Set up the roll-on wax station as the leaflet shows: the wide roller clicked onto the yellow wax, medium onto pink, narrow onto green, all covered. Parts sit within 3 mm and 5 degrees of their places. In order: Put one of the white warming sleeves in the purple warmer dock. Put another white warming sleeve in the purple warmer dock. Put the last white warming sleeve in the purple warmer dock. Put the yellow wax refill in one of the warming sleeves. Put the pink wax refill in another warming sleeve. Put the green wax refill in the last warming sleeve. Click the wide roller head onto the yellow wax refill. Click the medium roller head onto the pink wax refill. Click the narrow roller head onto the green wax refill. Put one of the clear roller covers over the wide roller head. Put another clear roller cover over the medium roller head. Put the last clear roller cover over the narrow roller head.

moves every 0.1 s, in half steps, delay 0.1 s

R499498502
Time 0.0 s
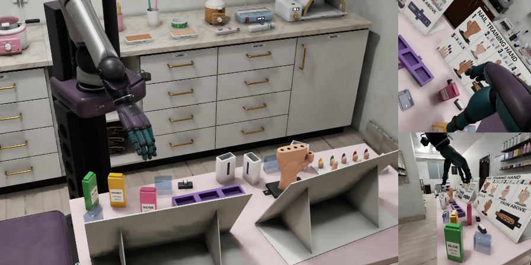C531 R461702563500600500563500423096t515488623i521606624m504606625r487607622l472604602e399592634

hold
Ri501500500r500489501l500498501
Ri502500500m501500500r500458494l502476507
Rm502500500r502436467l506446496
Rm502500500r503448447l507438468
Ri501500500r502475456l504461454
Rl502488462
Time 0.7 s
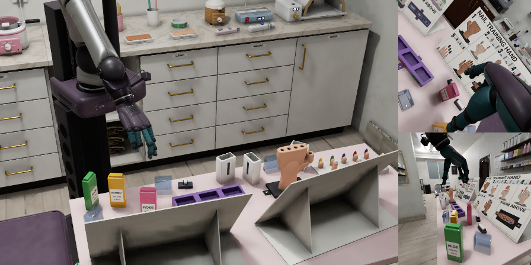C531 R461702563500600500563500423096t515488623i523606624m506606625r490540581l478542588e399592634

hold
Rt500501500i500499500m500499500r500501495l501500494
R505502504500498500500t500512501i500485501m500488500
R515504510500492500500i500485501l500500499
R535508517500484500500t500515501i500487500m500488500
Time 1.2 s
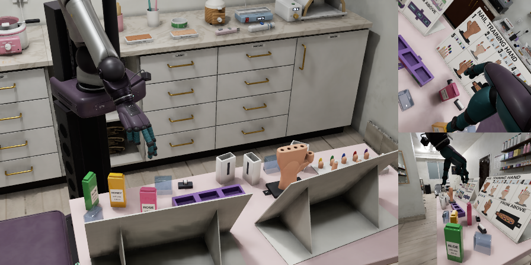C531 R461702563500600500564500423089t515494624i524596626m506600625r490540567l479539560e399592633

R557514525500476500500t500512500i500496500m500488500
R579520535500468500500t500507500i500495500m500490500
R597524541500462500500t500505500i500495500m500495500
R608524547498458499500t500505500i500497500m500499500r500500499
R614524550500456497500t501518499i500492500m500493499r500500497l500500498
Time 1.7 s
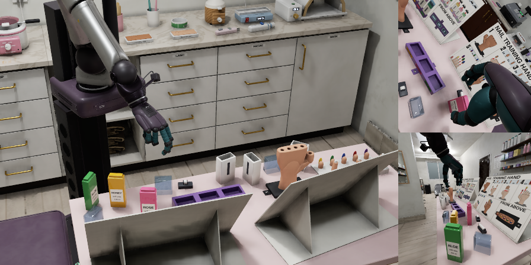C531 R477706569499600500579501439063t515508624i523585625m506586625r490540567l479539560e403595624

R615526551501456498500t500507500i500496500m500495499r500500499l500500499
R614526550501456498500t500496500i500501500m501500500l501500500
R614526550500456500500i500504500m500503501r500500501
R614526550498456499500r500500501l500500501
R613526551498456499500m500501500
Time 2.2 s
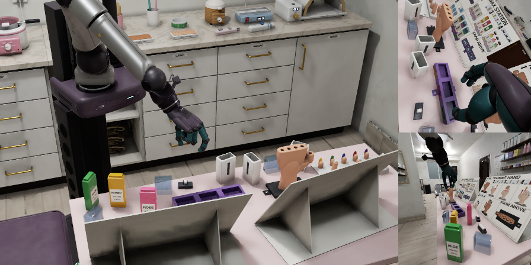C531 R502712580499600500595501468058t515511624i524584625m506584625r490540566l479539559e414604609

R611528550500456497500
R608528547501456498500
R606528546501456498500
R602530545498456499500
R598530544498456499500
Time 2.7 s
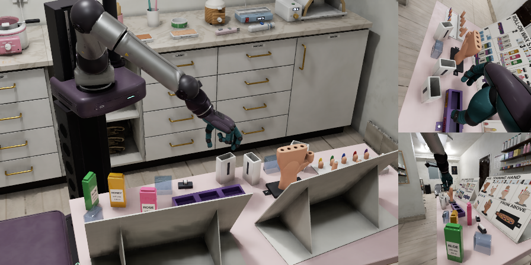C531 R527718590499600500600500502060t515509624i524584625m506584625r490540566l478539560e428620595

R590532541498456499500
R582534535501456498500e562602460
R569534529501458498500e557602466
R555534524501460498500e548596475
R535530517498466499500
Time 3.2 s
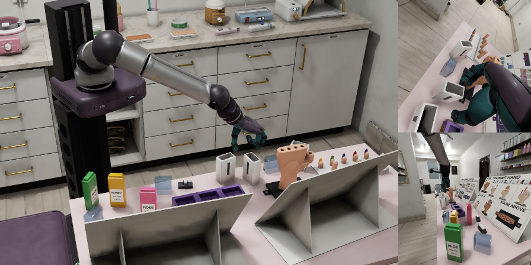C531 R546726598500600500594500535060t515509624i524584625m506584625r490540566l478539560e441641587

R518526512498472499500
R506516505500482500500
hold
R498502499
hold
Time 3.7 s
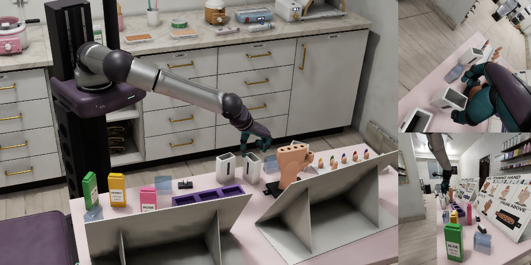C531 R550731599499600500587501550060t515509624i524584625m506584625r490540566l478539560e445649586

hold
R497498500
hold
hold
R496496502
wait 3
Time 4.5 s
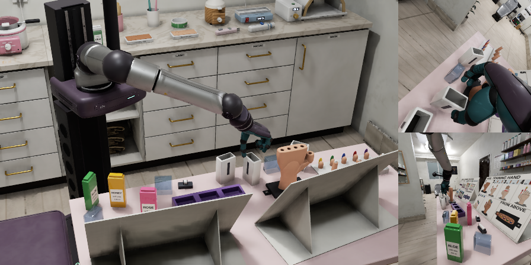C531 R550731599500600500587500549060t515509624i524584625m506584625r490540566l478539560e445648586

R497514500t500508500i500493500m500493500
R496530499500498497500t500513500i500488500m500488500
R496544499i500488500m500488500
R497546498t500511500i500488500m500488500
R498536499500500500500t500508500i500495500m500495500
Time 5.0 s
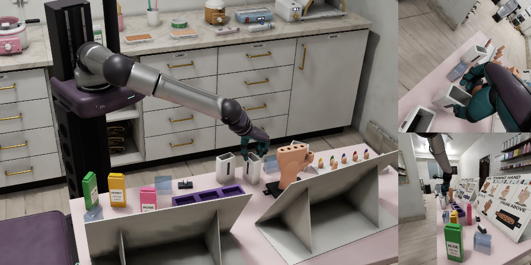C531 R550737599501600500587500550035t515522624i524571626m506571625r490540566l478539560e445652585

R499524502t500502500i500495500m500495500
R499512502t500506499i500496499m500497499
Rt502523493i499488497m499489496r500500497l501500498
R497502500t504539484i498481494m499482492
Rt505542481i497480493m499481491r500500497l501501497
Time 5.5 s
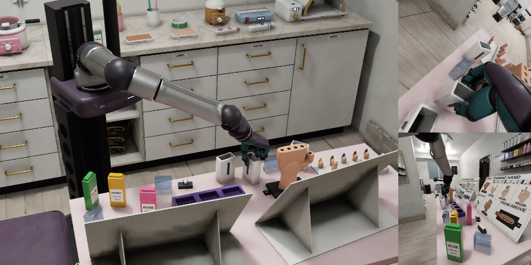C531 R550740599500600500587500550028t515525624i524568625m506568625r490540564l479539558e446654585

Rt505542481i497477492m499478491r500500497l501501497
R497498500r500500497
R497486500t505538483i497478492m499479491r500500497l500500498
R497472500500502500500t504534487i497481494m500483493r500500497l500500498
R497456498500514500500t503527491i498485496m500486495l500500498
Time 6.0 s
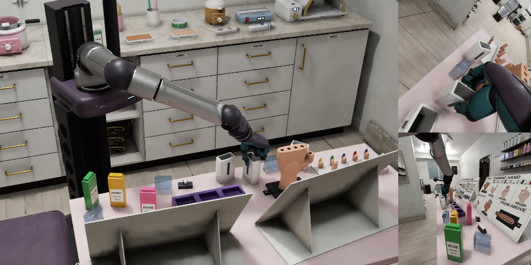C531 R550739599500600500587500550028t515525624i523568625m505567625r490540560l479540554e446653585

R495448493500526500500t502522493i499488497m500489496r500501497l500501498
R491444485500538500500t501518495i499489497m500491497l500501498
R489442478500544500500t501514496i499491498m500492497
R484442469500546500500r500501499l500501499
R479444463500546500500t501522494i499488497m500489496l500501499
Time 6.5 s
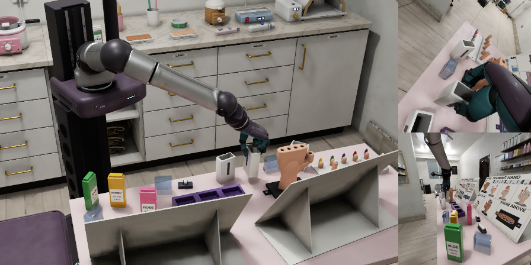C531 R548727596500600500597500525029t515524624i523568626m506568625r490541557l478541552e443637590

R472450455500548500500t503531489i498484495m499485494r500501499
R466458450498548499500t503536486i498481494m499483493r499501499
R459466449498548499500t504536486
R451474449500546500500t504536486m500482493r500501499
R444482448500546500500t504535487
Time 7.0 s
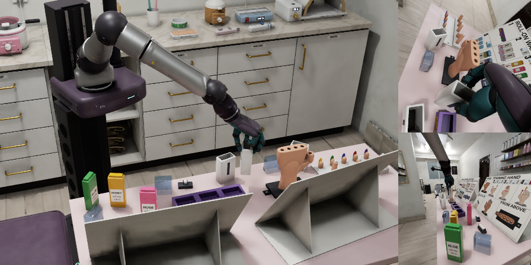C531 R541719585500600500599500489028t515524624i524567625m506567625r490542556l478542551e439620600

R439490449500548500500t503532489i498483495m499484494
R432498451500548500500t503529490i498485495m498486494
R426504454500548500500t502525493i498488497m499488496
R419510454499546502500t502521494i498490497m500490496
R415514456499546502500t502518496i499491498m500491497
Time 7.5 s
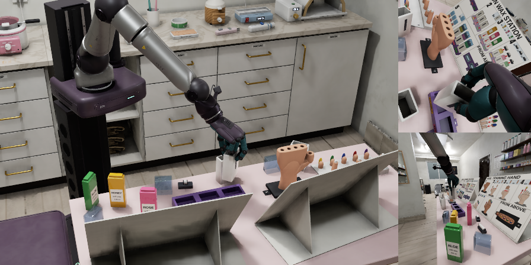C531 R526719574500600500589500454029t515524624i524567626m507567625r490543556l478542551e439609612

R413516459500548500500t502516496i499492498m499492497
R410518462500548500500t502521495i499490498m499490497
R409520463500548500500t502524493i498489497m499489496
R411520468499548502500t503527492i498487496m499487495
R417520470499548502500
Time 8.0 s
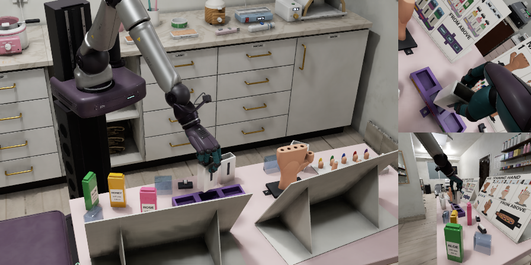C531 R507724566501600501567500426029t515524624i524567626m506567626r490543556l478542551e446604624

R425520476499546502500t503526492m500488495
R437522480499546502500
R451522484499544502500
R467518490499536502500
R481514495500526500500t502527491i498487496m499488495
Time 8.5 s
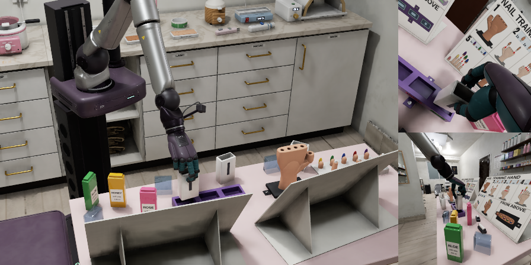C531 R494729562500600500538500408028t515524624i524567626m507567625r490543556l478542551e459607635

R491508498500516500500
hold
Ri499486496m500487495
Rt503528491
hold
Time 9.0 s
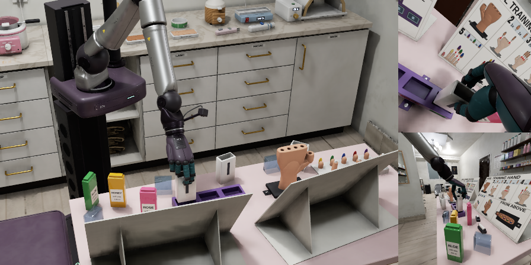C531 R494730561500600500532500405028t515524624i524567626m507567625r490543556l478542551e462609638

Rt502526492
R496502502497498500500
R496504502496498499500t502524493i498488497m499488496
R496508502496498499500m499489496
R498510503t502523494
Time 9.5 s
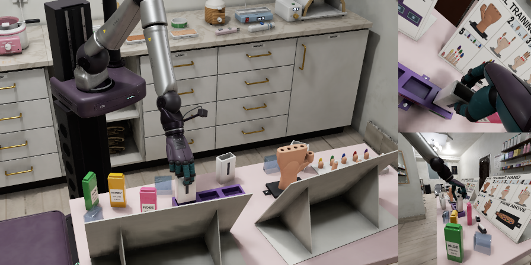C531 R494731561500600498533498406029t515524624i524567626m507567626r490543556l478542551e464610638

R496512502t502522494
R497510500t502521494i499489497m499490496
R497510500
R497510500t502521495
R497510500t502523494i498488497m500489496
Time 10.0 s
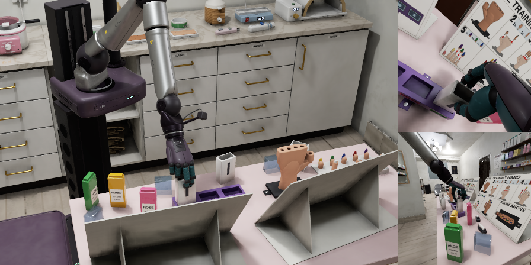C531 R493734562500600498533498406029t515524624i524567626m506567625r490543556l478542551e466612638

R497510500t502524493i498488496
R497510500
R497510500
R497510500
R497510500t503526492i498487496m499488495
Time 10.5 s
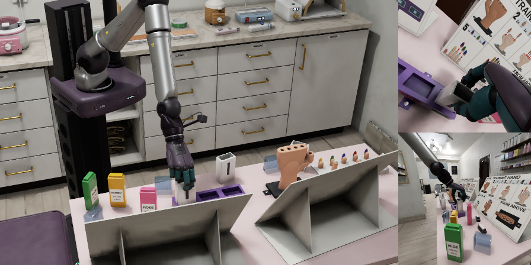C531 R493736562500600498533498406029t515523624i524567625m507567625r490543556l478542551e467614637

Rt503527491
hold
Rt503528491m499487495
Rt503528491i498486496
Rt503529490i498485495m499486494
Rt502522494i499489497m499489496
Rt501508499i500496499m500496499
Rt500499500i500501500m500501500
R497498500t500497500i500503500m500503500
R497494500t500495500i500505500m500505500
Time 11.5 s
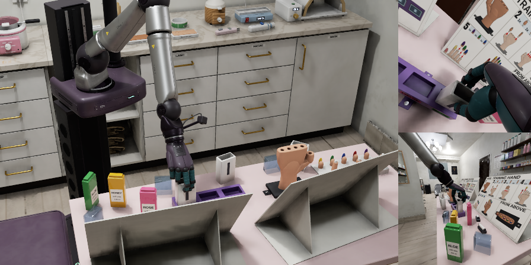C531 R493737562500600498533498406031t515522625i524569626m506568626r490543556l478542551e468614637

R497482500t500484499i500517499m500518499r500499504l500498504
R497466500t500479500i500523500m500523500r500499503l500499503
R502444504500494500500t500484500i500518500m500518500r500498507l501498506
R513428513500488500500r500499504l501500503
R536428531500480500500l500500503
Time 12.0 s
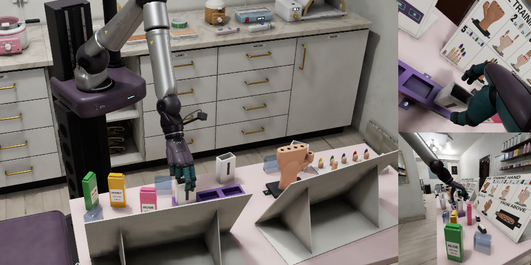C531 R494731562500600498535498406075t515502625i524592626m506592626r490541561l478540556e462608639

R563438553500476500500r500500502l500500502
R585452567500474500500r500500502
R594462577502476501500
R599470581502478501500r500500502l500500501
R602474584500478500500e509500537
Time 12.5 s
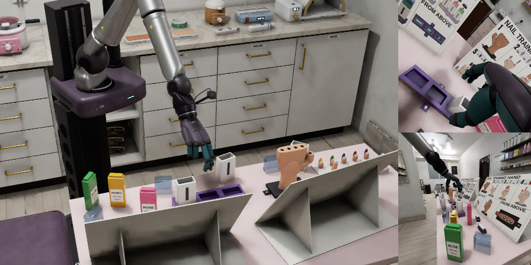C531 R510719574500600498550498414076t515501624i524592626m506592625r490541564l478540558e458603648

R602480584501478498500e514504531
R602484581501480498500l501499501e519508528
R603486579500480500500
R606490579500480500500
R607494577500480500500
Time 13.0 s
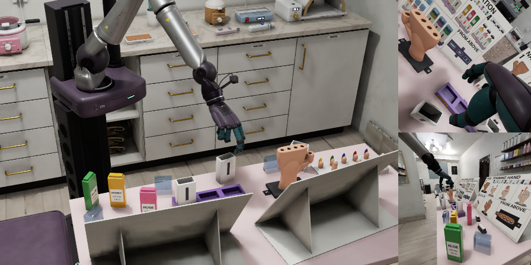C531 R533715592500600498563499423076t515501624i524592626m506592625r490541566l479539560e463605655

R610498574501480498500
R611504570501480498500
R613508567501480498500
R615514561500480500500
R616518556500480500500
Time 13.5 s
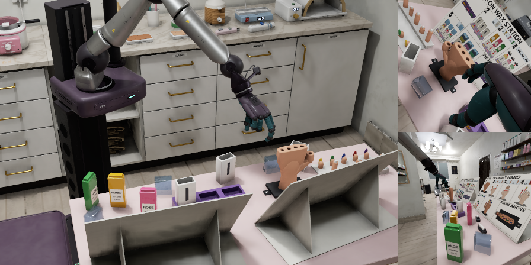C531 R558716607500600499574499433076t515501624i524592626m506592625r490541566l479539560e472614656

R615526551501480498500
R615532545501478498500
R610540539501478498500
R600546531501478498500
R575548521501478498500
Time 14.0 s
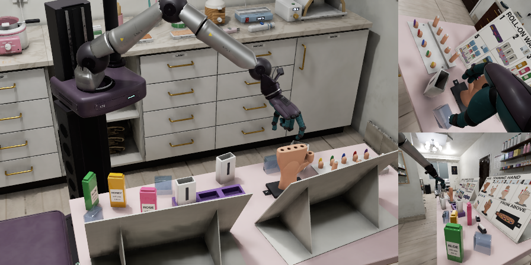C531 R584723618499600500584500446076t515501624i524592626m506592625r490541566l479539560e485632651

R550544511501480498500
R522528505
R507512501500494497500
hold
hold
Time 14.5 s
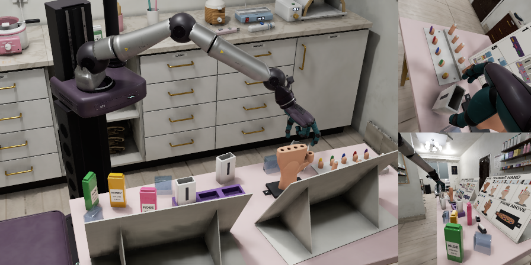C531 R593730620500600500590500455076t515501624i524592626m506592625r490541566l479539560e489641648

hold
R497512498t500504500i500499500m500498500
R497528498t500513500i500494500m500494499r500500498l500500498
R497542498t500506500i500497500m500497499r499500500l500500499
R498542499t500498500i500500499m500501500r500500501l500500501
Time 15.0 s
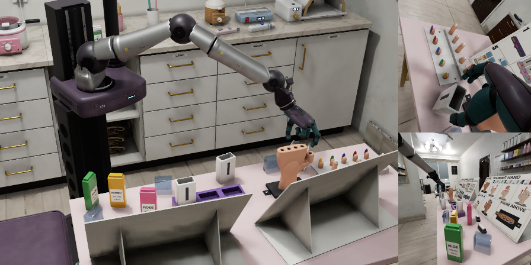C531 R593734619500600500590500455066t515508625i524589626m506589625r490541565l479539559e490643647

R497536500t500493500i500503500l500500501
R497528500i500502500r500500501
hold
R497506500
hold
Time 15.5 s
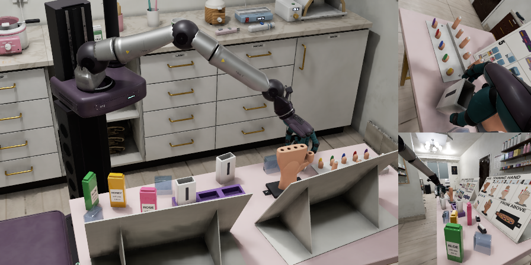C531 R593741619500600500589500455073t515503625i524591625m506591625r490540566l479539560e491647647

hold
Rt500511500i500488500m500488500
hold
Rt500510500i500490500
Rt500498500i499500500m500500499
Rt501515498i499493499m500493498r500500498l500500499
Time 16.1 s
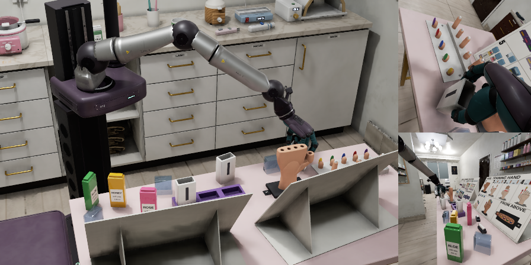C531 R594741619500600500589500455058t515509625i524582626m506582625r490540566l479539560e491647647

Rt502533493i499484498m499485496r500500497l501500497
Rt504546487i499477496m499479494
Rt503543487r500500497l501501497
Rt504543487i498475495m499476494r500500497l501500497
Rt503539489i498477496m500478495
Rt502532492i498481497m500482496r500500497l500500498
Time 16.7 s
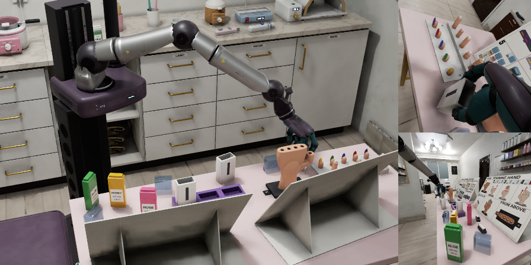C531 R594741619500600500589500455054t515512625i524581625m506581625r490540561l479539555e491647647

Rt501525495i499486498m500487497l500500498
Rt501518498i499490499m499490498r500501497l500500498
Rt501513499i499492499m499493499r500501497l500501498
Rt501510499i499494499m500494499
Rt501509500i500495500m500495500r500501499
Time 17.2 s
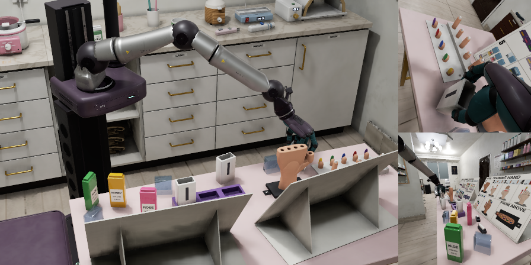C531 R594741619500600500590500455056t515510624i523580625m506580625r490541557l479540552e491647647

R497490500t501517499i500492500m500493499r499502500l500501500
R497476500t502528496i499487499m499488498
R493450499500496500500t503540490i498481497m499481495
R490420497500488500500t503541489i498479496m499480494r500500499
R475400490500478500500t503539490i498480496m500481495r500500499l500501499
R455388480500470500500t502535492i499481497m500482495
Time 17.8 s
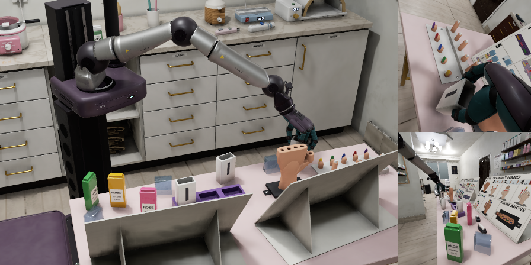C531 R593732619500600500591500459054t515512625i523580626m506580625r490543557l478541552e487639645

R431396468500464500500t501530494i499484497m500485496r500501499
R410414456502464501500t501522496i499488498m500488497
R393440448502464501500t501517498i499491499m500491498
R384462441502466501500t501513499i499493499m500493499
R380482436500468500500t501512499i500494499m500494499
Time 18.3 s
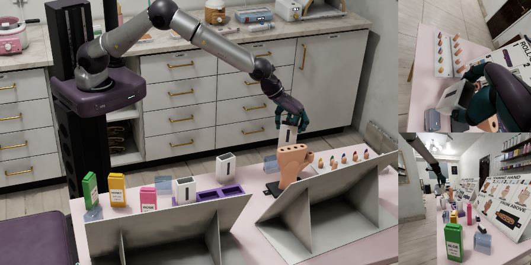C531 R576713611500600500599500484055t515510624i524580625m507580625r490543556l478542551e468620626

R379498430500470500500t501517498i500493499m499493498
R383510425500472500500t501525497i499489499m499489498
R387520420502474501500t502535493i498484498m499484496
R393530415503474500500t503537492i498482497m500483496
R399538412503474500500t503536492
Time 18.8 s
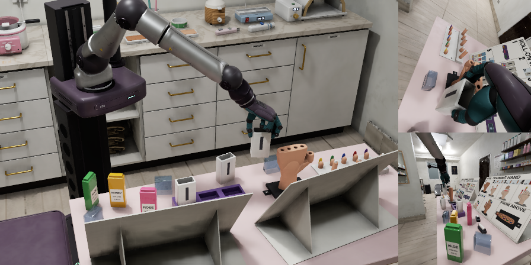C531 R551714595500600499600500505054t515511624i524580625m506580625r490543556l478542551e447619605

R409546412501472498500t502534493
R420554414500472500500t502531494i499484498m499485496
R438556427500474500500t502527495i499486498m499486497
R459554449500476500500t502524496i499488498m499488497
R477540471502482501500t501521497i499489499m500490498
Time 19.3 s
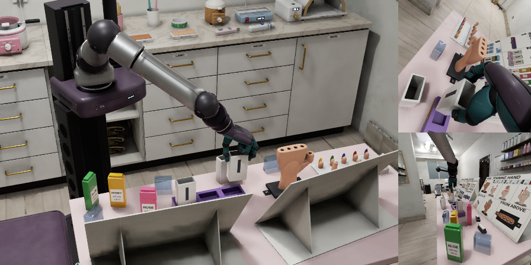C531 R533726577500600500597500526054t515511625i524580625m506580625r490543556l478542551e433632589

R489522488t501519498i499490499m500491498
R495506496500496500500i499491499
Rt501520498i499490499m500490498
Rt502526496i499488498m500488497
R499498502t502530495i499486498m500486497
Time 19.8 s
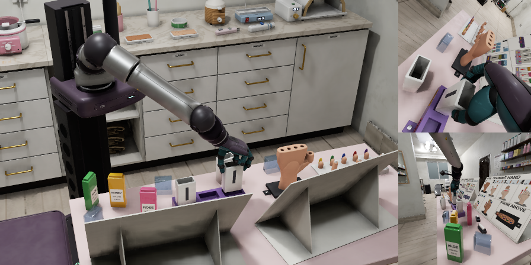C531 R531730574500600500595500532055t515510624i524580625m506580625r490543556l478542551e432636587

Rt502531494i499485498
hold
R499498502t502529495
Rt502528495i499486498
Rt502527496i499487498m499487497
R499498502t502525496m499488497
Rt502524496i499488498
Rt502523497m500489498
hold
R499502502498500499500t502526496m500488497
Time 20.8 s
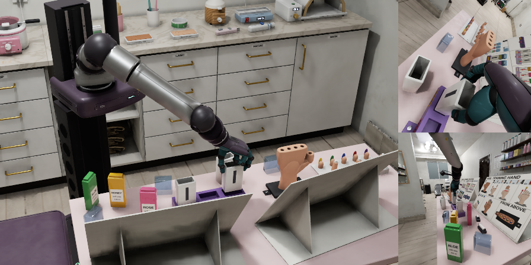C531 R532730574500600500595500532055t515510624i524580625m507580626r490543556l478542551e433636587

R499506502497500498500
R498510503497500498500t502527496i499487499m499487497
R498510503
R499510502
R499510502
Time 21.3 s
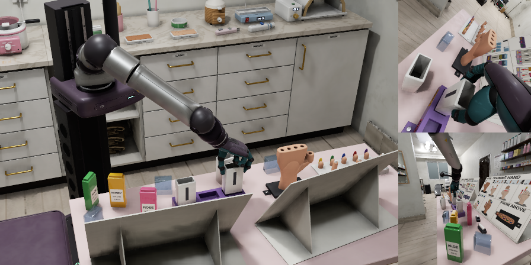C531 R532732575501600498595499532055t515511625i524580626m506580625r490543556l478542551e433637586

R497510500
R497512500t501526496m500488497
R497512500
R497512500
R499510502
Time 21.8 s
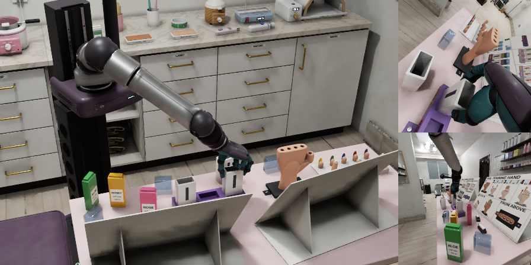C531 R532735575501600498595499532055t515510624i524580626m507580625r490543556l478542551e433639585

R499510502t502525496i498488498
R499510502
R497510500
R497506500
Rt502527496i499487498
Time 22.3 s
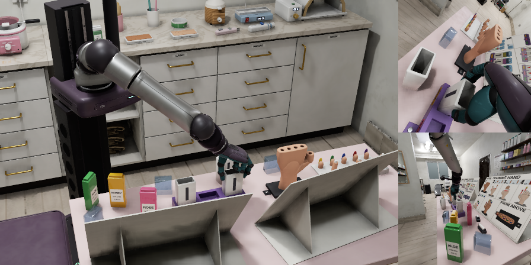C531 R532738575502600498595499532055t515510624i523580625m506580625r490543556l478542551e434640585

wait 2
Rt501514499i500493500m500493499
Rt500499500i499500500m500499500
R497498500t500498500i500502500m500502500
R497494500t500496500i500504500m500504500
R497482500t500491500i500511500m500511500r500499502l500499501
R499468502i500510500m500511500r500498505l501498505
R498454503498506499500t500496500m500507500r500499504l500499503
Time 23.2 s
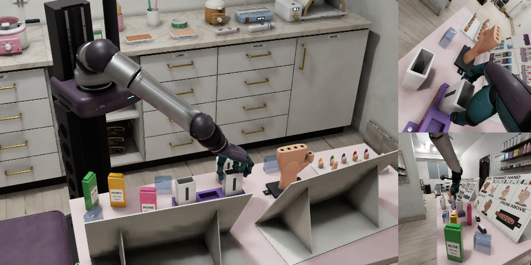C531 R532735575501600498595499532074t515501625i523590626m507590626r490542558l478541552e433639585

R498446503500512500500i500501500r500497504l501498505
R497452508501526498500t500502500r500498504l501499504
R496462515501536498500
R494474523501542498500
R495482529500544500500r500500502l500500502
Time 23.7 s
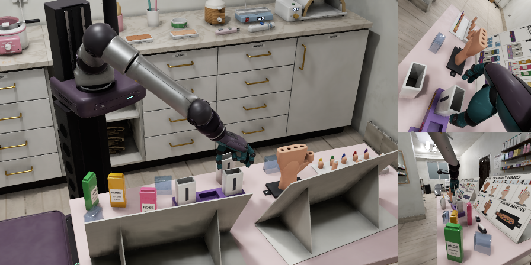C531 R532726577502600498599498513075t515502625i523591626m507592626r490540564l479539558e433627592

R492488532502544501500
R493492535502544501500
R491496537500546500500r500501501
R490498538500546500500
R490498538500546500500
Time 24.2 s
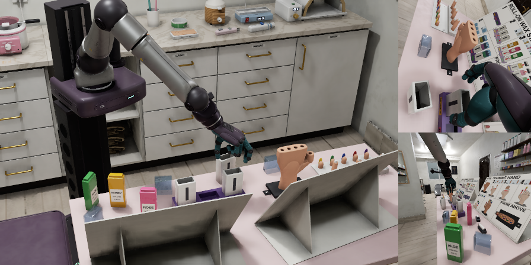C531 R530725584501600499598499478075t515502625i523591626m507592626r490540566l479539560e442613608

R490500538500544500500
R490502538500544500500
R490504538500544500500
R490506535500546500500
R491508534500546500500
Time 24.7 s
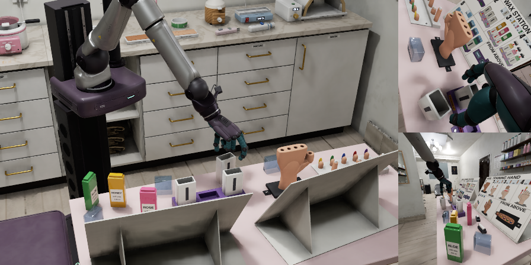C531 R529726593501600500585499447075t515502625i523591626m507592626r490540566l479539560e456606633

R491510531499546502500
R492512529500544503500
R493514525500542503500
R494514518500540500500
R496514512499534502500
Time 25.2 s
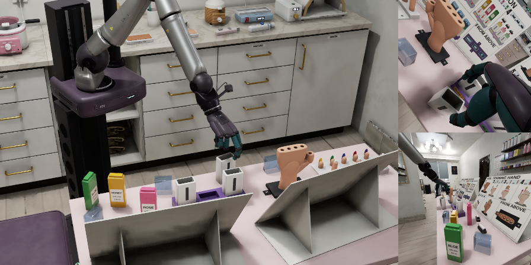C531 R527729598500600500562500422075t515502625i523591626m507592626r490540566l479539560e469611662

R497510508499526502500
hold
hold
hold
hold
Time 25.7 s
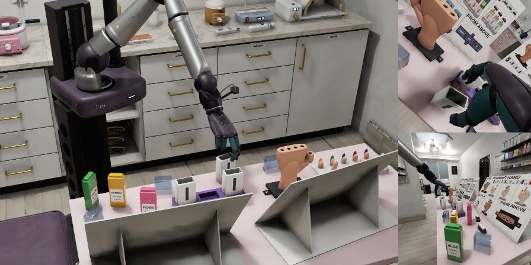C531 R527731599500600500553500415075t515502625i523591626m507592626r490540566l479539560e474616671

hold
R497514500t500511500i500490500m500488500
R496530499500500497500
R496544499t500511500i500490500m500488500
R496546499t500509500i500489500m500488500
R497536500t500509500i500488500m500487500
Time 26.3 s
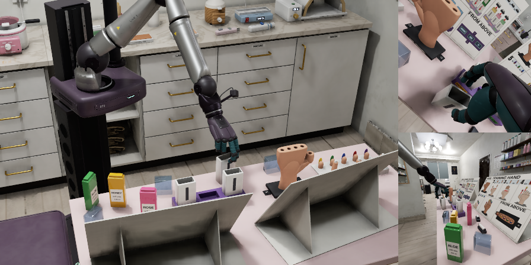C531 R527736599500600500553500415052t515513625i523581626m507579626r490540566l479539560e477619668

R497524500t500509500i500487500m500488500
R499512502500500500500t500510500i500493500m500494500
Rt500502499i500497499m500498499
Rt501517495i499491497m499491496r500500498l500500498
Rt503532488i498483494m499483492r500500497l501500497
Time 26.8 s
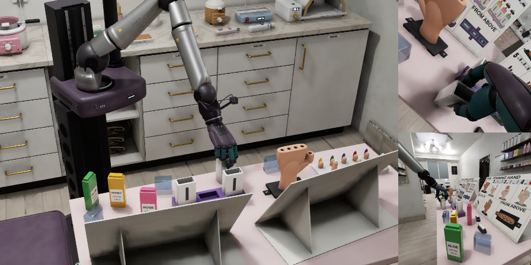C531 R527740599500600500553500415032t515522625i524568626m507568626r490540566l479539560e478621667

Rt505541483i498480493m499479491
Rm499480491r500500497l501501497
Rt505541482i497477492m499477490r500500497
R496498499i497478492l500500498
Rt504537485i497479493m498479491r500500497l500500498
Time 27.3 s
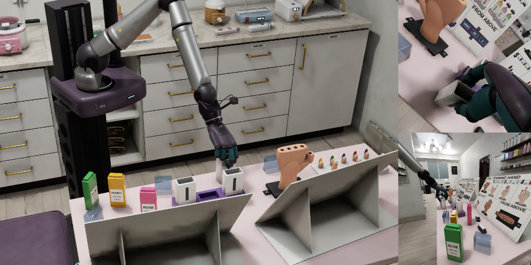C531 R527741599500600500553500415028t515524624i524566625m508567625r490540561l479540556e478621667

Rt504533488i497483495m496482493l500500498
Rt503527491i497487496m496485494r500501497l500501498
Rt502520494i498490497m499489496l500501498
Rt502516496i499492498m500491497r500501498l500501498
Rt502513497i499493498m500492497r500501498l500501498
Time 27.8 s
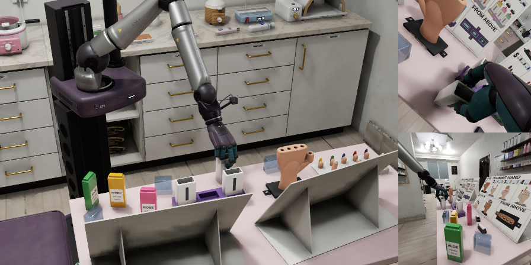C531 R527741599500600500553500415029t515523624i524567625m506566625r490541557l478541552e478621667

R497490500t502519495i499490497m499489496
R497474500t502526492i498487496m499487495r499501499
R497448495500502500500t503534488i498484495m499483493r499502500
R495420491500504500500t504538486i498482494m499482492
R486396479500508500500t504538485i498481494m499481492r500501500
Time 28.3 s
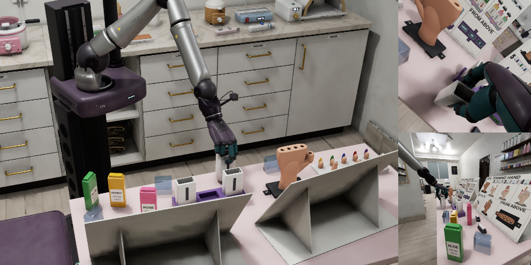C531 R527733598500600500552500415028t516523624i524566625m506565625r490543556l478542551e475617670

R479380468500510500500m500482492
R469376455500510500500t503534487i497483494m500483493
R462376445500512500500t502530490i498485495m500485494
R456382437500512500500t502526492i498487496m499487495
R452386431500512500500t501522494i499489497m499489496
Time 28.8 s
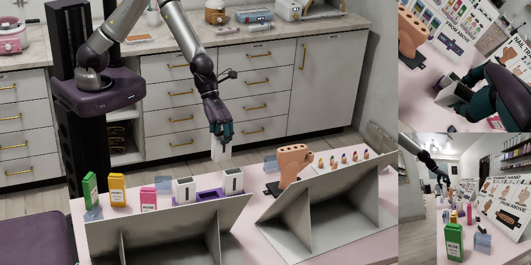C531 R521707589500600500545500411028t516523624i524566625m506566625r490543556l478542551e464607673

R452406429500512500500t501519495i499491497m499490496
R456432427500512500500t500517496i499492498m500491497
R465478431500512500500t500516496m500492497
R476526437500510500500t501521494i499490497m500490496
R486572450500510500500t502526493i498488497m499487495
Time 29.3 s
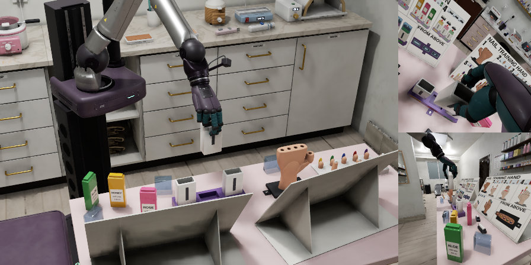C531 R512697574500600500537500407029t515522624i524566625m507566626r490543556l478542551e460603666

R496606463500508500500t502529491i498486496m499485494
R499624476500506500500t503532489i498485495m499484493
R498628486500504500500t503531490
R496614492498504499500t502530490m499485493
R497592498t502528491i498486496m499486494
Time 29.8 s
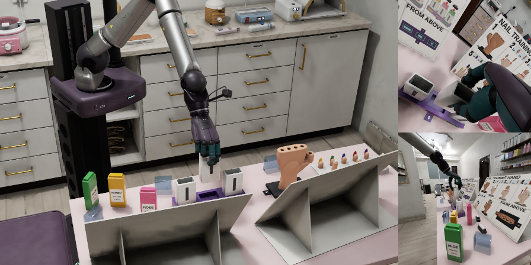C531 R512722568500600500533500406028t515523624i524566625m506566625r490543556l478542551e472614655

R497560500t502527492i498488496m500487495
R497530500500502500500t502525493m500488496
Rt502524494i499489497
Rt502523494m499489496
Rt502522494i499490497
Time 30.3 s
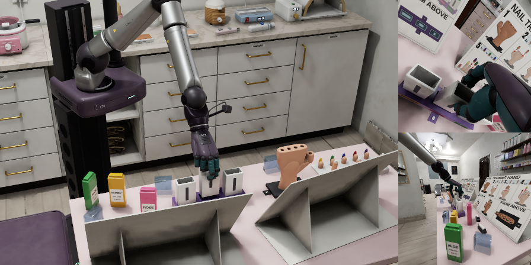C531 R512730568500600500531500405029t515522624i524566625m506566626r490543556l478542551e476618653

Rt501521494
R498500499t501519495i498491497m500490496
R500504497497498500500t501521494i498490497m500489495
R500508497t502524493i498489497m499488495
R498508499t502527492i499488496m499487494
R497510500t503530491i499486496m499486494
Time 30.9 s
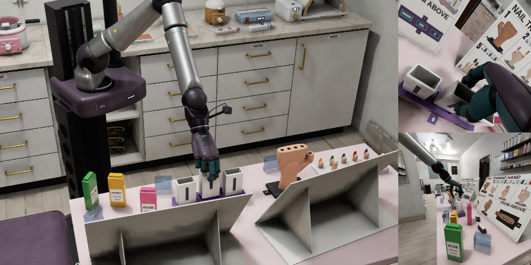C531 R513731567500600499532499405029t515522624i523566625m506566625r490543556l478542551e476619652

R497510500t503531490m500485494
R497512500m499485494
R497510500t502529491m499486494
R497510500t502527492i498487496m499487495
R497510500t502525493i498488496m499488495
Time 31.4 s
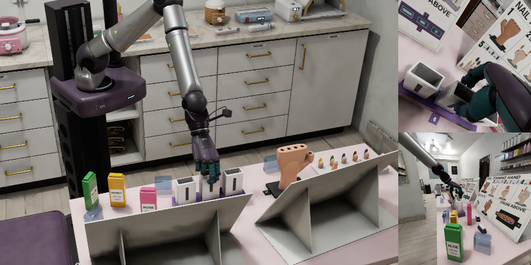C531 R513734567500600499532499405028t515523624i524566625m506566625r490543556l478542551e477620651

R497510500t502523494i498489497
R497510500t502522494i498490497m499489496
R497510500
R497510500t502521494
R497508500t502523494
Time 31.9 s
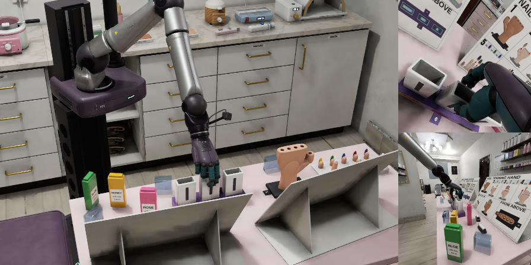C531 R513737567500600499532499405029t515522624i523566625m506566626r490543556l478542551e478622650

Rt502524493i499488497m500488495
Rt502526492i499487496m500487494
hold
hold
Rt501514497i499494498m500493498
Rt500501500i499500500m500500501
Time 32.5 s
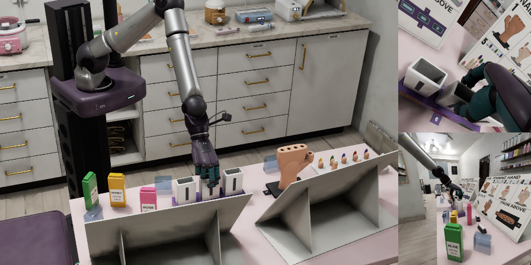C531 R513738567500600499532499405030t515522624i523566625m507566626r490543556l478542551e478622650

R497496500t500498500i500502500m500502500
R497492500t500496500i500504500m500504500
R497480500t500491500i500512500m500512499r500499502l500499501
R497466500t500490500i500512500m499513499r500500504l501497503
R490444500500502500500t500496500m499509500r500499505l501498505
R476428499500506500500i500503500m500503500r500499503
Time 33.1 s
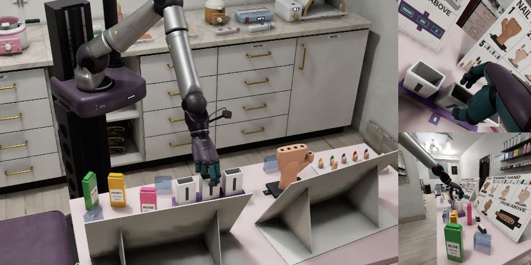C531 R512732567500600499532499405053t515512624i523579625m506580625r490543560l479539554e477619652

R444428496500512500500t500502500r500497504l500500502
R413442497501516498500i500499500r500498503l500500502
R385460493501516498500t500501500r500498503
R371472492500516500500r500500502
R365482493500516500500r500500502l500500502
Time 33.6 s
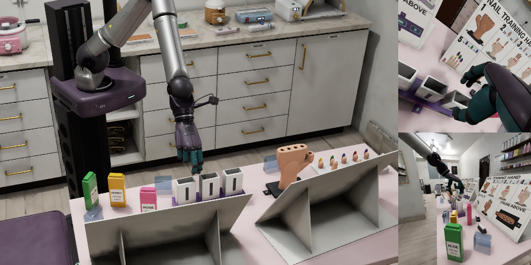C531 R494721566500600499522499403051t515514624i523579625m507580625r490539564l478539557e466608654

R363488493502516501500
R363492493502514501500
R363494493502514501500l501500501
R363498493500514500500
R363502493500516500500
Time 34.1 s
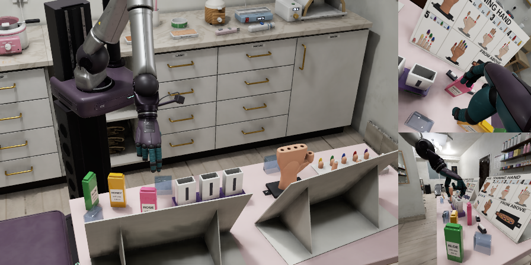C531 R464719565500600499511499401051t515514624i523579625m507580625r490540566l479539559e451599647

R367508494500516500500
R377516494500516500500
R403524497500516500500
R433528498501514498500
R464522500500510500500
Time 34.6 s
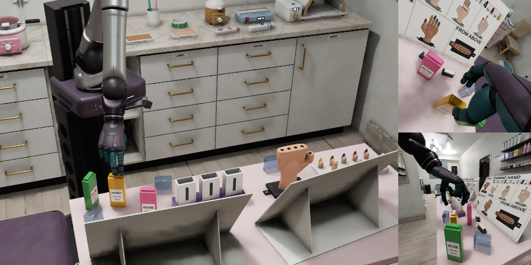C531 R441723564500600499499499400051t515514624i523579625m507580625r490540566l479539559e438595636

hold
hold
hold
R496514502503502500500t500506500i500494500m500494500
R498530503t500512500i500488500m500488500
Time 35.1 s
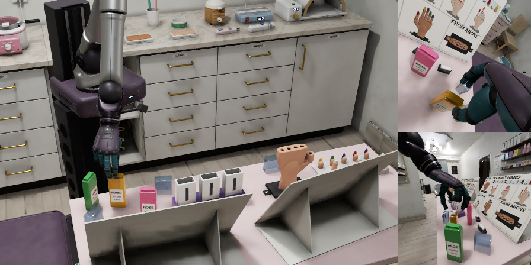C531 R439725564500600500497500400049t515515624i523578626m507579625r490540566l479539559e438596634

R498542503t500512500i500488500m500488500
R499544504t500511500i500487500m500488500
R499536502t500509500i500494500m500495500
R499524502t500503500i500494500m500495500
R499512502t501506498i500495499m500497499
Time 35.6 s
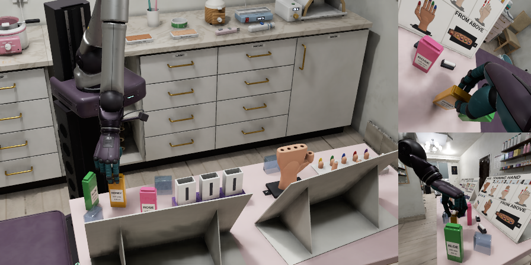C531 R439733564500600501496501400022t515528625i524564626m507565626r490540566l479539559e440600626

Rt502523491i498487495m499489495r500501498l500500498
Rt505538482i497481492m499483491r500500497
R497502500t505541480i497479491m499482491l501500497
Rt506541480i497477491m499481491r500500497
Rm498480491r500500497l501501498
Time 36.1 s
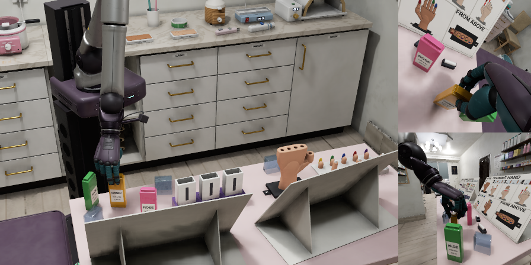C531 R439734564500600501496501400018t515530624i526562625m508563625r490540563l479539556e440601625

R499498502t505539481i494479491m497481491l500500498
R499488502t505535484i493483493m497483492r500500497l500500498
R500472503t505530488i495486494m498486494l500500498
R513446506500496500500t506527490i499486495m500488495r500501497l500501498
R534430509500490500500t505525491i499486495m500489495l500501498
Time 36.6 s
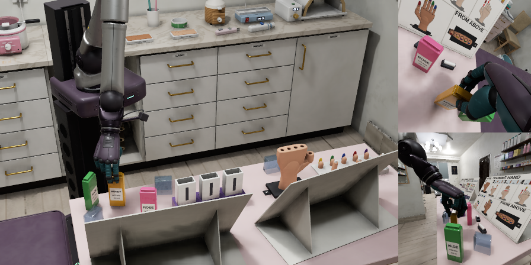C531 R439730564500600501496501400018t515529624i524562625m505562625r490540559l479540553e440599630

R560426514500488500500r500501498
R578430518500488500500t503524492i497487496m500490496r500501498l500501499
R593434521500488500500t503525491i497487495l500501499
R604438524498488499500t504526490i497486495m499489495r499501499
R611442524498488499500t504528490i498485495m499488495r499502499e559520606
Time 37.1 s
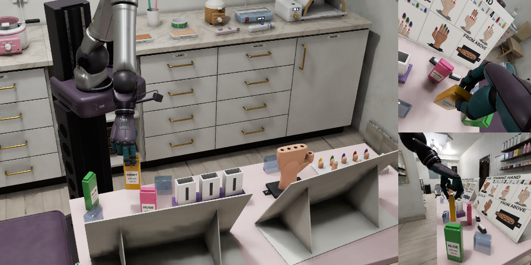C531 R456715568500600501505501400018t515529624i523563626m506562625r490541556l478541551e447596652

R615446525500488500500t504530488i498483494m499487494e557528599
R619450523500488500500t504532486i498482493m500486493
R621454522500488500500
R622458517500488500500t504531487m499486494
R623464516500490500500
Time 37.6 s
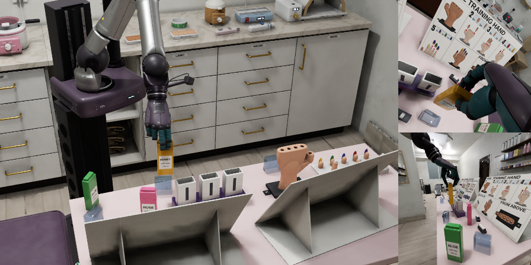C531 R483704572500600500514500401018t515530624i524562626m507562625r490543556l478542551e458603670

R622468513500490500500
R624474511500488497500t504530488i498483494m500487494
R625480507500488497500t503529489
R627486504500488497500t503528489i498484494m500488495
R624494501500488500500t503527490
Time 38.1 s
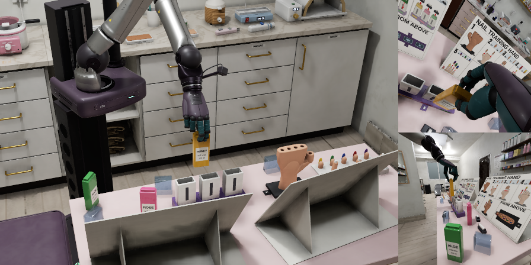C531 R511699574500600500523500403018t515529624i525562626m507563625r490543556l478542551e468611674

R617504501500488500500t503526490i497485494e553552488
R594514501500488500500t503525491i497486495m498489495
R567524499500488497500
R537522499
R516512500500496497500t503526490i497485495
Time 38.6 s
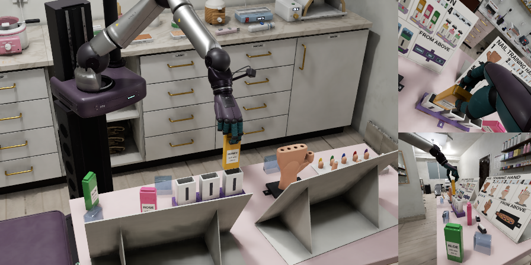C531 R531703574500600500531500405018t515529624i524562626m506562625r490543556l478542551e477619670

hold
Rt504528489i497484494m500488495
Rt504529488i498483493m500487494
hold
R494500501498498499500
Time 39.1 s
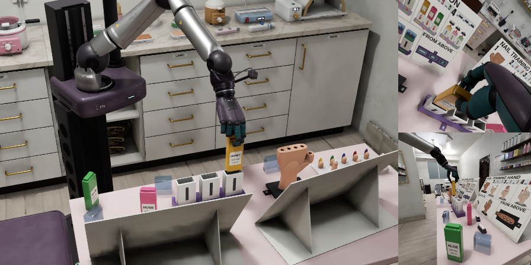C531 R532703574500600500531500405018t515529624i524562625m507562625r490543556l478542551e477620670

R494504501t504530488
R493508502498498496500
R494512501500498497500
R496514499
R496518499
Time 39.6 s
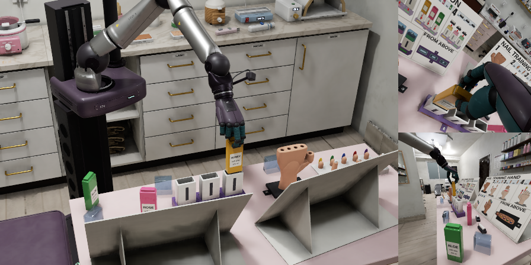C531 R531706574502600499533499406018t515529624i524562625m507562625r490543556l478542551e477619669

R497526500
R497536500
R497546500
R497556500
R496562502
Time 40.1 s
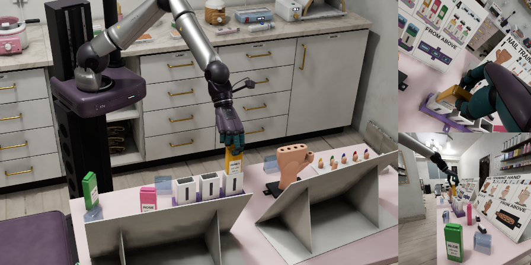C531 R531715574501600499533499406018t515529624i524562625m507562625r490543556l478542551e479622668

R497564500
R497556500
R497548500
R497534500
R497526500
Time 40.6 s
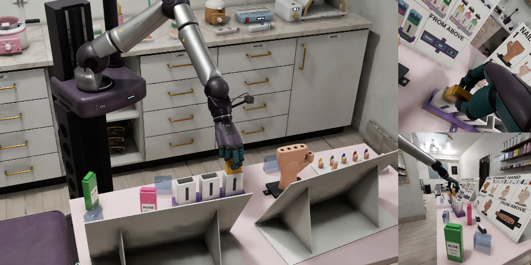C531 R531727574501600499533499406018t515529624i524562625m507562625r490543556l478542551e483628665

R497514500
hold
hold
Rt503527490i497485495m499489495
R497498500t501512497i499493498m499495498
R497496500t500499500i500501500m500501500
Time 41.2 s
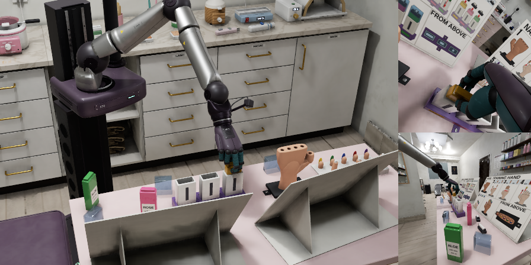C531 R531729574502600499533499406019t515529624i524563626m507563625r490543556l478542551e483628665

R497494500t500497500i500502500m500502500
R497482500t500496500i500504500m500504500
R496466499t500489500i500513500m500513500r500499502l500499502
R490444497500504500500t500486500i500515500m500515500r500498506l500499503
R479432494500508500500t500490500m500511500r500499505l501497504
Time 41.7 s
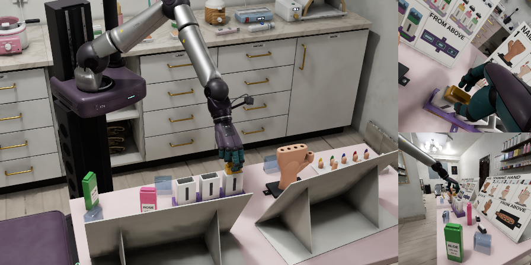C531 R531724574502600499532499405041t515518624i524574626m507575625r490542558l478541553e482626666

R452438483500512500500r500499503l501499505e480474515
R424454467500514500500r500500502e477470500
R397474456502516501500r500500502l500500503e477466481
R385486449502516501500r500500502e472462468
R377496449502514501500r500500502l500500502e470462458
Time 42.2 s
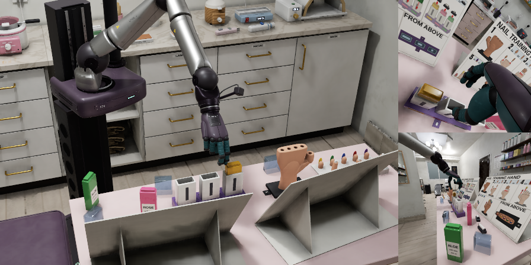C531 R515715567501600500522499402051t515514624i524580626m507579625r490541563l478539558e477619665

R376502450500514500500r500500502e469464452
R376506450500514500500r500500502e467466445
R377508449499514502500e466470440
R377514449499514502500r500499501
R377516449500516500500
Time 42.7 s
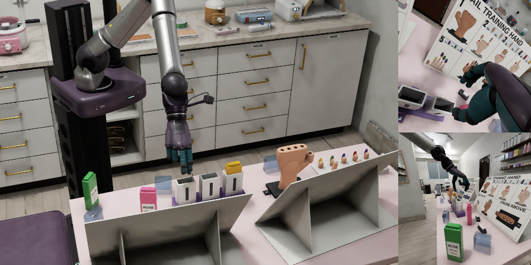C531 R488716556501600499512499401051t515514624i524580626m507579625r490541565l478539559e469611652

R383524451502516501500
R392528455502516501500
R416534467502514501500
R442532477500514500500
R469524488
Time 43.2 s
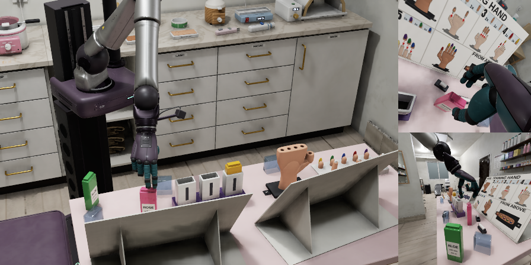C531 R467723547500600500500500400051t515514624i524580626m507579625r490540566l478539559e462609638

hold
hold
hold
R498514503t500506500i500494500m500494500
R498530503t500512500i500488500m500488500
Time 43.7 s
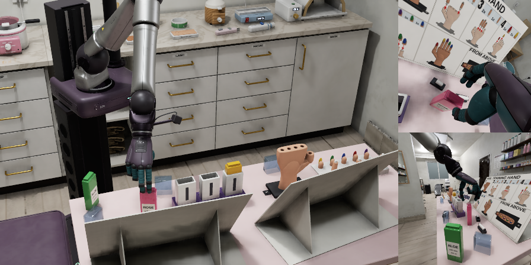C531 R466725547500600500498500400049t515515624i524579626m507578625r490540566l478539559e462610636

R498542503500502500500t500512500i500488500m500488500
R498544503t500511500i499487500m500488500
R499536502t500510500i499494500m500495500
R497524500t500503500i500494500m500495500
Rt500506498i500495498m500496498
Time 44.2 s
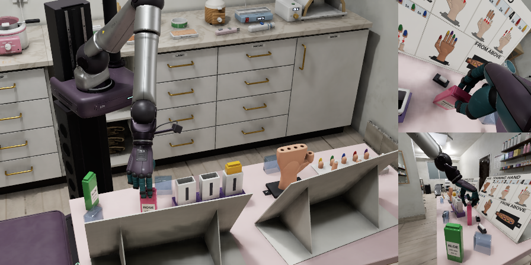C531 R466733547500600500497500400022t515528625i524564626m507564626r490540566l478539559e463613631

Rt502522492i498487496m499488495r500500498l501500498
Rt505538482i497481492m499483491r500500497
Rt506541479i497479491m499481490l501500497
Rt506541479i497478491m498480490r500500497
Rr500500497l501500498
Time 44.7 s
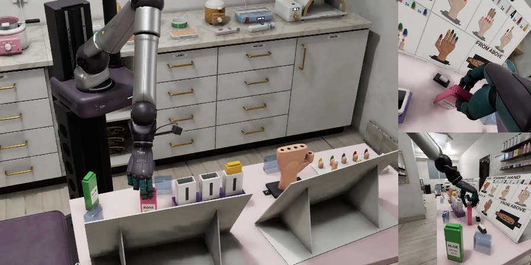C531 R466734547500600500497500400018t515530624i526561625m508563625r490540563l479539557e463613630

Rt505539481i494479492l501500498
R497494500t505536484i494482493m504482492r500500497l500500498
R497480500t504534485i495483493m506484493l500500498
R503456500500496500500t502531487i497483494m505486494r500501497l500500498
R515430497500492500500t501528489i498484495m501488495l500501498
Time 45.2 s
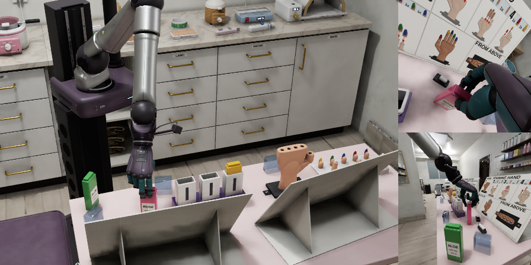C531 R466731547500600500498500400018t516529624i523562625m506562625r490540559l479540554e463612632

R536412493500488500500t501526490i498486495m500489495r500501498l500501498
R557402489500486500500t501524491i498487495r500501499
R576402491500486500500t501521493i498488496m499490496r500501499l500501499
R588406498500484500500
R597418513500484500500t501524491i498487495m499489495r499501499l500501499e521504557
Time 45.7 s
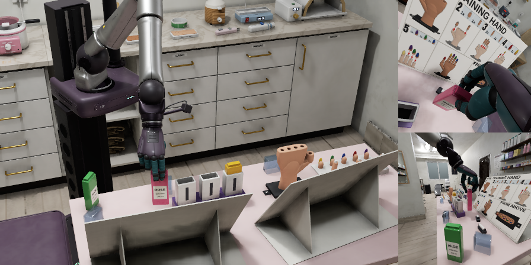C531 R479711545500600500508500400019t515529624i524562626m506562625r490541557l478541551e464609644

R602428530500482500500t502527491i498486495m500488495r499501499e520504559
R601444550500482500500t502529489i497484494m500486494r500502499
R600458567500482500500t503533487i497483494m499485493
R593478579500482500500t503532487r500501500
R587494584498482499500
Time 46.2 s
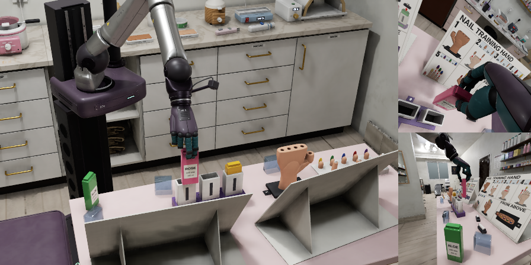C531 R501700556500600500522500402018t515529624i524562626m506562625r490543556l478542551e467609658

R570510576500484500500t503530488
R548520559501486498500t503529489i498484494m500486494
R527522537501488498500t503528489i498485494m500487494
Rt503527490
Rt503526491i497487495m499488495
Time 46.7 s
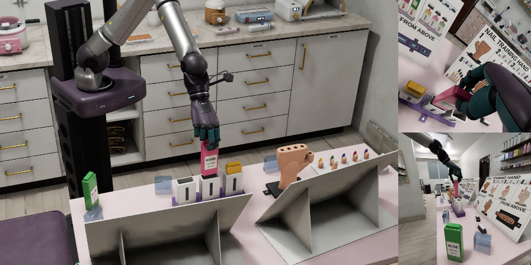C531 R512703567500600500531500405018t515529624i525561625m507562625r490543556l478542551e468610664

R499500502t503525491
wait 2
Rt503526490
hold
R494500501497502500500
R494504501496506502500t503528489i497485494m500487494
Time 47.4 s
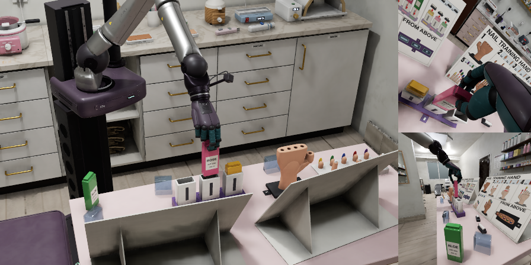C531 R513703568500600500531500405018t515529624i524562625m506562625r490543556l478542551e468610664

R494510501
R497512500
R497516500t503529489m499486494
R497520500i498484494
R497528500
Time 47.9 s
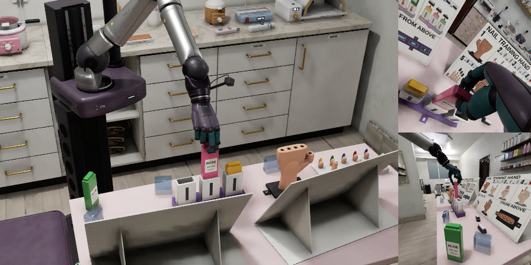C531 R512707568499600498529499404018t515529624i523562625m507562625r490543556l478542551e471612665

R497538500
R497550500
R496560499
R497564500t503528489i498485495m499487494
R497562500
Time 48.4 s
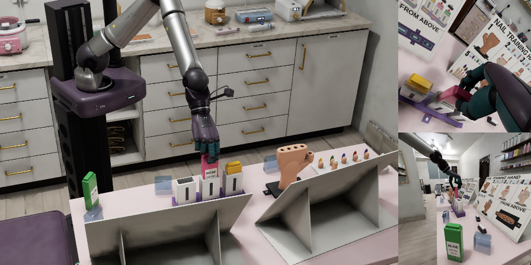C531 R512718567499600498529499404018t515529624i524562625m507562625r490543556l478542551e474616661

R497554500
R497544500t503527490
R497532500
R496522502t503526491i497486495m499488495
Rt503525491i497487495
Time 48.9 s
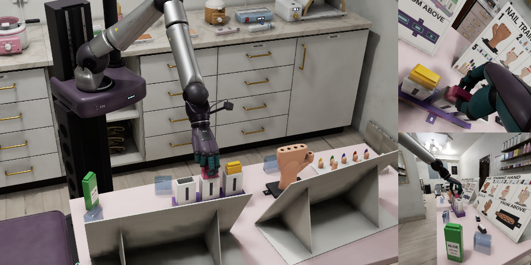C531 R512728567499600498529499404018t515529624i525562626m507562625r490543556l478542551e478620657

R497504500
hold
Rt504526491
Rt504527490i497486495m499487494
Rt503521493i498489496m500490496
Rt501507498i500496499m500497499
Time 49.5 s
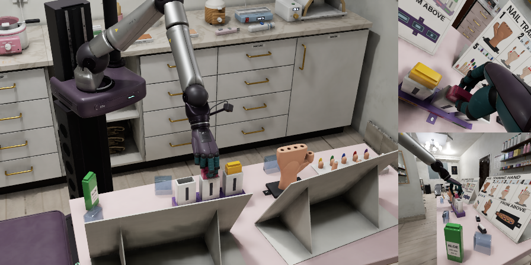C531 R512729567499600498529499404018t515529624i523562625m506562625r490543556l478542551e478620657

R496498502t500499500i501501500m500501500
Rt500497500i500503500m500503500
R497494500t500496500i500505500m500505500
R497480500t500485500i501518500m500517500r500498503l500499504
R496464499t500487500i500516500r500499503l500499503
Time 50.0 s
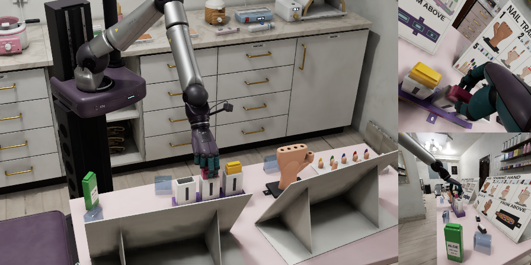C531 R512728568499600498529499404027t515525624i524566626m506566625r490543556l478542551e477620657

R491446498500492500500t500491500i499511500m500510500r500498506l501498506
R479436494500484500500t500498500r500499503l501499503
R448438485501474498500i500499500l500500503
R417450475501468498500t500501500r500500502l500500502
R400464472500468500500e369420401
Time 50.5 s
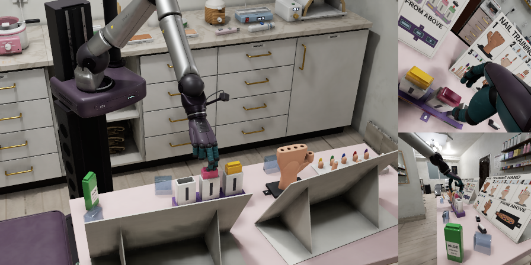C531 R507717566499600499539499408051t515514624i524580626m506579625r490541561l478540557e463606650

R397476472500470500500r500500502e370438407
R402486476500472500500r500500502l501500501e373456415
R403492477500476500500r500500502e374468421
R405494481500476500500r500500502l501500501e377478433
R404496483500478500500e380486443
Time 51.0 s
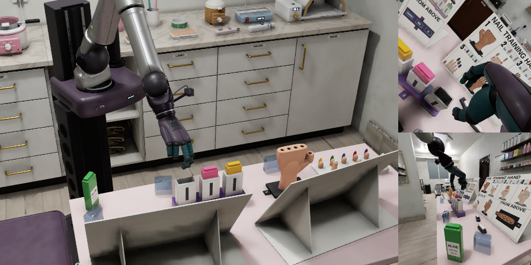C531 R486713561499600499558499418050t515514624i524579626m506579625r490541565l479540559e435596632

R403500487501478498500r500499501e385492452
R400502487501478498500e392498463
R394504492500476500500e393500471
R383504494500474500500e392502481
R370508499500472500500
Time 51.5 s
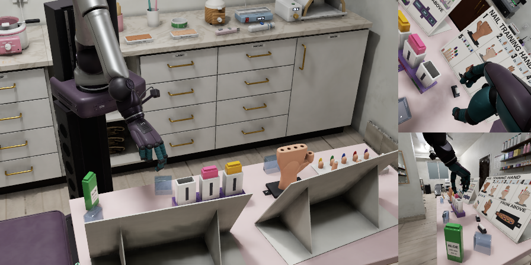C531 R464714558500600499571500430050t515514624i524579626m506579625r490540566l479540559e410595624

R364510504500470500500
R362516510500468500500
R362520516503466500500
R365526518503466500500
R374532520502464501500
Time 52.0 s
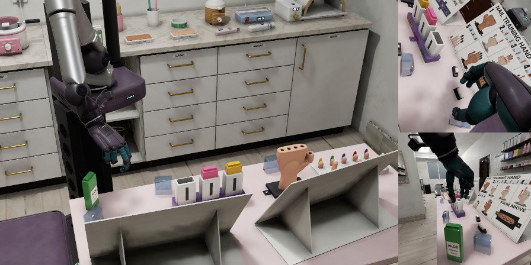C531 R435717560500600499586500448050t515514624i524579626m506579625r490540566l479540559e392597624

R397536520502464501500
R432534515500470500500
R463526509500478500500
hold
R496506502
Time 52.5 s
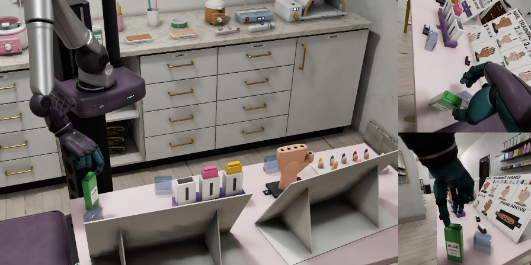C531 R418724563500600499595500469050t515514624i524579626m506579625r490540566l479540559e383602620

hold
hold
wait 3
R503498502
hold
hold
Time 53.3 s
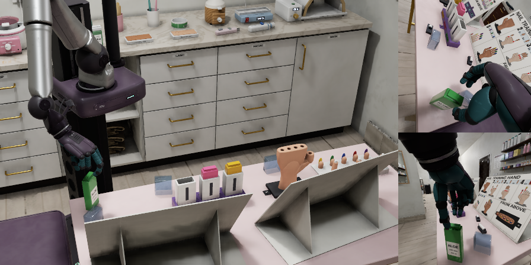C531 R418724563500600500595500470050t515514624i524579626m506579625r490540566l479540559e384602620

hold
R500516503503498500500t500505500i500495500m500495500
R502532504t500512500i500487500m500488500
R503544502t500512500i500487500m500488500
R502544501t500511500i499486500m500488500
R500536503t500510500i499493500m500495500
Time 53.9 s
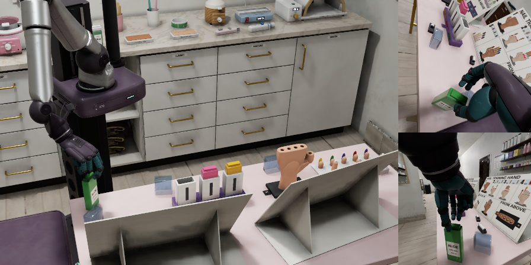C531 R419730563500600501596500470028t515525624i524567626m506568625r490540566l479540559e381606615

R499524502t500503500i500495500m500495500
Rt501506498i499494498m500497498
Rt503522492i498486495m499489495r500501498l500500498
R500502503t505537483i497480491m499483491r500500497
Rt505540480i497479490m499483491l500500497
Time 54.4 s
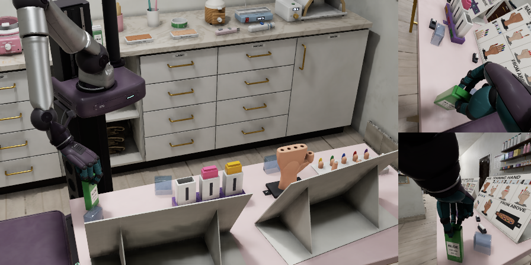C531 R418734563500600501596500470019t515528624i524562626m506562624r490540565l479540558e379608613

Rt505541479i496477490m499481491r500500497
Rr500500497l501501498
Rt506540480l501501498
R499494502t506537482i497477491m501482492r500500497l501501498
R500480500t505535484i498478492m502483493l500500498
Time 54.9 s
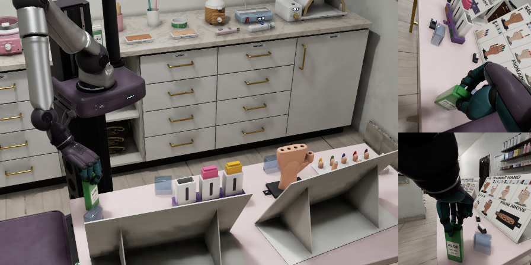C531 R419734563500600501596500471018t514530624i522562625m503562624r490540561l479540555e379608613

R507462501500506500500t504533486i499479492m502485494r500501497l500500498e526472526
R519444502500516500500t503530488i499480493m500486494l500500498
R542432502500528500500t502526490i497484494m499488494r500501498
R570424502499534502500t502522492i496486495m499489495l500501498
R596426502500536500500t502519494i497488496m500491496r499501499
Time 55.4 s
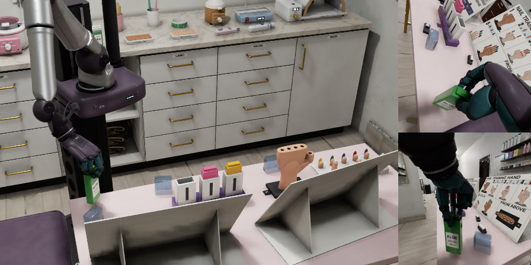C531 R423724563500600501592500460018t514529624i524562626m506562625r490541557l479541552e388599622

R608430502500536500500t502518495i498489496m500492497
R612436500500536500500t503521493i498487495m499491496r499501499
R617440501498534499500t503524492m499490496r500502499
R620444500498534499500t504528490i498485495m499489495
R620450500500534500500t504531488i497483494m499487494
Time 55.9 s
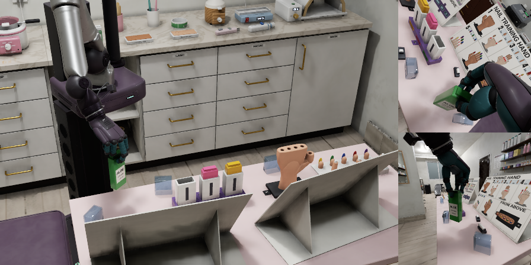C531 R447710563500600501578501437019t514528624i524561626m506562625r490543556l478542551e404592633

R614456501500532500500t505532487i497483493m499486494e575488534
R605462499498530499500e572494529
R595468499498528499500t505531488m500487494e570498528
R591476501498526499500t504530488e577502525
R590482502498526499500t504529489i498484494e581506526
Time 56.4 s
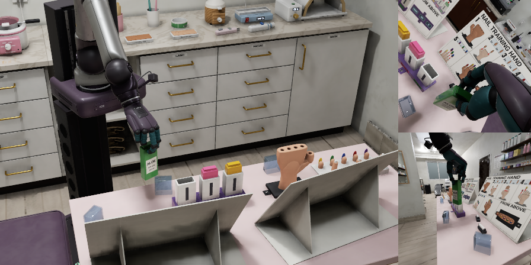C531 R470702562500600501562501421018t514529624i524561626m506562625r490543556l478542551e420590639

R590488502500528500500t504528490m500488495e587512526
R588496501500532500500e597518529
R587506500500536500500t504526491i497486495m500489496e609528533
R567514502498534499500t504525491
R543516501498528499500t504524491i497487495m499490495
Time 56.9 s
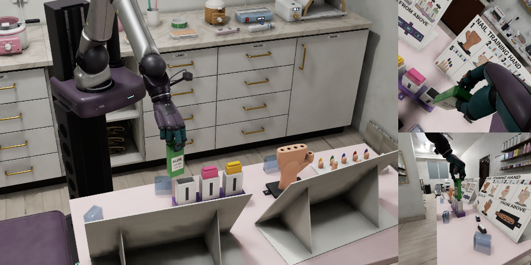C531 R490701562500600501542501409018t514528624i524561626m507562625r490543556l478542551e441595645

R517512501t504523492
R503506500498508499500
Rt504527490i497485494m499489495
Rt504529489i497484494m499488495
Rt504530488i497483494
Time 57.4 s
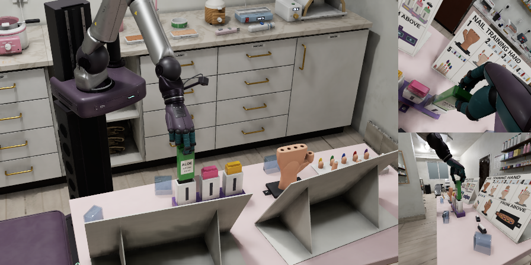C531 R494703562500600500532500405018t515528624i524561626m506562625r490543556l478542551e447597647

Rm499487495
hold
Rt504529489
R494498501t504528490i497483494m500488495
Rt504526491i497484494m500489495
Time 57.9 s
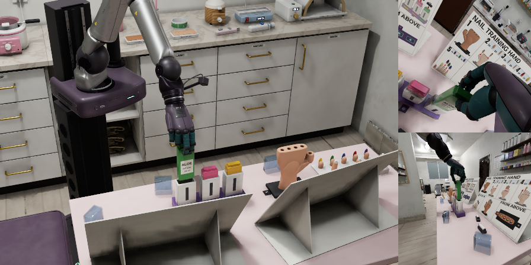C531 R494703562500600500533500405018t515529624i524562626m506562625r490543556l478542551e447597647

Rt504525491i498485494m500490495
Rt503523492i498486495
Rm499491496
hold
R497500500t503525491i498485495m499490496
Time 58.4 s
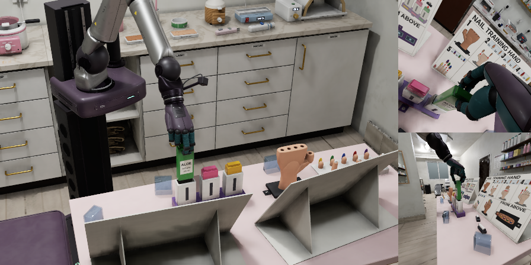C531 R494703562500600500533500405019t515528624i523562626m506562625r490543556l478542551e447597647

R498504499499502502500t503526490i498485494
R498508499497504500500i498484494m500489495
R498510499
R497514500t504527490
R497516500500500500500
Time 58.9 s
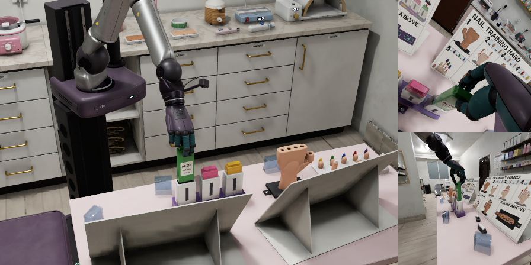C531 R494705561500600499531499405018t515528624i525561626m506562625r490543556l478542551e450598648

R497524500
R497532500
R496542502
R494554501
R496560502
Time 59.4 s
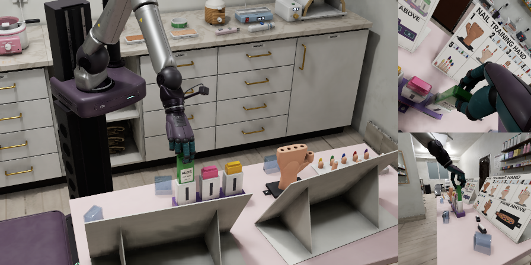C531 R494713561500600499531499405018t515528624i525561626m506562625r490543556l478542551e454601645

R497564500
R499560502
R497552500
R497540500
R497530500
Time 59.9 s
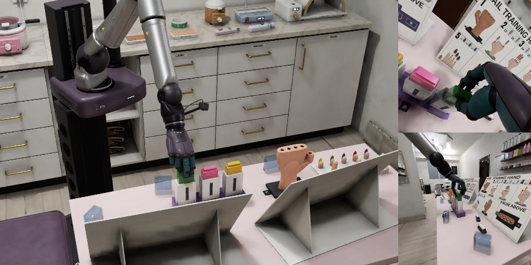C531 R494726561500600499531499405018t515528624i525561626m506562625r490543556l478542551e462607641

R496520502
hold
Rt504526491
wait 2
Rt502517496i498490497m500493498
R497500500t500503500i500498500m500499500
R497498500t500498500i500502500m500502500
R497494500t500497500i500504500m500504500
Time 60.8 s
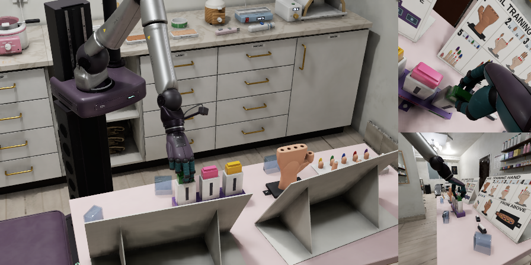C531 R494729561500600499531499405020t515527625i525562626m507563625r490543556l478542551e463609640

R497482500t500493499i500511499m500508499r500499501l500499501
R496466499t500484499i499519499m500516500r500500503
R490446497t500489500i499514499m500513500r500499504l500499504
R477438490t500494500r500498507l500499504
R453452476500502500500l501499506
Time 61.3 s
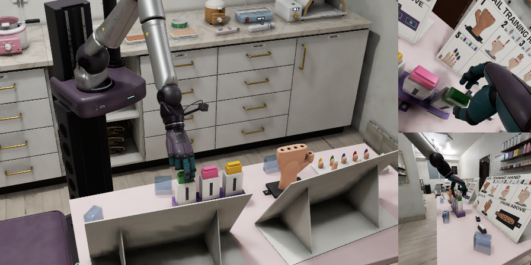C531 R493722561500600499531499405051t515513624i524579625m507578625r490543559l478540553e458604642

R427480460r500500503
R405514445503504500500r500500502l500500503
R394536437r500500502l500500502
R393552433
R394560434500502500500r500499501
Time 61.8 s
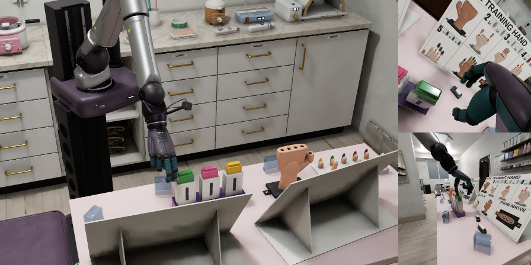C531 R476722551500600500529500404051t515514624i524580625m507579625r490541565l478539559e445602627

R399568435r500499501
R404574437498504499500
R411580442
R420582449500504500500
R442574464
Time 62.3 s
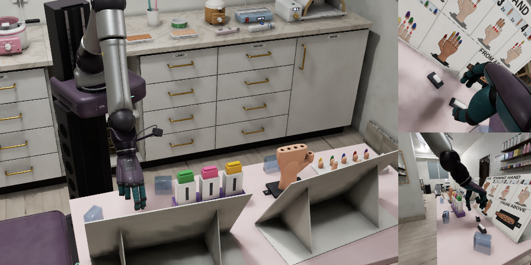C531 R455738537500600500528500404051t515514624i524580625m507579625r490540566l478539559e433612605

R463562479
R482538491
hold
hold
hold
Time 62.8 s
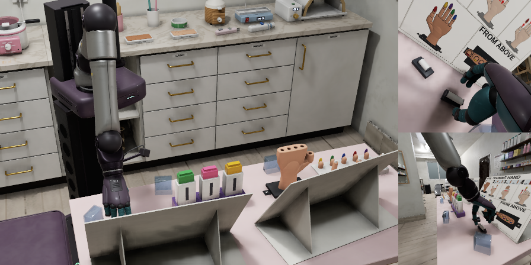C531 R448748533500600500527500404051t515514624i524580625m507579625r490540566l478539559e432618598

hold
hold
hold
R500498503
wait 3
R500518500501500498500t500505500i500495500m500495500
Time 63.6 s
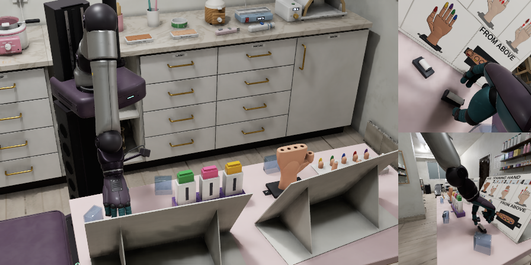C531 R449748533499600500527500404051t515514624i524580625m507579625r490540566l478539559e432618599

R498536499
R498548499t500505500m500495500
R500544500t500504500i500496500m500495500
R500532503t500503500i500496500m500495500
R499518502t500503500m500495500
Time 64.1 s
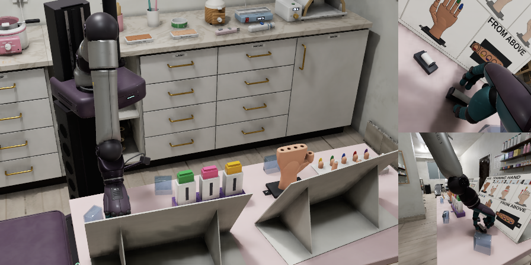C531 R449757533500600501527501404037t515520624i524573625m507571625r490540566l478539559e433624594

R499508502t500503500i500496500m500495500
Rt500503500m500495500
Rt500504500i500496500m500495500
Rt500504500i500497500m500495500
Rt500504500i500496500m500495500
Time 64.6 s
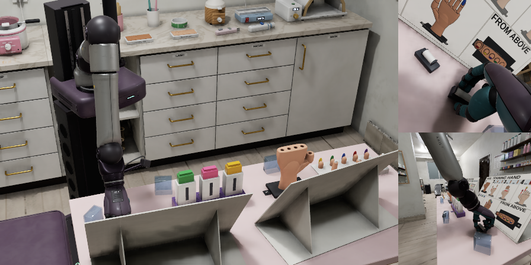C531 R449758533500600501527501404026t515525624i524568625m506564625r490540566l478539559e434625593

Rt500504500i500497500m500495500
Rt500499500i500497500m499500500
Ri500496500
Rm500501499
Ri500496501
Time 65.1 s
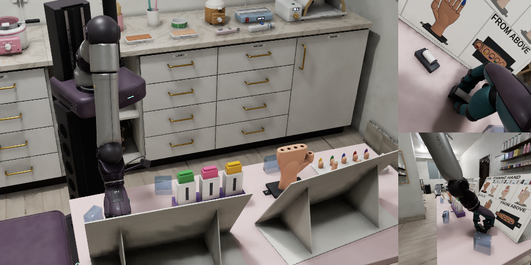C531 R449758533500600501527501404023t515524624i524563625m506563625r490540566l478539559e434625593

Ri500496500
R499496502t500504500i499499500m500499500
R499484502t501516497i499495498m500494498r500501498l501500499
R502466501t503528491i498490496m499488495r500500497l501500497
R513440506t504534486i497484493m499484492
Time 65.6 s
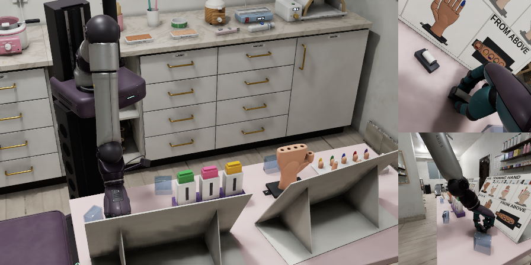C531 R449756533500600501527501404019t515528624i524561625m506562625r490540565l479539558e433624595

R531420509498498499500t504532487i497483493r500500497
R556408516t504532487i497481492m499482492r500500497l500500498
R578406521500498500500l500500498
R594410526r500500497l500501498
R603418531500498500500
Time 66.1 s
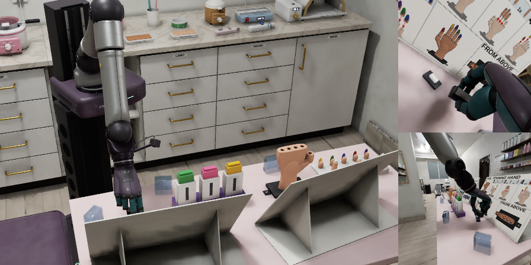C531 R461737536500600500528500404018t515528624i523561625m506561625r490540561l479540555e438612608

R608424535500498500500t503533486i497482493m500484492r500501497l500501498
R611430540500496500500
R612438545
R613444551r500501498l500501498
R615450555500498500500
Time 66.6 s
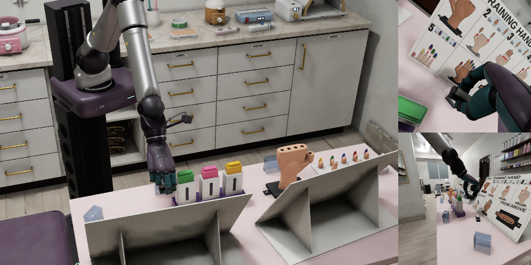C531 R486723544500600500529500404018t515528624i523561625m508561625r490541557l478541552e452607626

R614456560e551502574
R611464565500498500500t503534486m497484492r499501499
R611472570
R610480574500498500500
R607486577
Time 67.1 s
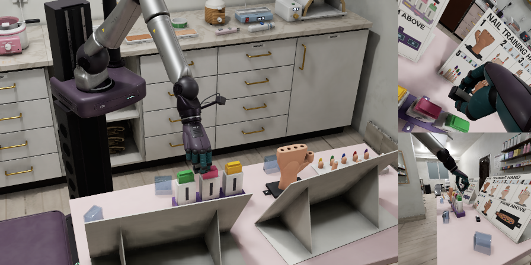C531 R511715559500600500531500405018t515528624i522561625m506561625r490542556l478542551e463608642

R602498578500498500500
R594508575500498500500
R572520560500498500500
R548526543500498500500
R523520523
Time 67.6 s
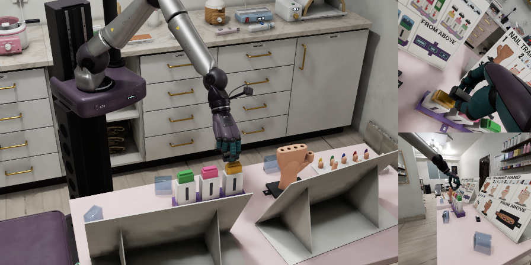C531 R531717573500600500532500405018t515528624i522561625m506561625r490542556l478542551e472614653

hold
R500502503
hold
Rt502533486i499483493r500501500
R498498499498498499500
R497498498493494499500
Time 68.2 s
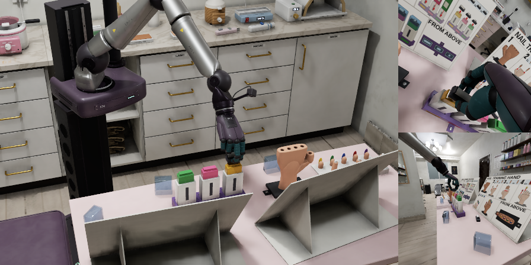C531 R532719574500600500532500405018t515528624i524561625m506561625r490542556l478542551e473616654

R497500498489490501500t503534486i497484494
R497506500490492503500
R497510500
R498512499497498500500
R497512498
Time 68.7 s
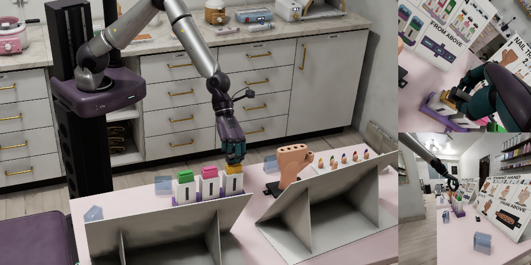C531 R532720574499600495537496407018t513528624i525560625m506561625r490543556l478542551e475617656

R497512500
R497512500
R496514502
R497518500
R497520500
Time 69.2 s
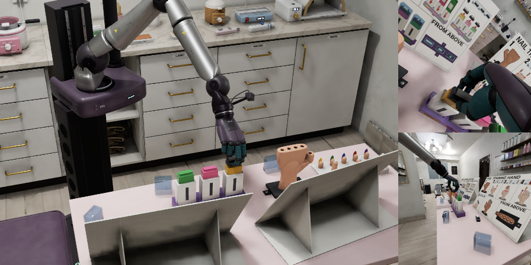C531 R532722574499600494537495407018t513528624i525560625m506561625r490543556l478542551e476618656

R497524500t505534486
R496528502
R496532502
R496528502
R497518500
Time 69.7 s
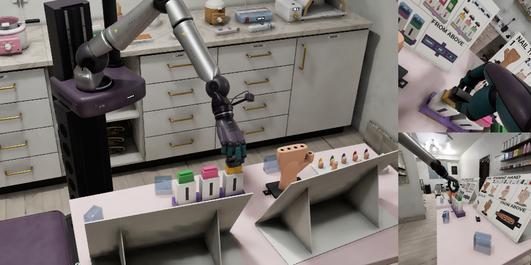C531 R532724574500600494537495407018t514527624i525560625m506560624r490543556l478542551e477620656

R496502499
R494496501t505530487i496485494m500487495
R494492501
hold
hold
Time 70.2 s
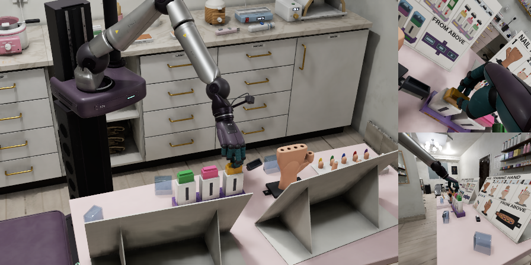C531 R532724573499600494537495407004t515537622i522556624m508556624r490543556l478542551e477619656

Rt503523490i499487495m497486493
Rt503524489i499487495m497485493
Rt503525488
Rt503527487i497487494m499486492
hold
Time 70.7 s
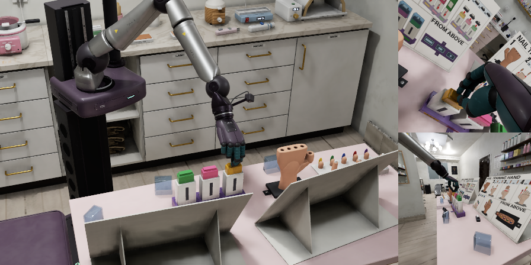C531 R532723573499600494537495407000t516538622i524552624m505554624r490543556l478542551e477619656

R499510502
R497516500
R496520499
R494526501
R494530501
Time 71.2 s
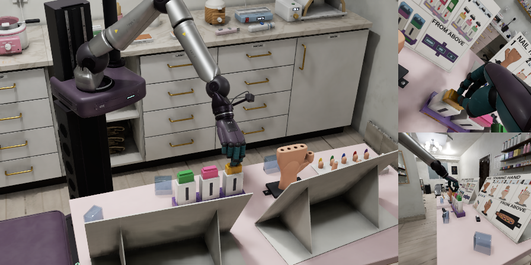C531 R532723574500600494537494407000t514538622i522552624m501554624r490543556l478542551e477619656

R494534501
R496530499
R496526499
R496520499
R496516499
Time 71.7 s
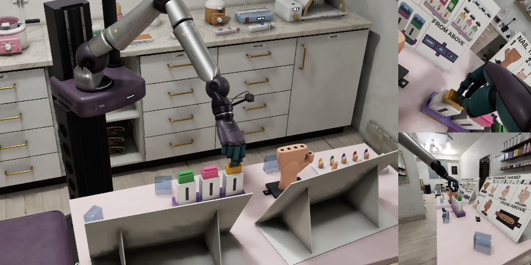C531 R532723574500600494537494407000t514538622i522552624m501554624r490543556l478542551e477619656

R496510499
R496506499
hold
hold
hold
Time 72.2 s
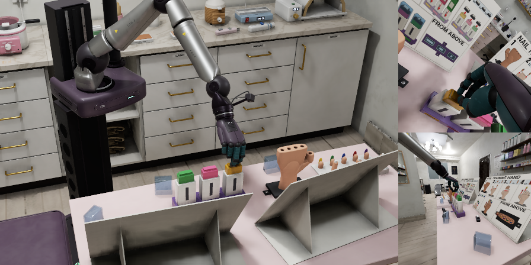C531 R532723574500600494537495407000t514538622i522552624m501554624r490543556l478542551e476619656

R494500501
R494492501
R496482499
R496478499t504523489i498489495m503492496
R497480500t504519490i498487494m502494498
Rt500494505i501500502m503507506r500497510l501497509
Rm501504505
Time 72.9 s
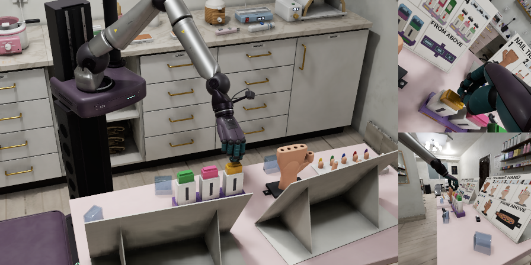C531 R532720574499600494537495407000t516547620i524552624m506546621r490543556l478542551e475617657

Rt498496504i499498501
Rt499502499i499496498m500500501l500500502
Rt500513494i498491496m500496498r500501499l500500499
Rt500509496i499498499
Rt499490503i501515504m499489486
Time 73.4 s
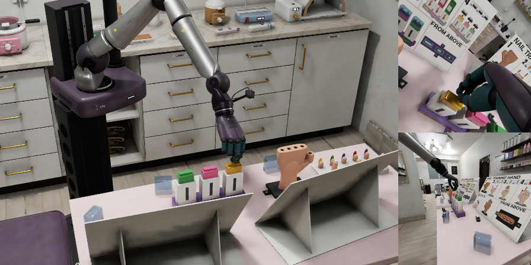C531 R532720574499600494537495407000t516545623i524552625m506549624r490541565l479539559e475617657

Rt499472505i498535504m498487469
Rt497451501i496546499m499493457r500500501
Rt498457498i493536496m500504464l500500501
Rt500468496i494523495m502507481
Ri495510497
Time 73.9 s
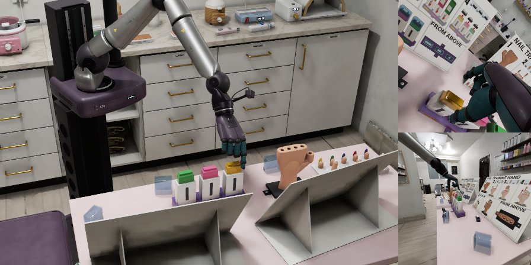C531 R532720574499600494537495407062t514495625i518602625m505542576r490541565l478539559e475617657

Rm501501498
hold
Rt500501500i499499500
R496498502500496500500t500510502i499489502
R495496503500492500500
R491494505500482500500t500509501i500492501
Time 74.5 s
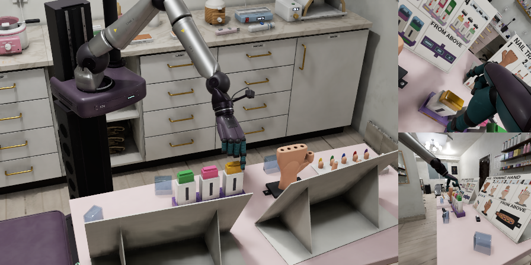C531 R532720574499600494538495408063t515493624i515599625m506543574r490541566l478539560e474616656

R488492508502474501500t500505500i500496500
R484490513502464501500t500504500i500497500
R484488518502458501500t500504500i500496500
R481488521503454502500t500510501i500491501m500500499l501501499
R483486522503454502500t500501500i501500500m500500501l501500500
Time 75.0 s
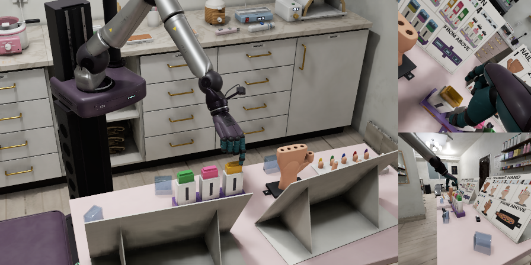C531 R530718576499600495559496419050t515502625i515591626m506543574r490541566l478539560e464608646

R481486523503454500500t500514500i501487500m500500499r500500499l500500499
R480488525503452500500t500498499i500502499m500500501r500500501l500500501
R479492524503452500500t500510500i500490500m500500498r500500499l500500499
R479494524502452501500t500492499i500508499m500500501r500500501l500500501
R479498524502452501500t500494500
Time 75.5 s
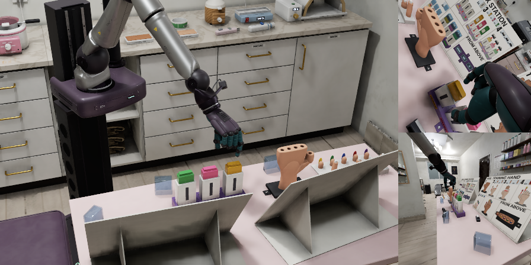C531 R526716582499600496584498445037t515511625i515582626m506543573r490541565l479539559e447603628

R479502527503452500500m500500501
R477508525504452501500
R479512524504454501500
R477518523504454501500
R477526523503454500500
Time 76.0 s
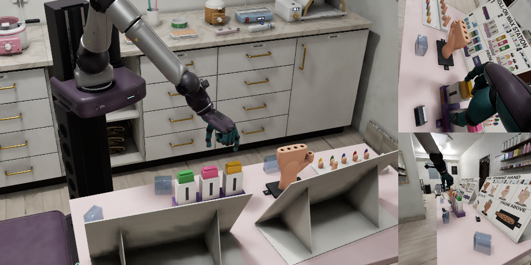C531 R522718587499600497598500478049t515503625i515590625m506543574r490541566l478539560e430608609

R477534523503452500500
R477542523503452500500
R475554521503452500500
R474568523503454500500
R474582523503454500500
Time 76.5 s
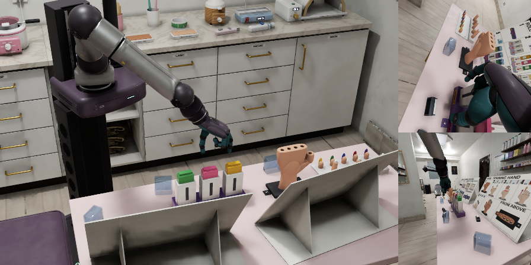C531 R517727592499600498599501515049t515503625i515590625m506543574r490541566l478539560e419624590

R475596521503456500500
R480594515503462500500
R487582510501470498500
R492554507501482498500
R495528503
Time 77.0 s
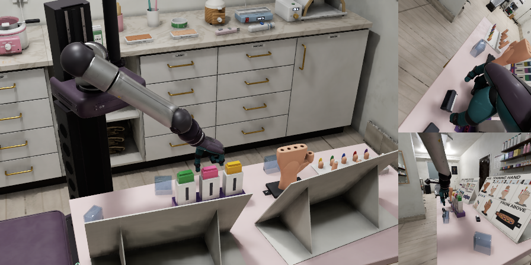C531 R513746595500600500590500543049t515503625i515590625m506543574r490541566l478539560e417645579

hold
hold
hold
R502504501499498502500
R502510501
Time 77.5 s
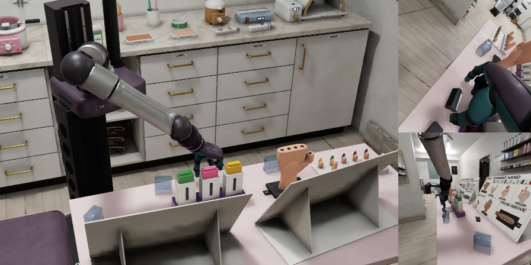C531 R513749596500600500590500545049t515503625i515590625m506543574r490541566l478539560e417647579

R502520501499498502500
R499526502
R499528502
R499528502
R499524502
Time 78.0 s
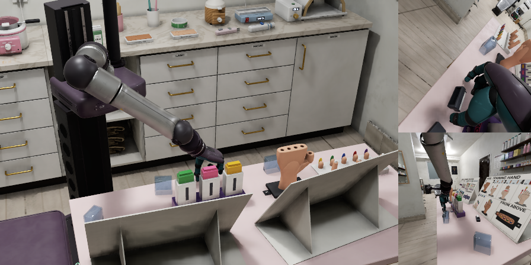C531 R513754596499600500589501545049t515503625i515590625m506543574r490541566l478539560e419650578

R499518502
R499512502
hold
hold
hold
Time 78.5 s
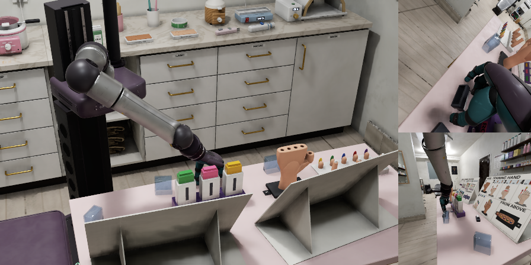C531 R513757596499600500589501545049t515503625i515590625m506543574r490541566l478539560e420652578

Rt500505500i500492501
Rt500511500i500486501
hold
Rt500510500i500490500
Rt500504500i500498499
Rt501510498i501486497m500500499r500500499l501500499
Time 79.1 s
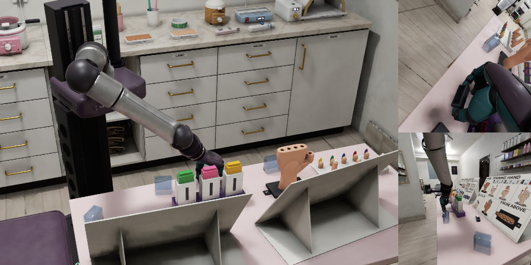C531 R513757596500600500589501545031t515514625i515577626m506543574r490541566l478539560e420652578

Rt502527494i503470491m500500497r500500497l501500497
Rt504542487i506457483
Rt503543486i506459483m500500497r500500497l501500497
Rt504545484i507458482m500500497r500500497l501500497
Rt503541487i506462485m500500497
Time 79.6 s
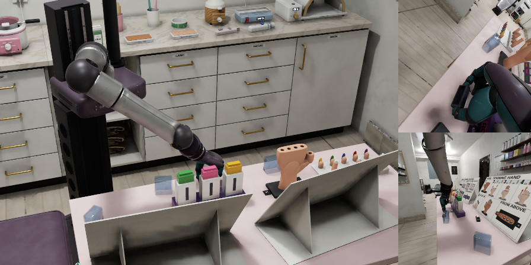C531 R513757596500600500589501545028t515515624i515573625m506544570r490540562l479539556e420652578

Rt503535490i505466488m500500497r500500497l500500498
Rt502528494i504472492m500500497r500500497l500500498
Rt502520496i500479495m500500497l500500498
Rt504515498i495483496m500500497r500501497l500501498
R499486502t505513498i498485497m500500497
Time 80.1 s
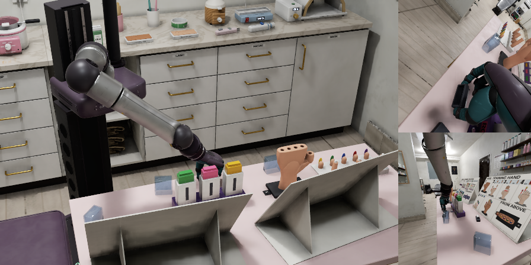C531 R513757596500600500589501545029t514515624i516574625m506544566r490540558l479539553e420652578

R499472502500502500500t503512499i500487498l500501499
R500466500500512500500t501516498i501484497m500501498r499501499l500501499
R502470501500524500500t500524495i502477494
R506476505500536500500t500526495i503476494r500501499l500501499
R512480507500542500500i504475494r500502499
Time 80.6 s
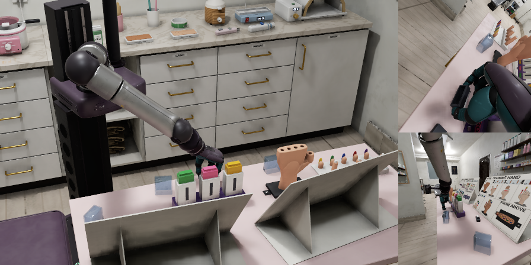C531 R514751596499600500594501534030t516515624i514574625m506545563r490542557l478541551e421643581

R518484509500544500500t501524495i504476494
R523486510500546500500t501523496i504477494l500501500
R525490510498546499500t501521496i503479495
R527492511498546499500t500519497i502481496
R527494511498546499500
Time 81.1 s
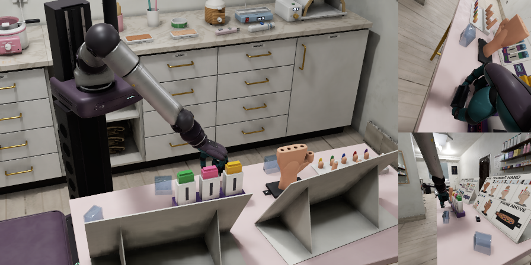C531 R519749598499600500600501500030t516514624i515574626m506545563r490543556l478542551e438627594

R527496511498546499500i502480495
R530496511498546499500i503481496
R530498511497546500500t501517497i503482496
R528500512499546502500i502483496
R528500512499548502500
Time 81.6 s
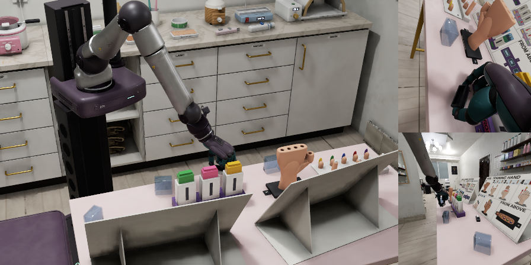C531 R526749600500600500594501466030t515514624i515574626m506545563r490543556l478542551e459619616

R527502511500548500500t501521496i502480495
R527502511498546499500t501525495i503477494
R527504511497546500500t501526495i503476494
R527508511499546502500
R524510511499546502500t502524496i503477494
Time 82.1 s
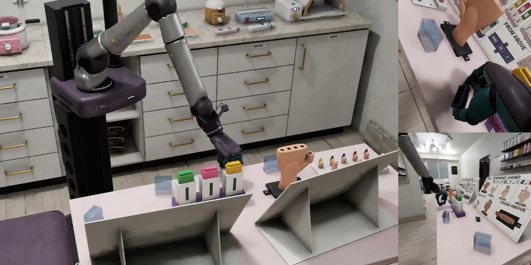C531 R532750602500600500576500435030t514514624i515573626m506545563r490544556l478542551e476621644

R520510511499546502500t502522496i503478494
R515512510497544500500t502521497i503479495
R514512508498542499500t502520497i503481496
R509510505498534499500t501519497
R505508504500526500500
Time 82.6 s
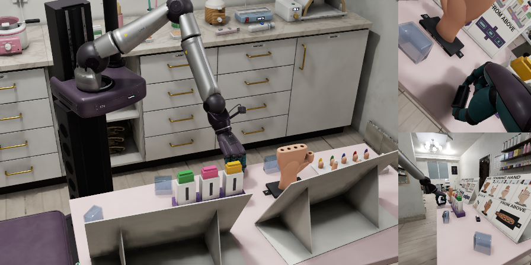C531 R536753604500600500551500414030t515514624i516573626m506545563r490543556l478542551e486636676

Rt502522496i502480495
R497502500499506502500t502523496i502478495
Ri502478494
hold
Rt502522496
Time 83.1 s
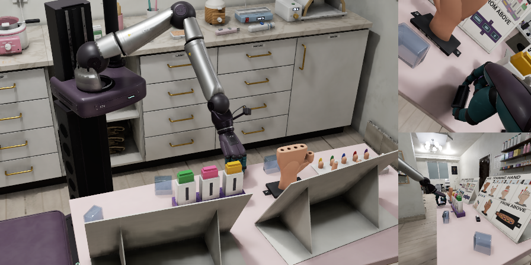C531 R537753604500600500545500411030t515514624i516573626m506545563r490544556l478542551e488642683

hold
hold
hold
R496498499
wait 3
R497500500
R498504499t503523496
R498508499498502499500
R498510499
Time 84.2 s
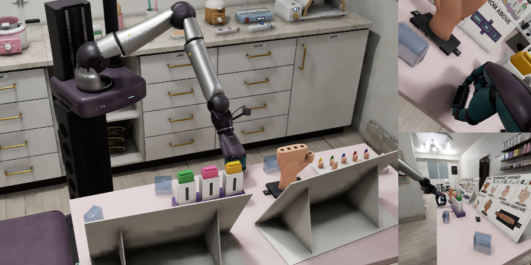C531 R536754604499600500545500411030t515514624i516573626m506545563r490544556l478542551e488642682

R498510499
R498510499
R498510499
R497508500
R497506500
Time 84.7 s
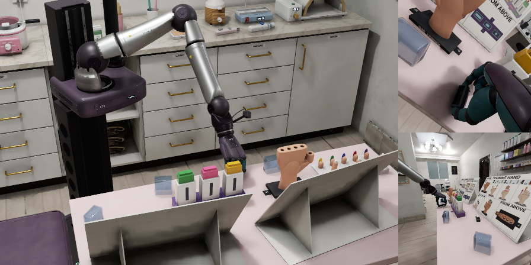C531 R537757603500600499544499410030t516514624i516573626m506545563r490544556l478542551e489645682

R497506500
R497506500
Ri502478494
R497498500t501524495i502477494
hold
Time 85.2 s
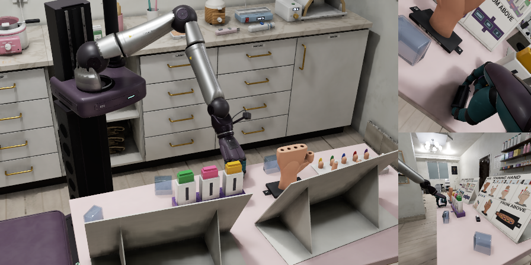C531 R537757603500600499544499410030t516514624i515573625m506545563r490544556l478542551e489645682

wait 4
Rt500512499i502488498
R497498500t500499500i500499500
Rt500498500i500502500
Rt500496500i500504500
Rt500491500i500513500m500499503r500499502l500499501
Rt500485499i501519499m500499506r500498506l501498505
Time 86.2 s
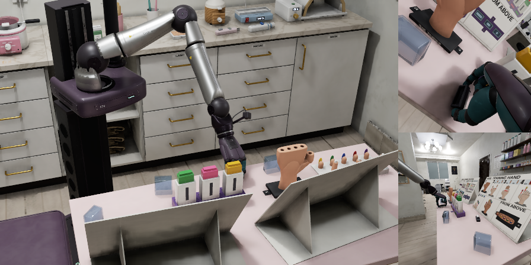C531 R537757603500600499544499410035t516511624i514577626m506545563r490543556l478542551e489645682

Rt499492500i500513500m500500507r500499504l500499503
Rm500500506r500498506l501498505
Rt499502500m500500505r500499504l501499504
Rt500502500i500499500m500500504r500499504
hold
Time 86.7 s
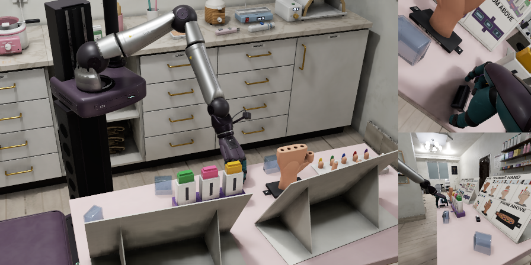C531 R537757603500600499544499410051t515501624i514592626m506544572r490541564l479539557e489645682

Rr500500502l500500502
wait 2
R497492500
R497484500
R497470500
R497456500
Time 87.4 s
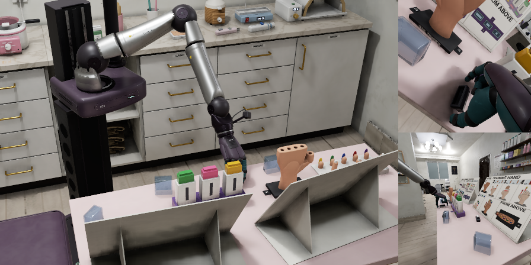C531 R537756603500600499544499410051t515502624i515591626m506544574r490541566l479539560e488643683

R497450500
R497450500
R497464500
R498478499
hold
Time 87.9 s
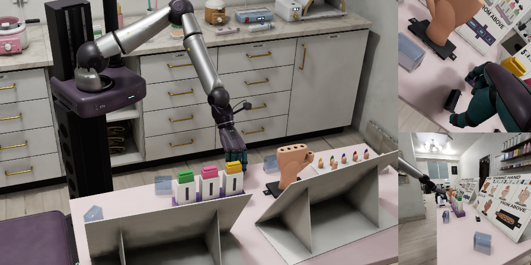C531 R537747603500600499544499410051t515502624i515591626m506544574r490541566l479539560e485638685

hold
hold
R497500500501500496500t500502500
R494500501505500491500t500507500i501495500r500500499l500500499
R491500498509500482500t500502500i501501500r500499500l501500500
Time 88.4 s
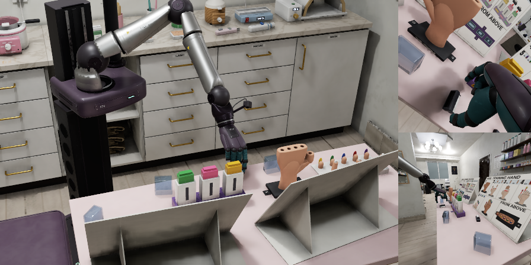C531 R537746603502600500544499410048t515504624i515590626m506544574r490541566l479539560e485637683

R488502496511502476500t500499500i500500499
R488502496516502470500i500502500
R490500497517502465500e447426297
R492496497517500462500
R494494498518500458500
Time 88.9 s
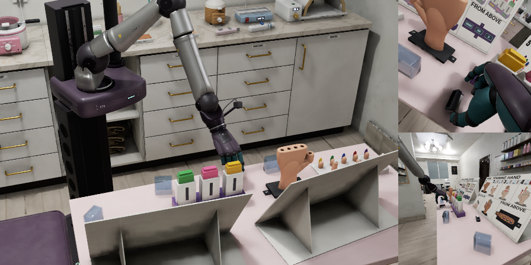C531 R535748603523597510543499410049t515503624i515591626m506544574r490540566l479539560e477621647

R494498501521500458500
R494500498522500456500
R493504499522500456500
R491506498521500458500
R492510501522500459500
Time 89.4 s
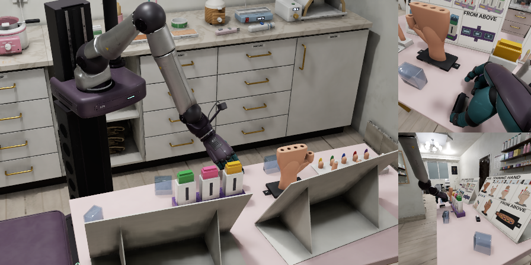C531 R535747603552583523542498409049t515503624i515591626m506544574r490540566l479539560e463625613

R492514501521500461500
R493514499519500467500
R493512499514500476500
R494508501510500485500
hold
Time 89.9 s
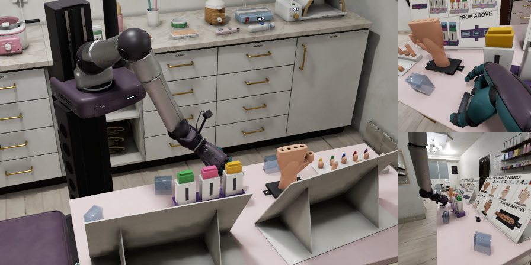C531 R535749603568566531542500409049t515503624i515591626m506544574r490540566l479539560e454637597

hold
hold
R497504500
R497510500501500498500
R497520500
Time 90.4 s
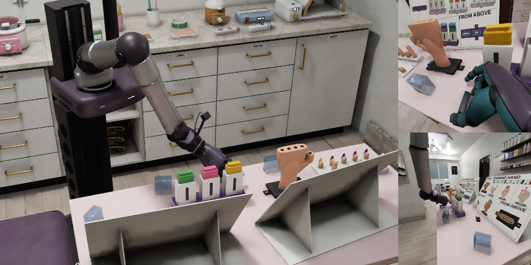C531 R535750603569564532542500409049t515503624i515591626m506544574r490540566l479539560e454639596

R497526500
R498530499
R499528502
R499522502
R497518500
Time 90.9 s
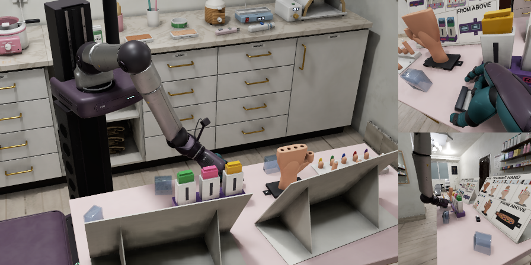C531 R535756603570564532542500409049t515503624i515591626m506544574r490540566l479539560e456645594

R497512500
hold
hold
hold
Rt500507500i500495500
Rt500513500i500489500
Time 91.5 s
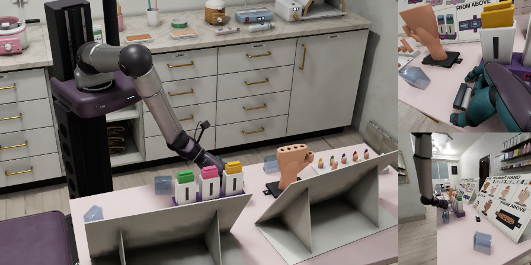C531 R535758603570564532542500409048t515504624i515590626m506544574r490540566l479539560e456647593

Ri500489500
Rt500511500i500489500
Rt500503500i500496500
Rt501517497i502482497m500500498r500501498l500500498
Rt503533490i504467490m500500497r500500497
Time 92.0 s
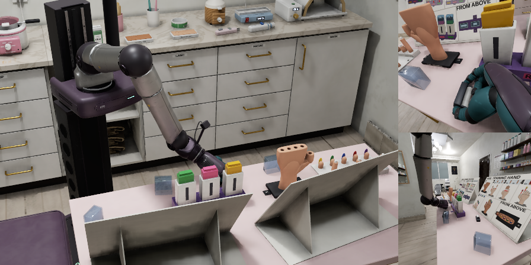C531 R535758603570564532542500409029t515517624i515578626m506544573r490540566l479539559e456647593

Rt504543485i505458484m500500497l500500497
Rt504541485m500500497r500500497
Rt505543483i505456482m500500497r500500497l501500497
Rt505541485i503459484m500500497r500500497
Rt505536488i503462487m500500497r500500497l501501498
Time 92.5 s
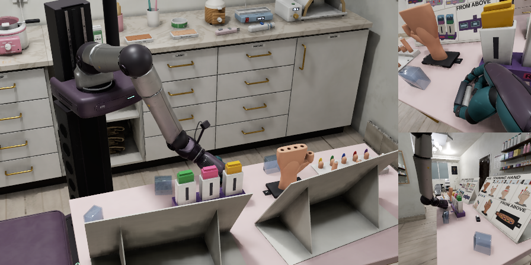C531 R535758603570564532542500409026t515519624i515577625m506544568r490540561l479539555e456647593

Rt504530491i504468491m500500497r500500497l500500498
Rt502523494i503476494m500500497l500500498
Rt501515497i501484497m500500497r500501497l500500498
R497486500t501512498i500487498m500500497l500501498
R497472500497502500500t501513498i501486498m500501498
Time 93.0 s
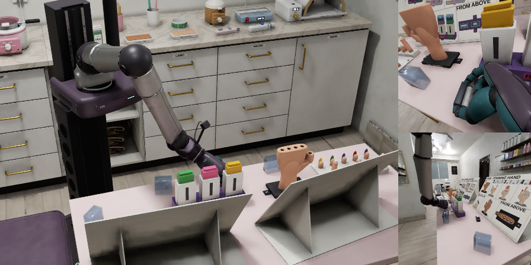C531 R535758603570564532542500409028t516518624i515577625m506544564r490540557l479540552e456646593

R499466502491500508500t501520496i501480496r499502499l500501499
R500472503482498516500t502529493i503472493l500501500
R502478504476496524500t503536489i504465489
R502482504470496528500l500501500
R502484504468496531500r500501499
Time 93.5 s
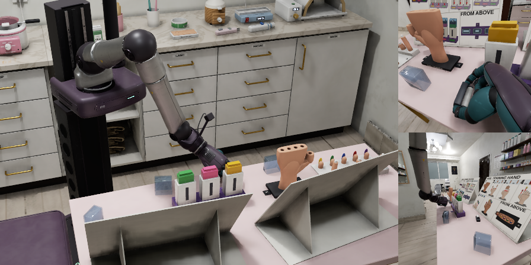C531 R535753603561576524543494410028t516518624i513577625m506545563r490542556l478541551e461635603

R502486504467496532500t502533490i506467490
R502488504468496534500t501530492i505470492
R502488504468494534500t501526494i505474494
R502490504468494534500t501523495i503476495
R502492504471494533500t501521495i502478495
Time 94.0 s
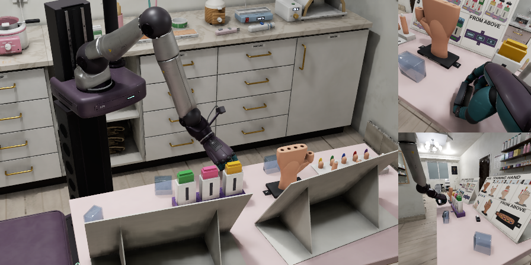C531 R535751603539592506550484415028t515518624i516577625m506545563r490543556l478542551e471626624

R502496504471494533500t501521496i501479496
R502496504470494535500t502522495i502478495
R502498504470494535500t502527494i503473494
R502498504471494536500t502528493i503473493
R502500504471494536500t503530492i503470492
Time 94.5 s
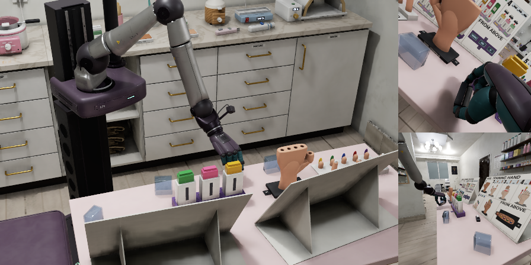C531 R535751603513598486559481421028t515518624i515577625m506545563r490543556l478542551e480625648

R502500504471494536500i504471492
R503502505471494536500t503529493
R503504505474494536500t502528493i504473493
R502504504474494536500
R500506503475494539500t502527493
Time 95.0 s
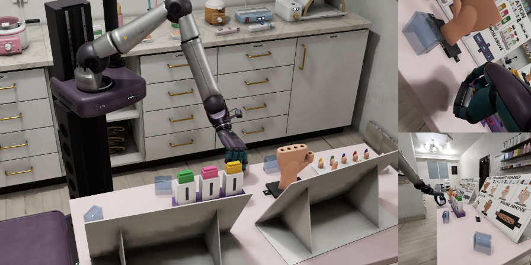C531 R535752603488594467567483428028t515518624i515577625m506545563r490543556l478542551e485631667

R499508504475494539500t502526494i502474494
R500510503476494540500
R500510503476494540500i503475494
R500510503476496540500t502524494i503476494e520542501
R499512504477496538500t502523495i503477495
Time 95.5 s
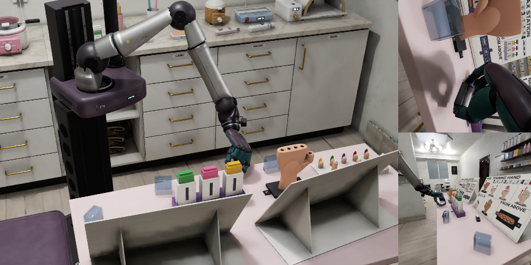C531 R535753603464579450574491433028t515518624i515577625m506545563r490543556l478542551e488638665

R499512504480496535500i503477495
R499510504485496529500t502525494i504476494
R499506502488498521500
R497502500493500512500t502526494i503475494
R497500500t502528493i503473493
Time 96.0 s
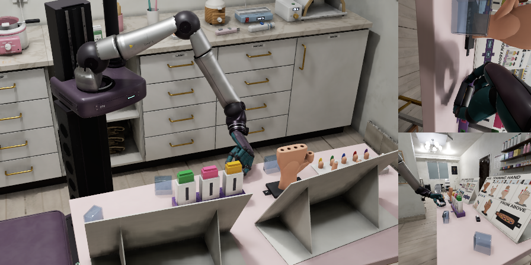C531 R535755603450564441576500435028t515518624i515577625m506545563r490543556l478542551e492646666

R497498500499500502500i503472493
hold
hold
R497500500t502527493i504474494
R497504500500498500500
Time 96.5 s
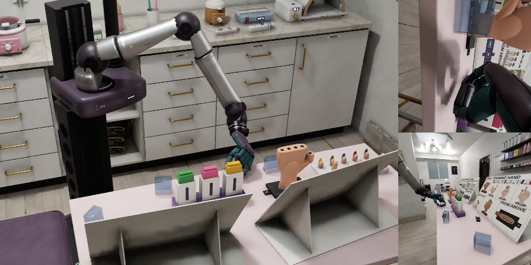C531 R535755603450563441576500435028t515518624i515577625m506545563r490543556l478542551e492646666

R497508500
R496510502t502528493i502473493
R496512502t502529492i502471492
R497510500
R497510500
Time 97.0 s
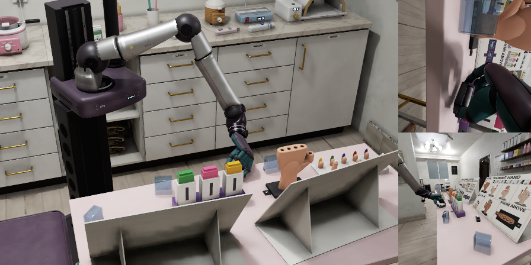C531 R534757603450563440577500436028t515518624i514577625m506545563r490543556l478542551e492648666

R497508500t503527493i504473493
R497508500i503474494
R497506500t502525494i503475494
R497506500
R497498500
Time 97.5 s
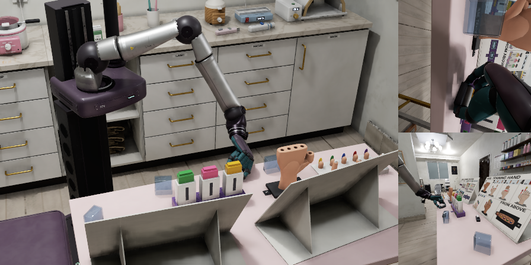C531 R535759603450563440577500436028t514518624i514577625m506545563r490543556l478542551e493649666

hold
hold
hold
hold
hold
Rt503520496i503480496
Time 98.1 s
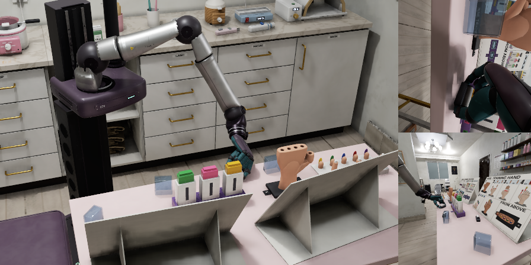C531 R535759603450563440577500436028t514518624i514577625m506545563r490543556l478542551e493649666

R498498499t501508499i501492499
Rt500499500i500501500
Rt500497500i500503500
Rt500496500i500505500
Rt500484500i500515500m500499505r500499502l500500502
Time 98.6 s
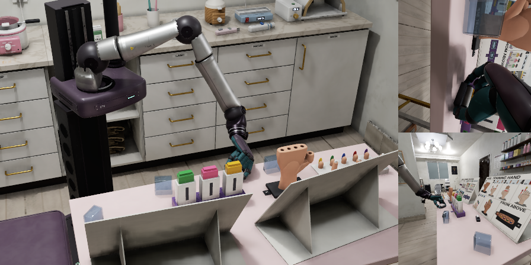C531 R535759603450563440577500436033t514515624i515580625m506545563r490543556l478542551e493649665

Rt501485500i500513500m500498507r500498506l501498505
Rt501490500i501507500m500498508r500499505l500499503
Rm500500506r500499503l501498505
Rm500501504r500498504l500499504
Rt500501500m500501503l501499503
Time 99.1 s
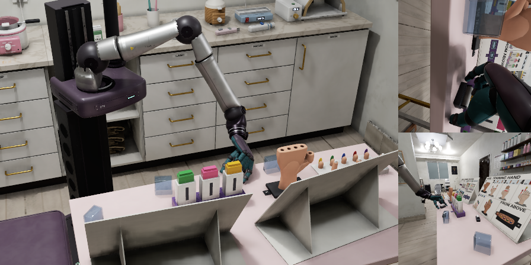C531 R535759603450563440577500436051t515502625i515591626m506543572r490540562l478540557e493649665

Rl500500502
R497496500r500500502
R497488500
R497476500r500501501
R497458500r500501501
R496442499
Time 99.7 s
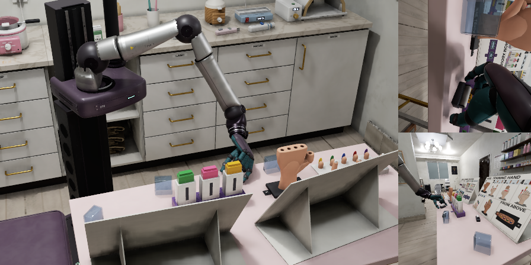C531 R535756603450563440577500436051t515502625i515591626m506544574r490540566l478540559e492646665

R496438499
R497446500
R497464500
hold
hold
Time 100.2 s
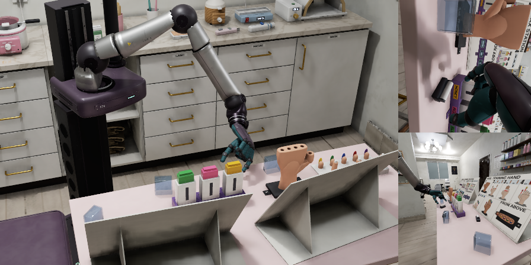C531 R535746603450563440577500436051t515502625i515591626m506544574r490540566l478540559e489638665

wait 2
Rt500499500i501502500m500500503
Rt500495500i503507500m499503520
Rt500490499i506511499m498524542
Rt500488499i506511499m499549546
Rt500490499i505508499m501558530
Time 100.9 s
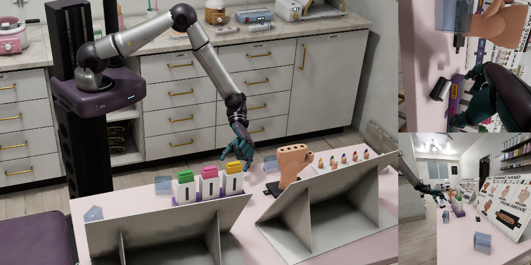C531 R534746603450563440577500436067t515495624i520600625m505554606r490540566l478540559e489638665

Rm502537510
Rm501520500
Ri501500500
R497498500500498497500t500507502i501495501m500495500
R497498500504498495500t500509501i500488501m500488500
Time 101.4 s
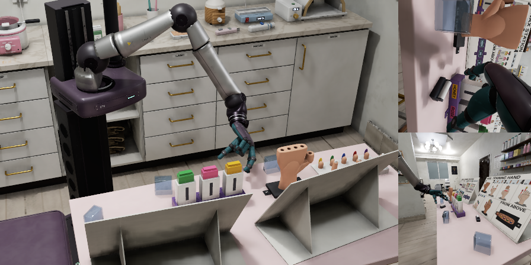C531 R534746603450563440577500436096t515488623i524605625m506605625r490540566l478540559e489638665

R497496500508500493500i500489500m500488500
R497494498514500488500t500505500m500495500e489476491
R495494496521500483500t500504500m500498500
R494494495529498477500t500510501i500498501m500495500r500500499
R495494493534498473500t500503500i500500501m500499500r499500500
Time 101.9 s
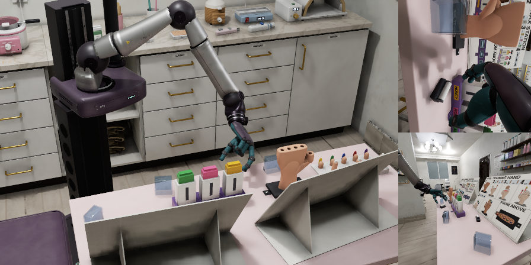C531 R534746603456572446577500437079t515499624i524592625m506593625r490540566l478540559e486632662

R495496493535498472500i500501500r500500501
R495496493535500472500i500501499r500500501
R494498495535500472500e474466474
R493498492536498470500e478472480
R493498492536498470500e483478489
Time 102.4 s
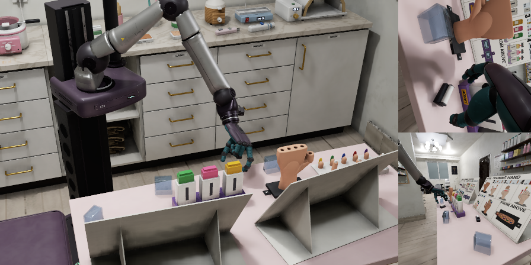C531 R535746602474591467578500437076t515501624i524592625m506592625r490540567l478540559e480623656

R493500492535498472500e487484484
R492504494533500475500e484484456
R488508496530500478500e472484409
R490508497528500481500e460486379
R495506496522498482500
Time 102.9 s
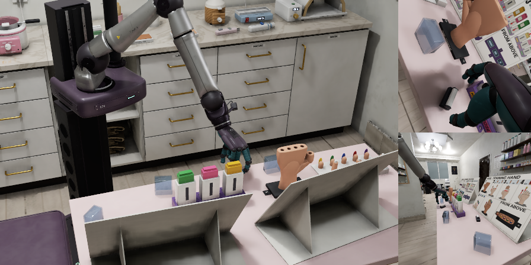C531 R534748602493599491578500438076t515501624i524592625m506592625r490540567l478540559e475620643

R498502499516498487500
R500498500507500491500
R499498502504500495500
hold
hold
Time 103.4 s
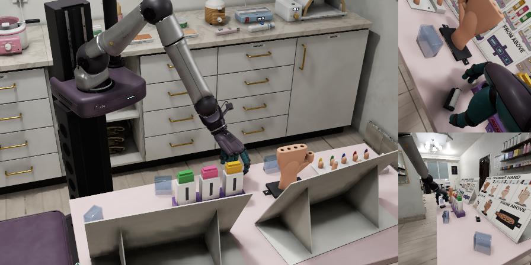C531 R534748602500600499579499438076t515501624i524592625m506592625r490540567l478540559e469619630

hold
R498516499500502500500t500505500i500494500m500495500
R500534500
R500546500t500505500i500494500m500495500
R500544500500502500500t500505500i500494500m500495500
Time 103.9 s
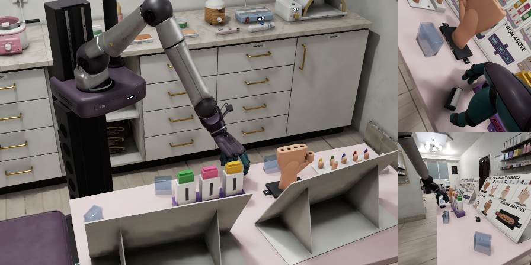C531 R534752602500600500578500438067t515505624i524587625m506588625r490540567l478540559e471623627

R497532500t500505500i500494500m500495500
R496518502i500494500m500495500
R497506500500500500500t500504500i500495500m500495500
Rt500504500i500495500m500495500
Rt500504500i500495500m500495500
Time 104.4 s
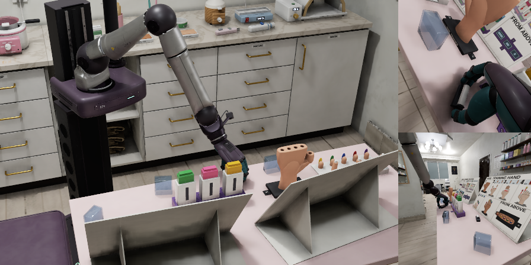C531 R534758602500600500578500437054t515511624i524579625m506581625r490540567l478540559e473627625

Rt500504500i500495500m500495500
Rt500504500i500496500m500495500
Rt500499500i500501500m500495500
Rt500503500i500499500m500499500r500500499
Rt501508499i500497500m500498499r500500498l501500499
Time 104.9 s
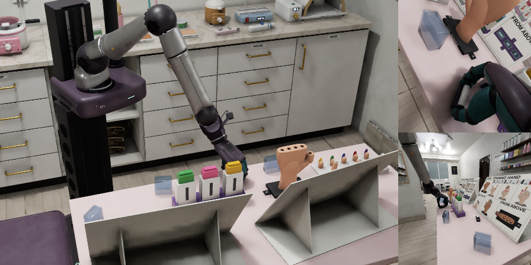C531 R534758602500600500578500437048t515512624i524576625m506575626r490540567l478540559e473627625

Rt501514498i500495499m500497498r500500497l501500497
Rt501516498i499493499m500494498r500500497
Rt501525495i499488497m500488496r500500497
R497496500t502534491i498482496m500483495r500500497l500500498
R497484500t503534491r500500497l500501498
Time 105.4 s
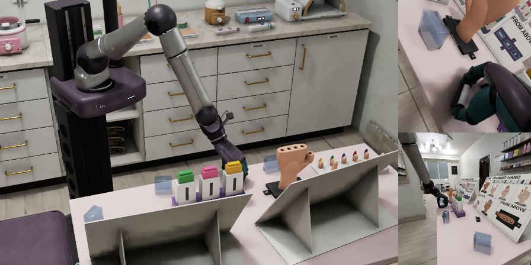C531 R534758602500600500578500437045t515516624i524575625m506575625r490540563l479540556e473627625

R497468500500498500500t503536490i498481496m500482494r500500497l501501498
R497446498500488500500r500501497l501501498
R498428493500476500500l500501498
R495412483500464500500
R499402476500458500500r500501498l500500498
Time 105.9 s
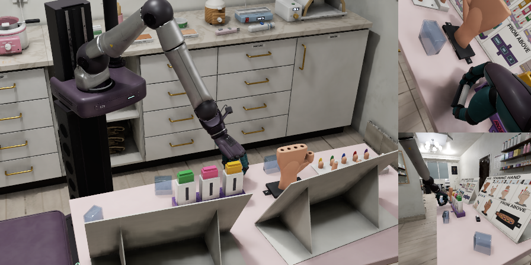C531 R535748601500600500583500444044t515515624i524574625m507575625r490541559l479541553e466618626

R498400468500454500500
R499404463500454500500
R496410456500454500500t504536490r499501499l500501499
R496418451501454498500
R495428445501454498500
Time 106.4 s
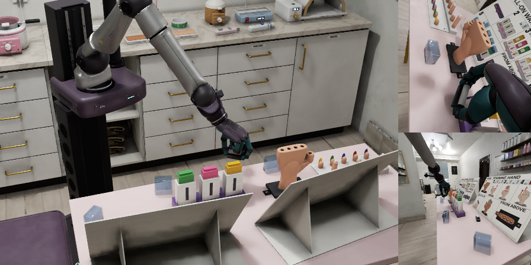C531 R535728594500600499597500476044t515515624i524574625m507575625r490542557l478542551e451610619

R493440438501454498500e454510448
R490456436500454500500e467520448
R488470434500454500500
R488486442501456498500
R487500449501460498500
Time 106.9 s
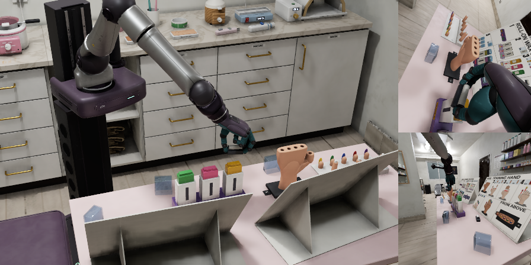C531 R533717580500600499599500511044t515515624i524574625m507575625r490542556l478542551e443615607

R489510466501466498500
R492512481500474500500t505537490r500501499
R496508492
R498502499500494500500
hold
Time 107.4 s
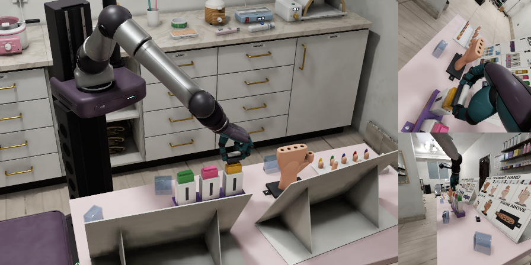C531 R532719574500600500595500531044t516516625i524574625m507574625r490543556l478542551e442621601

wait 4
R499498502
hold
hold
R499502502
R500504503503498500500
R500508503t502536489m498483495
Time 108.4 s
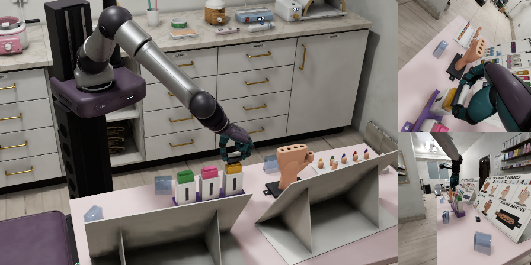C531 R532719575500600500595500532044t516516625i524574625m507574625r490543556l478542551e442621601

R500510500
R497512500502500501500
R497512500
R499510502
R499510502
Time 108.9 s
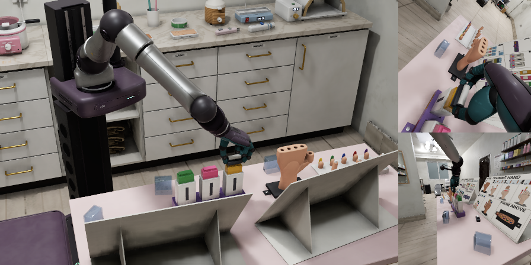C531 R532722575500600502595500532044t516516624i524575625m505574625r490543556l478542551e443623600

R499510502
hold
hold
hold
R499510502
R499514502
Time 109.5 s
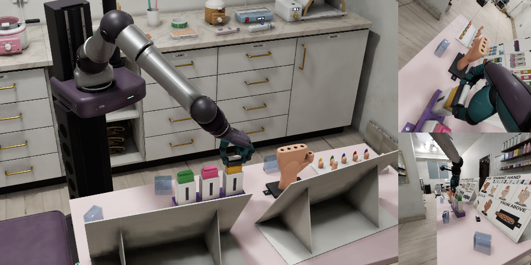C531 R532722575500600501595500532044t516516624i524574625m505574625r490543556l478542551e443623599

R499518502
R498522503
R498524503
R498526503
hold
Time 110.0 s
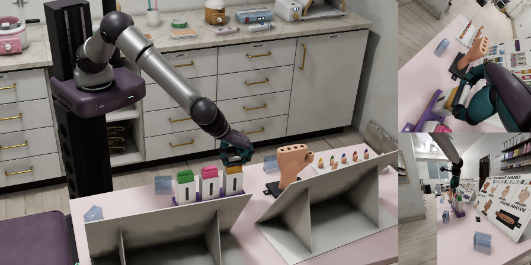C531 R533724575500600501595500532044t516515624i523574625m505573625r490543556l478542551e444624599

R496520502
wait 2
R497508500
R497498500
R497496500
hold
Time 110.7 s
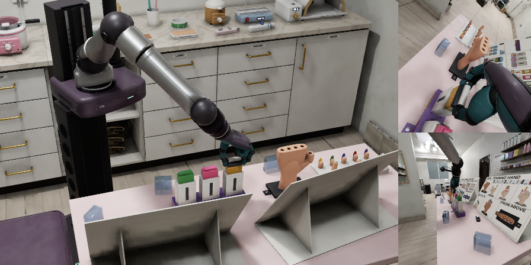C531 R533724575500600502595500532044t516515624i523574625m505574625r490543556l478542551e444624599

hold
R498498503t502528494i499487497m500487496
R498496503t500510499i500495499m500495499
Rt500499500i500501500m500501500
R497492500t500497500i500503500m500503500
R497480500t500496500i500505500m500505500
R497466500t500491500i500512500m500512500r500498504l500498504
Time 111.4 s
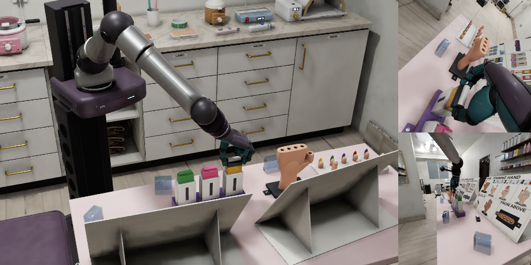C531 R533723575500600502595500532049t516512624i524576625m505576625r490543556l478542551e443623599

R497454500500508500500t500494500i500510500m501510500r500499504l500499503
R497450498500516500500t500497500i500506500r500498507l501498506
R494458495500530500500t500501500l500500503
R490468490500538500500r500500504l500500503
R487476484500544500500r500500502l500500502
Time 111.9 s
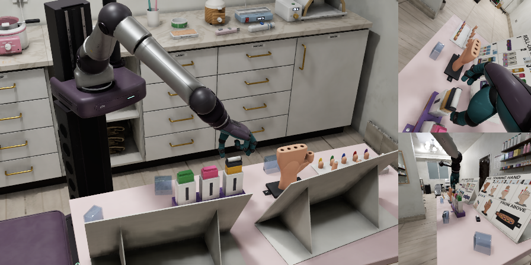C531 R532714574500600502598500521065t515506624i524586625m506587625r490540563l478540556e441616605

R485482478500548500500r500500502
R480484474499548502500r500500502
R476488469499548502500r500500502l501500501
R473490463497546500500
R471494462498546499500l500499501
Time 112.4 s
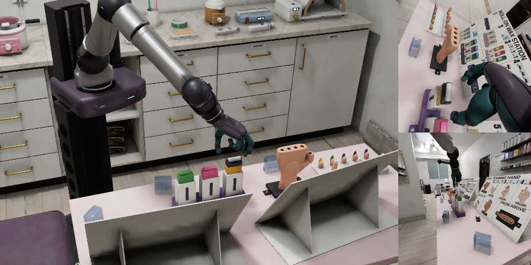C531 R528711569500600502599501485065t515507624i524586625m506587625r490541566l479540558e441609612

R467496458498546499500l500499501
R465498457500548500500
R462500452499548502500
R462504452499548502500
R457506451499546502500
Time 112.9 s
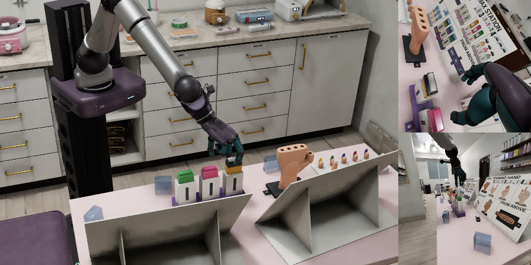C531 R521711559500600501587501451065t515507624i524586625m506587625r490540566l478539560e445607619

R453508450500546500500
R449512449500546500500
R446516449499548502500
R443522450499548502500
R439526452497546500500
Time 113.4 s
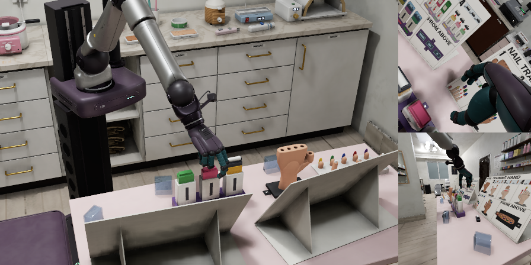C531 R511713548500600501564501424065t515507624i524586625m506587625r490540566l478539560e452608625

R430532452497546500500
R425538456499546502500
R418548458499548502500
R413560462500548500500
R406574467500546500500
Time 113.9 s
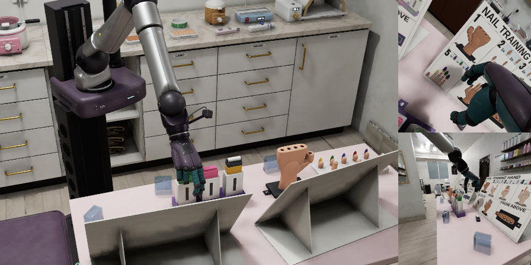C531 R496722538500600501533501406065t515507624i524586625m506587625r490540566l478539560e461614626

R404584473500544500500
R411594480499540502500
R424596486499538502500
R448586492499530502500
R468568498499522502500
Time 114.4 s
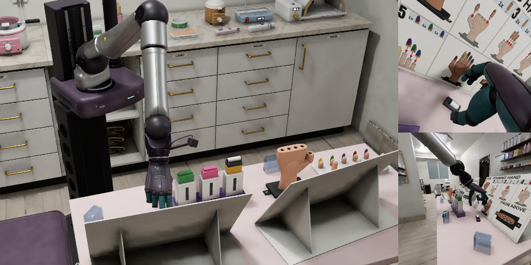C531 R477741533500600501502501400065t515507624i524586625m506587625r490540566l478539560e470627620

R484540500498512499500
R493518502498506499500
hold
R497500500
hold
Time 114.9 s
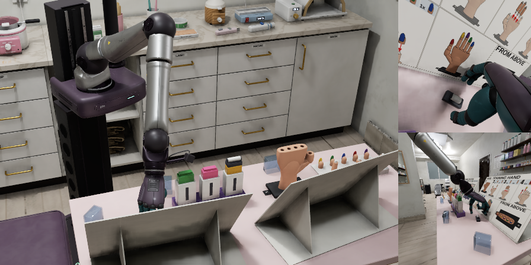C531 R475749532500600500494500400065t515507624i524586625m506587625r490540566l478539560e473632620

hold
hold
R496516502t500505500i500495500m500495500
R496534502502500501500
R496546502i500495500m500495500
R497544500t499504500i500495500m500495500
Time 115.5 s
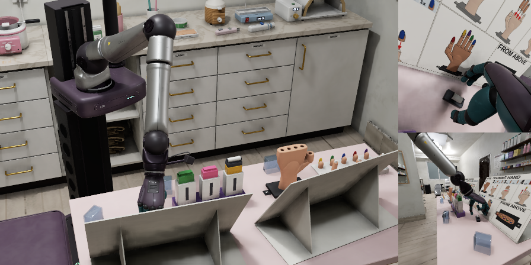C531 R474752532500600500494500400057t516511624i524582625m506582625r490540566l478539560e474635618

R497532500t499504500i500495500m500495500
R497518500t500504500i500495500m500495500
Rt500504500i500495500m500495500
R499502502t500504500i500495500m500495500
Rt500504500i500495500m500495500
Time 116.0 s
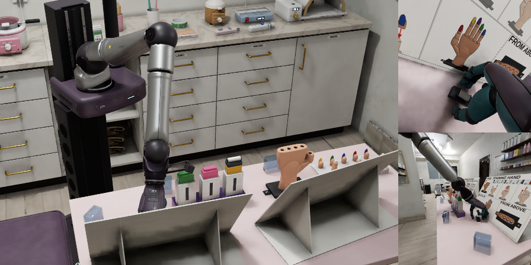C531 R474758532500600501494501400044t515516624i524575625m506575625r490540566l478539560e474638616

Rt500504500i500495500m500495500
Rt500504500i500495500m500495500
Rt500505500i500495500m500495500
Rt500505500i500495500m500495500
Rt500505500i500495500m500495500
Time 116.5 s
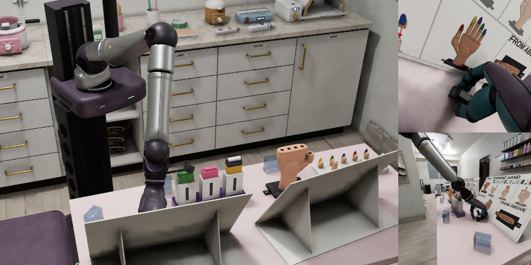C531 R474758533500600501494501400030t515522624i524567625m506567625r490540566l478539560e474638616

Rt500505500i500495500m500495500
Rt500505500i500495500m500495500
Rt500502500i500495500m500495500
Rt500503499i500499499m500499499
Rt500508498i499498499m500498499r500500498l501500499
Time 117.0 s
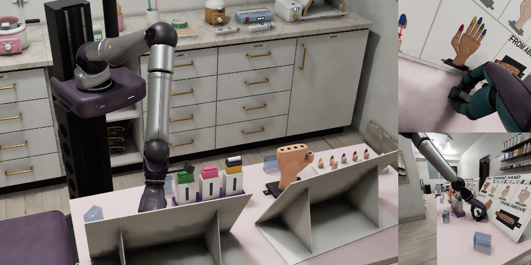C531 R474758532500600501494501400022t515525625i524561626m506562626r490540566l478539560e474638616

Rt501514497i499497499m500497498r500500497l501500497
Rt501512497i499495499m500496498
Rt501512497i499493498m500494498r500500497l501500497
Rr500500497l501500497
Rt501511498
R497496500t501514496i499492497m499492497r500500497l500500498
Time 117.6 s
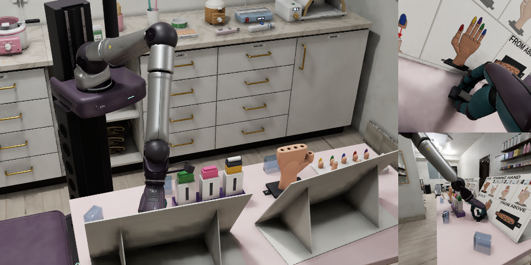C531 R474758533500600501494501400020t515528624i524562626m507562625r490540562l479539555e474638616

R497484500t502525491i498487495m499488494l500501498
R499466502t504535485i497483493m499484492r500501497
R506440505498494499500m499484492
R517416511500490500500i498482493m499483492r500501498l500501499
R535400520500486500500r500501498l500501499
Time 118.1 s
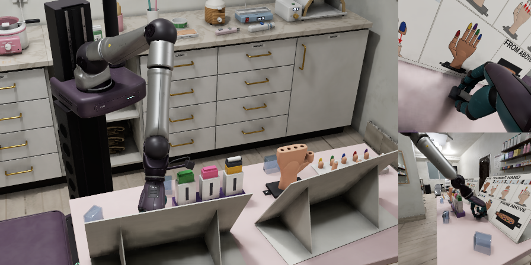C531 R475751533500600500496500400018t515529624i523562625m506562625r490541558l479540553e472631619

R552392531500484500500i498482493l500501499e503444577
R566394542500484500500e508452586
R574400551500484500500r499501499l500501499
R578408559500484500500
R579418568500482500500
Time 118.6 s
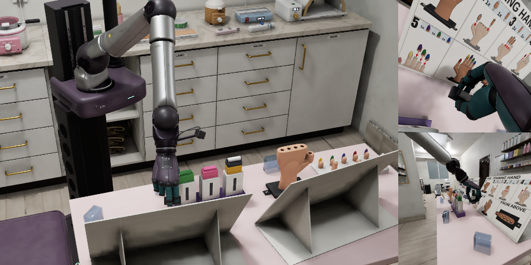C531 R488729541500600500508500400018t515529624i525561625m506562625r490542556l478542551e473620638

R580430579500482500500
R580444586500482500500
R578466592500482500500
R570486592500482500500
R553508575503482500500
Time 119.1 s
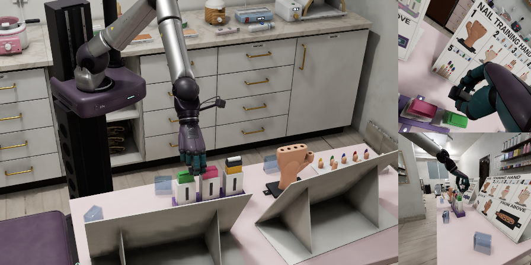C531 R506716559500600499521500402018t515529624i525561625m506562625r490542556l478542551e473615656

R535520553503484500500
R516518528
hold
hold
hold
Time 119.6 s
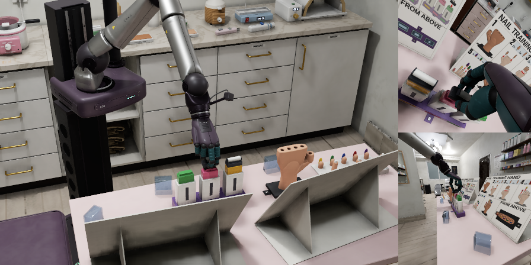C531 R513719568500600501529501404018t515529624i525561625m506562625r490542556l478542551e473615658

R497498500
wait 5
R496500499498500499500
R496504499495502496500
R496508499
R497512500497502498500
R497514500
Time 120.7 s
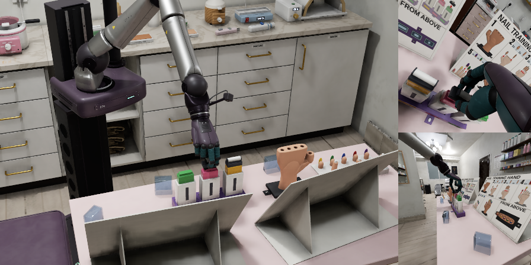C531 R513720567501600499529498404018t515529624i525561625m506562625r490542556l478542551e474616659

R497514500
R497512500
R497512500t505534485i496482493r500501499
R497514500
R497518500
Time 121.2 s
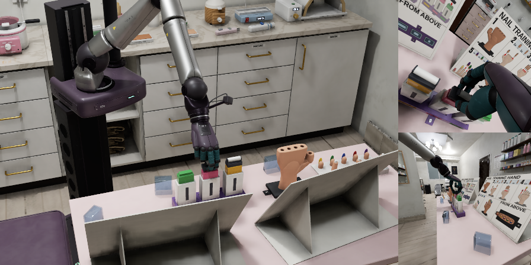C531 R513722567502600498528498404018t515529624i524561625m506562625r490543556l478542551e475617658

R496522502
R496524502
R496526502
R496526502
hold
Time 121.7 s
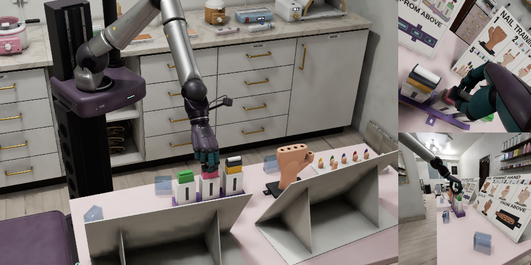C531 R513724567502600498528497404018t515528624i523561625m506561624r490543556l478542551e475617657

R496516502
R496510502
R496506502
R496502502
R496498502
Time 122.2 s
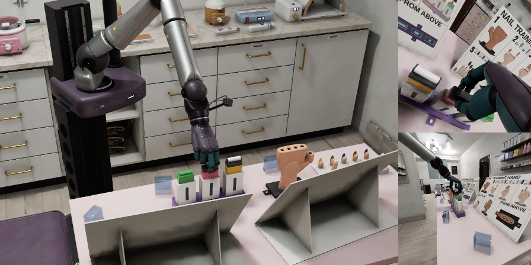C531 R513724567502600498528498404018t515528624i523561625m506561624r490543556l478542551e475617657

R496496502
hold
Rt503535485
hold
hold
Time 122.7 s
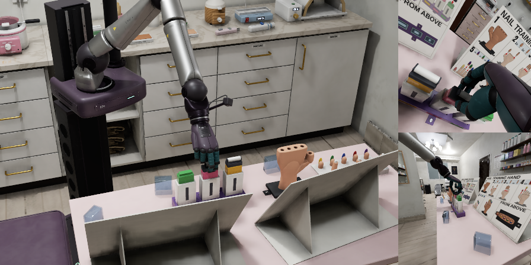C531 R513724567501600498528498404018t515528624i523561625m506561625r490543556l478542551e475617657

hold
Rt503525492i498488496m499488495
R497496500t501508498i500496499m500496499
R497494500t500499500i500501500m500501500
R497492500t500497500i500503500m500503500
R497482500t500496500i500506500m500506500r500500501
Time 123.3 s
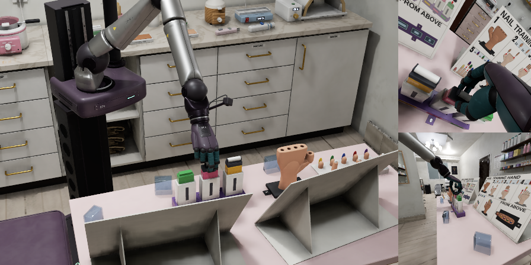C531 R513723567501600498528498404022t515526624i524562625m506562625r490543556l478542551e475617658

R497468500t500485499i500518499m500518499r500499502l500499501
R496450505499502502500t500487500i500516500m500515500r500498506l501498505
R490438513500504503500t500492500i500511500r500499504l500498504
R478442534501506506500r500498504l501498506e487488564
R465460554501508506500t500501500r500498504e485492577
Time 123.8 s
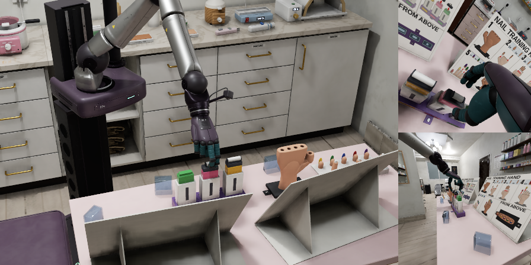C531 R512714569500600498527498404052t515513624i523580625m506579625r490541561l478540555e472613665

R452492570499508507500l501499504
R446522575500510510500r500500502
R445558566500510510500r500500502
R449584554500512510500
R458604540500512510500r500501502
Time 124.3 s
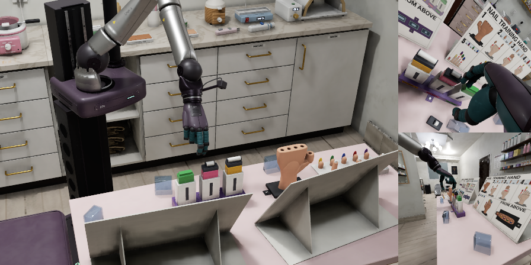C531 R502717583494600498520499402051t515514624i523580625m506579625r490539565l479539559e472617680

R464612530500510510500r500501501
R471614520498508509500
R477608513499508507500
R485590509499506504500
R491566505500506503500
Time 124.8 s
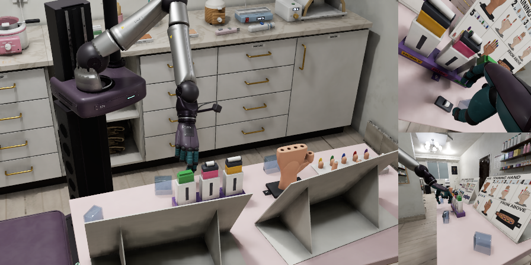C531 R495741589487599498513500401051t515514624i523580625m506579625r490540566l479539559e483632681

R495538503
hold
hold
hold
R497516500t500505500i500495500m500495500
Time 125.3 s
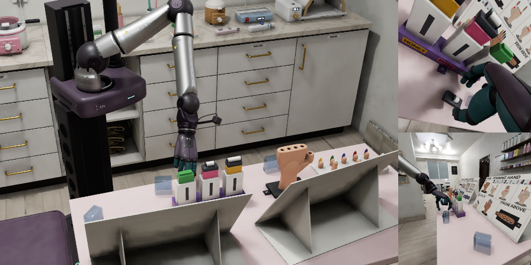C531 R495748589486599499511500401051t515514624i523580625m506579625r490540566l479539559e485636681

R497534500
R497546500t500505500i500495500m500495500
R497544500t500504500i500495500m500495500
R497532500t500504500i500495500m500495500
R497520500i500495500m500495500
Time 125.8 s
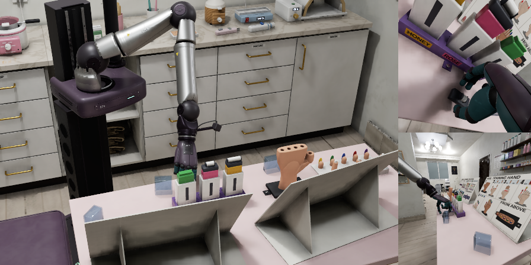C531 R495756589486599499511500401037t515520624i523572625m506571625r490540566l479539559e488642678

Rt500504500i500495500m500495500
Ri500495500m500495500
Rt500504500i500495500m500495500
Rt500504500i500495500m500495500
Rt500504500i500495500m500495500
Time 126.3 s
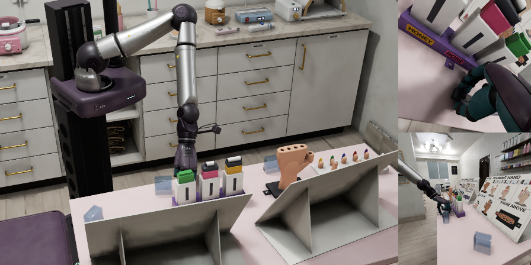C531 R495758589486599499511500401024t515525624i523564625m506564625r490540566l479539559e489642678

Rt500504500i500495500m500495500
Rt500501500i500499500m500499500
Rt500505499i500498499m500499499r500500499
Rt501510497i499497498m500497498r500500497l500501498
Rt501515496i499494498m500494497l501500497
Rt502525492i498488496m499489495r500500497l501500497
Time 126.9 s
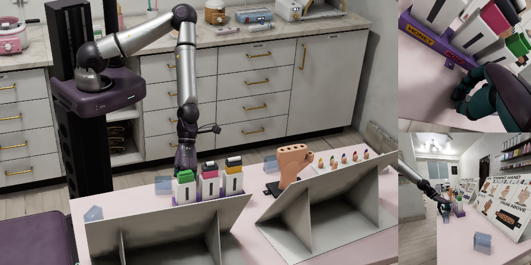C531 R495758589486599499511500401020t515527624i524562625m506562625r490540564l479539558e489642678

R497496500t503533487i498483494m499484492r500500497l501500497
R497484500r500500497
R497468500t504533486i497482493m499483492r500500497l500500498
R501442498500498500500r500500497l500500498
R504418495500494500500l500500498
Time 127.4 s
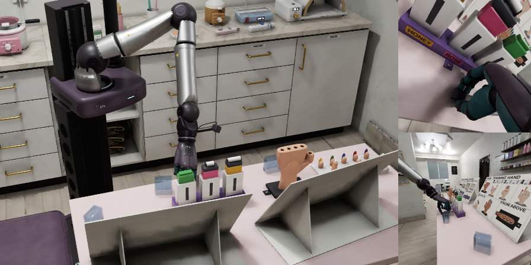C531 R495754589486599499511500401018t515529624i524562625m506562625r490540560l479539554e487639679

R513394487500492500500
R516382480500492500500r500501498l500501498
R515378468500490500500
R509380456500488500500
R497392436500484500500r499501499l500501499
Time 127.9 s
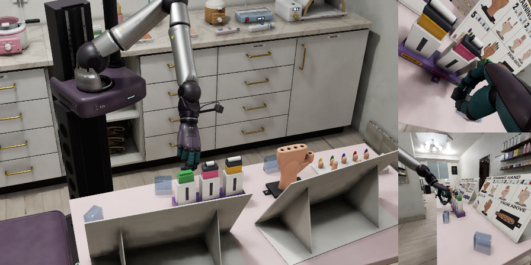C531 R498731585486599498518500402018t515529624i523562625m505561625r490541557l479540552e478623679

R485408422500482500500
R480438410500482500500
R482468409498482499500r500502499l500501500
R490498426498484499500
R498516448498488499500
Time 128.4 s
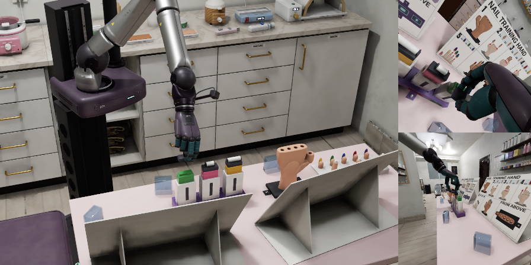C531 R495716567487599496530500405018t515529624i523562625m505561625r490542556l478542551e470611661

R500518472500492500500
hold
hold
hold
hold
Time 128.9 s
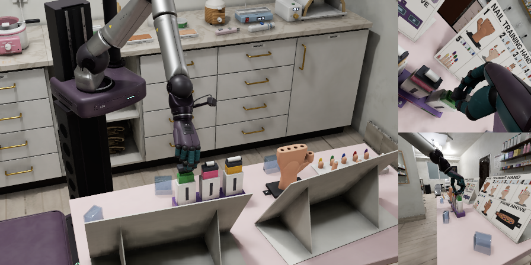C531 R496719562487599495535500406018t515529624i523562625m505561625r490543556l478542551e469611655

R497500500498500499500
R497504500498496499500
R497508500497496500500
R496512499
R496514499
R497514500
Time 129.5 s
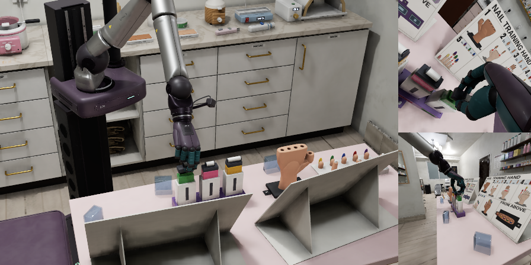C531 R496721562487599494536499407018t515529624i523562625m505561625r490543556l478542551e470612654

R497512500
R497512500
R497514500t503533486m500484493
R497516500
R497520500
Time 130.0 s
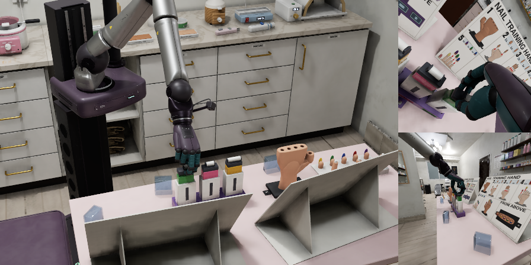C531 R496723562487599493536498407018t515529624i523562625m506561625r490543556l478542551e471613653

R496522502
R496524502
R496524502
hold
R496516502
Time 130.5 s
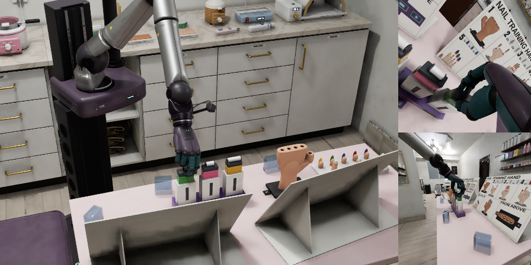C531 R496724562487599493536498407018t514528624i523561625m506561624r490543556l478542551e471614652

R496512502
R496506502
R496502502
R496498502
R496496502
hold
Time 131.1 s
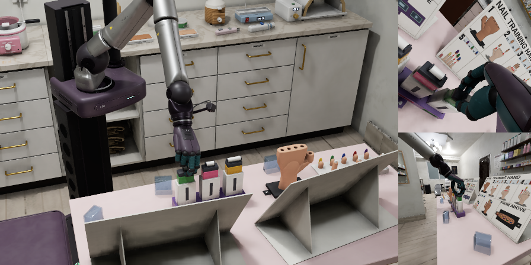C531 R496724562487599494536499407018t514528624i523561625m506561625r490543556l478542551e471613653

hold
R497496500t503528490i499486495m500487494
Rt501511497i500495498m500495498
R497494500t500499500i500501500m500501500
R497490500t500497500i499503500m499503500
R497478500t500496500i499505500m499505500
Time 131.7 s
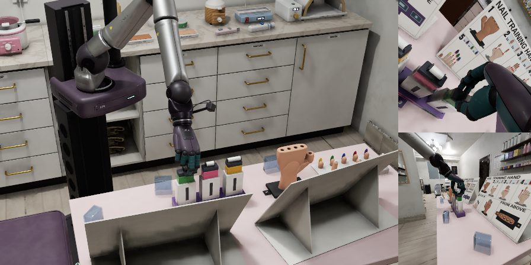C531 R496723562487599494536499407021t515526624i523562625m506562625r490543556l478542551e471613653

R499464502t500486500i500516500m500517500r500499502l500500502
R505444507501500498500t500484500i500519500m500520500r500498506l501498505e483482528
R514434514502500497500t500488500i501515500m501515500r500499504l500499503e483480540
R538440535501500496500r500499503l501498505
R562456557502500494500r500498504l500500503
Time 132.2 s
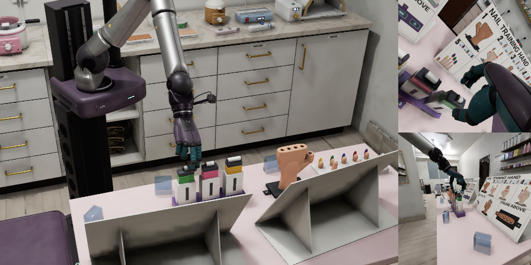C531 R497713563488599494536499407057t515511624i523582625m506583625r490541560l478540555e468609660

R584478577
R592494586504502495500l500500502
R594508590r500500502
R594516590502502494500
R594524590r500501501
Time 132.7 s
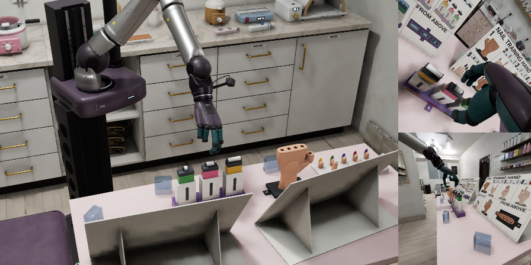C531 R517710580491600496536499407058t515510624i524583625m507583625r490539565l478540559e473616677

R596530589502502494500r500501501l501499501
R598534586
R600538580502500497500
R600544574502500497500
R602550568502500494500e538582530
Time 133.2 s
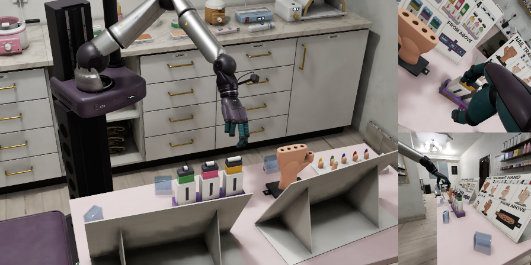C531 R539718599494600497535499406058t515510624i524583625m507583625r490540566l479539560e480630688

R602556561502502494500
R603560556502502494500
R599566546502502494500
R589570535502500494500
R565568524502500494500
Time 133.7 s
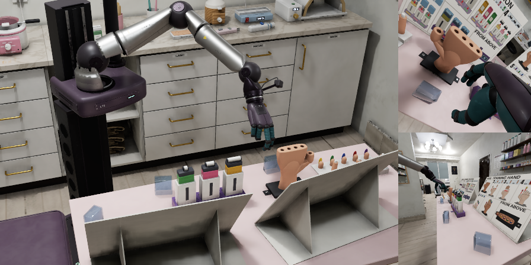C531 R562731611497600498533499406058t515510624i524583625m507583625r490540566l479539560e488650690

R540558514
R518536506502500497500
hold
hold
hold
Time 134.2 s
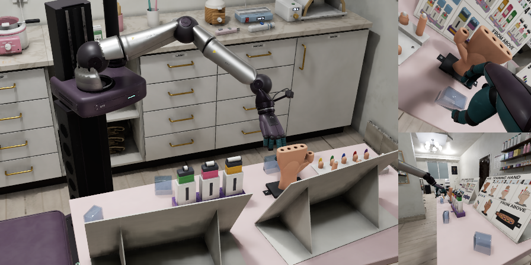C531 R570741614500600500533500406058t515510624i524583625m507583625r490540566l479539560e491657687

hold
R497512500t500512500i500488500m500488500
R496528499
R496542499t500512500i500488500m500488500
R497542500t500510500i500490500
R497534500t500508500i500496500m500495500
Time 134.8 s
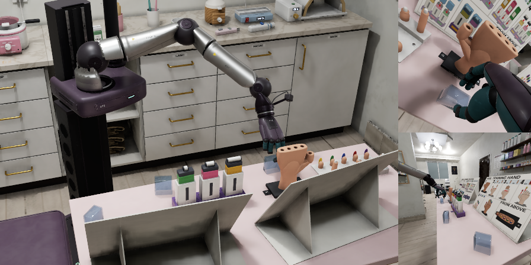C531 R570746613500600500534500406034t515522624i524570625m507570625r490540566l479539560e492660687

R497522500t500499500i500496500m500495500
R497512500t502513496i499493498m499493497r500500499l500500499
Rt504530489i498485495m499486494r500500497l500500497
Rt506543480i497480492m499482491l501500497
Rt505542481i497481493r500500497
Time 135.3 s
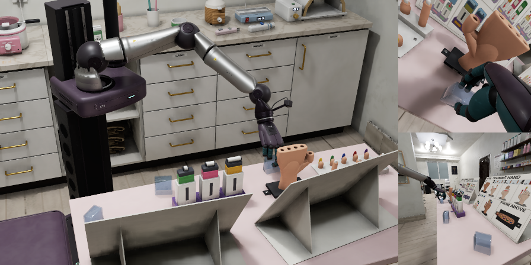C531 R570750614500600500534500406026t515525624i524566625m506566624r490540564l479539558e492662686

Rt505542481i497479493m499481492r500500497l501501497
R497498500
R497488500t505540482r500500497
R496472499t505535485i498481493m499483493r500500497l500500498
R490444497t504530489i498484495m500485495l500500498
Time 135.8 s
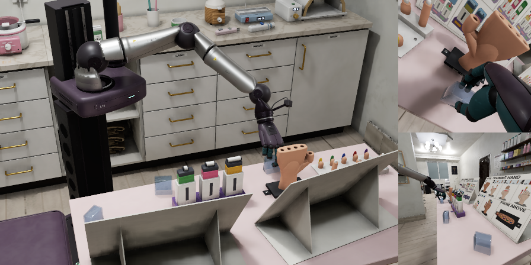C531 R570749614500600500534500406026t514526624i523566625m506567625r490540560l479540554e492661687

R481420492500502497500t503527491i498486496m500488496r500501497l500500498e487452513
R467404484t503524492i498487496m500489496l500501498
R451396474500502500500t502521494i499489497m499490496
R439396464t502519495r499501499
R432400457t502521494l500501499
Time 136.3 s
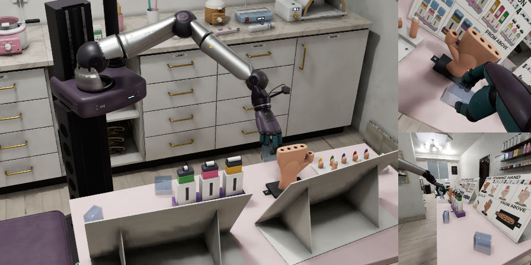C531 R564731610501600500533499405027t515525624i524567625m506567625r490541557l479541551e487646689

R429406448t502524493i498488496m500489496r499501499
R426410442t503530489i498485495m499487495r500502499
R425416433t504535486i498483494m499484493
R426424426500502500500t505536485i498482494m499483493
R426436416t505537485e477446459
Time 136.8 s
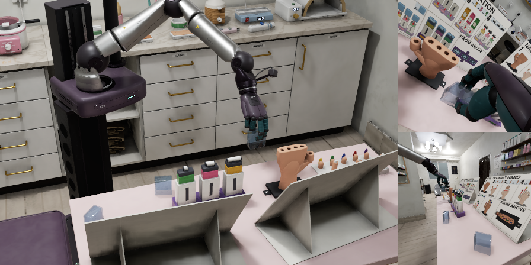C531 R549711598500600500532500405026t514526624i524566625m506567625r490543556l478542551e480627684

R428450410t505536485
R431470407t504534487m499484493
R438488410t504530489i498484495m499486494
R452506429t503527491i498486496m499487495
R467518451t503525492i498487496m500488496
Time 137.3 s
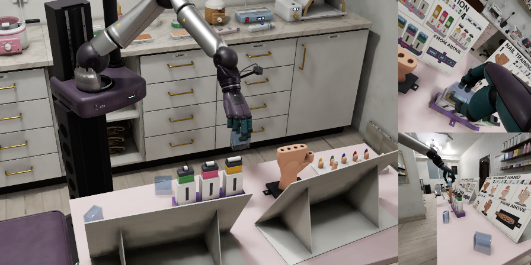C531 R534704579500600500532500405026t514526624i524566625m506567625r490543556l478542551e476619671

R481518475t503523493i498488496m500489496
Rt503522493m500490496
Rt503521494i498489497
Rt503524493i498488497m499489496
Rt503531489i498484495m499486494
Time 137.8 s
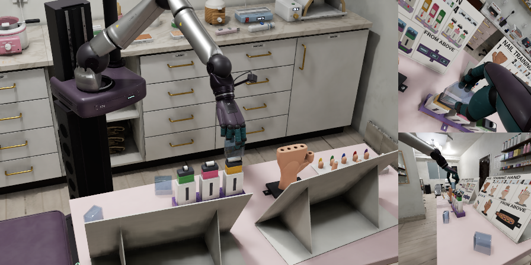C531 R532706574500600500532500405027t515525624i523567625m507567625r490543556l478542551e477619669

Rt503533487i498482494m499485494
R497500500t504534487i498481494m499483494
R499502502t504534487
R499512502498502499500
R497520500t503531489i498483495m500485494
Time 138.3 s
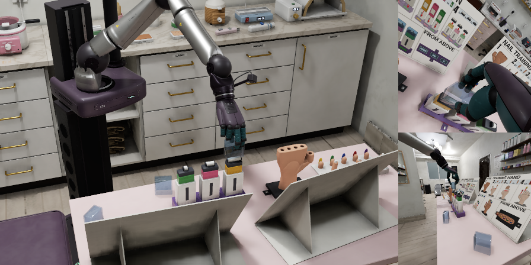C531 R532707574500600500532500405026t514525624i524566625m506566626r490543556l478542551e477620669

R496522502t503527492i498486496m500487495
R497520500t502523493i498487496m500489496
R497518500t502520495i498489497m500491497
R497520500t502518495i499491497m500492497
R497526500t502516496m500493497
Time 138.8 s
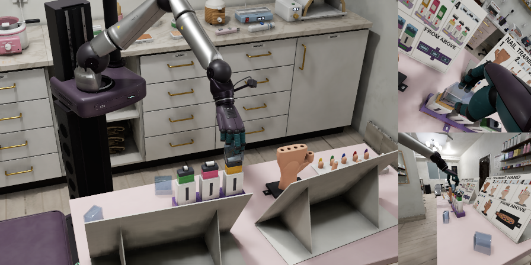C531 R532712574501600499531499405027t514524624i523566626m506566626r490543556l478542551e479622668

R497532500t502517496
R497536500t502524493i498488496m499489496
R497536500t503530490i498485496m499486495
R497532500t504533488i498484495m499485494
R497524500
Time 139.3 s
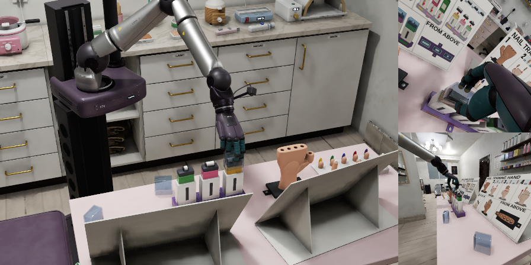C531 R532719574500600499531499405026t514525624i524566625m506566625r490543556l478542551e481625667

Rt504531489m499486494
Rt504529490i498485495
Rt503527491i498486495m499488495
Rt503524493i498488496m500489496
Rt503522494m500490497
Rt502517496i498492498m500493498
Rt501506499i500497499m499497499
R497498500t500499500i500501500m499501500
Rt500497500i501503500m500503500
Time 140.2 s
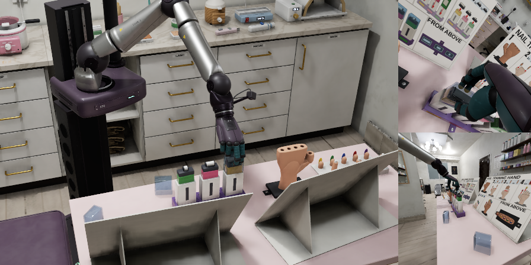C531 R532722574501600499531499405029t514523625i524566625m506567626r490543556l478542551e482626667

R497494500t500496500i500505500m500505500
R497482500t501485499i500517499m500517499r500498504l500499504
R494466501t501487500i500515500m500515500r500499504l500499503
R490446503t501491500m500510500r500498507l501498506
R481434505500504500500t500498500r500500504l500500503e480476522
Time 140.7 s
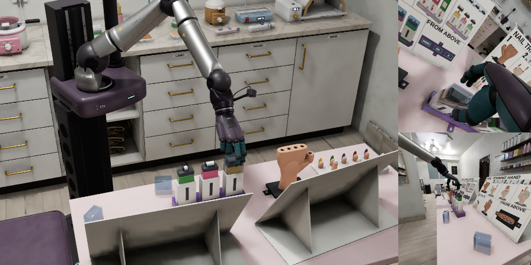C531 R531717574501600499531499405059t515509624i524583625m506583625r490541560l478540554e480623668

R454442512500508500500i499500500r500500504l500500503e472470532
R426462523500510500500t500501500r500500502l500500502e465464538
R398486529500512500500r500500502e459458536
R382506529502512501500e458460533
R376522527502512501500r500499501l500500501
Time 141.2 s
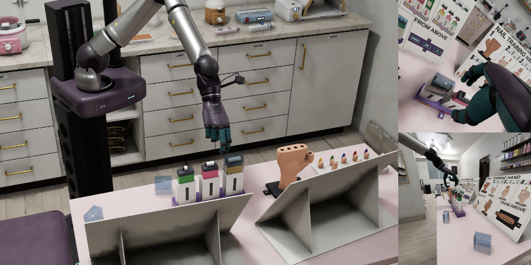C531 R516710579501600499524499403058t515510624i523583625m506583625r490541565l478540558e472615675

R376536524502512501500r500499501
R378548518500512500500
R383558512500512500500r500500501
R388568503500512500500l501499501
R396576499502512501500
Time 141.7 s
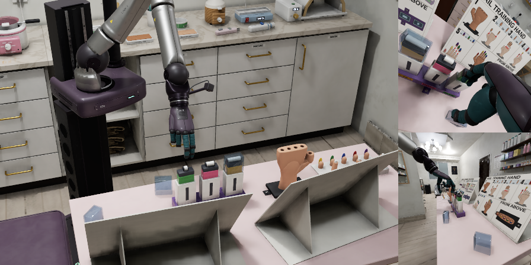C531 R490721583501600499515499401058t515510624i523583625m506583625r490540566l478540559e466609672

R407584495502510501500
R424586493500510500500
R447578493500508500500
R468562498500506500500
R484538500500504500500
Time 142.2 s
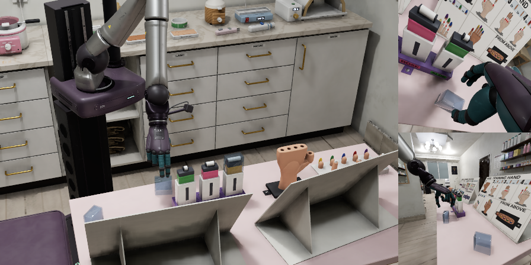C531 R475738582500600500508500400058t515510624i523583625m506583625r490540566l479539560e468611653

hold
hold
hold
hold
R498514499t500512500i500488500m500488500
R500530497501498498500
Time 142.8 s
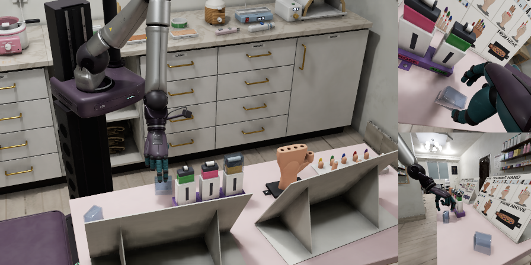C531 R474741582500600500507500400054t515512625i523581625m506581626r490540566l479539560e470612651

R498544499t500512500i500488500m500488500
R498544499t500510500i500493500
R497536500500500500500t500508500i500495500m500494500
R497524500t500503500i500495500m500494500
R497512500t501513496i499492498m500492497r500500499l500500499
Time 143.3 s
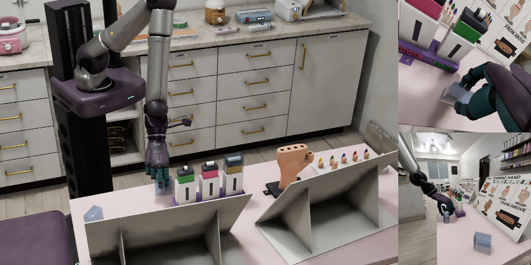C531 R475749581500600500508500400029t515525625i524568626m506569626r490540566l479539560e473617644

Rt503530488i498485495m499485493r500500497l500500497
Rt505540482i498481493m499482491l501500497
Rt505540482i498481493r500500497
Rt505540482i498480493m499481492r500500497l501501497
R497498500
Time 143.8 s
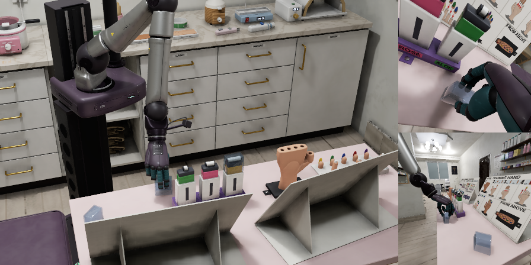C531 R475750581500600500508500400026t515526624i524567625m506567625r490540562l479539556e473618644

R497488500t504536484i497482494m500483493r500500497
R497472500t504532487i497484495m500485494r500500497l500500498
R503444500500498500500t503528490i498486496m500487495l500500498
R510420497500496500500t503525491i499487496m499488495r500501497l500500498
R524400496500494500500t502523492i499488496m500489495l500501498
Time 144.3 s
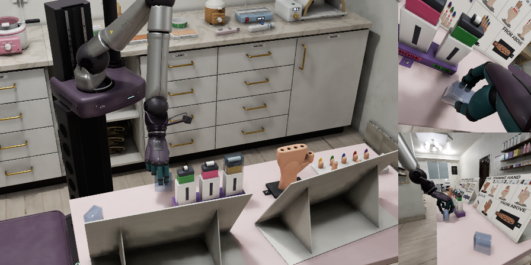C531 R475742581500600500509500400026t515526624i523567625m506567625r490540558l479540553e470612649

R536388493500492500500t502522493i499489497m500490496
R550386491500490500500t502523493r499501499
R560388489500490500500t503529489i498485495m500486494l500501499
R568392485500488500500t503532487i498484495m499485494r499501499
R575398480500488500500t504536485i498482494m499483493r500501499
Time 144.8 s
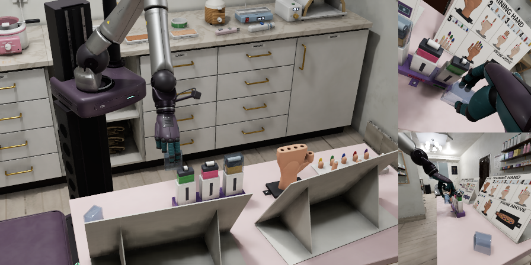C531 R487718579500600500516500401026t515526624i523567625m506567625r490542557l478542551e463606668

R582410473500486500500t504539483i498480493m499482492
R590424467500484500500t505539482m500481492r500501499
R594450459500484500500t504538483m499482492
R588476457500486500500t504536485i497482494m499483493
R568504462498488499500t504533486i497483494m499484493
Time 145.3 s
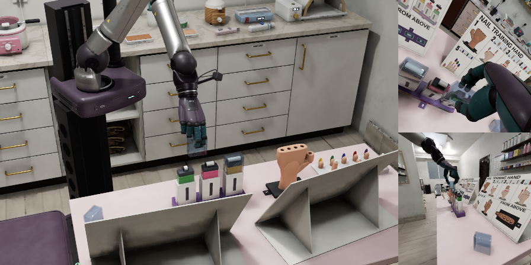C531 R506704571499600501527501404026t515527624i524567625m506567625r490543556l478542550e466608667

R544518474498490499500t504531488i498484495m500485494
R521518486t503529489i499485495m499486494
Rt503528490m499487495
Rt503527490i498486496
Rt503527491
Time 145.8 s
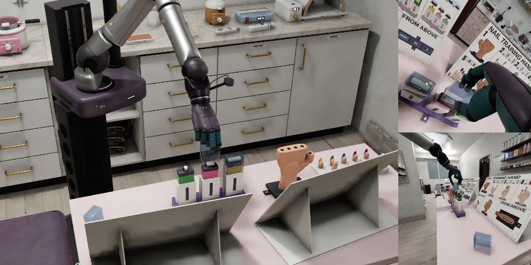C531 R513706568500600500531500405026t515526624i524567625m506568625r490543556l478542550e469611663

Rt503526491i498487496
Rt503528490i498485496
R496502502500500497500
R496504502t503530488i499484495m499486494
R496514502500502497500t503531488m499485494
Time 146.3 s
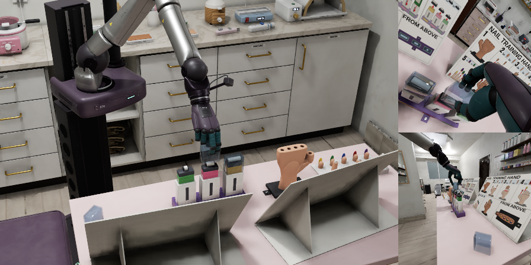C531 R513707568501600500531500405026t515526624i523567625m506568625r490543556l478542550e469610662

R497520500
R497524500
R497520500t503530489
R497518500
R496520502
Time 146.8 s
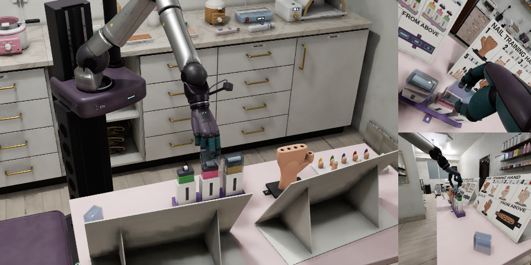C531 R513712568501600500530499405026t515526624i524567625m506567625r490543556l478542550e470612661

R496526502t503529489m500486495
R497532500
R497536500
R497538500
R497532500
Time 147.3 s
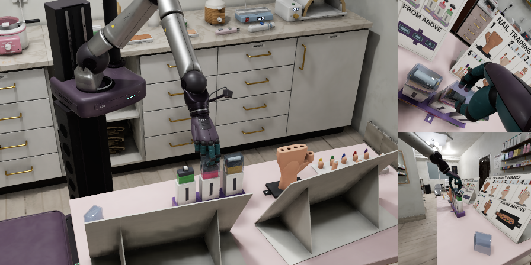C531 R513719568501600500530499405026t515526624i524567625m507568625r490543556l478542550e473614659

R497524500t503528490i497486495m499487495
hold
hold
Rt503529489i498485495m499486494
Rt504531488i498483495m499485494
Rt504533487
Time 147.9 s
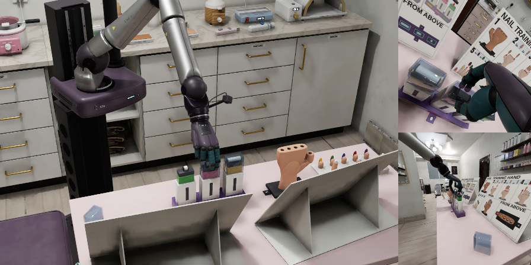C531 R513722568501600500530499405027t515526624i524568625m506568625r490543556l478542550e474615657

Rt503526491i499487496m499488495
Rt501509498i500495499m500496499
R497498500t500499500i500501500m500501500
R497496500t500497500i500503500m500503500
R497492500t500495500i499505500m500505500
R497480500t500483500i500517500m500516500r500498504l500499504
R496466499500498500500t500485500i500514500m500513500r500499503l500499503
R491448498500492500500t500490500i501509500r500498507l501498506
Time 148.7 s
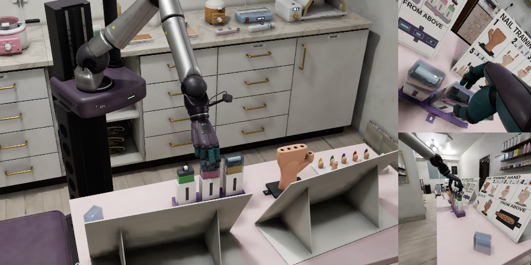C531 R512718568501600500531499405058t515510624i523583625m507583625r490541559l478541553e473614658

R479438494500486500500t500498500r500499504l500499503
R448448485501478498500
R419468474500472500500r500500502l500500502
R405490468500472500500r500500502
R407504469500474500500r500500502
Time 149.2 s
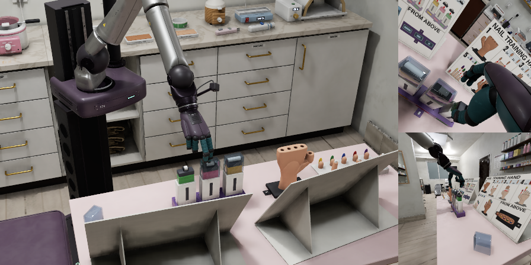C531 R501711564501600500545500411059t515510624i524584625m506584625r490540563l478540557e455601647

R411510473500478500500r500500502l501500502
R414514473498480499500r500500502
R416516474498482499500
R417516473500484500500
R417520473500484500500
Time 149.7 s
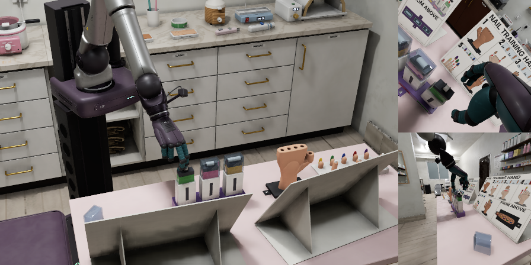C531 R483714559500600500559499419059t515510624i524584625m506584625r490540566l479539559e431597628

R416520471501482498500
R413524472501482498500
R402526468501480498500
R392532465500478500500
R382538462498476499500e357550448
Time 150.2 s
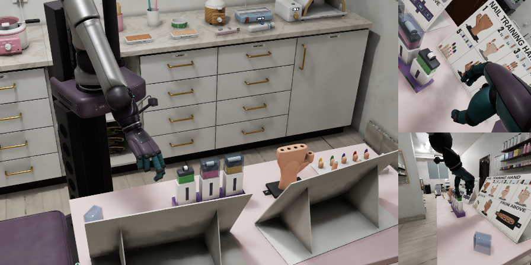C531 R463720552500600500570500429059t515510624i524584625m506584625r490540566l479539559e404601613

R377542459498476499500e361558456
R376546460501474498500
R376550460500472500500
R382556462500472500500
R389560466500470500500
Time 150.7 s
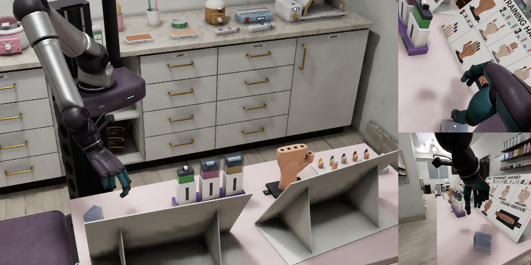C531 R436731543500600500583500444059t515510624i524584625m506584625r490540566l479539559e376616606

R415558476500472500500
R441552484500474500500
R472536493500482500500
R488518498
hold
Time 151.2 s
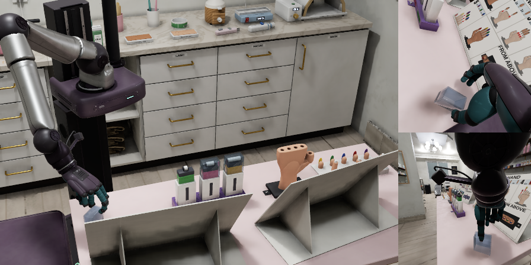C531 R424741539501600500591499459059t515510624i524584625m506584625r490540566l479539559e365628602

hold
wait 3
R503498505
hold
hold
hold
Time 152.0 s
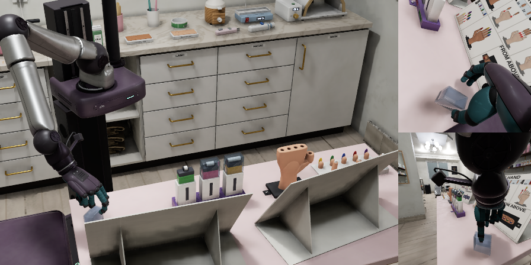C531 R424741540501600500591500459059t515510624i524584625m506584625r490540566l479539559e365628602

hold
R500512503499500502500t500509500i500491500m500492500
R500528503t500513500i500488500m500488500
R500542503499498502500t500512500i500488500m500488500
R500542500t500510500i500488500m500488500
R500534500t500508500i500495500m500495500
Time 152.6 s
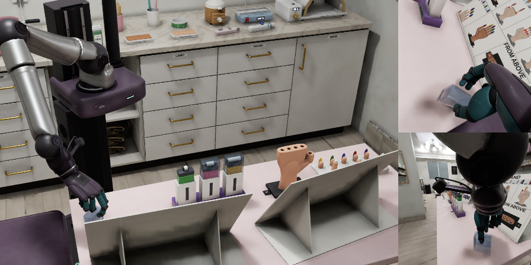C531 R424747540500600500591500460033t515523624i524570625m506570625r490540566l479539559e365632599

R502522501t500502500i500495500m500495500
R500512503t500506498i499496499m500497499
Rt502523493i498488497m499489496r500500498l500500498
Rt504538484i497481493m499483492r500500497
Rt505541481i497479492m499481491l501500497
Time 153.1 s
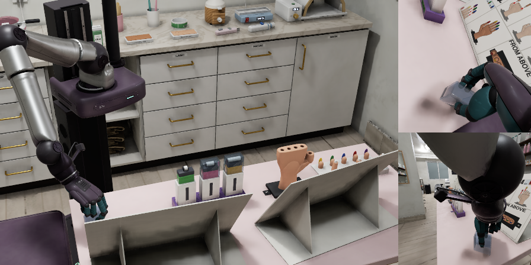C531 R425750540500600500592500460026t515525624i524566625m506567625r490540564l479540558e364634598

Rt505542481i497477492m499480491r500500497
R500498503r500500497l501501498
R500486503t505540481l500500498
R502468501500502500500t505537484i498480492m500482492r500500497l500500498
R512442504500510500500t504531488i498482494m500484494l500500498
R527422511500520500500t503527491i498485495m500487495r500501497l500501498
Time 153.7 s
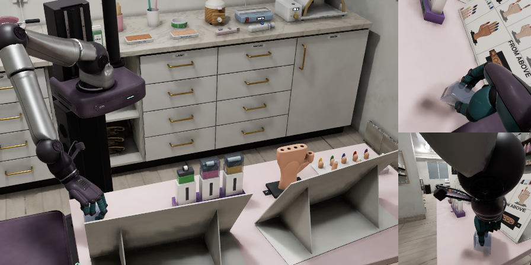C531 R425747540500600500591500459026t515526624i524566625m506567625r490540560l479540554e365630600

R551408520500528500500t503524492i498487496m499488496l500501498
R573404527500530500500t503521494i498489497m499490497r500501498l500501498
R588408531500530500500t503519495i498490497m499491497
R595412535500528500500r500501499l500501499
R598416534500528500500t503522493i498488496m500490496
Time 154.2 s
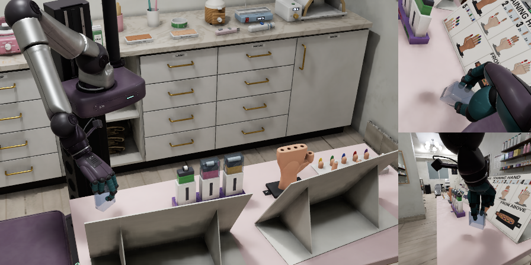C531 R438728544500600500581500441027t515525624i524566625m506567625r490541557l478541552e381610609

R601420537500526500500t503530489i498485495m500486494r499501499
R604424536500526500500t504535486i498482494m499484493r499501499
R605430538500526500500t505539483i498480493m499482492
R599438536500526500500t505540483i498479493m499481492
R594446533500524500500t504539483e612468574
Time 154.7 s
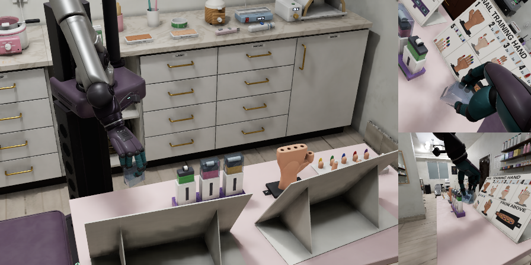C531 R461711551500600500567501426026t515526624i524566625m506566625r490542556l478542551e409596623

R588456531498524499500t504535486i497481494m499483493e599478568
R586466530498524499500t503530489i497484495m498486494e592488561
R586474530500524500500t503525492i497487496m498488495e589496558
R586484530500526500500t503521494i498489497m499490497e592504555
R586496530500530500500t502519495i499490497m500491497e597512554
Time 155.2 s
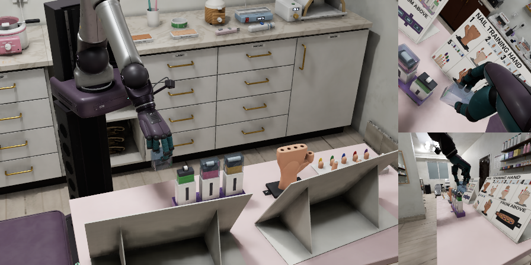C531 R480704557500600500553501415026t515525624i524566626m506566625r490542556l478542551e430593636

R579508529498530499500t502517495i499491497m500492497e600520551
R559518522498528499500t502518495i499490497e589524542
R536520513498522499500t503524493i498488497m499489496
Rt504533488i498483495m499485494
R503506502500506500500t504537485i497481493m499483492
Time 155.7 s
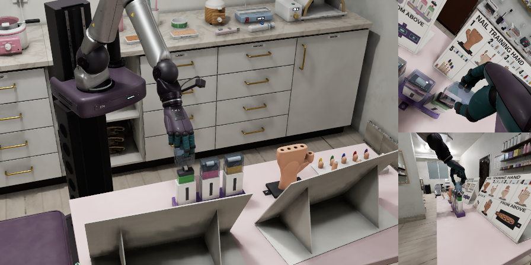C531 R494706562500600500535500406027t515525624i524566626m506566625r490542556l478542551e447597644

hold
Ri497480493m500482493
R497498500t504535486m500483493
Rt503533488i498482494m499484494
Rt503530490i498484495m499486494
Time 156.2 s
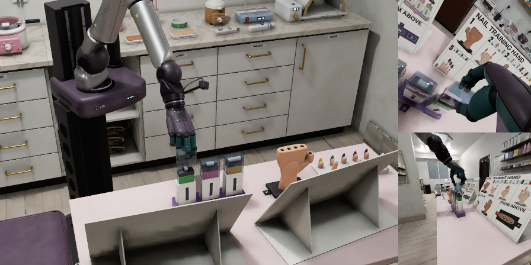C531 R494707562500600500533500406026t515525624i524566625m507566625r490542556l478542551e447598645

R494498501t502526492i498486496m499488495
R493498499t502522494i499488497m500490497
Rt502519495i499489497m499491497
Rt502518495i499490497m499492497
Ri499491497
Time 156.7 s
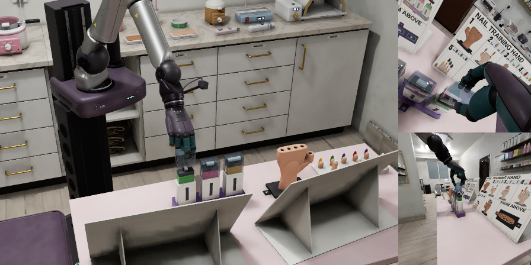C531 R494706562500600500533500406027t515524624i524566626m506566625r490542556l478542551e447597644

Rt502523493i498488496m500490496
Rt503529491i498485496m500487495
R497500500t503534487i497483494m500484493
R496502499i497482494m499484493
R496508499499500502500t503533488i497483494
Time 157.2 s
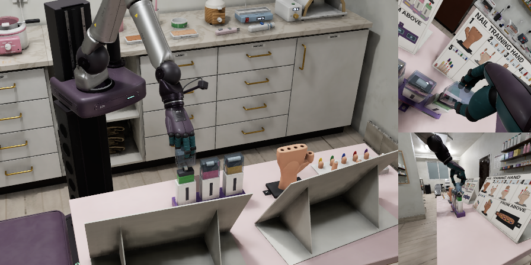C531 R494707562500600500533500406026t515525624i524566626m507566625r490542556l478542551e447597644

R496516499t504531489m499485494
R497522500t503530490i498484495m499486494
R497522500t503527491i499486495m499488495
R497520500t503524493i499487496m499489496
R497518500t502522494i499488497m500490497
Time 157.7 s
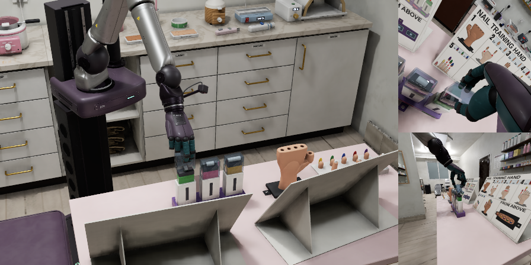C531 R493711561499600499533500406026t515525624i524566625m506566625r490542556l478542551e450599643

R498522499t502521494i498489497
R497530500t502520494
R497536500t502519495i498490497m500491496
R499538502t502522494i499488497m500490496
R497536500t503526492i499486496m499488495
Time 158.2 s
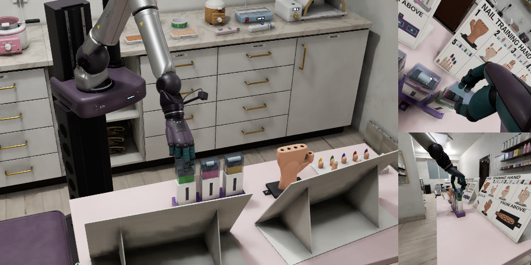C531 R493717561499600499534500406027t515524624i524566626m506566625r490542556l478542551e454602641

R497528500t503528491m499487495
R497518500
Rt503527492
hold
Rt503525492i497487496m499489495
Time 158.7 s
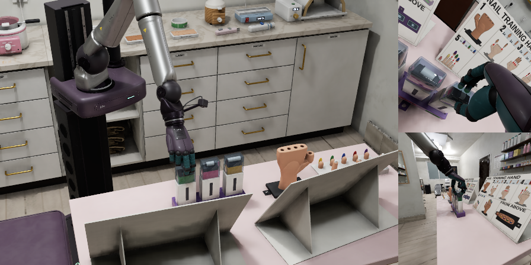C531 R494722561499600499533500406026t515524624i525565626m506566625r490542556l478542551e457604640

Rt502524493i498488496m499489496
Rt502523493m500490496
Rt501512497i499494498m500495498
R497500500t501500500i500500501m501500500
R497498500t500498500i500502500m500502500
R497496500t500496500i500504500m500504500
R497488500t500491500i500512499m499511500r500499502l500499501
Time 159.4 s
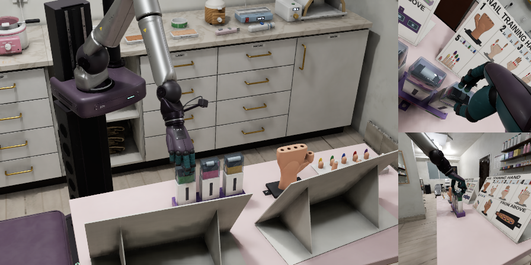C531 R494722561499600499533500406032t515521624i524568626m507568625r490542556l478542551e457604640

R497476500t500485500i500518500m500516500r501497503l501498505
R496454502t500490500i500513500m500513500r500498506l500499503
R493430505t500495500r500499504l501498504
R483410515r500500503l501498503
R470398532t500501500r500500502
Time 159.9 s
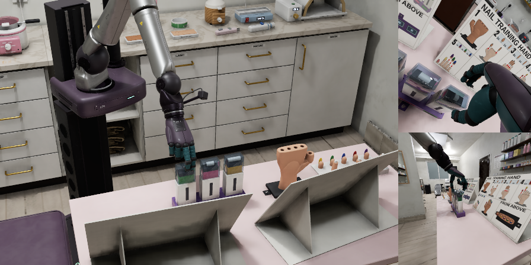C531 R493711562499600499533500406059t515509624i524584626m506584625r490540562l479539556e450599644

R457398548r500500502l500500502
R448404556r500500502
R451420553r500500502l500500501
R458438543r500500502l500500502
R472460529
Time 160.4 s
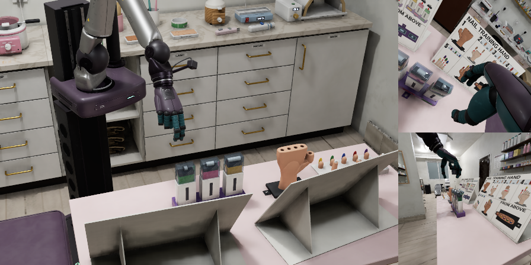C531 R484691573499600499534499406059t515510624i524584626m506584625r490540565l479539559e429589657

R485478516
hold
hold
hold
hold
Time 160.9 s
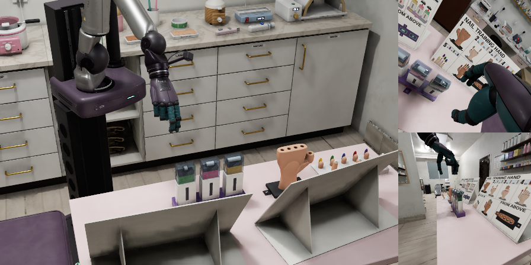C531 R482689575499600499533500406059t515510624i524584626m506584625r490540566l478539560e425588659

hold
hold
hold
hold
hold
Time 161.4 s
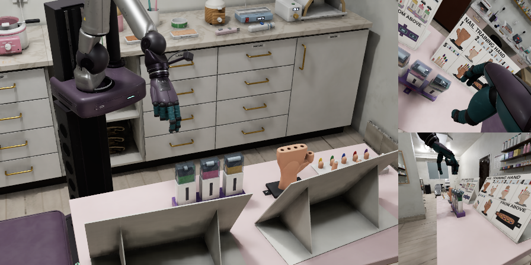C531 R482689575499600499533500406059t515510624i524584626m506584625r490540566l478539560e425588659

done
